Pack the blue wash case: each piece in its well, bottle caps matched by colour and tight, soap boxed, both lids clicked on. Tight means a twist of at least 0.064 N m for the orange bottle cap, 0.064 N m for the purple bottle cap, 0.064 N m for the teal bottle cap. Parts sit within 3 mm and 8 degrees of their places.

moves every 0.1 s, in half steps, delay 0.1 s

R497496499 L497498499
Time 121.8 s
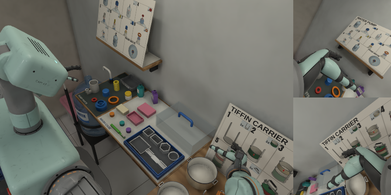C541 R563655367457524587587537532081t513490603i520589604m505589605e518668270 L417658476599512511510503401081t513510603i518411604m503411605e325670398

hold
Ri501500500
Rm501500500
Ri502500500m502500500
hold
hold
L499496498
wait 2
R499490498e504478488 L497492499
R499474498e507438471 L497476499e507496496
R496458498502500499500e505408465 L496460498502500499500e511488495
R495448496e506400469 L496450498e511480498
R498446497e506404477 L499446498e509478503
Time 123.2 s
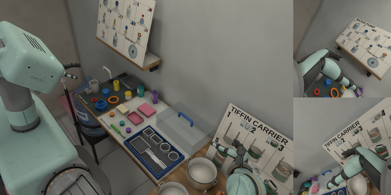C541 R563648367457524587587536533081t513490603i520589604m505589605e520651264 L417652476599512511510504401081t513510603i518411604m503411605e326668398

R500452500e504414485 L500450500e509476503
R500460500e502424489 L500458500e507474500
R500472500498500501500e500436493 L500472500498500501500e507476496
R500488500e501456497 L500488500e507486496
Le505496497
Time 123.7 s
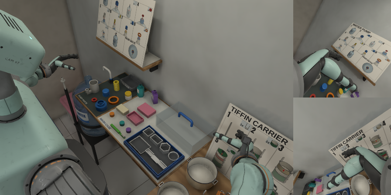C541 R563638367457524587587537533081t513490603i520589604m505589605e521632261 L417641475599512511510503401081t513510603i518411604m503411605e328662397

hold
hold
L498496501
L498496501
B501505500
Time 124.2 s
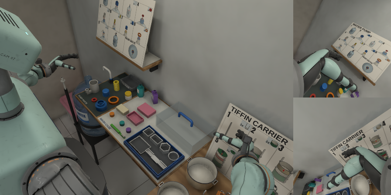C541 R563638367457524587587537533081t513490603i520589604m505589605e521631261 L417642476599512511510503401081t513510603i518411604m503411605e329662397

B502515500
B503527501
B505538501
B507547501
B507554501
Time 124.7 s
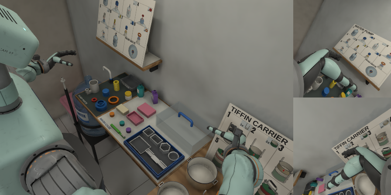C541 R555638381457524587587537533081t513490603i520589604m505589605e512631275 L408641489599512511511503401081t513510603i518411604m503411605e319661412

B508560501
B508563501
B508564502
B508563502
B508560501
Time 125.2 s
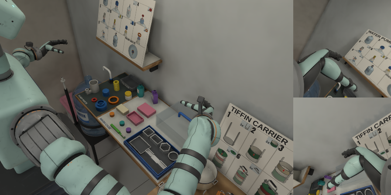C541 R538638408456524587587537533081t513490603i520589604m505589605e494631305 L391642516599512511511503401081t513510603i518411604m503411605e301662440

R500498500 B507554501
B506546501
B505537501
B504526501
B502514500
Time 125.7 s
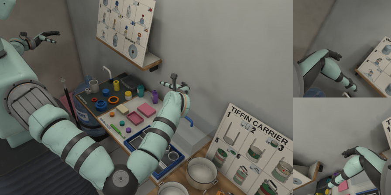C541 R524638432456525586587537533081t513490603i520589604m505589605e482632325 L376642539599512512511503401081t513510603i518411604m503411605e289662459

hold
hold
hold
hold
hold
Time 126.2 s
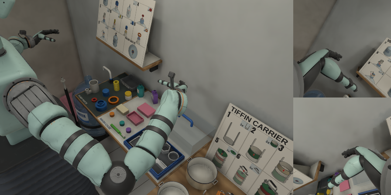C541 R524639432456524587587537534081t513490603i520589604m505589605e482631326 L376641539599512512511503401081t513510603i518411604m503411605e288662460

R485482513498500497500t500502501i500495501m500498500 L492506513497498499500
R472474519496498493500t500507501i500492501m500492500 L489512520496494498500
R451492531490496485500t500512501m500488500 L485520527492490496500
R434524542483494478500i500495500m500490500 L481530537489488495500
R429546546477490470500i500495500m500495500e513512523 L481534540489488495500
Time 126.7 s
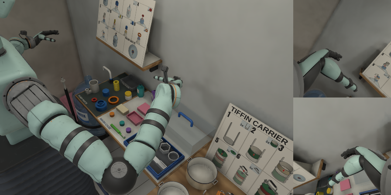C541 R515638438457533584589532533071t513497604i520581605m505580605e484627327 L373645544598510516517498401081t513510603i518411604m503411605e290664460

R434560545474488465500t500499499m500498500 L481536537489488495500
R440564540472486463500t500497498 L483530528491490497500
R447564536471484464500t500499500i500499500m500498500 L488518518493494497500
R452566533469482465500t500512501i500494501m500493500 L494508509
R455568530469480468500t500503500i500499500m500499500 L498500501499498498500
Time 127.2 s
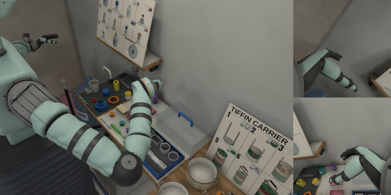C541 R499656449464566566591511540063t513500605i520576605m505576605e487637338 L369653553597508523524490403081t513510603i518411604m503411605e293667461

R457570529469478468500t500510500i500495500m500496500
R457574529468478471500t500496499i500503499m500504500
R459584528469478473500
R462590526469478475500i500504500
R470594520472480480500
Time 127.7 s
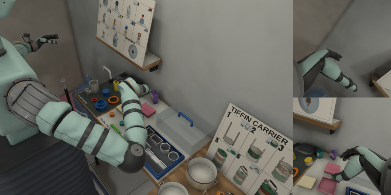C541 R488680456475590536582500557059t513504605i520576605m505576605e488647354 L369654553597508524525489404081t513510603i518411604m503411605e294668460

R480592513480484485500
R489570505489492491500t500499500
R494544499
R499520498500500500500
hold
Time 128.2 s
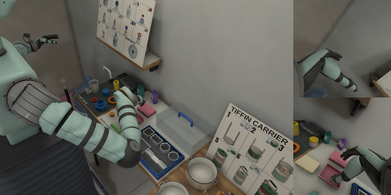C541 R484699458482596522577500564062t513502604i520577605m505577605e484654359 L369654553597508524525489404081t513510603i518411604m503411605e294668460

hold
hold
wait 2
R499494496 L498494497
hold
R499494498 L499494498
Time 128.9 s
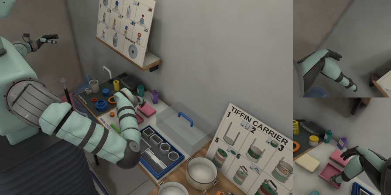C541 R484699458482596522577500564062t513502604i520577605m505577605e484654359 L369653553597508524525489404081t513510603i518411604m503411605e294667460

hold
hold
R499520496500498500500
R499542491501496502500
R498550494
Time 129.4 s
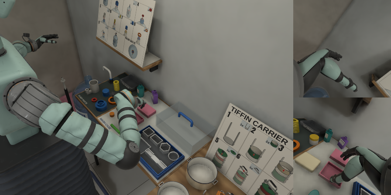C541 R484704457481596522576500565062t513502604i520577606m505577605e483655358 L369653553597508524525489404081t513510603i518411604m503411605e294667460

R498548497
R499540498
R499528498
R501514497
hold
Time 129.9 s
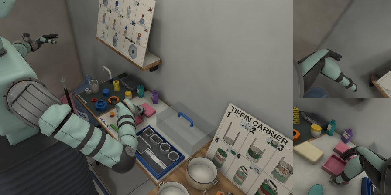C541 R484714457480595522575500566062t513502604i520577606m505577605e479660358 L369653553597508524525489404081t513510603i518411604m503411605e294667460

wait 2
Rt500506500i500496500m500495500
R499498498
Ri500496500m500495500
R500498500t500505500i500496500m500495500
Rt500505500i500496500m500495500e505494504
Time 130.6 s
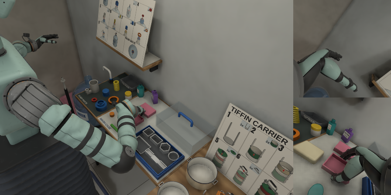C541 R484714457480595522575500566053t513507604i520573605m505572605e479660359 L369653553597508524525489404081t513510603i518411604m503411605e294667460

Rt500499500i500496500m500501500
Rt500503500i500499500m500499500
R499494498t500509500i500498500m500496499
R498474494t501515499i500495500m500493499
R502454484t501515499m500493499
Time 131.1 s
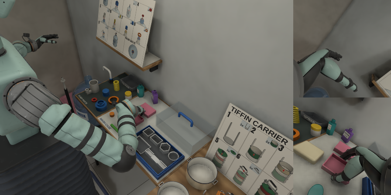C541 R484713457480595522576500566050t513508605i520571605m505571605e480658358 L369653553597508524525489404081t513510603i518411604m503411605e294667460

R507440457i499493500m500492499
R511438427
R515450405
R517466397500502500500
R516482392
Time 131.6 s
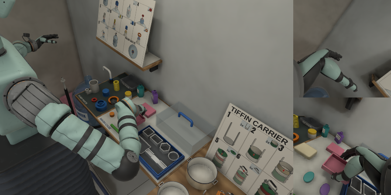C541 R487699440481596523576500565049t513509605i520571606m505570605e483645338 L369653553597508524525489404081t513510603i518411604m503411605e294667460

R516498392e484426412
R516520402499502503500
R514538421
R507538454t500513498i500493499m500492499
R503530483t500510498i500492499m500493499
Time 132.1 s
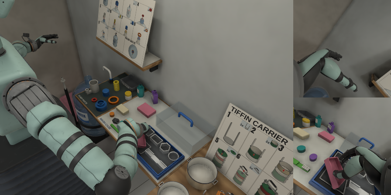C541 R492704415480595523577500564031t514521604i519565606m505563604e478634322 L369653552597508524525489404081t513510603i518411604m503411605e294667460

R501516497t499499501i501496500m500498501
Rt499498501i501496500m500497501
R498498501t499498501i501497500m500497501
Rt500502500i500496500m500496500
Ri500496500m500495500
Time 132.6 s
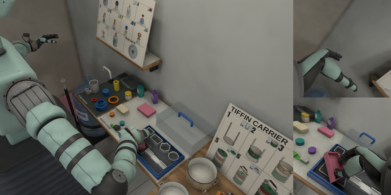C541 R492707414480595523577501564021t513524604i520557605m505557605e477635322 L369653553597508524525489404081t513510603i518411604m503411605e294667460

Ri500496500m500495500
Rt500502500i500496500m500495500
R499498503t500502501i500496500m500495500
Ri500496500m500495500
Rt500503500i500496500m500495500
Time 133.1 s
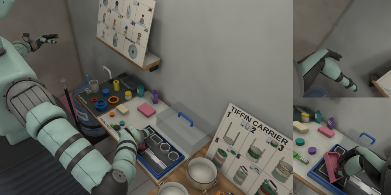C541 R492707415480595523577501564011t513526604i520551605m505550605e477636322 L369653553597508524525489404081t513510603i518411604m503411605e294667460

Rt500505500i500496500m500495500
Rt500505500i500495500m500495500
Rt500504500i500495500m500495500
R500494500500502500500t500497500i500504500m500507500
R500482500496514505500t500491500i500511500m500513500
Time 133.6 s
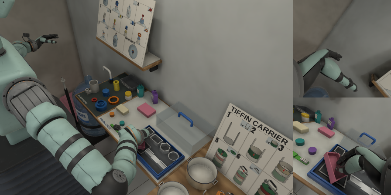C541 R492707415480595523577501564000t513532605i520545605m505543605e477636322 L369653553597508524525489404081t513510603i518411604m503411605e294667460

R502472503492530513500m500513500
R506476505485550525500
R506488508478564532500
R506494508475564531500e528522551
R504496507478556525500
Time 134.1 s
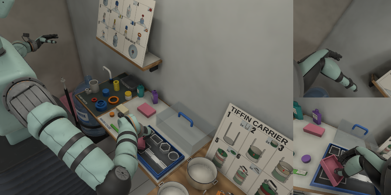C541 R493703416470593521594524526021t513523605i520556605m505557605e481639330 L369653552597508524525489404081t513510603i518411604m503411605e294667460

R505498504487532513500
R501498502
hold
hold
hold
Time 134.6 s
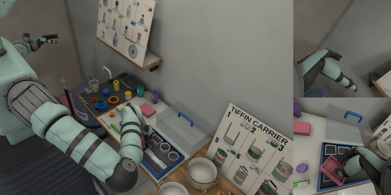C541 R493703417466592520594533505021t513523605i520556605m505557605e483640333 L369653553597508524525489404081t513510603i518411604m503411605e294667460

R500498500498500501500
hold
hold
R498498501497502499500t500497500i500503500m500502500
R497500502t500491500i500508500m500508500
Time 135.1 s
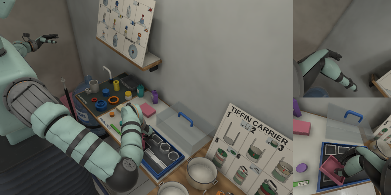C541 R493703417466592519594534505021t513523605i520556605m505557605e483640334 L369653553597508524525489404081t513510603i518411604m503411605e294667460

R497502502t500486500i500513500m500513500
R498504501t500483500i500517500m500517500
R497506499t500486500i500514500m500514500
R494508499
R494510499
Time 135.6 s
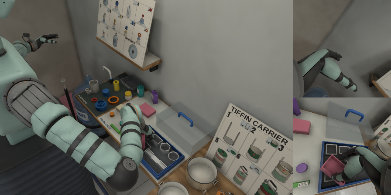C541 R493705417466592518594534504059t513504605i520576606m505576606e483642335 L369653553597508524525489404081t513510603i518411604m503411605e294667460

R496512501
R494512502
R494508499
R497504499
hold
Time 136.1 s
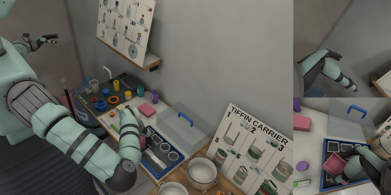C541 R491708417466592518594534504063t513501605i520577606m505578605e482644335 L369653553597508524525489404081t513510603i518411604m503411605e294667460

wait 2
Rt500504500i500496500m500495500
hold
Rt500504500i500496500m500495500
Rt500504500i500496500m500495500
Rt500504500i500496500m500495500
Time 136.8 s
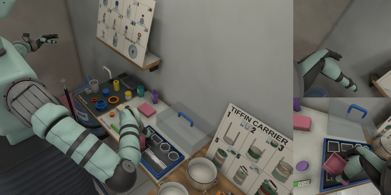C541 R491708417466592518594534504053t513506605i520572606m505571606e482644335 L369653553597508524525489404081t513510603i518411604m503411605e294667460

Rt500504500i500496500m500495500
Rt500499500i500496500m500500499
Rt500503500i500499500m500498499
Rt500510500i499497500m500495499
Rt500517499i499494500m500492499
Rt501518498i499493499
Ri499492499m500491499
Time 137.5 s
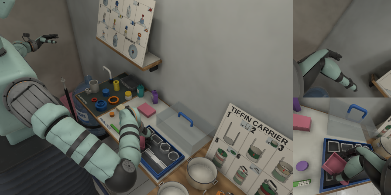C541 R491709417466592518594534504049t513508605i520570605m505570605e482644335 L369653553597508524525489404081t513510603i518411604m503411605e294667460

hold
hold
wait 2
R499490498498500497500
R497478499495500489500
R497474499496496483500
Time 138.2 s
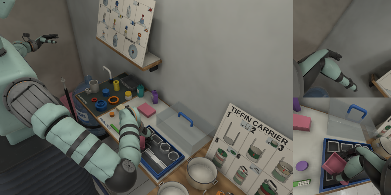C541 R491707417468593517595532503049t513508605i520570605m505569605e482644336 L369653553597508524525489404081t513510603i518411604m503411605e294667460

R497482499497488478500
R498490497500476476500
R497494495501468477500
R497496492501462480500
R498498494502456482500
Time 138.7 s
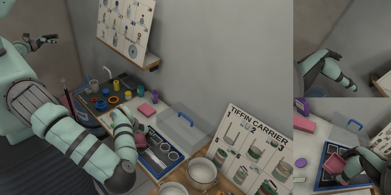C541 R491704417485598512597512523049t513508605i520570605m506569605e481642332 L369653553597508524525489404081t513510603i518411604m503411605e294667460

R500498493504452485500
R500496493505450489500
R501502494504456495500
R501516494503470498500
R501516497502482499500
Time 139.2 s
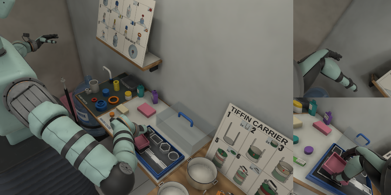C541 R492705415491599510579501561049t513508605i520570605m506569605e481635327 L369653553597508524525489404081t513510603i518411604m503411605e294667460

Re503494501
hold
R500498500
hold
R498502501
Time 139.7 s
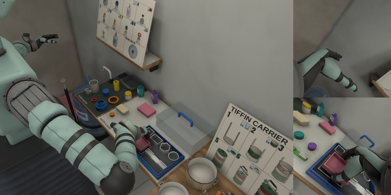C541 R492707415491599510576500565049t513508605i520570605m506569605e481634327 L369653553597508524525489404081t513510603i518411604m503411605e294667460

R499508503496498498500t500516498i500492499
R499508503494496499500
R498502501497498499500
hold
hold
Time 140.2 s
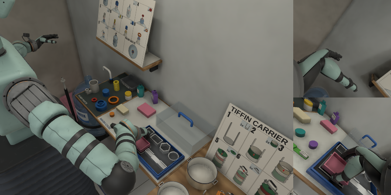C541 R491709415492599508575501566049t513508604i520569605m506569605e482636328 L369653553597508524525489404081t513510603i518411604m503411605e294667460

hold
hold
R498500501497502499500
R498502501494502499500
R498506501
R500508500
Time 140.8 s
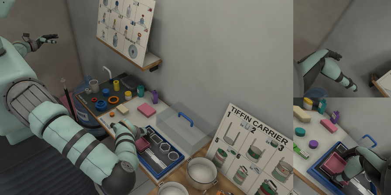C541 R491710415492600505576502566049t513508604i520569605m506569605e482637329 L369653553597508524525489404081t513510603i518411604m503411605e294667460

R500508500500502500500
R500506500
hold
R498502501
hold
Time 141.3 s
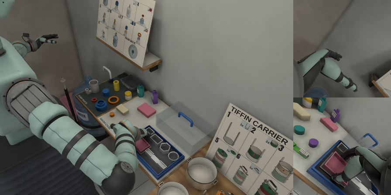C541 R491711415492600506576502565049t512507604i520569605m506569605e481638329 L369653552597508524525489404081t513510603i518411604m503411605e294667460

hold
R500500500
R502496499500500500500
hold
R502498499
R500500500495500496500
R498500501493500493500t502517498i500494500m499492498
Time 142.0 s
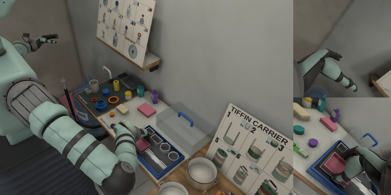C541 R492712415493600505576502565049t513507604i520569605m506569605e481638330 L369653553597508524525489404081t513510603i518411604m503411605e294667460

R498502504490500492500
R498502504490502492500
R498502501494502495500
hold
R500500500498500501500
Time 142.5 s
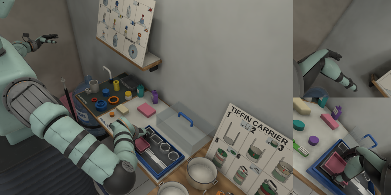C541 R492712416499600498577502564049t512507604i520569605m505569605e481641332 L369653553597508524525489404081t513510603i518411604m503411605e294667460

hold
hold
Rt502513499i500495500m500494499
R500498500t501504500i500498500m500498500
Rt500499500i500501500m500501500
R500494500t500499500i500501500
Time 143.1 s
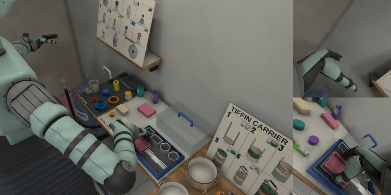C541 R492712416498600498577503564051t513506604i520569605m505570605e482641332 L369653553597508524525489404081t513510603i518411604m503411605e294667460

R497476499502500499500t500499500i500502500m500502500
R494458502503500498500t500498500i500503500m500503500
R479450512511500488500t500495500i500506500m500506500e499492491
R459450525521498478500t500496500
R438460540524498479500t500498500
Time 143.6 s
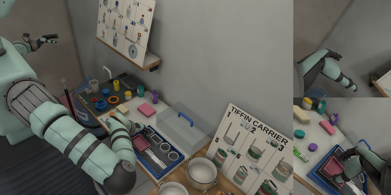C541 R487702419507600507576490564061t513501604i521575605m505575605e481640330 L369653553597508524525489404081t513510603i518411604m503411605e294667460

R425472553518498483500
R421488561504496495500t500501500e475582556
R422506563491496508500e482578577
R435528554482498520500e485566581
R453542541479498522500e485548571
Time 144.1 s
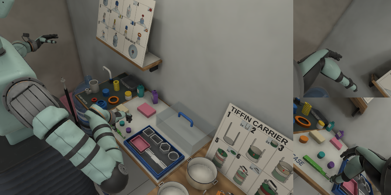C541 R467702434506600507575491566062t512502604i521576605m505576605e474661345 L369653553597508524525489404081t513510603i518411604m503411605e294668460

R474538522486498515500e489526541
R490530507e495510513
R499518498
hold
hold
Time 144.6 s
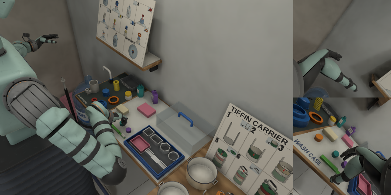C541 R464710437500600500574500567062t512502604i521576605m505576605e472664351 L369653553597508524525489404081t513510603i518411604m503411605e294667460

hold
R502504499t500504500i499496500m500497500
R501512497t500509500i499491500m500492500
R501514497t500513500i500487500m500488500
R501514497t500512500i500488500m500488500
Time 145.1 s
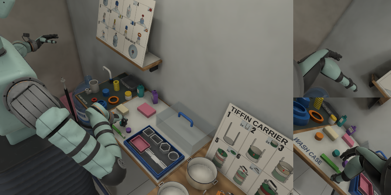C541 R464712437500600500575500567047t513509604i520568605m505569605e472665350 L369653553597508524525489404081t513510603i518411604m503411605e294667460

R499516498t500511500i500489500m500488500
R499516498t500504500i500498500m500498500
R500510500t501516496i499492498m500493497
R500502500t500501500i500498500m500497500
Rt501505499i500496499m500496499
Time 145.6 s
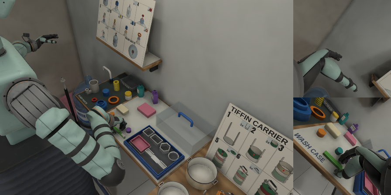C541 R464716437500600500574500567019t513525603i519556604m505557604e471665350 L369653553597508524525489404081t513510603i518411604m503411605e294667460

Rt502516495i499491498m500490497
Rt500501501i500498501m500498501
Rt499499502i501499502m500498502
R500500500t499495502i501503501m500502502
Rt500506499i500496499m500496499
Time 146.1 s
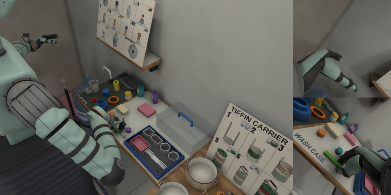C541 R464716437500600500575500567015t513526604i520554606m505554605e471665350 L369653553597508524525489404081t513510603i518411604m503411605e294667460

Rt501512497i499493498m500493498
R501496497t500503500i500496500m500495500
Rt500498500i500501500m500501500
Rt500503499i500499499m500499499
R500494500t501509497i499497499m500497498
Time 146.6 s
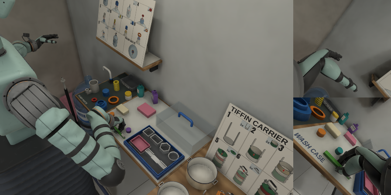C541 R464716436500600500574500567010t513528604i520552605m505551605e471665350 L369653553597508524525489404081t513510603i518411604m503411605e294667460

R501476497t501510497i499496499m500496498
R505452494i499495499m500496498e512486497
R523434477m499495498e525468480
R542426459498502501500e532448459
R557436445t500509497e533430441
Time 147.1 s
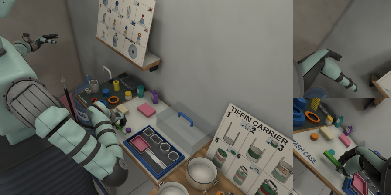C541 R469703432500600500575500566008t513530603i520551605m505550604e476659345 L369653553597508524525489404081t513510603i518411604m503411605e294667460

R569452434e531414428
R574468428e522406422
R576478427500502500500e510402426
R576488427e501402434
R576496427e493408444
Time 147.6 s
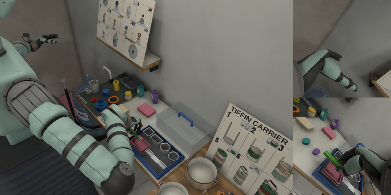C541 R489695413499600500576500566008t513530603i520551605m505550604e481633325 L369653553597508524525489404081t513510603i518411604m503411605e294667460

R576506427499502498500e490422456
R574514428
R567530435
R555540446502500499500
R532536469
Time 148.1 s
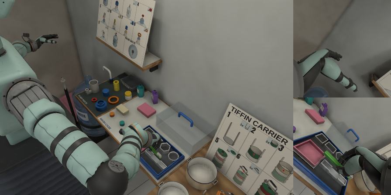C541 R508702395500600500576500565008t513530603i520551605m505550604e478619317 L369653552597508524525489404081t513510603i518411604m503411605e294667460

R509526489
R499514498
hold
hold
hold
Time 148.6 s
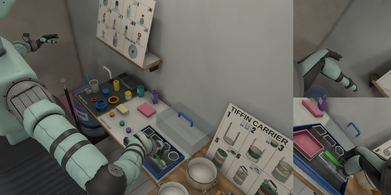C541 R510706393500600501576499565008t513530603i520551605m505550604e477622317 L369653553597508524525489404081t513510603i518411604m503411605e294667460

R498504501502498503500
R497510502505496504500
R498506501
R499500498501500502500
hold
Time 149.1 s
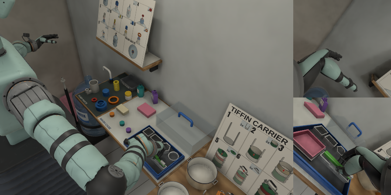C541 R509707394498600503575500566008t513530603i520551605m505550604e477623317 L369653552597508524525489404081t513510603i518411604m503411605e294667460

hold
hold
R498500501
R500504500501498502500
R499508498
R499508498500500500500
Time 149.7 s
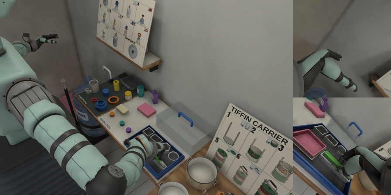C541 R509709393497600503574500567008t513530603i520551605m505550604e477624317 L369653552597508524525489404081t513510603i518411604m503411605e294667460

R498508501
R498504501
hold
hold
Rt500507498i500496499m500497499
Rt500502500i500499500m500499500
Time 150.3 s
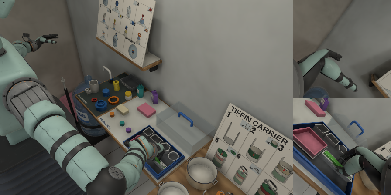C541 R509710394497600503575500567008t513530603i520551605m505551604e477625317 L369653552597508524525489404081t513510603i518411604m503411605e294667460

R500496500t500499500i500501500m500501500
R500490500t500499500i500502500m500501500
R498476501t500498500i500502500m500502500
R496462508502500499500t500498500i500503500m500503500
R488452532505498494500t500498500
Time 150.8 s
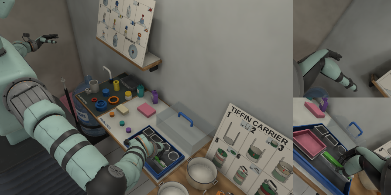C541 R509706394498600503575499567013t513528604i520554605m505553605e477622317 L369653552597508524525489404081t513510603i518411604m503411605e294667460

R477450559509498489500t500497500m500502500
R467456580515496483500t500496500i500501500
R464464592519496478500i500501500m500501500e497570521
R464470597520496477500
R465476598519494478500m501501500
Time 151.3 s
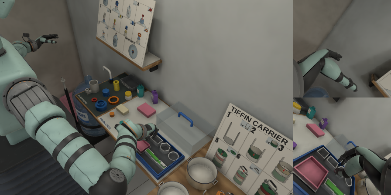C541 R501695416514597518571478567019t513523604i520556605m505555605e477635322 L369653553597508524525489404081t513510603i518411604m503411605e294667460

R465480598514492481500
R464482600508492487500
R464484600503492493500e511560584
R465486601501492497500e515548594
R465486601499492498500e509544598
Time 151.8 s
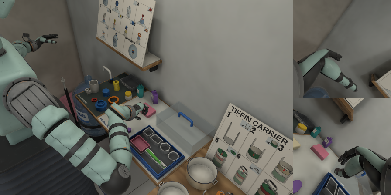C541 R491691444522594525563466570020t513523604i520556605m506556605e478655343 L369653553597508524525489404081t513510603i518411604m503411605e294667460

R465488601499492498500e504538601
R465492601497492499500e501528605
R465494598496492501500e497522606
R465496598494494499500e491514608
R465500601496494498500e485508607
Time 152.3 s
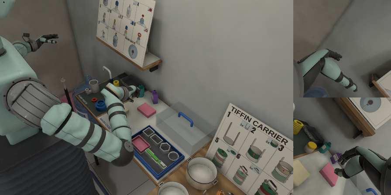C541 R482690472522595523558469576020t513523604i520556605m506556605e477663372 L369653553597508524525489404081t513510603i518411604m503411605e294667460

R464504600497494495500e479502604
R466508596498496494500e475498599
R469518586499496496500e472494587
R475528573501498497500e471494571
R485530542
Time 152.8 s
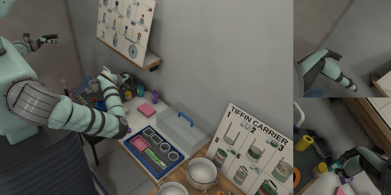C541 R473695498525595521553469579020t513523604i520556605m506556605e469662398 L369653553597508524525489404081t513510603i518411604m503411605e294667460

R495528511502500499500
R502516496
hold
hold
hold
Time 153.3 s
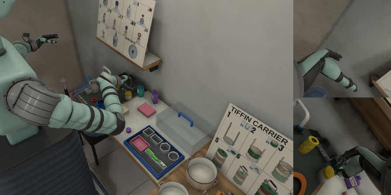C541 R472699500525594521553468578020t513523604i520556605m506556605e468663400 L369653553597508524525489404081t513510603i518411604m503411605e294667460

R499498498
hold
R499496496
hold
hold
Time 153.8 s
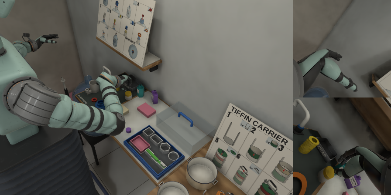C541 R472699500525594521553468578020t513523604i520556605m506556605e468663399 L369653553597508524525489404081t513510603i518411604m503411605e294667460

hold
R499506496t500496500i500504500m500504500
R499514496t500490500i500509500m500509500
R501516497t500486500i500513500m500513500
R501518497
R501524497i500506500
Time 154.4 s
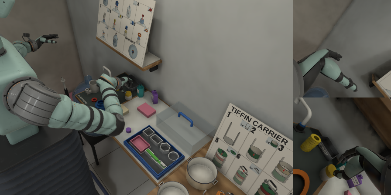C541 R472702499525594521553468578040t512513604i520566605m506566605e467664399 L369653553597508524525489404081t513510603i518411604m503411605e294667460

R501530497
R501530497500498500500
R499524496
R499512496
hold
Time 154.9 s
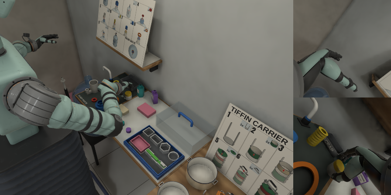C541 R472710499525594521553468579048t512509604i520570605m506570605e465665399 L369653553597508524525489404081t513510603i518411604m503411605e294667460

hold
hold
R499498498t500506500i500495500m500495500
hold
Rt500506500i500495500
R501498497t500504500i500495500m500495500
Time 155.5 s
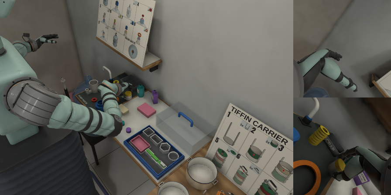C541 R472711499525594521553468579039t513514604i520565605m506565605e465665399 L369653553597508524525489404081t513510603i518411604m503411605e294667460

Rt500504500i500495500m500495500
Rt500499500i500495500m499500500
Rt500502500i500499500m500499500
Rt501509499i500497499m500496499
Rt501515498i499495499m500493499
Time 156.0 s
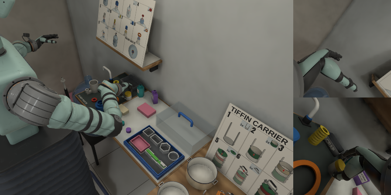C541 R472711499525594521553468579035t513515604i520562605m506563605e465665399 L369653553597508524525489404081t513510603i518411604m503411605e294667460

R501494497t501511499i499495499m500495499
R502478492t501511498i499494499m499494498e511494495
R505460482e520492484
R515454454e530498455
R526456424t501513498i500494499m500494499e537500426
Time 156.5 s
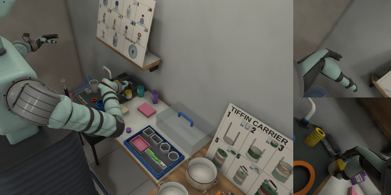C541 R474704495525594521552468579033t513516604i520561605m505562605e469664394 L369653553597508524525489404081t513510603i518411604m503411605e294667460

R534464407500498500500t501515497i500493499m500493499e539496411
R539470401t501517497i499492499e539486404
R541476400498498501500m500492498e537478402
R544480400e534470400
R545482402498498501500e529462400
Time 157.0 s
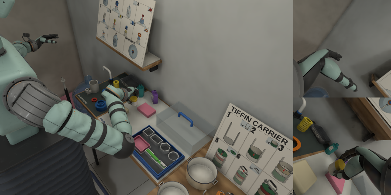C541 R484697469524595522551468580033t513516605i520561606m505562605e480660368 L369653553597508524525489404081t513510603i518411604m503411605e294667460

R546486401497498502500e525452398
R549488401498498504500e520444402
R552488402499496503500e514436403
R553490404e509430410
R553494404498498501500
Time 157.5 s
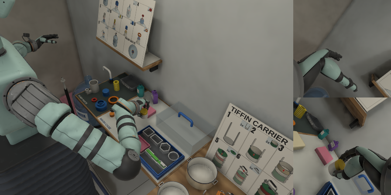C541 R498694442522595521549470582033t513516605i520561606m505562605e485644341 L369653553597508524525489404081t513510603i518411604m503411605e294667460

R557496406498498501500
R558496407498498501500
R558500407498498501500
R560502411498498501500
R561506412498498501500
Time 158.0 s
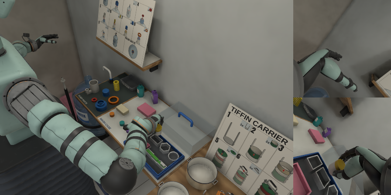C541 R514694417521596521548472583032t513516605i520561606m505562605e482626324 L369653553597508524525489404081t513510603i518411604m503411605e294667460

R562512414498498501500t500516496
R559522423
R551528436
R530528463
R511524488
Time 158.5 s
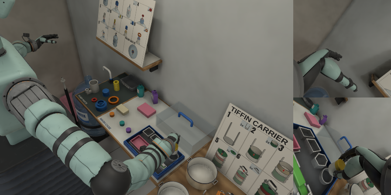C541 R529701399520596520547473584032t512516604i520561606m505562605e479623319 L369653552597508524525489404081t513510603i518411604m503411605e294667460

R501512497
R498502501
hold
hold
hold
hold
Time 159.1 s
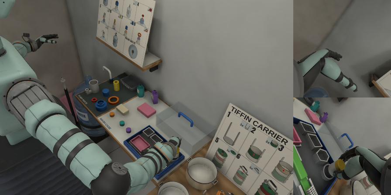C541 R529703398520596520547473584032t512516604i520561606m505562605e479624320 L369653552597508524525489404081t513510603i518411604m503411605e294667460

hold
R499496503
hold
R500496500
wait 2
R496504501497498502500
R494510502492500503500
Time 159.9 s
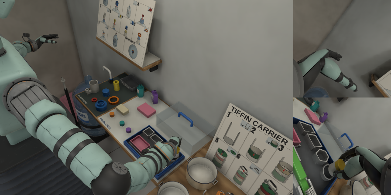C541 R529703399520596520547473584032t512516604i520561606m505562605e480624321 L369653552597508524525489404081t513510603i518411604m503411605e294667460

R497506502494500502500
hold
R497496499
hold
hold
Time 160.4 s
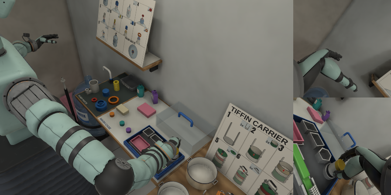C541 R528705399518597517547477585032t512516604i520561606m505562605e481623322 L369653553597508524525489404081t513510603i518411604m503411605e294667460

hold
R497498499
R497502499498500501500
R497506499
R497508499
R499510498
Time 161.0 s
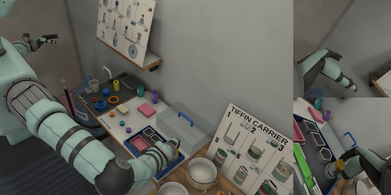C541 R528706399518597516547477585032t512516604i520561606m505562605e481624322 L369653553597508524525489404081t513510603i518411604m503411605e294667460

R499512498
R500508500
hold
hold
R497496499t501512498i500494499m500494499
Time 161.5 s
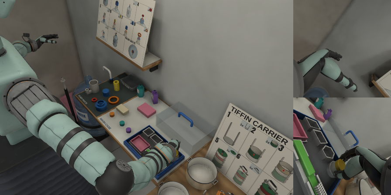C541 R528709399518597516547477585032t512517604i520561606m505562605e481626322 L369653552597508524525489404081t513510603i518411604m503411605e294667460

R497494499t500504500i500498500m500498500
Rt500499500i500501500m500501500
R500490500t500499500m500501500
R500474500t500499500i500502500m500502500
R497458502t500498500i500503500m500502500
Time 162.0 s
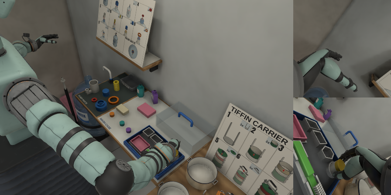C541 R528706399518597516547477585036t512514605i520562606m505564606e481624322 L369653552597508524525489404081t513510603i518411604m503411605e294667460

R492454517500502500500t500495500i500507500m500505500
R488456535t501495500
R478462563502504499500
R469470586504508499500e520514530
R465476598504510499500
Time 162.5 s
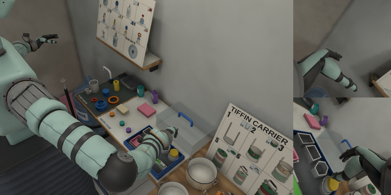C541 R523696412519597517551476583047t512510605i520569606m505569606e485620326 L369653552597508524525489404081t513510603i518411604m503411605e294667460

R463480602504512499500
R463484602506514498500
R462486601508514497500
R464486600508514497500
R462486601508514497500e506566583
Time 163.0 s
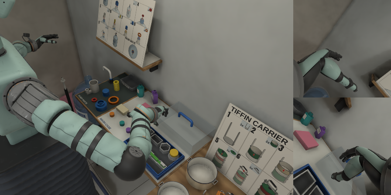C541 R513692440522596519560471574047t513509605i520569606m505569606e488637342 L369653553597508524525489404081t513510603i518411604m503411605e294667460

R462490601506516498500e500564592
R464490600506516498500e491562598
R464490600509516499500e484558601
R462492601509516499500e474552605
R462492601508514497500e468542606
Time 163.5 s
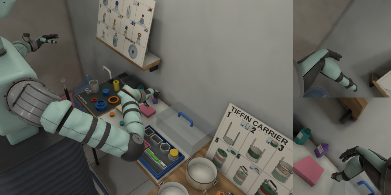C541 R503691468525594522571466562047t513509605i520569606m505569606e485653369 L369653553597508524525489404081t513510603i518411604m503411605e294668460

R464492600508514497500e464530607
R463496598508512497500e461522606
R463498598506510498500e457510604
R466500593506508498500e456500600
R471500585504508499500e459490589
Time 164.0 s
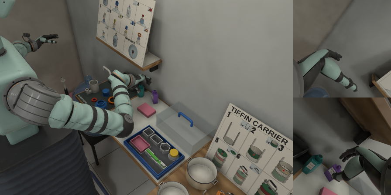C541 R493690496529592524577462552047t513509605i520569606m505569606e474658398 L369653553597508524525489404081t513510603i518411604m503411605e294667460

R477500559
R486498533
R496498512
hold
hold
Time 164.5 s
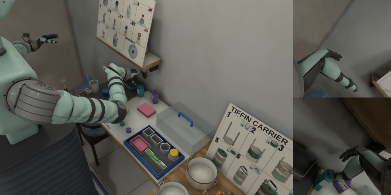C541 R490691505530592524578462550047t513509605i520569606m505569606e469656408 L369653553597508524525489404081t513510603i518411604m503411605e294667460

hold
hold
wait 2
R501498494
hold
hold
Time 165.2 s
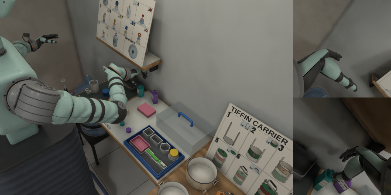C541 R490691505530592524577462550047t513509605i520569606m505569606e469656408 L369653553597508524525489404081t513510603i518411604m503411605e294667460

hold
R501520497503498501500
R499544496
R499552496
R499552498
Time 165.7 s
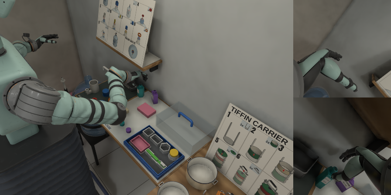C541 R490698505529592526577461551047t513509605i520569606m505569606e467658408 L369653553597508524525489404081t513510603i518411604m503411605e294667460

R499542498e491502508
R501528497
R501512497
hold
hold
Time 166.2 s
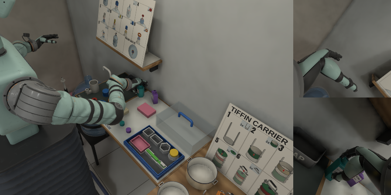C541 R490707505529592526577461551047t513509605i520569606m505569606e466659409 L369653553597508524525489404081t513510603i518411604m503411605e294667460

hold
Rt500506500i500495500m500495500
R501498497
Rt500506500i500495500m500494500
Rt500505500i500494500m500494500
Rt500499500i500494500m500499500
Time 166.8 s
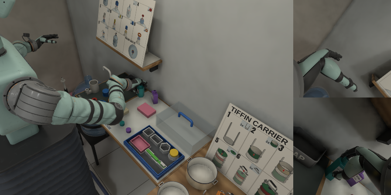C541 R490707505529592526577461551037t513514605i520564606m505564606e466659409 L369653553597508524525489404081t513510603i518411604m503411605e294667460

Rt500502499i500498499m500498499
Rt501510498i499496499m500495498
Rt501518496i499494498m500492497
Rt501519496i499492498m500492497
R501494497t501519496i499491498m500491498
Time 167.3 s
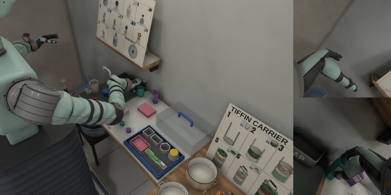C541 R490707505529592526577461551034t513515604i520561605m505562605e466659409 L369653553597508524525489404081t513510603i518411604m503411605e294667460

R500478493
R503458483
R510450454
R516450424500498500500e542508423
R518458406498496501500e544506408
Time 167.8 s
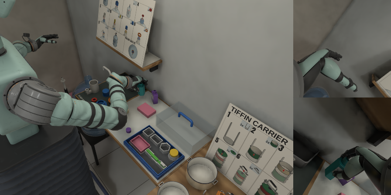C541 R492697496529592526577461551033t513516604i520561605m505562605e472660398 L369653553597508524525489404081t513510603i518411604m503411605e294667460

R518466398e536504403
R518472396498498501500e532500401
R518476396498498501500e528492399
R518482396497498502500e522484398
R520484394497496502500e520474394
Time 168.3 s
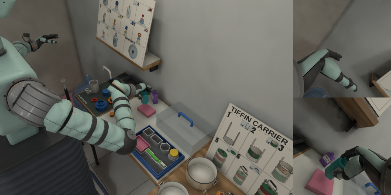C541 R497690468527593525576463554033t513516604i520561605m505562605e481658370 L369653553597508524525489404081t513510603i518411604m503411605e294667460

R523488395e517466394
R525488394498498501500e513456394
R527490394498496504500
R530494395
R534498397497498502500
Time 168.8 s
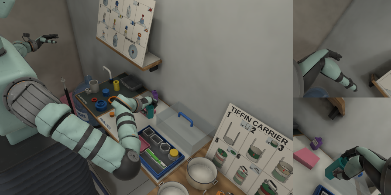C541 R505688439524594525575465557033t513516604i520561605m505562605e484646341 L369653553597508524525489404081t513510603i518411604m503411605e294667460

R538500399498496501500e492422414
R543506403498498501500e488422426
R546510408498498501500e483432439
R549520419498498501500e482452456
R544530434e485474471
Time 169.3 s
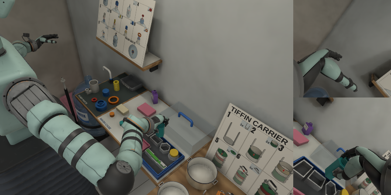C541 R517691414523594524573467560033t513516604i519561605m505562605e480627322 L369653552597508524525489404081t513510603i518411604m503411605e294667460

R529528461
R510524486
R501512497
R498502501
hold
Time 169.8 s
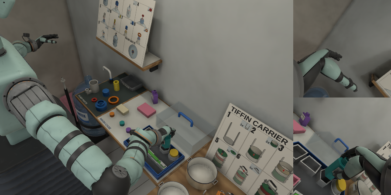C541 R521697409523594524573467560033t513516604i519561605m505562605e479628321 L369653553597508524525489404081t513510603i518411604m503411605e294667460

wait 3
R498496501
hold
R498496501
R498496501
hold
hold
R497504499498500501500
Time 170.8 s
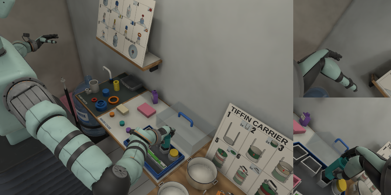C541 R521697409523594524573467560033t513516604i519561605m505562605e479629321 L369653553597508524525489404081t513510603i518411604m503411605e294667460

R496510498497500499500
R496506498
hold
Ri500492499
hold
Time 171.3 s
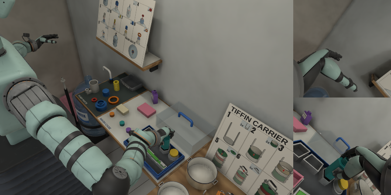C541 R520699409523595523573468560033t513516604i520561605m505562605e478630321 L369653553597508524525489404081t513510603i518411604m503411605e294667460

hold
R500498500
R499502498499502498500
R497506499
R498510501
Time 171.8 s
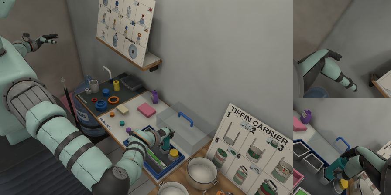C541 R520700409524595522574468559033t513516604i520561605m506562605e478631321 L369653553597508524525489404081t513510603i518411604m503411605e294667460

R500516500
R499520498
R498518501
R500510500
R500502500
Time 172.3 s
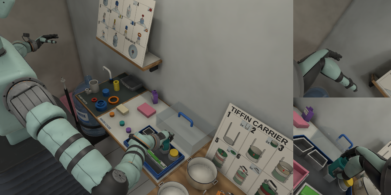C541 R520705409523595522574468559033t513516604i520561605m506562605e477635322 L369653553597508524525489404081t513510603i518411604m503411605e294667460

hold
hold
Rt501509499i500496500m499496499
Rt500499500i500499500m500499500
R500496500i500501500m500501500
R500490500t500499500i500502500m500502500
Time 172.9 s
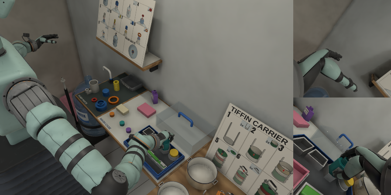C541 R520705409524595522574468559035t513514604i520561606m505562605e477635322 L369653553597508524525489404081t513510603i518411604m503411605e294667460

R498476501t500499500i500503500m500503500
R498458501t500498500i500503500m500503500
R500440500t500496500i500505500m500505500
R497432507
R494448531500502500500t500498500e519476514
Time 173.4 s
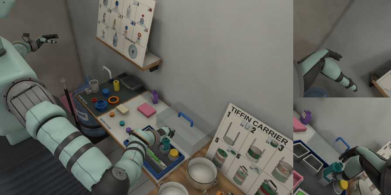C541 R520695409524595522574467559043t513511604i520567606m505567606e479626320 L369653552597508524525489404081t513510603i518411604m503411605e294667460

R493470558503504501500e524514535
R490484584504508499500e524550554
R488488600506512498500
R487490606506514498500
R485492607508514497500
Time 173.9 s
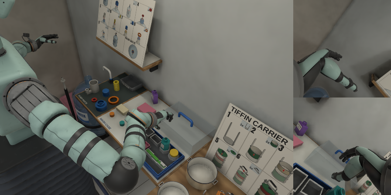C541 R518688429526594524578465553046t512510604i520568606m505569605e485640337 L369653553597508524525489404081t513510603i518411604m503411605e294667460

R484494608511516498500
R485494607511518498500e495566610
R485496607511518498500e490554613
R485498607511516498500e481546614
R484502605511516498500e474536615
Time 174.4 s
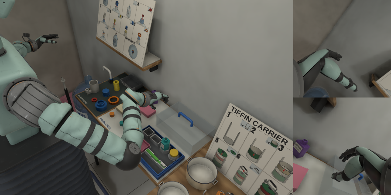C541 R514688459531591527584461537046t512510604i520568606m505569605e482657367 L369653553597508524525489404081t513510603i518411604m503411605e294668460

R486504604509516499500e469522615
R486506604508514497500e468510613
R485508599508510497500e468500606
R488510576506506498500e473494581
R494512548504504499500e481492554
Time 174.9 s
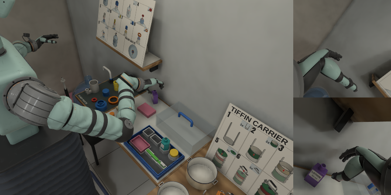C541 R510690488535589529588458523046t512510604i520568606m505569605e474659396 L369653553597508524525489404081t513510603i518411604m503411605e294667460

R497506521
hold
R501498497
hold
R501502497t500504500i499497500m500497500
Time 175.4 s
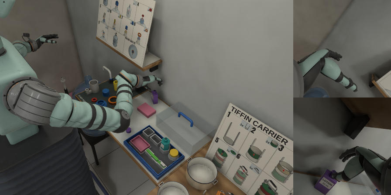C541 R509692493536588530588457522046t512510604i520568606m505569605e473659399 L369653553597508524525489404081t513510603i518411604m503411605e294667460

R502520496t500505500i499498500
R502540496t501518497i499492499m500492498
R501550497t500501500i500499500m500499500
R501550497t501513498i500492499m500492499
R499540496t500493501i501501500m500501501
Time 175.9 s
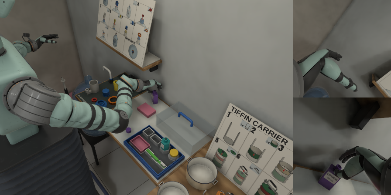C541 R510701493536588530588457522031t513519604i520563605m505564605e470660401 L369653553597508524525489404081t513510603i518411604m503411605e294667460

R499526496t500495501
R498514497t499492501i500503500
R499502498
hold
hold
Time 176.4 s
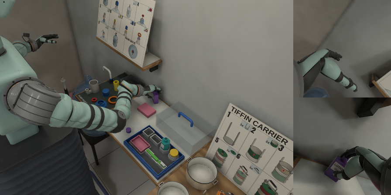C541 R510707493536588530588457522038t512514605i520564605m505564605e469661401 L369653553597508524525489404081t513510603i518411604m503411605e294667460

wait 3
R501498494
hold
hold
R499496498
hold
Rt500506500i500495500m500495500
R501498497
Rt500506500m500494500
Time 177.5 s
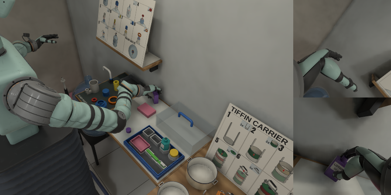C541 R510707492536588530588457522031t512518605i520561605m505561606e469661401 L369653553597508524525489404081t513510603i518411604m503411605e294667460

Rt500505500i500495500m500494500
Rt500504500m500494500
Rt500501500i499500500m500499499
Rt501508498i500498499m500497498
Rt501515496i499495499m500494497
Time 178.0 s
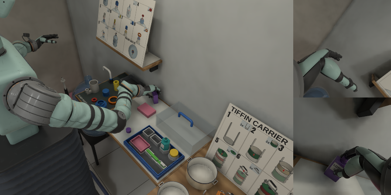C541 R510707492536588530588457522026t513520605i520559605m505558606e469661401 L369653553597508524525489404081t513510603i518411604m503411605e294667460

R499498498t502518495i499492498m500491497
hold
R498486494t501517495i499491498m499490497e509496496
R496466491
R486452476500498500500
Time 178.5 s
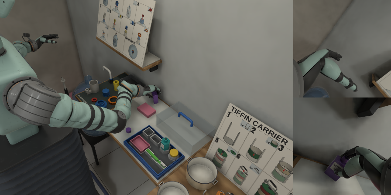C541 R509705492536588530588457522023t513522604i519558605m505557605e470661400 L369653553597508524525489404081t513510603i518411604m503411605e294667460

R471446447498492501500i500493498 L499496496
R467448423498488501500e523514409
R467456409497486502500e524508399
R473466403497484502500e523500395
R480472400497482502500e523486388
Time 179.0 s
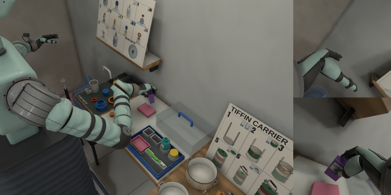C541 R502693474531589532586459531022t513522604i520557605m505556605e476663375 L369653553597508524525489404081t513510603i518411604m503411605e294667460

R490476396495480503500e525470384
R497480393495480503500e524454379
R505488393497480502500e520438380
R515492393497480502500e514422382
R523498395498482504500e507412389
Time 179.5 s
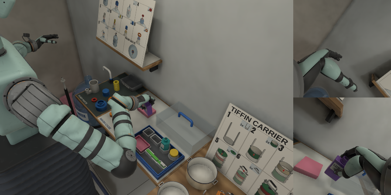C541 R501688446524591534579462548022t513522604i520557605m505556605e482649343 L369653553597508524525489404081t513510603i518411604m503411605e294667460

R532504398499484503500e499408402
R538514406498486501500
R541526421498490501500
R532532444498494501500
R515528473
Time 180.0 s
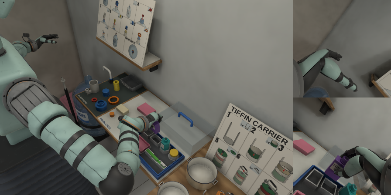C541 R510693422518592535573464558022t513522604i520557605m505556605e480633324 L369653552597508524525489404081t513510603i518411604m503411605e294667460

R503520493
hold
hold
hold
hold
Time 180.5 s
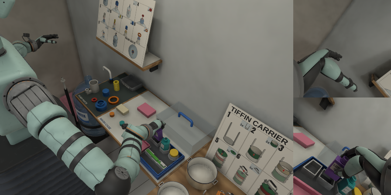C541 R511697420517592535573464558022t513522604i520557605m505556605e479635324 L369653552597508524525489404081t513510603i518411604m503411605e294667460

hold
R501496502
hold
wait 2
R497504499497498507500
R496512498495496513500
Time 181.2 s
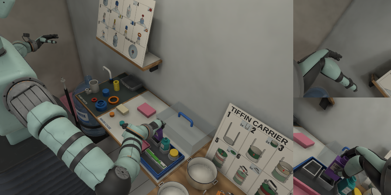C541 R511697420517592535573465559022t513522604i520557605m505556605e479634324 L369653552597508524525489404081t513510603i518411604m503411605e294667460

R497506499495496511500
hold
R499496498
hold
hold
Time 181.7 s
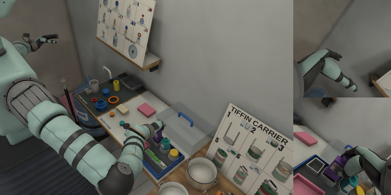C541 R511698420510594533574471561022t513522604i520557605m505556605e481632325 L369653552597508524525489404081t513510603i518411604m503411605e294667460

hold
R499500498
R499504498
R500508500501500502500
R500510500
R497516499
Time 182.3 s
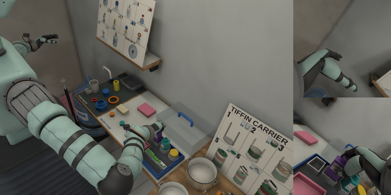C541 R511701420510594533574471561022t513522604i520557605m505556605e480634325 L369653552597508524525489404081t513510603i518411604m503411605e294667460

R497520499
R500516500
R500510500
hold
hold
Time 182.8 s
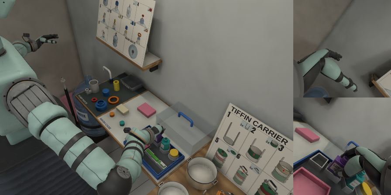C541 R511705420510594533574471561022t513522604i520557605m505556605e479637326 L369653552597508524525489404081t513510603i518411604m503411605e294667460

R499498498t500518495m500492498
hold
hold
hold
Rt500509498i499496500m500495499
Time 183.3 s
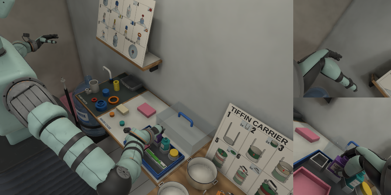C541 R510705420510594533574471561024t512521605i520558605m506557606e479637326 L369653552597508524525489404081t513510603i518411604m503411605e294667460

R500496500t500499500i500499500m500499500
Ri500501500m500501500
R500492500t500499500i500502500m500502500
R498474501t500499500i500503500m500502500
R499454498t500498500i500503500m500503500e514460495
R501432497t500495500i500505500m500505499
R506420491497502499500i500503500
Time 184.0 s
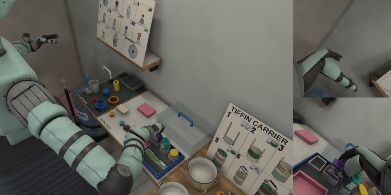C541 R511698419510594533574471561029t512519605i520561605m506560606e481629324 L369653552597508524525489404081t513510603i518411604m503411605e294668460

R523430470488512493500t501497500i500501500
R539448447482524488500
R548460436480534485500
R552470431480540482500
R558478425487546485500e497482495
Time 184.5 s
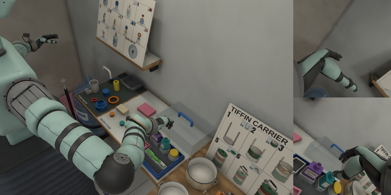C541 R520683407524596517582471549035t513515605i520563605m506564605e482616321 L369653552597508524525489404081t513510603i518411604m503411605e294667460

R563482418497552488500e494484492
R565486415507556493500e492484488
R566488412513558498500
R567490411517556500500
R567494411518556502500
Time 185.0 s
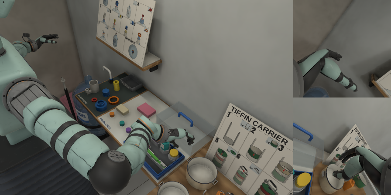C541 R538679384534594506594466503035t513515605i520563605m506564605e480611318 L369653552597508524525489404081t513510603i518411604m503411605e294667460

R569498412516556502500
R569502412509554503500
R567508413500550500500
R565512417492546496500e516534520
R559524423489538495500
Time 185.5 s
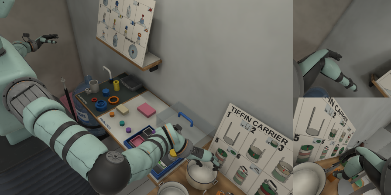C541 R557680360534594497584468456036t513515605i520563605m506564605e481615320 L369653552597508524525489404081t513510603i518411604m503411605e294668460

R548534436491528494500
R529534461494516495500
R509530484
R499518496
hold
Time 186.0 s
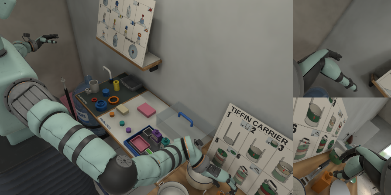C541 R566689349535593486574463444036t513515605i520563605m506564605e483624324 L369653552597508524525489404081t513510603i518411604m503411605e294668460

hold
hold
R498522501t500495500i500505500m500504500
R499548498
R499560498499500498500
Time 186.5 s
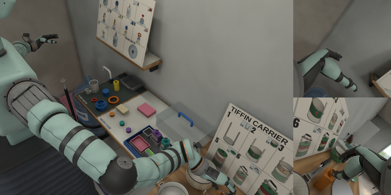C541 R566695348535592486574463444042t513512605i520567605m506567605e483628326 L369653552597508524525489404081t513510603i518411604m503411605e294668460

R497560499
R498548501
R500530500
R497514499
R497502499
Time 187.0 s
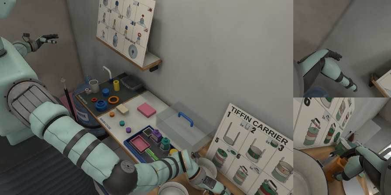C541 R566707348536592485574462444045t513511605i520568605m506568605e482636329 L369653552597508524525489404081t513510603i518411604m503411605e294668460

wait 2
Rt500504500i500497500m500497500
R498498501t500506500i500495500m500495500
Rt500506500i500495500m500495500
Rt500505500i500495500m500495500
Rt500499500i500495500m500495500
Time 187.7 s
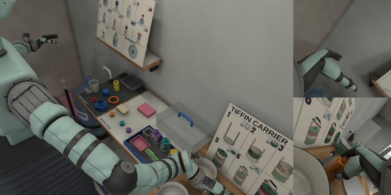C541 R566707348536592485574462444036t513515605i520564605m506564605e482637329 L369653552597508524525489404081t513510603i518411604m503411605e294668460

Rt500503500i500499500m500499500
Rt501511498i499497500m500497499
Rt501519496i499494499m499494498
Rt501518495i499492498m499492497
R499492498t501518495i499490498m499490497
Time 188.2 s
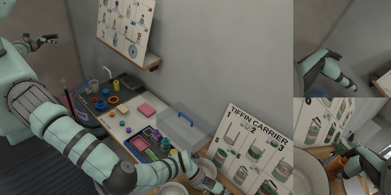C541 R566707348536592485574462444032t513518604i520562606m505562605e482637329 L369653552597508524525489404081t513510603i518411604m503411605e294668460

R497474499i499490498m500490497
R493450504500498500500e502464484
R479430519499492503500e498444472
R462416533499484506500e495430465
R448422545499478506500e491428465
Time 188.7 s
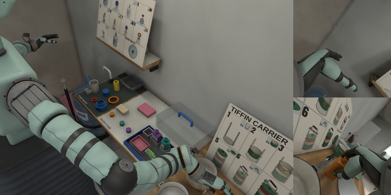C541 R563695351535593487576463447031t513517604i520561605m505561605e482625323 L369653552597508524525489404081t513510603i518411604m503411605e294667460

R439430553500474507500
R437440560498470508500
R436448565498468508500
R435454571500464507500
R434458574500462507500
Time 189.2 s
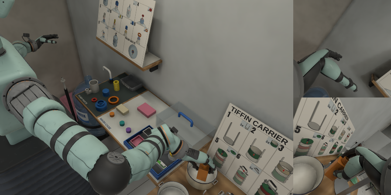C541 R545678369532595496591468474031t513517604i520561605m505561605e479609318 L369653552597508524525489404081t513510603i518411604m503411605e294667460

R434464574500462507500
R434470577502460506500
R434476581503458505500
R438480583503458505500
R439488585502458503500e510510508
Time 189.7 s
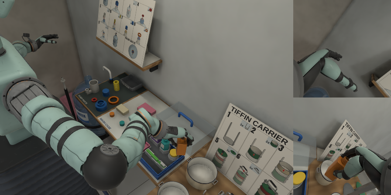C541 R528671388528596506596472505031t513518604i520561605m505561605e479605318 L369653552597508524525489404081t513510603i518411604m503411605e294667460

R440494587503458501500
R441500588503460501500
R444510589503460501500
R448522586504464499500
R449532585504466499500
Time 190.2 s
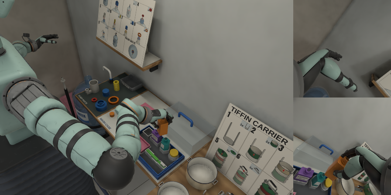C541 R513672412523596517587472540031t513518604i520561605m505561605e483619324 L369653552597508524525489404081t513510603i518411604m503411605e294667460

R455546579504468499500
R463562571505472497500e506574542
R473576552503478498500
R482578534503484498500
R491560518
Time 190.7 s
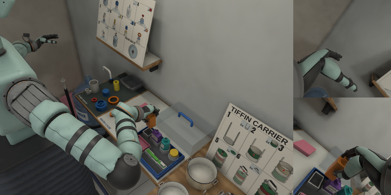C541 R503689430519595525575469559031t513518604i520561605m505561605e484638333 L369653553597508524525489404081t513510603i518411604m503411605e294667460

R495538506
R497516499
hold
hold
hold
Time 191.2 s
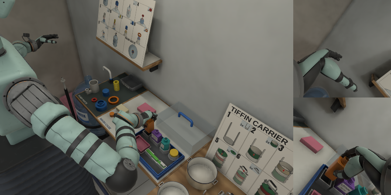C541 R502697432519595526573468560031t513518604i520561605m505561605e482642334 L369653553597508524525489404081t513510603i518411604m503411605e294667460

R498506497501498504500
R497512492503498508500
R498508494
hold
hold
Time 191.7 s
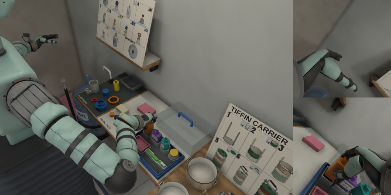C541 R501699431516595528574470561031t513518604i520561605m505561605e482642333 L369653553597508524525489404081t513510603i518411604m503411605e294667460

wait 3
R500500500502498499500
R500506500
R497510499500500500500
R497516499
R500524500
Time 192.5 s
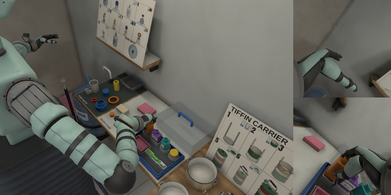C541 R501701431516595528573470561031t513518604i520561605m505561605e481644334 L369653552597508524525489404081t513510603i518411604m503411605e294667460

R500518500
R499510498
R499504498
hold
hold
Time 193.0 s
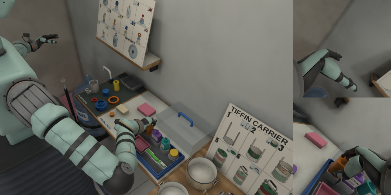C541 R501705431516595528573470561030t513518604i520561605m505561605e480646334 L369653553597508524525489404081t513510603i518411604m503411605e294667460

R500498500t500509498i500496499m500496499
R500496500t500499500i500499500m500499500e506494501
Ri500501500m500501500
R500492500t500499500i500502500m500502500
R499474498t500499500i500503500m500503500
R499454498t500498500i500503500m500503500
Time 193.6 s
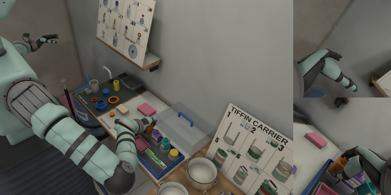C541 R501704431516595528573470561035t513515604i520563605m506563605e481644334 L369653553597508524525489404081t513510603i518411604m503411605e294668460

R497430502500498500500t500496500i500504500m500504500
R490418507496490498500
R465434519489468495500e530440509
R440460533480444492500m500501500
R432486539476430492500
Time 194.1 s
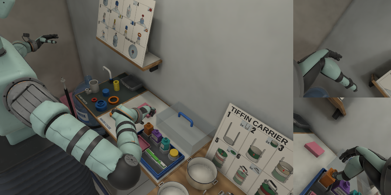C541 R496687434514596525561471574043t512512604i520567605m506567605e488631335 L369653552597508524525489404081t513510603i518411604m503411605e294667460

R433506541475422495500
R437518538476420497500
R439526534477418499500
R442534532479418502500
R445540533482420505500e535430626
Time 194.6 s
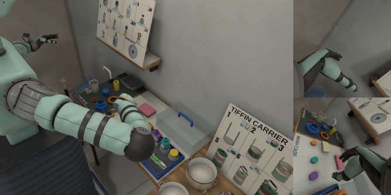C541 R478692443506599510492490599043t513511604i520567605m506567605e497620354 L369653553597508524525489404081t513510603i518411604m503411605e294667460

R456544525485434506500
R474546518488450503500e509450620
R481548515491460501500e499500580
R485542510496474501500e495536535
R489532502e495538511
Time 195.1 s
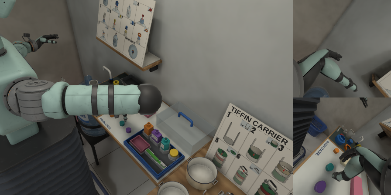C541 R469705449501600500445500583043t513511604i520567605m506567605e499614379 L369653553597508524525489404081t513510603i518411604m503411605e294668460

R497520495e496522505
R499506496500500500500e498508501
Re500502500
hold
R499498498t500502500i500498500m500499500
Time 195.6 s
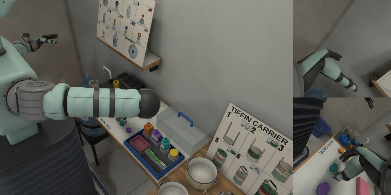C541 R468709449500600500443500582043t513511604i520567605m506567605e499617379 L369653553597508524525489404081t513510603i518411604m503411605e294668460

R499508498t500503500i500499500
R499522498t501515498i499493499m500493498
R498526497t500503500i500497500m500497500
R499522496t501512498i500493499m500494499
R499512498t500495501i501501501m500500501
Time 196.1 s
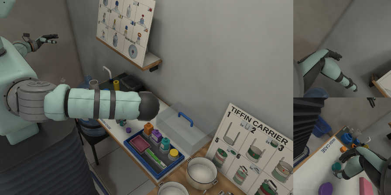C541 R468714449500600500442500582031t513519604i520562605m506563604e498622379 L369653553597508524525489404081t513510603i518411604m503411605e294668460

Rm500501501
hold
Ri500501500
Rt500502500i500497500m500498500
Rt500505500i500494500m500495500
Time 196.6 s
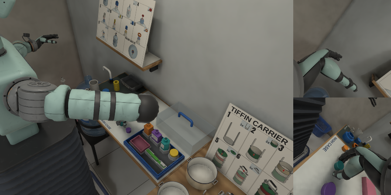C541 R468715449500600500443500582034t513516605i520563606m506563605e498623380 L369653553597508524525489404081t513510603i518411604m503411605e294668460

R502498499t500505500m500495500
Rt500505500i500494500m500495500
R499498498t500504500i500494500m500495500
Rt500504500i500494500m500495500
Rt500499500i499499500m500495500
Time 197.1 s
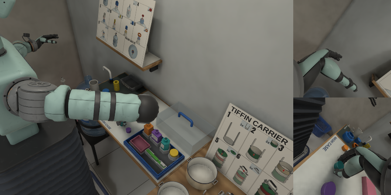C541 R468716449500600500443500582021t513521605i521555606m506555606e498623379 L369653553597508524525489404081t513510603i518411604m503411605e294668460

Rt500503499i499497499m500499499
R499496498t500510497i499495498m500497498
R501478497500496500500t501513497i499494498
R505456494500492500500m500496498
R521438481500470500500i499494498
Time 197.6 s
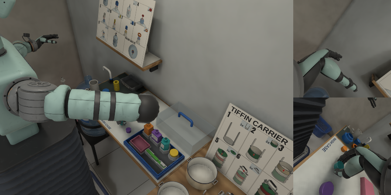C541 R469709448501600500438501578019t513522604i520554605m506555605e499621378 L369653553597508524525489404081t513510603i518411604m503411605e294668460

R538426467500442500500t501512497i499493498m499495498
R551430458499422503500t501514496i499492498m499494498e502490474
R555442456499414503500t502515496e502484503
R554452458501412502500i499492498
R552460460498412501500
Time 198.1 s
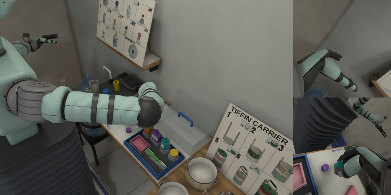C541 R482695438500600501403500523018t513523604i521554606m505554605e499617372 L369653553597508524525489404081t513510603i518411604m503411605e294667460

R552464460497410499500t501514496i498491497
R552468460499410498500
R551472458497412499500e499478534
R553474457497412499500e499476530
R557476456499412498500
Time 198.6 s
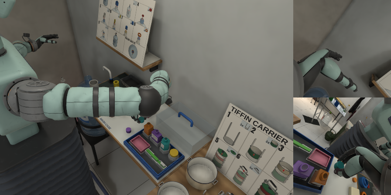C541 R497687427499600501418500443018t513523604i520553605m505554605e499613379 L369653553597508524525489404081t513510603i518411604m503411605e294667460

R558478453499412498500
R563486447499412498500
R569490446499412498500
R569506446498422497500
R566524448498438497500
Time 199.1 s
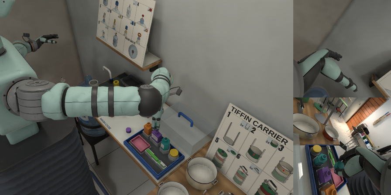C541 R515685414499600501484501401018t513523604i520553605m505554605e500613373 L369653553597508524525489404081t513510603i518411604m503411605e294667460

R543530464499462498500
R518528483
R502518496
hold
hold
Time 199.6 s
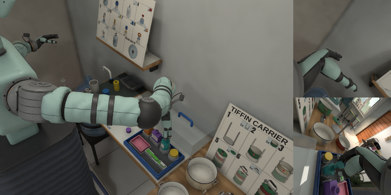C541 R520691410500600500500500400018t513523604i520553605m505554605e499618370 L369653553597508524525489404081t513510603i518411604m503411605e294667460

hold
hold
hold
R499498496
hold
hold
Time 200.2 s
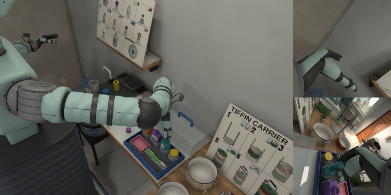C541 R520691409500600500500500400018t513523604i520553605m505554605e499618370 L369653553597508524525489404081t513510603i518411604m503411605e294667460

R498506497
R498512497
R497508499
R497500499
hold
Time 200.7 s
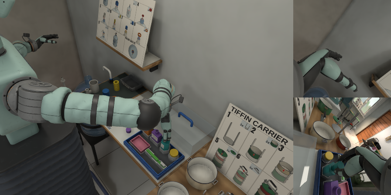C541 R520693409500600500500500400018t513523604i520553605m505554605e499619370 L369653553597508524525489404081t513510603i518411604m503411605e294667460

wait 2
R499500498
R499502498
R499506498
R499510498
R499512498
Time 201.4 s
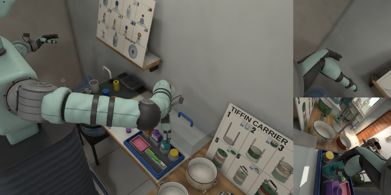C541 R520695409500600500500500400018t513523604i520553605m505554605e499621370 L369653553597508524525489404081t513510603i518411604m503411605e294667460

R499510498500506500500
R499506498500542500500
R499502498500582500500
R499502498500598500500
R499502498500602500500
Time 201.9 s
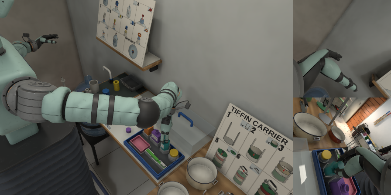C541 R520696409500600500452500412018t512523604i520553605m505554605e499621374 L369653553597508524525489404081t513510603i518411604m503411605e294667460

R499502498500604500500
R499502498500604500500
R499502498500602500500
R499502498502602499500e499514445
R499502498502604499500e493522425
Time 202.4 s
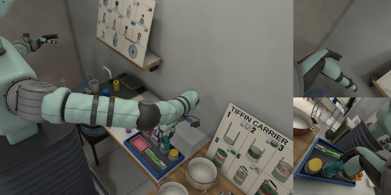C541 R520696409501600499401501490018t512523604i520553605m505554605e498622367 L369653553597508524525489404081t513510603i518411604m503411605e294667460

R501502497501604502500
R501502497503602501500
R499502498502602499500
R499502498500604500500
R501502497503604501500
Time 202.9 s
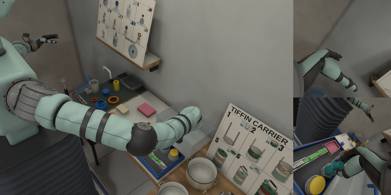C541 R520696409500600498436501577018t512523604i520553605m505554605e494621345 L369653552597508524525489404081t513510603i518411604m503411605e294667460

R501502497503604501500
R501502497502598499500
R499502498502576499500
R499502498502552499500e499464496
R501502497500542500500
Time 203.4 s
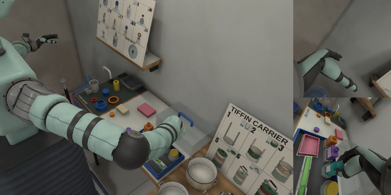C541 R520697409500600499508501600018t512523604i520553605m505554605e491611334 L369653553597508524525489404081t513510603i518411604m503411605e294667460

R501502497500542500500
R499502498500542500500e503476505
R496502498501542502500
R497502499501544502500
R499502498500548500500e483546471
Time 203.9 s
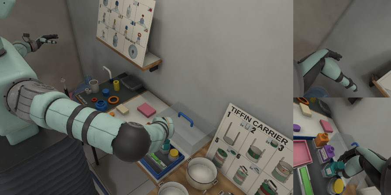C541 R520697409499600499550501587018t511523604i520553605m505554605e490608334 L369653553597508524525489404081t513510603i518411604m503411605e294668460

R501502497501548497500
R501502497499562498500
R500502500500586500500
R500502500502600499500
R502502499501602497500t503514496
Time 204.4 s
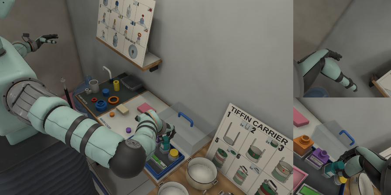C541 R520697409499600500592501540018t512523604i520553605m505554605e489621333 L369653553597508524525489404081t513510603i518411604m503411605e294668460

R501502497499604498500
R499502498497604499500
R498502501497576499500
R498500501497532499500
R499500498499508498500
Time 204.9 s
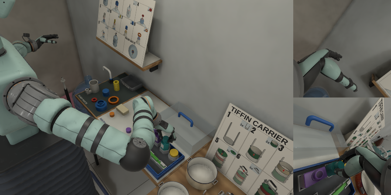C541 R520697409499600500595501469018t513523604i520553605m505554605e491632344 L369653553597508524525489404081t513510603i518411604m503411605e294668460

hold
Rm501495499
Rt501507498i499496499m500498499
Rt500499500i499500500m499500500
R499498498i500501500m499501500
R499496498t500499500i500502500m500502500
Rt500498500i500502500m500502500
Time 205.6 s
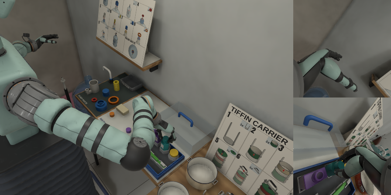C541 R520697409500600500595500468022t512521604i520555605m504556605e491632345 L369653553597508524525489404081t513510603i518411604m503411605e294668460

Rt500497500i500503500m500503500
R499496498500474500500t500494500i500507500m501506500
R499496498500432500500t500496500e491466455
R499496498500406500500
R496494498501398502500
R496494498501396502500
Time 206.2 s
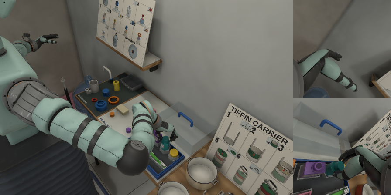C541 R520697409500600499598501519033t512516604i520562606m505562605e489624334 L369653553597508524525489404081t513510603i518411604m503411605e294667460

R499496498501396502500
R499496498503410501500
R500494500503430501500e506450501
R500494500503442501500
R500494500503446501500
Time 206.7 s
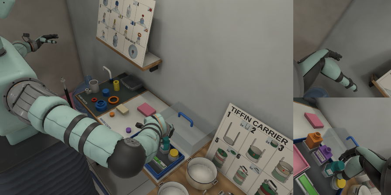C541 R520696409500600499553501585034t512516604i520563606m505562605e489611331 L369653552597508524525489404081t513510603i518411604m503411605e294667460

R501496497500448500500
R502494499500450500500e502506503
R501496502500452500500
R498496501501450502500
R499496498501436502500
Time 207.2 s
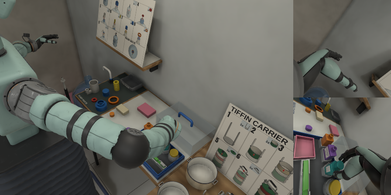C541 R520696409500600499508501600034t512516604i520563606m505562605e490613333 L369653553597508524525489404081t513510603i518411604m503411605e294668460

R497498499501416502500
R498496501502402499500
R499496503500398500500
R498498501498398501500e522526579
R498498501498400501500
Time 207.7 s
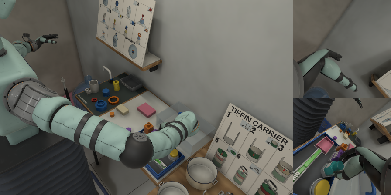C541 R520696409500600501430499572034t512516604i520563606m505562605e495624347 L369653552597508524525489404081t513510603i518411604m503411605e294668460

R498496501499398498500
R497498499498398497500
R499496498496398498500
R500496500496398498500e507498568
R500496500498398497500
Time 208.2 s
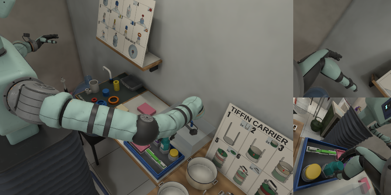C541 R520696409499600501401499483034t512516604i520563606m505562605e497627367 L369653553597508524525489404081t513510603i518411604m503411605e294667460

R500496500498398497500
R499496498496398498500e501494523
R499496498498398497500
R499496498499398498500
R500496500499400498500
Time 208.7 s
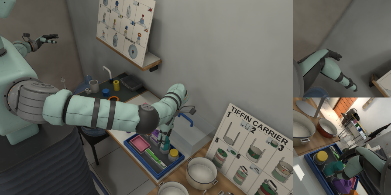C541 R520696409499600500459500409034t512516604i520563606m505562605e497627370 L369653553597508524525489404081t513510603i518411604m503411605e294667460

R499498498499426498500
R499498498500468500500
R500498500500494500500
R500498500
Ri500499500
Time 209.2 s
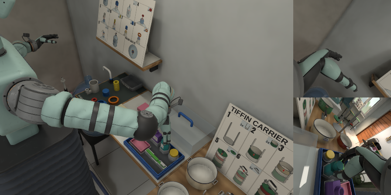C541 R520696409500600500501500400034t512516604i520563606m505562605e497629368 L369653553597508524525489404081t513510603i518411604m503411605e294668460

Rt500505500i500494500m500496500
R499498498
Ri500494500m500496500
Rt500504500i500494499m500496500
Ri500494499m500496500
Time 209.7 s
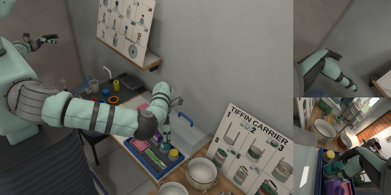C541 R520696409500600500500500400024t512520604i520556606m505558605e497629368 L369653553597508524525489404081t513510603i518411604m503411605e294668460

Rt500499500i500499500m500496500
Rm500496500
Rt501501500i499499500m500501500
Rt501511498i499495499m500498499
Rt502518495i499492497m500494497
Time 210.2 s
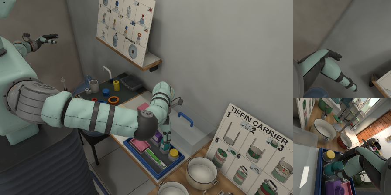C541 R520696409500600500500500400022t512520604i520555606m505555605e497629368 L369653553597508524525489404081t513510603i518411604m503411605e294668460

R497498499500526500500t502519494i499490497m500492497
R499500498500568500500t502518495i498489497m499491497
R499500498500594500500t502518495i498489497
R497500499500600500500t503520493i498488496m499490496
R500500500500600500500
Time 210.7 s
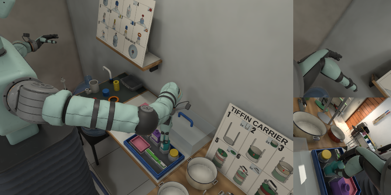C541 R520697409500600500450500414018t512523604i520554605m505554605e498627373 L369653553597508524525489404081t513510603i518411604m503411605e294668460

R499500498500602500500
R499500498502602499500
R499500498502600499500
R499500498500600500500
R499500498500600500500
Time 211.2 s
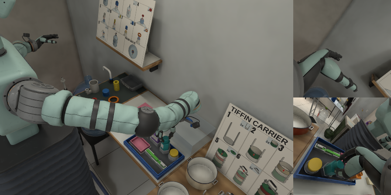C541 R520697409500600499400500502018t512523604i521554605m504553604e497626364 L369653553597508524525489404081t513510603i518411604m503411605e294667460

R498500497502602499500
R498500497502602499500e485484414
R498500497502600499500
R498500497502600499500
R498500497502600499500
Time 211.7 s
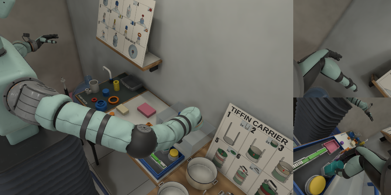C541 R520697409500600499437501578018t512523604i521554605m504553604e493622342 L369653552597508524525489404081t513510603i518411604m503411605e294667460

R498500497502600499500m500493497e481456443
R496500498502586499500
R497500499502564499500
R497500499502548499500
R496500498502544499500
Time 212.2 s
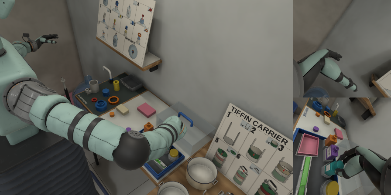C541 R520697409500600499511501599017t512523604i521554605m504553604e491611334 L369653552597508524525489404081t513510603i518411604m503411605e294668460

R496500498500544500500
R494500499500544500500e497500495
R494500502500544500500e485534474
R496500501499546498500
R497502499499550498500e486548483
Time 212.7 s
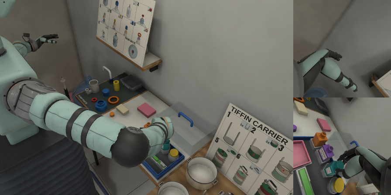C541 R520697409499600500551501586017t511524604i521554605m504553604e489613331 L369653553597508524525489404081t513510603i518411604m503411605e294668460

R497502499499570498500t504519494i497487496m501492497
R497500499499590498500
R498500501499598498500
R498500501499602498500
R497500502499602498500e514560560
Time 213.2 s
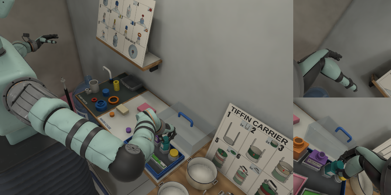C541 R520697409499600500597501526017t509523604i521554605m505554604e489627335 L369653552597508524525489404081t513510603i518411604m503411605e294667460

R497500502498596497500t508520494
R498500501496562498500
R497500499
Rt512520493i497490496m499490496
hold
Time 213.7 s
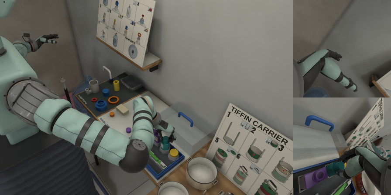C541 R520697409500600500595500470017t507524603i521552605m506555605e490634344 L369653553597508524525489404081t513510603i518411604m503411605e294667460

Rt510516496i498492497m499492497
R498498497t504506499i499496499m500497499
Rt500499500i501500500m501500500
R498496497500502500500t500499500i500501500m501501500
R498494497t500498500i500502500m500502500
R496480498t501498500i499502500m500502500
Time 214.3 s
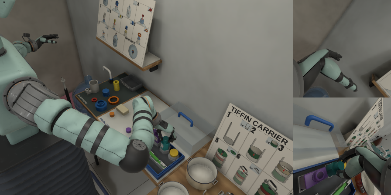C541 R520697409500600500595500469021t506522604i521554605m506557605e490634344 L369653553597508524525489404081t513510603i518411604m503411605e294667460

R493462500500496500500t501495500i500506500m500505500
R476454514500474500500t504494501i500509500m500506500
R455458530500448500500t505495501i499508500
R445472537500428500500i499504500m499502500
R443486537500418500500t503499500
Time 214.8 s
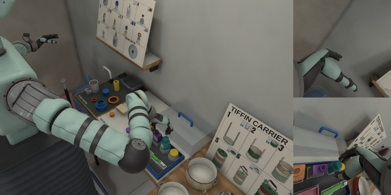C541 R512688414501600500600499504035t511516604i520563605m506563605e490629340 L369653553597508524525489404081t513510603i518411604m503411605e294667460

R444496535499414503500e495476475
R448502533501414502500e495474479
R451506531501412502500
R453508530501412502500
R454512531503412501500
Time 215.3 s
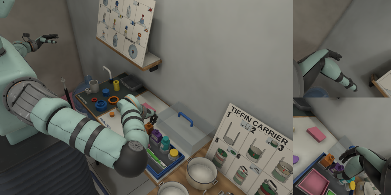C541 R498689423500600499566501575035t512515604i520563605m505563605e490624335 L369653553597508524525489404081t513510603i518411604m503411605e294667460

R455514530503412501500
R455516530501414502500
R455520530501414502500
R454526531501414502500
R455532533501414502500
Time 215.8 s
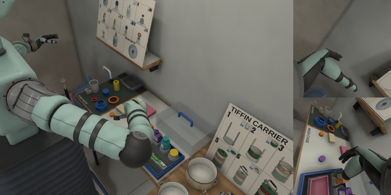C541 R485695432500600499490501599035t512515604i520563605m505563605e494620343 L369653552597508524525489404081t513510603i518411604m503411605e294667460

R456546532500420500500
R460558527500430500500
R474550515501456502500
R489534505501484502500
R497518499
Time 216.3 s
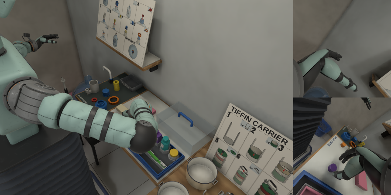C541 R477709438500600500443500582035t512515604i520563605m505563605e495629357 L369653553597508524525489404081t513510603i518411604m503411605e294667460

hold
hold
hold
R499510498
R499522498
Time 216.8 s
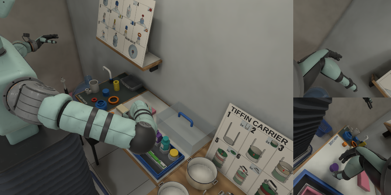C541 R477711438500600500443500582035t512515604i520563605m505563605e495631357 L369653553597508524525489404081t513510603i518411604m503411605e294667460

R496524498502498499500
R499520498
R499510498
R499502498
hold
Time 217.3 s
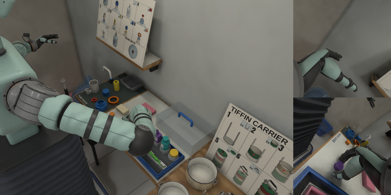C541 R477715437500600500442500582035t512515604i520563605m505563605e494634358 L369653553597508524525489404081t513510603i518411604m503411605e294667460

hold
Rt500503500i500497500m500498500
R500498500t500505500i500495500m500495500
Ri500495500
R499498498t500504500i500495500m500495500
Rt500504500i500495500m500495500
Rt500504500i500495500m500495500
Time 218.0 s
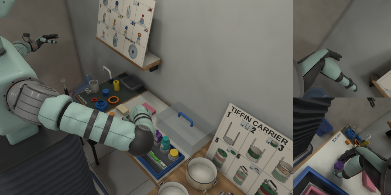C541 R477716437500600500442500582024t512520604i520557605m505557605e494634358 L369653553597508524525489404081t513510603i518411604m503411605e294667460

Rt500504500i500495500m500495500
R499494498t500502500i500499500m500499500
R499476498500496500500t501508498i499497499m500497499
R503454498500486500500t502514496i499495498m500495497
R512440492499458498500t502515496i499493498m500494497
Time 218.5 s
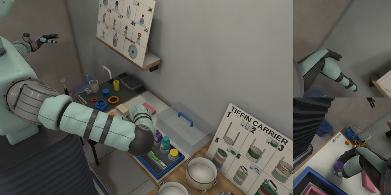C541 R477712437500600500440500580020t513522605i520555606m505555606e495632357 L369653553597508524525489404081t513510603i518411604m503411605e294667460

R520434487498430501500t501515496i499492498m500492497
R526438485498418501500
R529448485500416500500
R530456484498414501500
R532460483498414501500e510476561
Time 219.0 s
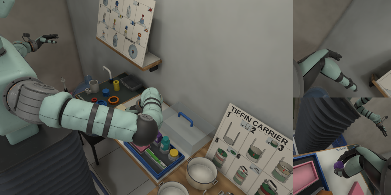C541 R484697434501600501403501525018t512523604i520554605m505554605e498626366 L369653553597508524525489404081t513510603i518411604m503411605e294667460

R532462483497414499500
R532464483497414499500
R534468482497414499500
R534472479499416498500
R538474477499416498500
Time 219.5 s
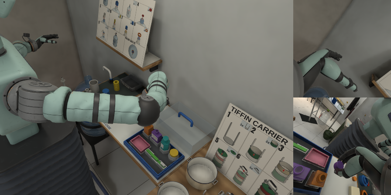C541 R493688429500600501415500447018t512523604i520554605m505554605e499620378 L369653553597508524525489404081t513510603i518411604m503411605e294667460

R542474476499414498500
R546480476499414498500
R550488471497416499500
R550508471497424499500
R545526474499438498500e499520484
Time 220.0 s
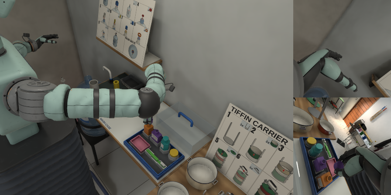C541 R506684423499600501478500403018t512523604i520554605m505554605e499619378 L369653553597508524525489404081t513510603i518411604m503411605e294667460

R528530484501464497500e499518491
R509526492499486498500
R501514497
hold
hold
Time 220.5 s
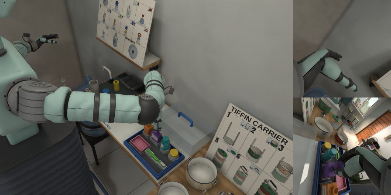C541 R511690420500600500501500400018t512523604i520554605m505554605e498622377 L369653553597508524525489404081t513510603i518411604m503411605e294668460

hold
R498506497
R496514498502502499500
Rt502515496
R499500498
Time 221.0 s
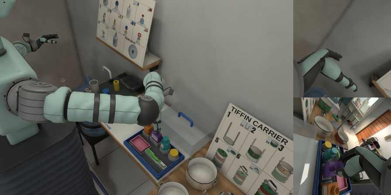C541 R510692420500600500500500400018t512523604i520554605m505554605e498624377 L369653553597508524525489404081t513510603i518411604m503411605e294668460

hold
hold
hold
R501500497
R501504497500498500500
R499508498
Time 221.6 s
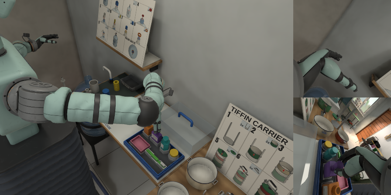C541 R511693420500600500500500400018t513523604i520554606m505554605e498624377 L369653553597508524525489404081t513510603i518411604m503411605e294668460

R499510498500500500500
R499510498
R499510498500508500500
R499506498500542500500
R499502498500580500500
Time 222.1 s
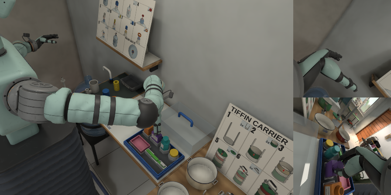C541 R510696420500600500494500400018t513523604i520554605m505554605e497626379 L369653553597508524525489404081t513510603i518411604m503411605e294667460

R500502500500600500500
R500502500500604500500
R501502497500602500500
R501502497502602499500
R502502499502602499500
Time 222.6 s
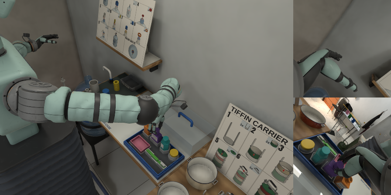C541 R511696420500600500416500445018t512523604i520554605m505554605e498624376 L369653553597508524525489404081t513510603i518411604m503411605e294668460

R501502497501604502500
R501502497501604502500
R502502499502602499500
R502502496502602499500e493486418
R502502496503604501500
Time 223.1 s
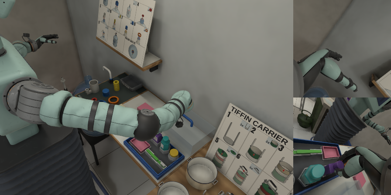C541 R511696421501600499407501538018t513523604i520554605m505554605e497623357 L369653553597508524525489404081t513510603i518411604m503411605e294668460

R502502496503604501500
R501502497503602501500e484470434
R501502497500602500500t503515495i498491497m499494498
R502502496500600500500
R501502497502580499500e501448494
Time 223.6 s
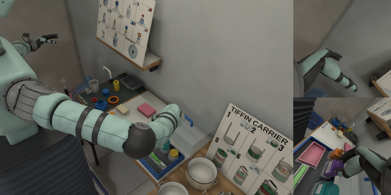C541 R511697420500600498479502598018t513523604i520555605m505554605e494613342 L369653552597508524525489404081t513510603i518411604m503411605e294667460

R499502496504556499500
R498502497503544501500
R496502498501542502500t500514496
R496502498500554500500e481554462
R499502496500576500500
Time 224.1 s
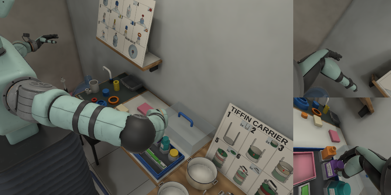C541 R511697420500600500530501595018t513523604i520554605m504553605e493612338 L369653553597508524525489404081t513510603i518411604m503411605e294667460

R502502496502594499500
R502502499501602497500
R502500499501604497500
R501502497499604498500
R501502497499604498500e509556564
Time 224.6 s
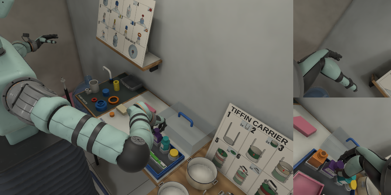C541 R511697420499600501593500536018t513523604i520554605m504553605e492629342 L369653553597508524525489404081t513510603i518411604m503411605e294667460

R499502498499604498500
R499500498499586498500
R499500498497544499500
R500500500497514499500
hold
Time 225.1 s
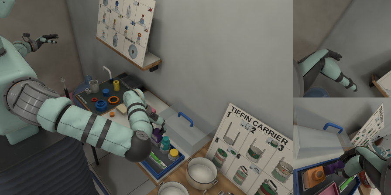C541 R511697420500600500595500468018t513523604i520554605m504553605e493637354 L369653553597508524525489404081t513510603i518411604m503411605e294668460

hold
Rt501509498i499495499m501497499
R501498497t500502500i500499500m500499500
Rt500499500i500501500m500501500
R499496498t500499500i500502500m499502500
Rt500499500i500502500m500503500
R499496498500492500500t500498500i500503500m500503500
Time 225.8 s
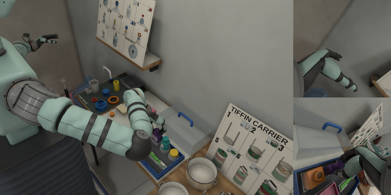C541 R511697420500600500595500467023t512520604i520556605m504555605e493637355 L369653553597508524525489404081t513510603i518411604m503411605e294667460

R499498498500456500500t500494500i500506500m500507500
R499498498500420500500m500506500e496464440
R499494498502402499500t500497500m501505500
R499494498503396501500
R499496498501396502500
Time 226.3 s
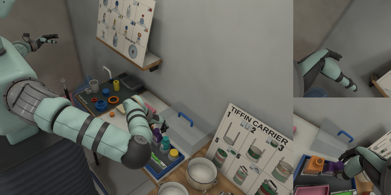C541 R511696420500600499593500536034t512515604i520562605m505562605e491627341 L369653553597508524525489404081t513510603i518411604m503411605e294667460

R499496498500398500500
R497496499501398502500
R497496499502402503500e513430508
R500494500504420502500
R504492499503440501500
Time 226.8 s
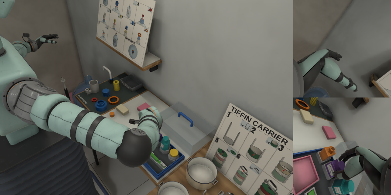C541 R510697420500600499530501596034t512515604i520562605m505563605e493611339 L369653552597508524525489404081t513510603i518411604m503411605e294667460

R504494499502450499500
R504494499502450499500e502514506
R502496499500432500500
R497496499501410502500
R496496501501400502500
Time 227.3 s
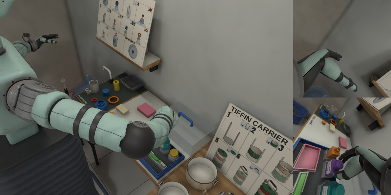C541 R511696420501600500469501595034t512515604i520562605m505563605e494616342 L369653552597508524525489404081t513510603i518411604m503411605e294667460

R498496501501398502500
R498498501500398500500
R498498501499398498500e517520583
R498496501497398499500
R498496501496398498500
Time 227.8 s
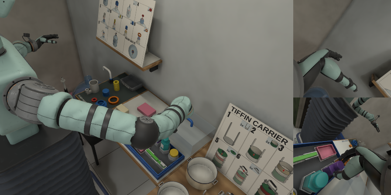C541 R511696420499600501404499528034t512515604i520562605m505563605e497624361 L369653553597508524525489404081t513510603i518411604m503411605e294667460

R499496498498398497500
R499496498498398497500
R499496498496398498500e501496562
R500496500496398498500
R500496500498396497500
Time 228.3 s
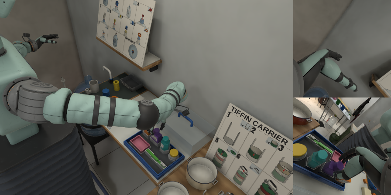C541 R510696420499600501423500437034t512515604i520562605m505563605e498625377 L369653553597508524525489404081t513510603i518411604m503411605e294668460

R502496499499396496500e499492520
R501496497499398496500
R501496497498402497500
R499498498499434498500
R500498500499474498500
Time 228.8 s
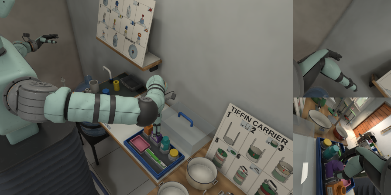C541 R511696420500600500498500400034t512515604i520562605m505563605e497626378 L369653553597508524525489404081t513510603i518411604m503411605e294667460

hold
hold
R496498498t500502500i500498500m500499500
Rt500506500i500494500m500495500
hold
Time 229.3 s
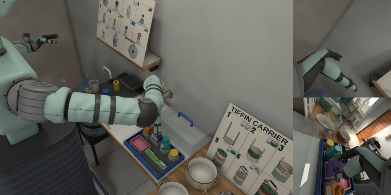C541 R511696420500600500501500400031t512517604i520560606m505561605e497626378 L369653553597508524525489404081t513510603i518411604m503411605e294667460

R499498498t500505500i500494500m500495500
Rt500504500i500494500m500495500
Rt500504500i500496500m500495500
Rt500499500i500500499m500495500
Rt500502500i499497499m500499500
Rt501510497i499493498m500497498
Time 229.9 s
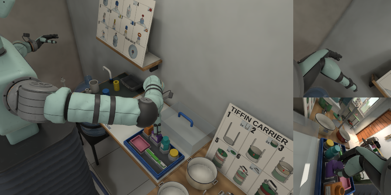C541 R511696420500600500500500400022t512520605i520555605m505554606e497626378 L369653553597508524525489404081t513510603i518411604m503411605e294667460

R499498498500508500500t502519495i498490498m500494497
R499498498500542500500t502520494i498489497m500493497
R499500498500580500500t503520494i498489497m499492497
R499500498500598500500t503520493i498488496
R499500498503602501500t503522493i498487496m499491497
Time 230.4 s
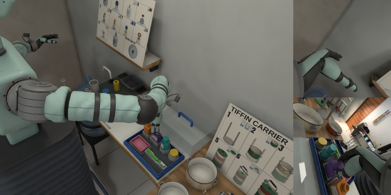C541 R510697420500600499451500413018t512523604i520554606m505554605e497624380 L369653553597508524525489404081t513510603i518411604m503411605e294667460

R501500497503602501500
R499500496500600500500t502521493
R499502498500600500500
R499502498503602501500
R499500496503600501500
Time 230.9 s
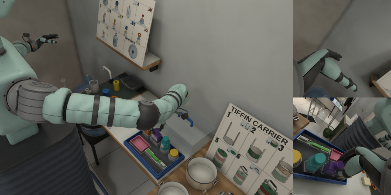C541 R510697420500600500400500491018t512523604i520553606m504553605e498624370 L369653553597508524525489404081t513510603i518411604m503411605e294667460

R501500497500600500500
R499502498500602500500e492486421
R498500497503602501500
R499500496502600499500
R501502497502600499500
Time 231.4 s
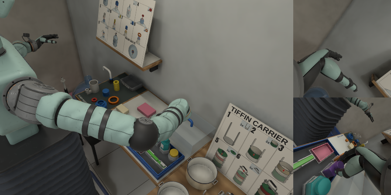C541 R511697420500600499436501577017t512523604i520553606m504553605e496620349 L369653553597508524525489404081t513510603i518411604m503411605e294667460

R499502498502602499500e486456444
R499502496501598497500
R498502497502576499500
R498500497503554501500
R496502498503546501500e499488498
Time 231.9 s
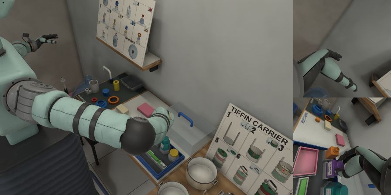C541 R511697420500600499509501600017t512523604i520553606m504554605e495608343 L369653553597508524525489404081t513510603i518411604m503411605e294668460

R494502499502544499500
R494502499500554500500e479558459
R498502497499576498500
R501502497499594498500
R502502499501602497500
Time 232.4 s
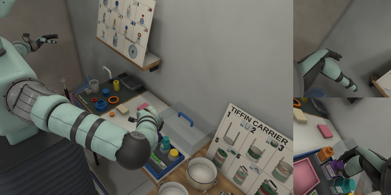C541 R510697420498600500567501575017t511524604i520553606m504554605e491620336 L369653552597508524525489404081t513510603i518411604m503411605e294667460

R500500500501602497500
R499502498501602497500
R499502498498602497500
R498500497496602498500t507521493m500490496e505558574
R499500498497580499500
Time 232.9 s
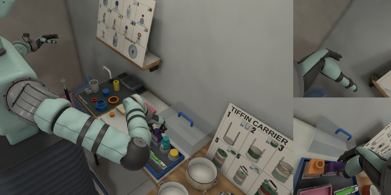C541 R511697420499600501599501487016t507524604i521553606m505554605e491637350 L369653553597508524525489404081t513510603i518411604m503411605e294668460

R497500499499540498500
R498500497498512497500t513520493m500490495
R498498497
hold
hold
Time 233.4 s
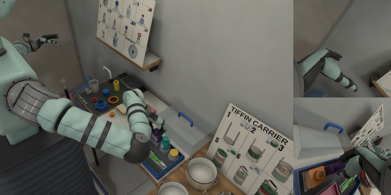C541 R511697420501600500595500470017t507524604i521552606m505555605e492639354 L369653553597508524525489404081t513510603i518411604m503411605e294668460

Rt507511497i498493498m500494498
R498496497t500501500i500499500m500499500
Rt500499500i500501500m500501500
R498492497t500499500i500502500m500501500
R497476499t501499500i500503500m500502500
R493460504500498500500t501498500i500503500m500503500
R470456523500478500500t503492500i499510499m500508499
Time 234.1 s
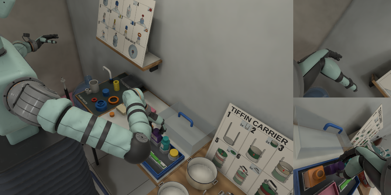C541 R510694420501600500595499470022t506522604i521555606m505557605e492637354 L369653553597508524525489404081t513510603i518411604m503411605e294667460

R444460543500454500500t504493501i499508500m500506500
R429474553498432501500t504496501m500503500
R424488556498416501500t503499500
R428496554501410502500t502500500
R433500551501410502500t502500500i500499499e503492493
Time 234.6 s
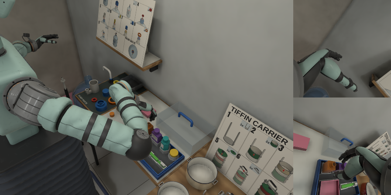C541 R494688433500600499597500526035t511516604i520564606m505563605e493637355 L369653553597508524525489404081t513510603i518411604m503411605e294668460

R438506547501410502500e505486497
R439508546501410502500e504486499
R441510548503408501500e506486505
R441512545503408501500
R439516546501410502500
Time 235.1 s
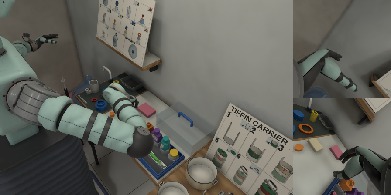C541 R477690446501600499544500590035t513515604i520563605m505563605e494634358 L369653553597508524525489404081t513510603i518411604m503411605e294667460

R438520547501410502500
R436526551502410503500
R435534554502412503500
R437548550501422502500
R445558544501438502500
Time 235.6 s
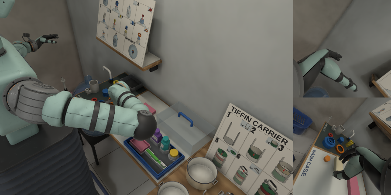C541 R459699460500600500463500593035t513515604i520563605m505563605e496631378 L369653553597508524525489404081t513510603i518411604m503411605e294667460

R468550527501464502500
R488534508502488499500
R498518497
hold
hold
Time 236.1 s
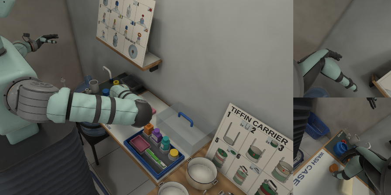C541 R453709465501600500442500582035t513515604i520563605m505563605e493635386 L369653553597508524525489404081t513510603i518411604m503411605e294667460

hold
R499512498
R499524498498500501500
R501524497
R501518497
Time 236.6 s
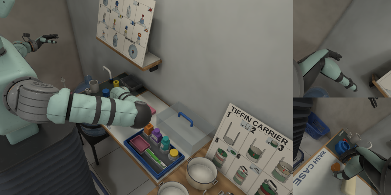C541 R453713465500600499443500582035t513515604i520563605m505563605e492637386 L369653553597508524525489404081t513510603i518411604m503411605e294667460

R498510497
hold
hold
hold
hold
R502498499t500503500i500498500m500498500
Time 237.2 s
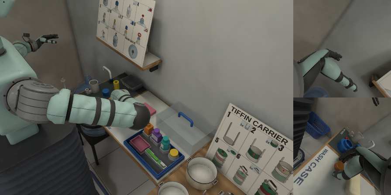C541 R453715465500600499443500582035t513515604i520563605m505563605e492639386 L369653553597508524525489404081t513510603i518411604m503411605e294667460

Rt500505500i500496500m500495500
R499498498t500505500
Rt500505500i500496500m500495500
Rt500504500i500496500m500495500
Rt500504500m500495500
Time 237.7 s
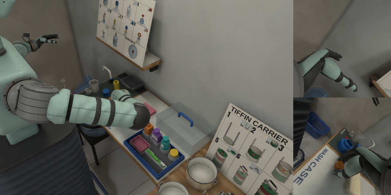C541 R453716465500600499443500582023t513521605i520557605m505557605e491639386 L369653553597508524525489404081t513510603i518411604m503411605e294667460

Rt500504500i500496500m500495500
R501494497t500499500m500501500
R502474496500496500500t500502499i499501500m500499499
R505452494500488500500t501508498i499499500m500496499
R522436483500462500500t501514497i499497499m500493498
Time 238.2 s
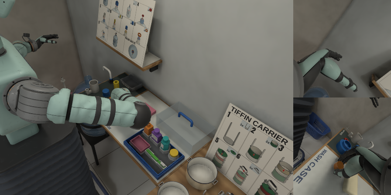C541 R454711464500600500439500579021t513522604i520556605m505555605e493635386 L369653553597508524525489404081t513510603i518411604m503411605e294667460

R539428469500434500500t501515496i499494498m500492497
R546432464501420502500t501514496i499493498
R549442465499414503500
R549454465498412501500
R547460466498412501500t500514496
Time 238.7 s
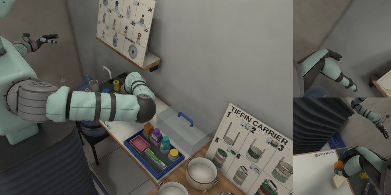C541 R466695455500600501402500519018t513524604i520556605m505554605e496627386 L369653553597508524525489404081t513510603i518411604m503411605e294667460

R546464464498412501500
R547468463497412499500
R549472465499412498500
R550474464499414498500
R552476460499414498500
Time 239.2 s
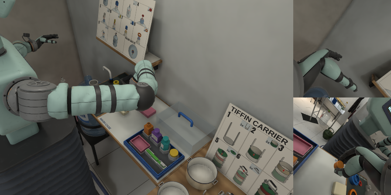C541 R480687446499600501419500441018t513524604i520555605m505554605e495621394 L369653553597508524525489404081t513510603i518411604m503411605e294667460

R556480457499412498500
R561486454497412499500
R564492452498414497500
R565508453499424498500
R560524457499440498500
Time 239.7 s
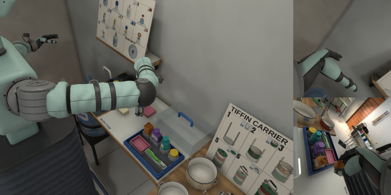C541 R496685435499600501485501401018t513524604i520555605m505554605e497619390 L369653553597508524525489404081t513510603i518411604m503411605e294667460

R537530470499466498500
R513528487499488498500
R502516496
hold
hold
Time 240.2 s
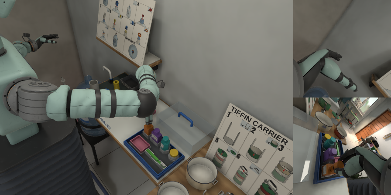C541 R502691431499600500500500400018t513524604i520555605m505554605e496624387 L369653553597508524525489404081t513510603i518411604m503411605e294667460

hold
R498506497
R499512498
R499508498
hold
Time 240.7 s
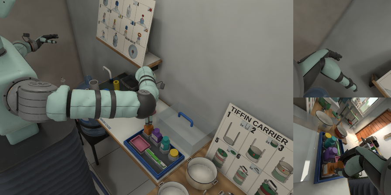C541 R501693431499600500500500400018t513524604i520555605m505554605e496626387 L369653553597508524525489404081t513510603i518411604m503411605e294667460

R499498498
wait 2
R499500498502500499500
R499502498
R501506497
R501510497
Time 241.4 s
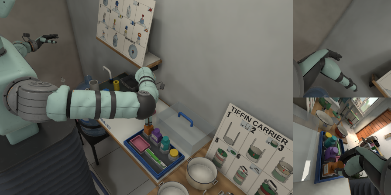C541 R501693431500600500500500400018t513524604i520555605m505554605e496627387 L369653553597508524525489404081t513510603i518411604m503411605e294667460

R499512498
R497510499500506500500
R499506498500542500500
R501502497500582500500
R502502499500600500500
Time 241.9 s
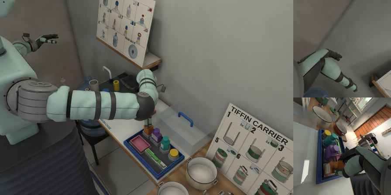C541 R501696431500600500478500402018t513524604i520555605m505554605e495627388 L369653553597508524525489404081t513510603i518411604m503411605e294667460

R502502499500602500500
R501502497502602499500
R501502497502602499500
R501502497501604502500
R502502496501604502500
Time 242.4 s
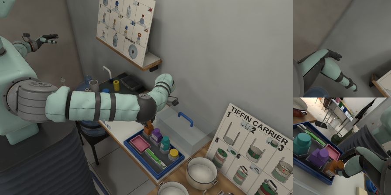C541 R502696431501600500404501472018t513524604i520555605m505554605e497627379 L369653553597508524525489404081t513510603i518411604m503411605e294667460

R501502497503604501500e505496422
R501502497503602501500
R501500494501602502500
R499500496501604502500
R501502497503604501500e492478424
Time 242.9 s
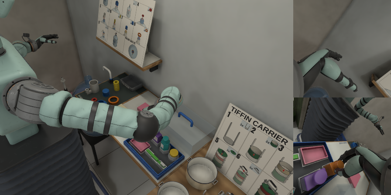C541 R502696431501600499417501555018t512524604i520555605m505554605e497625357 L369653553597508524525489404081t513510603i518411604m503411605e294667460

R501502497502600499500
R499502496502588499500
R499502496503578501500
R501502497503572501500
R498502497501566502500e495492482
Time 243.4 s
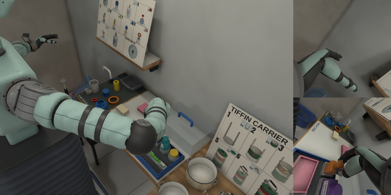C541 R502697431501600499486501599018t512524604i520555605m505554605e496615347 L369653553597508524525489404081t513510603i518411604m503411605e294667460

R496502498501564502500e484536470
R497502499500566500500e479562469
R498502497502580499500
R501502497502594499500
R500502500501602497500
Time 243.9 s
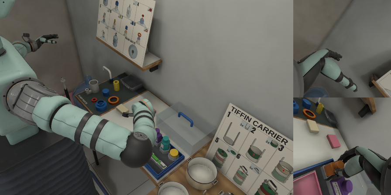C541 R502697431499600500552501585018t512524604i520555605m505555605e491629342 L369653552597508524525489404081t513510603i518411604m503411605e294667460

R497502499501604497500
R499502498501604497500e492570559
R500502500499604498500
R498502501499602498500
R498500501499598498500e479560580
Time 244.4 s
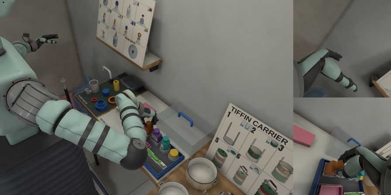C541 R501697431499600501600500505018t512524604i520555605m505554605e488648357 L369653553597508524525489404081t513510603i518411604m503411605e294668460

R498500501499562498500
R500500500499522498500
R499500498
hold
Rt502511497i499495499m500494498
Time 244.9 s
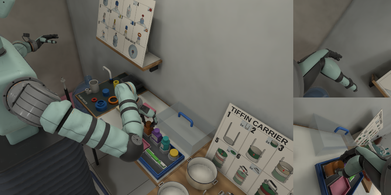C541 R501697431500600501595500468018t512524604i520555605m505555605e486652364 L369653553597508524525489404081t513510603i518411604m503411605e294667460

Rt501504499i500498499m500498499
R499498498500502500500t500499500i500501500m500501500
Rt500499500i500501500m500501500
R499496498t500498500i500502500m500502500
Rt500498500i500502500m500502500
R499496498500494500500t500494500i500505500m500506500
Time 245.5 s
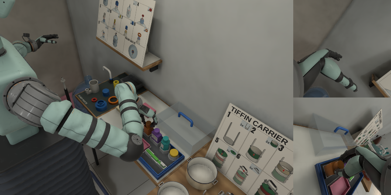C541 R501697431500600501594500467023t512522604i520558605m505557605e486652364 L369653553597508524525489404081t513510603i518411604m503411605e294667460

R499496498500462500500t501495500i500505500
R501496497500422500500t501496500i500503500
R501496497500402500500e519440424
R501496497500398500500
R499496498500396500500
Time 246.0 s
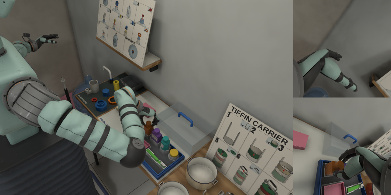C541 R501696431500600499597500524033t512517604i520562605m505562605e489641350 L369653553597508524525489404081t513510603i518411604m503411605e294667460

R499496498501396502500
R500494500501396502500
R500494500501396502500e515424480
R500494500504408502500
R502494499504422502500e521432520
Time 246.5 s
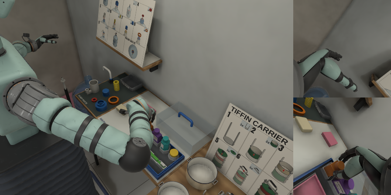C541 R501697431501600498535501594033t512516604i520562605m505562605e493623342 L369653552597508524525489404081t513510603i518411604m503411605e294668460

R503496498501430502500
R505494497500430500500
R503494501500428500500
R498494501501424502500
R497496499501412502500
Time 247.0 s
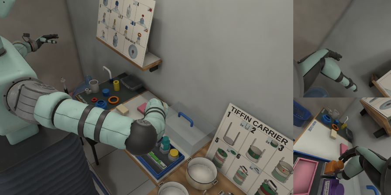C541 R502696431501600499467501594033t512516604i520562605m505562605e496620348 L369653553597508524525489404081t513510603i518411604m503411605e294667460

R498496501501402502500e510530561
R498498501498398501500
R498498501497398499500
R498498501499398498500
R499496498499398498500
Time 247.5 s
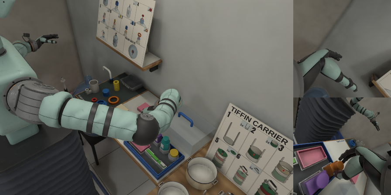C541 R502696431500600501405500530033t512516604i520562605m505562605e497627367 L369653553597508524525489404081t513510603i518411604m503411605e294667460

R499496498496398498500e500496585
R499498498496398498500
R501498497498398497500
R502496499498398497500
R501496497498398497500
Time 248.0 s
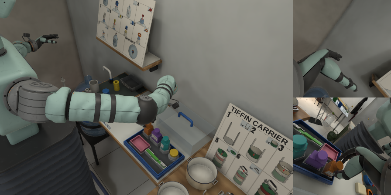C541 R501696431499600501421500438033t512516604i520562605m505562605e496627385 L369653553597508524525489404081t513510603i518411604m503411605e294667460

R501496497498398497500
R501498497499398496500
R500498500499410496500
R499498498499450498500
R501498497499484498500
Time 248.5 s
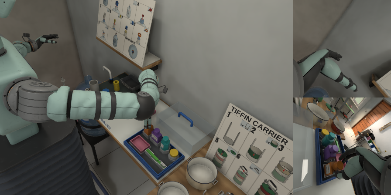C541 R501696431500600500498500400033t512516604i520562605m505562605e495628387 L369653553597508524525489404081t513510603i518411604m503411605e294667460

R502498499
hold
Rt500504500i500497500m500496500
Rt500505500i500496500m500495500
R498498497t500505500i500496500m500495500
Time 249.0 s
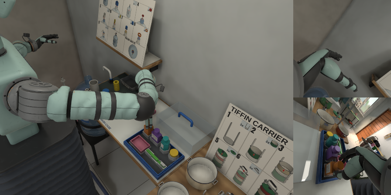C541 R502696431500600500501500400030t512518604i520561605m505561605e495628387 L369653553597508524525489404081t513510603i518411604m503411605e294667460

Rt500504500i500496500m500495500
Rt500504500i500496500m500495500
Rt500499500i500496500m500495500
Ri500496500m500500499
Rt501507499i499498500m500497499
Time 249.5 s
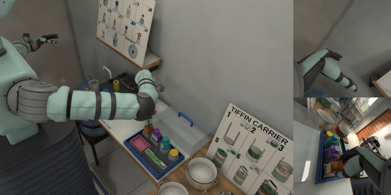C541 R501696431500600500500500400022t512521605i521556605m505555606e495628387 L369653553597508524525489404081t513510603i518411604m503411605e294667460

Rt502517496i499496499m500494498
Rt502520494i499494498m500492497
R499498498500514500500t501515495i499494498m500493497
R501500497500552500500t501515496i499492498m499491497
R501500497502586499500t501515496i498491498
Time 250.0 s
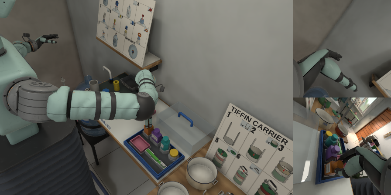C541 R501696431500600500491500400019t512524604i520556605m506555605e495627388 L369653553597508524525489404081t513510603i518411604m503411605e294667460

R499500498503598501500t502517495m499490497
R501502497501600502500t503520493i498490497m500490496
R501502497501602502500t503522493
R501502497500602500500
R501502497500602500500
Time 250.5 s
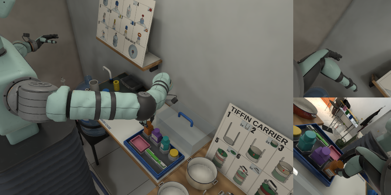C541 R501697431501600500414500449018t512524604i520555605m505553605e497627382 L369653553597508524525489404081t513510603i518411604m503411605e294667460

R499502496503602501500
R499502496503602501500e503496418
R499502496503602501500
R498502497503602501500
R498502497503602501500
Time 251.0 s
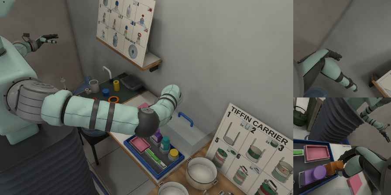C541 R502697431501600500409501542018t512524604i520555605m505553605e497625361 L369653553597508524525489404081t513510603i518411604m503411605e294667460

R499502496500602500500e491476426
R498502497500596500500
R498502497502584499500
R498502497502576499500
R496502498503570501500
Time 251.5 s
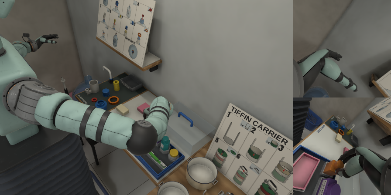C541 R502697431501600499482501598018t511524604i520555605m505553605e496617347 L369653553597508524525489404081t513510603i518411604m503411605e294667460

R494502499503564501500e494498480
R494502499501562502500e483542468
R496502498500566500500t506521492i498489496
R496502498499582498500
R497502499501596497500
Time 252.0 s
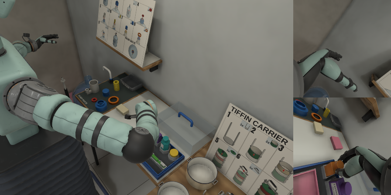C541 R502697431499600499538501593017t511524604i520555605m505554605e493625342 L369653552597508524525489404081t513510603i518411604m503411605e294667460

R498502501502602496500
R498502501501602497500
R498502501499602498500
R498500501499604498500
R498500501499604498500
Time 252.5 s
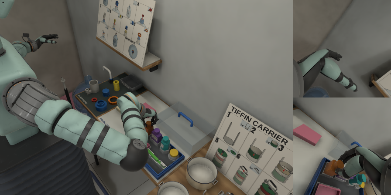C541 R502697431499600500598501522017t510524604i520555605m505553605e489645354 L369653552597508524525489404081t513510603i518411604m503411605e294667460

R499500503499592498500e478558575
R499500503499554498500
Rt513521493m499489496
hold
hold
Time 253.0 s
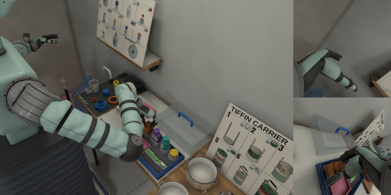C541 R502697431500600501595500470017t506525603i520553604m505555605e486652364 L369653553597508524525489404081t513510603i518411604m503411605e294667460

R499498498t510515496i499494498m500491497
Rt503504499i500498499m500497499
R499496498t499500500i500501500m500501500
R499492498t500499500i499502500m500501500
R497476499t500498500i499502500m500502500
R492458503502498496500t501498500i500502500m500502500
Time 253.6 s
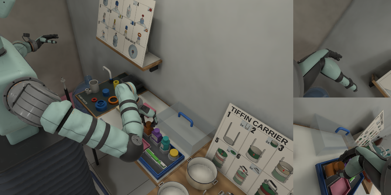C541 R501696431500600500595500470021t505522604i520555605m505557606e486652364 L369653553597508524525489404081t513510603i518411604m503411605e294667460

R477454520512488489500t502493500i500506500m500506499
R461460539521478481500t505494501i500507501
R452474550526468475500t505496501i500505501m500504500e488520503
R448488555524460471500t504499500e477532501
R440498565515450473500t503500500e477530513
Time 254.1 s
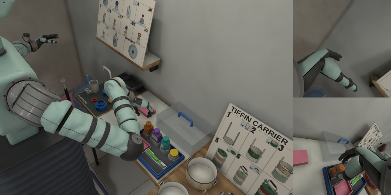C541 R492687443516597520599486491034t511516604i520562605m505563605e484655365 L369653553597508524525489404081t513510603i518411604m503411605e294668460

R434506577503440476500e493510532
R431514583492434481500e513484551
R432522582483434490500e523466566
R445526571473444504500e521462570
R457530561466454514500e513464569
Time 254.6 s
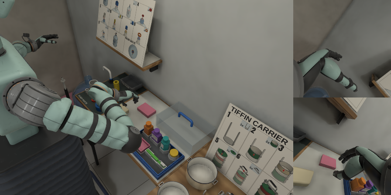C541 R475691462517596522587475543034t512516604i520562606m505563605e486651380 L369653553597508524525489404081t513510603i518411604m503411605e294668460

R463540552467462520500e502472564
R467550544471468522500e495482557
R479546526483482514500e492496534
R492534510495494506500
R499518498
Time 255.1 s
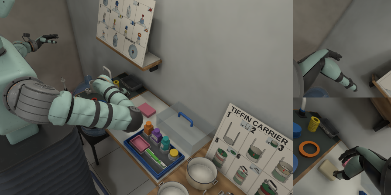C541 R467704473501600500574499567034t512516604i520562606m505563605e484648392 L369653553597508524525489404081t513510603i518411604m503411605e294667460

hold
R501498497
hold
R499500498t500497500i500503500m500502500
R499510498500498500500t500492500i500508500m500508500
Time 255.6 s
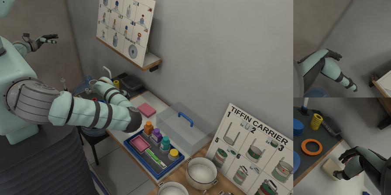C541 R467706473500600500574500568035t512516604i520563606m505563605e484649392 L369653553597508524525489404081t513510603i518411604m503411605e294667460

R498522497t500490500i500510500m500509500
R499528496
R499526496
R501514497
hold
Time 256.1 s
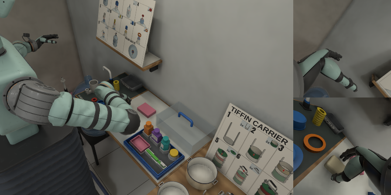C541 R467712473500600500573500568053t512506604i520573606m505572605e482651391 L369653553597508524525489404081t513510603i518411604m503411605e294667460

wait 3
R501498497t500504500i500498500m500497500
R499500498t500506500i500496500m500495500
Ri500496500m500495500
Rt500505500i500495500m500495500
R501496497t500504500i500495500m500495500
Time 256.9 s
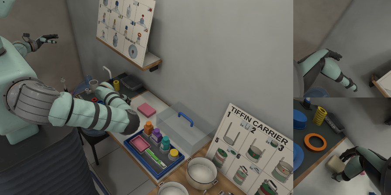C541 R467713473500600500573500568044t512511604i520569606m505567606e482652392 L369653553597508524525489404081t513510603i518411604m503411605e294667460

Rt500504500i500495500m500495500
Rt500499500i500495500m500499500
R501494497i499499500m500499500
R500476493t501506500i499498500m500497499
R500456486t501513498i499496499m500494498
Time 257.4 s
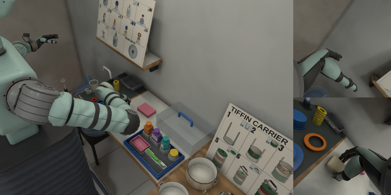C541 R467712473500600500573500568041t512511604i520564606m505564606e483651391 L369653553597508524525489404081t513510603i518411604m503411605e294667460

R502444457t501516498i500494499m500493498e528476466
R507440428t501514498e536470442
R514448411500502500500t501514498i500493499m500492498e532470423
R521460403e528468413
R528470399498502501500e522464405
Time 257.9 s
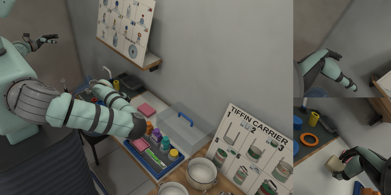C541 R469698457500600501573499568037t513514604i520564605m505564605e491644374 L369653553597508524525489404081t513510603i518411604m503411605e294667460

R534476400498504501500e516458399
R539482401e508450398
R545488402497502499500e501442398
R551496405497504499500e493440401
R556506411e485442411
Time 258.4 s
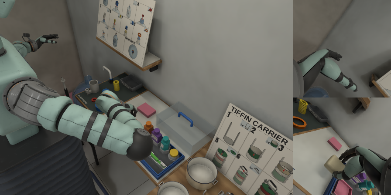C541 R480694430500600500575499566037t513514605i520564605m505563605e493630346 L369653553597508524525489404081t513510603i518411604m503411605e294667460

R554522422500502500500e482452427
R548534439
R528532466
R509524489
R502512499
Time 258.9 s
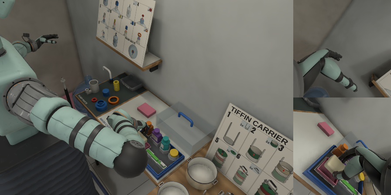C541 R492701415500600500576500565037t513514605i520564605m505563605e489624334 L369653552597508524525489404081t513510603i518411604m503411605e294667460

R498502501
hold
hold
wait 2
Rt500514497
R501496502
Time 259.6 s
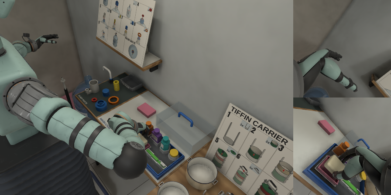C541 R492702415500600500576500565037t513514604i520564605m505563605e489625335 L369653553597508524525489404081t513510603i518411604m503411605e294667460

hold
hold
hold
R496502501494500495500
R496508501489500491500
R498506501493500493500
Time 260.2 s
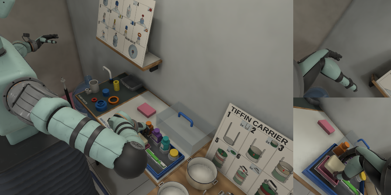C541 R492703415503600497576500565037t512514604i521564605m505563605e490627337 L369653552597508524525489404081t513510603i518411604m503411605e294667460

hold
hold
hold
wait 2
R497500499
R496502498502500499500
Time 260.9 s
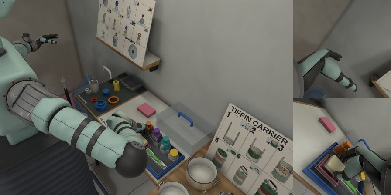C541 R492704415505600495576499565037t512514604i521564605m505563605e490628337 L369653553597508524525489404081t513510603i518411604m503411605e294667460

R498506497
R499508498
R499512498
R499514498
R500510500
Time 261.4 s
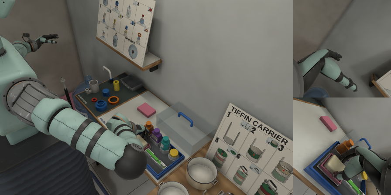C541 R491708415506600496576499565037t512514604i521564605m505563605e489630337 L369653553597508524525489404081t513510603i518411604m503411605e294667460

R500506500
hold
hold
hold
Rt500507499i500497499m500496499
Rt499500500i500499500m500499500
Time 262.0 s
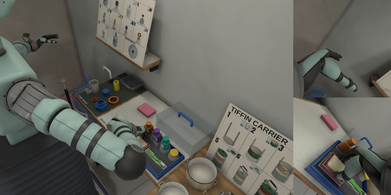C541 R492709415506600496576498565037t512513604i521564605m505563605e489631337 L369653553597508524525489404081t513510603i518411604m503411605e294667460

R497494499t500499500i500501500m500501500
R497490499t500499500i500502500m500502500
R500476500t500499500i500503500m500503500
R498456504504498499500t500498500i500503500m500503500
R494436516516498492500t500496500i500505500m500505500
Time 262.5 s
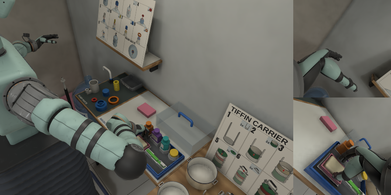C541 R491704415506600497575497566043t512511604i521567605m506567605e489628336 L369653553597508524525489404081t513510603i518411604m503411605e294667460

R490424531529498485500e499480488
R489432551533498480500t501498500e501508504
R488448571531498479500i499501500e500542524
R492468588522498483500e507556553
R500484599512500489500
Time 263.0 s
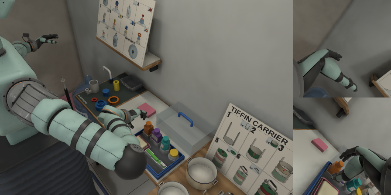C541 R489689432521595522572469563050t513508604i520570605m506570605e490633341 L369653552597508524525489404081t513510603i518411604m503411605e294667460

R508502604504498495500
R514514602501498502500
R518522594498496516500e511512584
R525524582496496529500e517488575
R527524569495494539500
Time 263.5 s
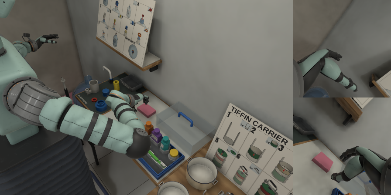C541 R493693459512597522573477564050t513508604i520571605m506570605e493640364 L369653553597508524525489404081t513510603i518411604m503411605e294668460

R528526559498494540500
R529534553501496538500
R530542547503496532500
R519536528503498519500
R508528509
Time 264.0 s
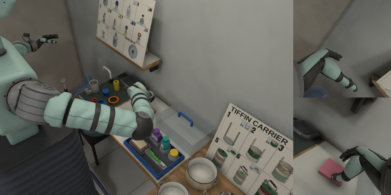C541 R499704472481596521574500567050t513508604i520571605m506570605e493639376 L369653553597508524525489404081t513510603i518411604m503411605e294668460

R502516499
hold
hold
hold
R501508497t500498500i500502500m500503500
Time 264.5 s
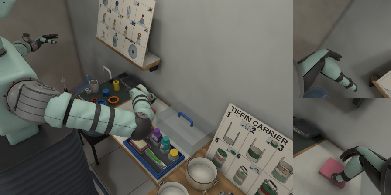C541 R499706473481596522574500567050t513508604i520571605m506570605e493640377 L369653553597508524525489404081t513510603i518411604m503411605e294668460

R499518496500498500500t500492500i500508500m500508500
R499522496t500489500i500511500m500511500
R501524497500500500500
R499526498
R499524498
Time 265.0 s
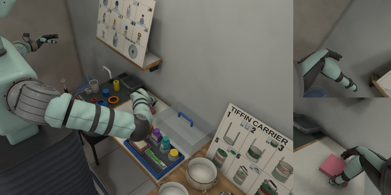C541 R499713472480596521573500568072t513497604i520581605m506581605e491644378 L369653553597508524525489404081t513510603i518411604m503411605e294668460

R499512498
hold
R499498498
hold
Rt500504500i500497500m500498500
Rt500506500i500495500m500495500
R499498498t500506500
Rt500506500i500495500m500495500
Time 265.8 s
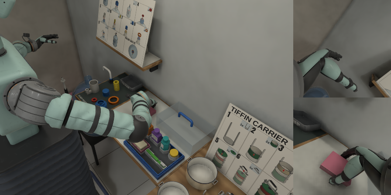C541 R499715472480596521574500568065t513501604i520578605m506579605e490645378 L369653553597508524525489404081t513510603i518411604m503411605e294668460

Rt500506500i500495500m500495500
Rt500506500i500495500m500495500
Rt500501500i501500500m500495500
Rt500512500i500495500m500495499
R499494498t501525497i499489500m500490498
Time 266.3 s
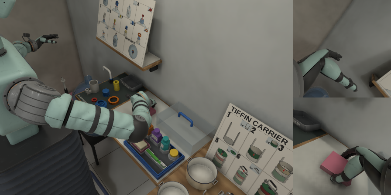C541 R499715472480596521574500568057t513505604i520574605m506574605e490645378 L369653553597508524525489404081t513510603i518411604m503411605e294668460

R497474495t502536493i499483499m499485497e508482494
R493452486m499484497e516470482
R483436461t503534492i499481498m499482496
R472426437
R468428420501502502500
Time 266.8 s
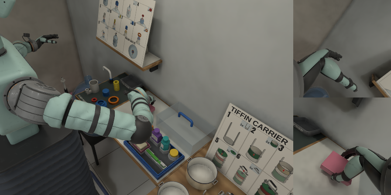C541 R496702465481596522574499568054t513507605i520574605m505574605e494638368 L369653553597508524525489404081t513510603i518411604m503411605e294667460

R470436409
R476442405498500501500
R481450401498500501500
R485460396498502501500e486438408
R492472392e477432409
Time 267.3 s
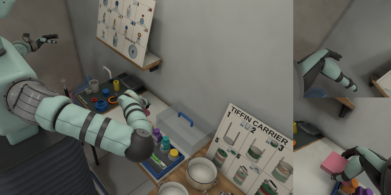C541 R490687436481596522575499566054t513507604i520573605m505574605e493624343 L369653553597508524525489404081t513510603i518411604m503411605e294667460

R499496392e468442413
R505524397e464458425
R508554419498502501500
R510574447
R506562474
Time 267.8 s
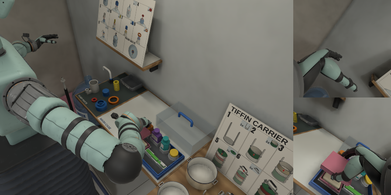C541 R491698415481596522576500565054t513507604i520573605m505574605e485619327 L369653552597508524525489404081t513510603i518411604m503411605e294667460

R502538492500500500500
R499518498
hold
hold
hold
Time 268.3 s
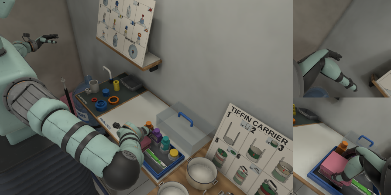C541 R492703414481596522576500565054t513507604i520573605m505574605e485623326 L369653553597508524525489404081t513510603i518411604m503411605e294668460

R500504500501500502500
R500512500
R499508498501500502500
hold
hold
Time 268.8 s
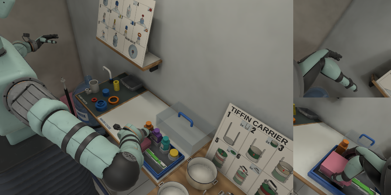C541 R492705414480595523576501565054t513507604i520573605m505574605e484624326 L369653552597508524525489404081t513510603i518411604m503411605e294668460

Rt502534492i498482498m500483497
R500498500
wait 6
R498500501
R498504501
R498506501
R500508500
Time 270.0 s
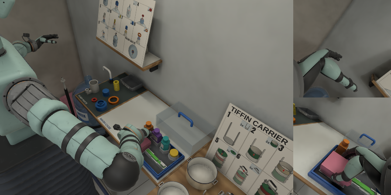C541 R491707415480595523576501565054t513507604i519573605m505574605e484625327 L369653552597508524525489404081t513510603i518411604m503411605e294668460

R500510500
R499508498
hold
hold
R500504500
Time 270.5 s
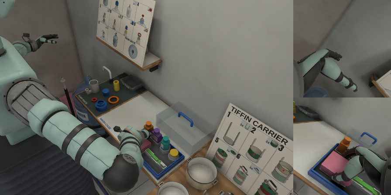C541 R492709414480595523576500565054t513507604i519573605m505574605e484627327 L369653552597508524525489404081t513510603i518411604m503411605e294668460

R500510500
R499514498
R499518498
R500518500
R499514498
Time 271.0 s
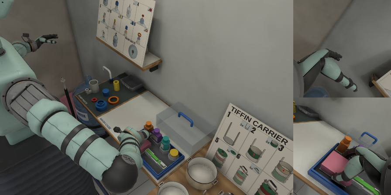C541 R492709415480595523576500566054t514507604i520573605m506573605e484628327 L369653552597508524525489404081t513510603i518411604m503411605e294667460

R497506499
R497498499
R500498500
R500498500
hold
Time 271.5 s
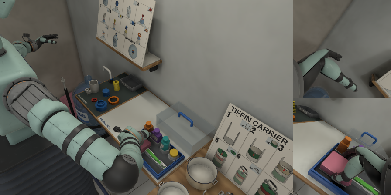C541 R492709415480595523576500566054t513507604i520573605m505573605e484627327 L369653553597508524525489404081t513510603i518411604m503411605e294668460

hold
Rt501526495i499487499m500487498
Rt500509500i500495500m500496500
R500496500t500499500i500501500m500501500
R500490500t500499500i500501500m500501500
R499472498t500499500i500502500m500502500
R500452500499500496500t500499500i500502500m500502500
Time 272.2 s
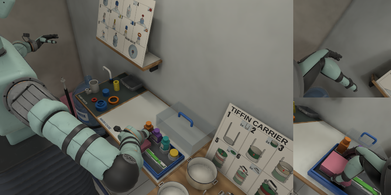C541 R492707414480595523576501565059t513504604i520575605m505576605e484625327 L369653552597508524525489404081t513510603i518411604m503411605e294668460

R502432503499502481500t500495500i500505500m500505500e502464492
R506422505496504466500t500492500i500507500m500507500e501470494
R511426509495504457500t500494500i500504500m500505500
R520432511496506455500t500498500i500500501m500501500
R533434516495506457500i500498500m500498500
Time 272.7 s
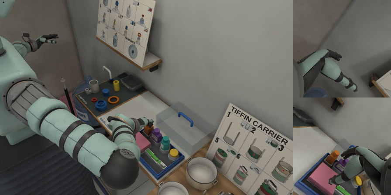C541 R496688416511597520575479563072t513497604i520582605m505582605e484619325 L369653552597508524525489404081t513510603i518411604m503411605e294667460

R550432524496504462500
R569436530498504475500m500499500
R586444534
R596458539e521478531
R602470540502502503500e523486538
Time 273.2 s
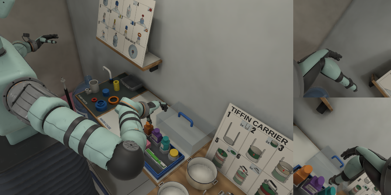C541 R516673425529594517572467562069t513498604i520580605m505580605e489616332 L369653552597508524525489404081t513510603i518411604m503411605e294668460

R603486541503500508500e523498540
R602502540504500509500e523508548
R594522535
R579538531
R546540517
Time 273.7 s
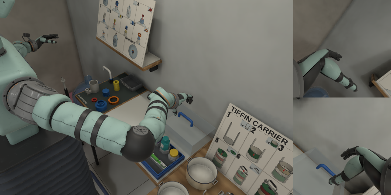C541 R543676435523595519574470561069t513498604i520580605m505580605e495619345 L369653553597508524525489404081t513510603i518411604m503411605e294667460

R515536504
R499520498
hold
R497498499502500499500
hold
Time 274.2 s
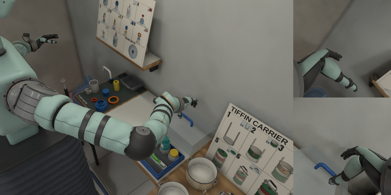C541 R545681436524595520574469560069t513498604i520580605m505580605e495623347 L369653552597508524525489404081t513510603i518411604m503411605e294667460

hold
R497522499t500503500i500496500m500497500
R497544499t500509500i500491500m500491500
R499542498t500512500i500487500m500488500
R499532498t500512500i500487500m500488500
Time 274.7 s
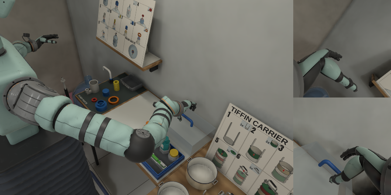C541 R545689436524595520574469560054t513505605i520571605m505573605e494629348 L369653553597508524525489404081t513510603i518411604m503411605e294667460

R497516499t500512500i500489500m500488500
Rt500509500i500495500m500495500
Rt500503500i500497500m500495500
Rt500503500
Rt500503500i500498500
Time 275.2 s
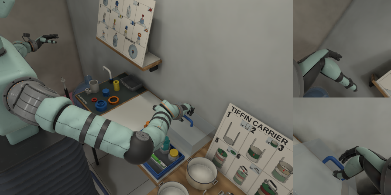C541 R544691436524595520574469560033t513516605i520561605m505561605e493630348 L369653553597508524525489404081t513510603i518411604m503411605e294667460

Rt501515497i499492499m500493498
R498496497t500503500i500499500m500498500
Rt499498500i501502500m500501500
R499496498t499493501
hold
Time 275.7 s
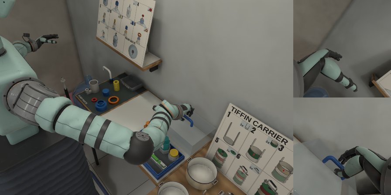C541 R544691436524595520574469560027t513520604i520560605m505560605e493630348 L369653553597508524525489404081t513510603i518411604m503411605e294667460

hold
Rt500503500i500498500m500498500
R499498498t500505500i500496500m500496500
Rt500505500m500496500
Rt500505500i500496500m500496500
Rt500504500i500496500m500496500
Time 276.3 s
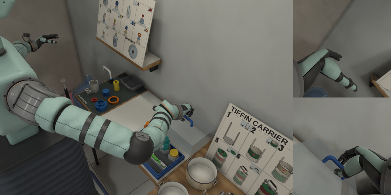C541 R544691436524595520574469560020t513523604i520557605m505556605e493630348 L369653553597508524525489404081t513510603i518411604m503411605e294667460

Rt500504500i500496500m500496500
Rt500504500i500496500m500496500
Rt500504500i500496500m500496500
Rt500504500i500496500m500496500
Rt500504500i500495500m500495500
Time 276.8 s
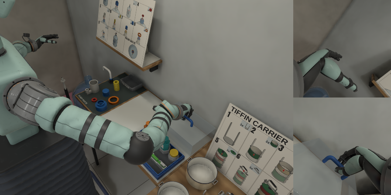C541 R544691436524595520574469560009t513528605i520551605m505550605e493630348 L369653553597508524525489404081t513510603i518411604m503411605e294667460

Rt500499500i500495500m500499500
Rt500502499i499499499
Rt501508498i499498499m500497499
R497496499t501513496i498497498m500495497
R497490499t501513495i499495498m500494497
R497482499t501512496i499494498
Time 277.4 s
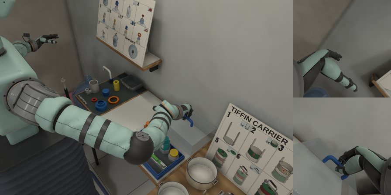C541 R544691436524595520574469560006t513530604i520549605m506549605e493630348 L369653553597508524525489404081t513510603i518411604m503411605e294667460

R497468499
R493452500
R477432499e507454486
R463418499
R452418494
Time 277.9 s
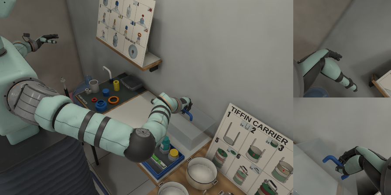C541 R540677436524595520574469560006t513530604i520549605m506549605e494621344 L369653553597508524525489404081t513510603i518411604m503411605e294668460

R445422487
R443430476
R440434466
R439442457
R438450448500498500500
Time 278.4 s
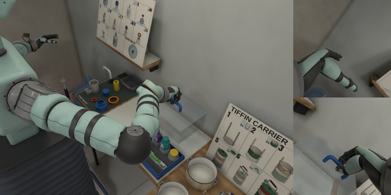C541 R525660429524595520573469560005t513531604i520548605m506549605e490608333 L369653553597508524525489404081t513510603i518411604m503411605e294668460

R440462440
R441474434
R441496431
R446520435
R461548454
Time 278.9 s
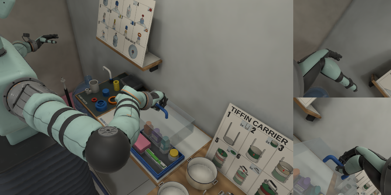C541 R510657411525595520573468561005t513531604i520548605m506549605e478593320 L369653552597508524525489404081t513510603i518411604m503411605e294668460

R476572472
R489584488
R498580497e521556513
R497560499498500501500e515546512
R497536499
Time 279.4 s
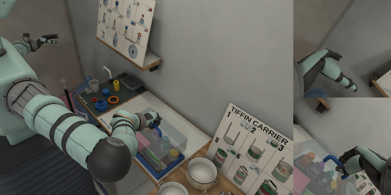C541 R507678408524595520573469561005t513531604i520548605m506549605e481605321 L369653552597508524525489404081t513510603i518411604m503411605e294668460

R496514498
hold
hold
hold
hold
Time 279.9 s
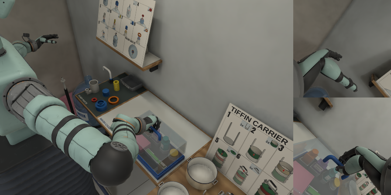C541 R506680407524595520573469561005t513531604i520548605m506549605e482607321 L369653552597508524525489404081t513510603i518411604m503411605e294668460

hold
R498508501
R498518501
R497512499
hold
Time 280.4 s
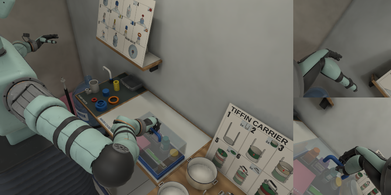C541 R506683407524595520573469561005t513531604i520548605m506549605e482609321 L369653552597508524525489404081t513510603i518411604m503411605e294668460

hold
hold
hold
R500496500500498500500
R500498500
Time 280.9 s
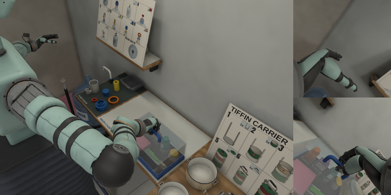C541 R506683407523595520573469561005t513531604i520548605m506549605e482609321 L369653552597508524525489404081t513510603i518411604m503411605e294668460

R499504498
R499508498
R498506501
R499504503498500501500
R499502503
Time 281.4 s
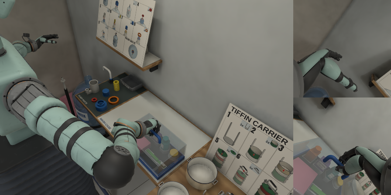C541 R507686407523595519573470562005t513531604i520548605m506549605e482611322 L369653552597508524525489404081t513510603i518411604m503411605e294668460

R499500503498500501500
hold
Ri499496499m499494498
hold
hold
Rt500505498i500498499m500497498
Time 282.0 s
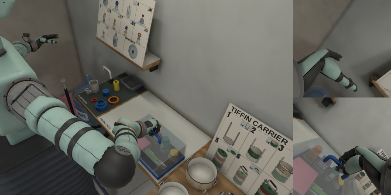C541 R507686408522596519573471562005t513531604i520548605m505548605e483612322 L369653552597508524525489404081t513510603i518411604m503411605e294668460

Rt501500500i500500499m501500500
R499494498t500499500i500501500m500501500
R500494500498500501500t500499500i500502500m500502500
R501498502487500513500t500498499i500502500m500503499
R504502502479500526500t500498500i500503500m500503500
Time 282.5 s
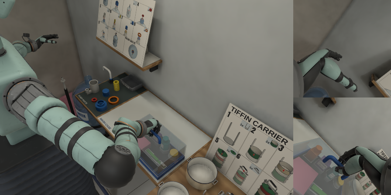C541 R507686408518597515574476563009t513528604i520550605m506550605e483611323 L369653552597508524525489404081t513510603i518411604m503411605e294668460

R504506502477500530500t500491500i500508500m500508500
R502508503479500526500t500486500i500514500m500513500
R499510503487500516500t500482500i500517500m500517500
R500514500
R499516498
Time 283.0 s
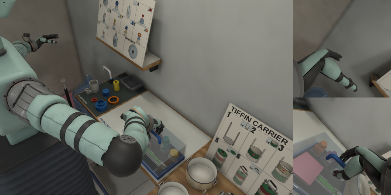C541 R507690408500600500576500565044t513511604i520568605m506568605e487610327 L369653553597508524525489404081t513510603i518411604m503411605e294668460

R499516498
R499522498m499503501
R499530498t500497501i500502501
R499530498
R501528497t501496501m500503501
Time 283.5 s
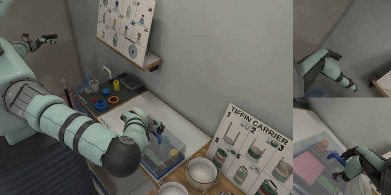C541 R506690408501600500576499565046t512511604i519570605m505570605e487611328 L368653552597507524525489404081t513510603i518411604m503411605e294667460

R502518499t501495501
R502506499t501494501i501501500
R502490499m501503501
R502476499t501493500i501502500
R500476500t501499500i501500500m501500500
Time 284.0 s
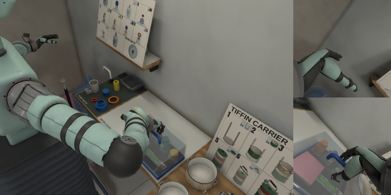C541 R507688408500600500576500565053t513506605i520571605m506572606e486609327 L369653553597508524525489404081t513510603i518411604m503411605e294668460

Rt500502500i500499500m500498500
hold
hold
hold
hold
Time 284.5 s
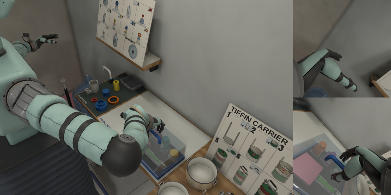C541 R507687408500600500576500565050t513507605i520570606m506571606e486608327 L369653552597508524525489404081t513510603i518411604m503411605e294668460

hold
R499472498
R499444498501500497500
R509422496504500485500
R519410492511500473500
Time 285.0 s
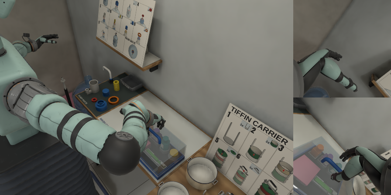C541 R508677408505600502576495565050t513508605i520570606m506571606e484602325 L369653553597508524525489404081t513510603i518411604m503411605e294668460

R533416488514500467500
R541436486514500464500
R538470489510500472500
R530498491506500484500
R517506496
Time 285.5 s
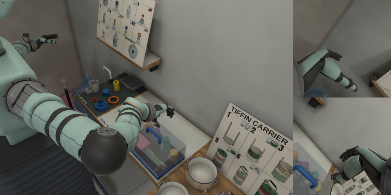C541 R518664405530595512571469563050t513508605i520570606m506571606e479595320 L369653552597508524525489404081t513510603i518411604m503411605e294668460

R504500499501500497500
hold
hold
R499498498
hold
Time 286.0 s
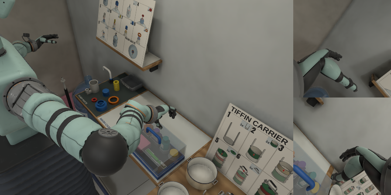C541 R519665405531594512571468563050t513508605i520570606m506571606e479595320 L369653552597508524525489404081t513510603i518411604m503411605e294668460

hold
hold
hold
hold
hold
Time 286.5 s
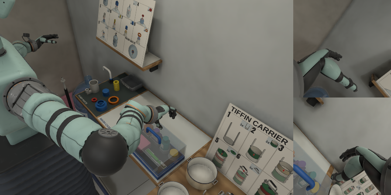C541 R519665405531594512571468563050t513508605i520570606m506571606e479595320 L369653552597508524525489404081t513510603i518411604m503411605e294668460

hold
hold
hold
hold
hold
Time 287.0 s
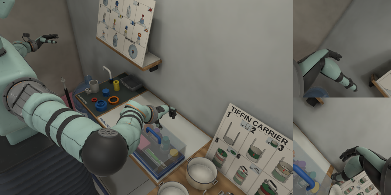C541 R519665405531594512571468563050t513508605i520570606m506571606e479595320 L369653552597508524525489404081t513510603i518411604m503411605e294668460

done
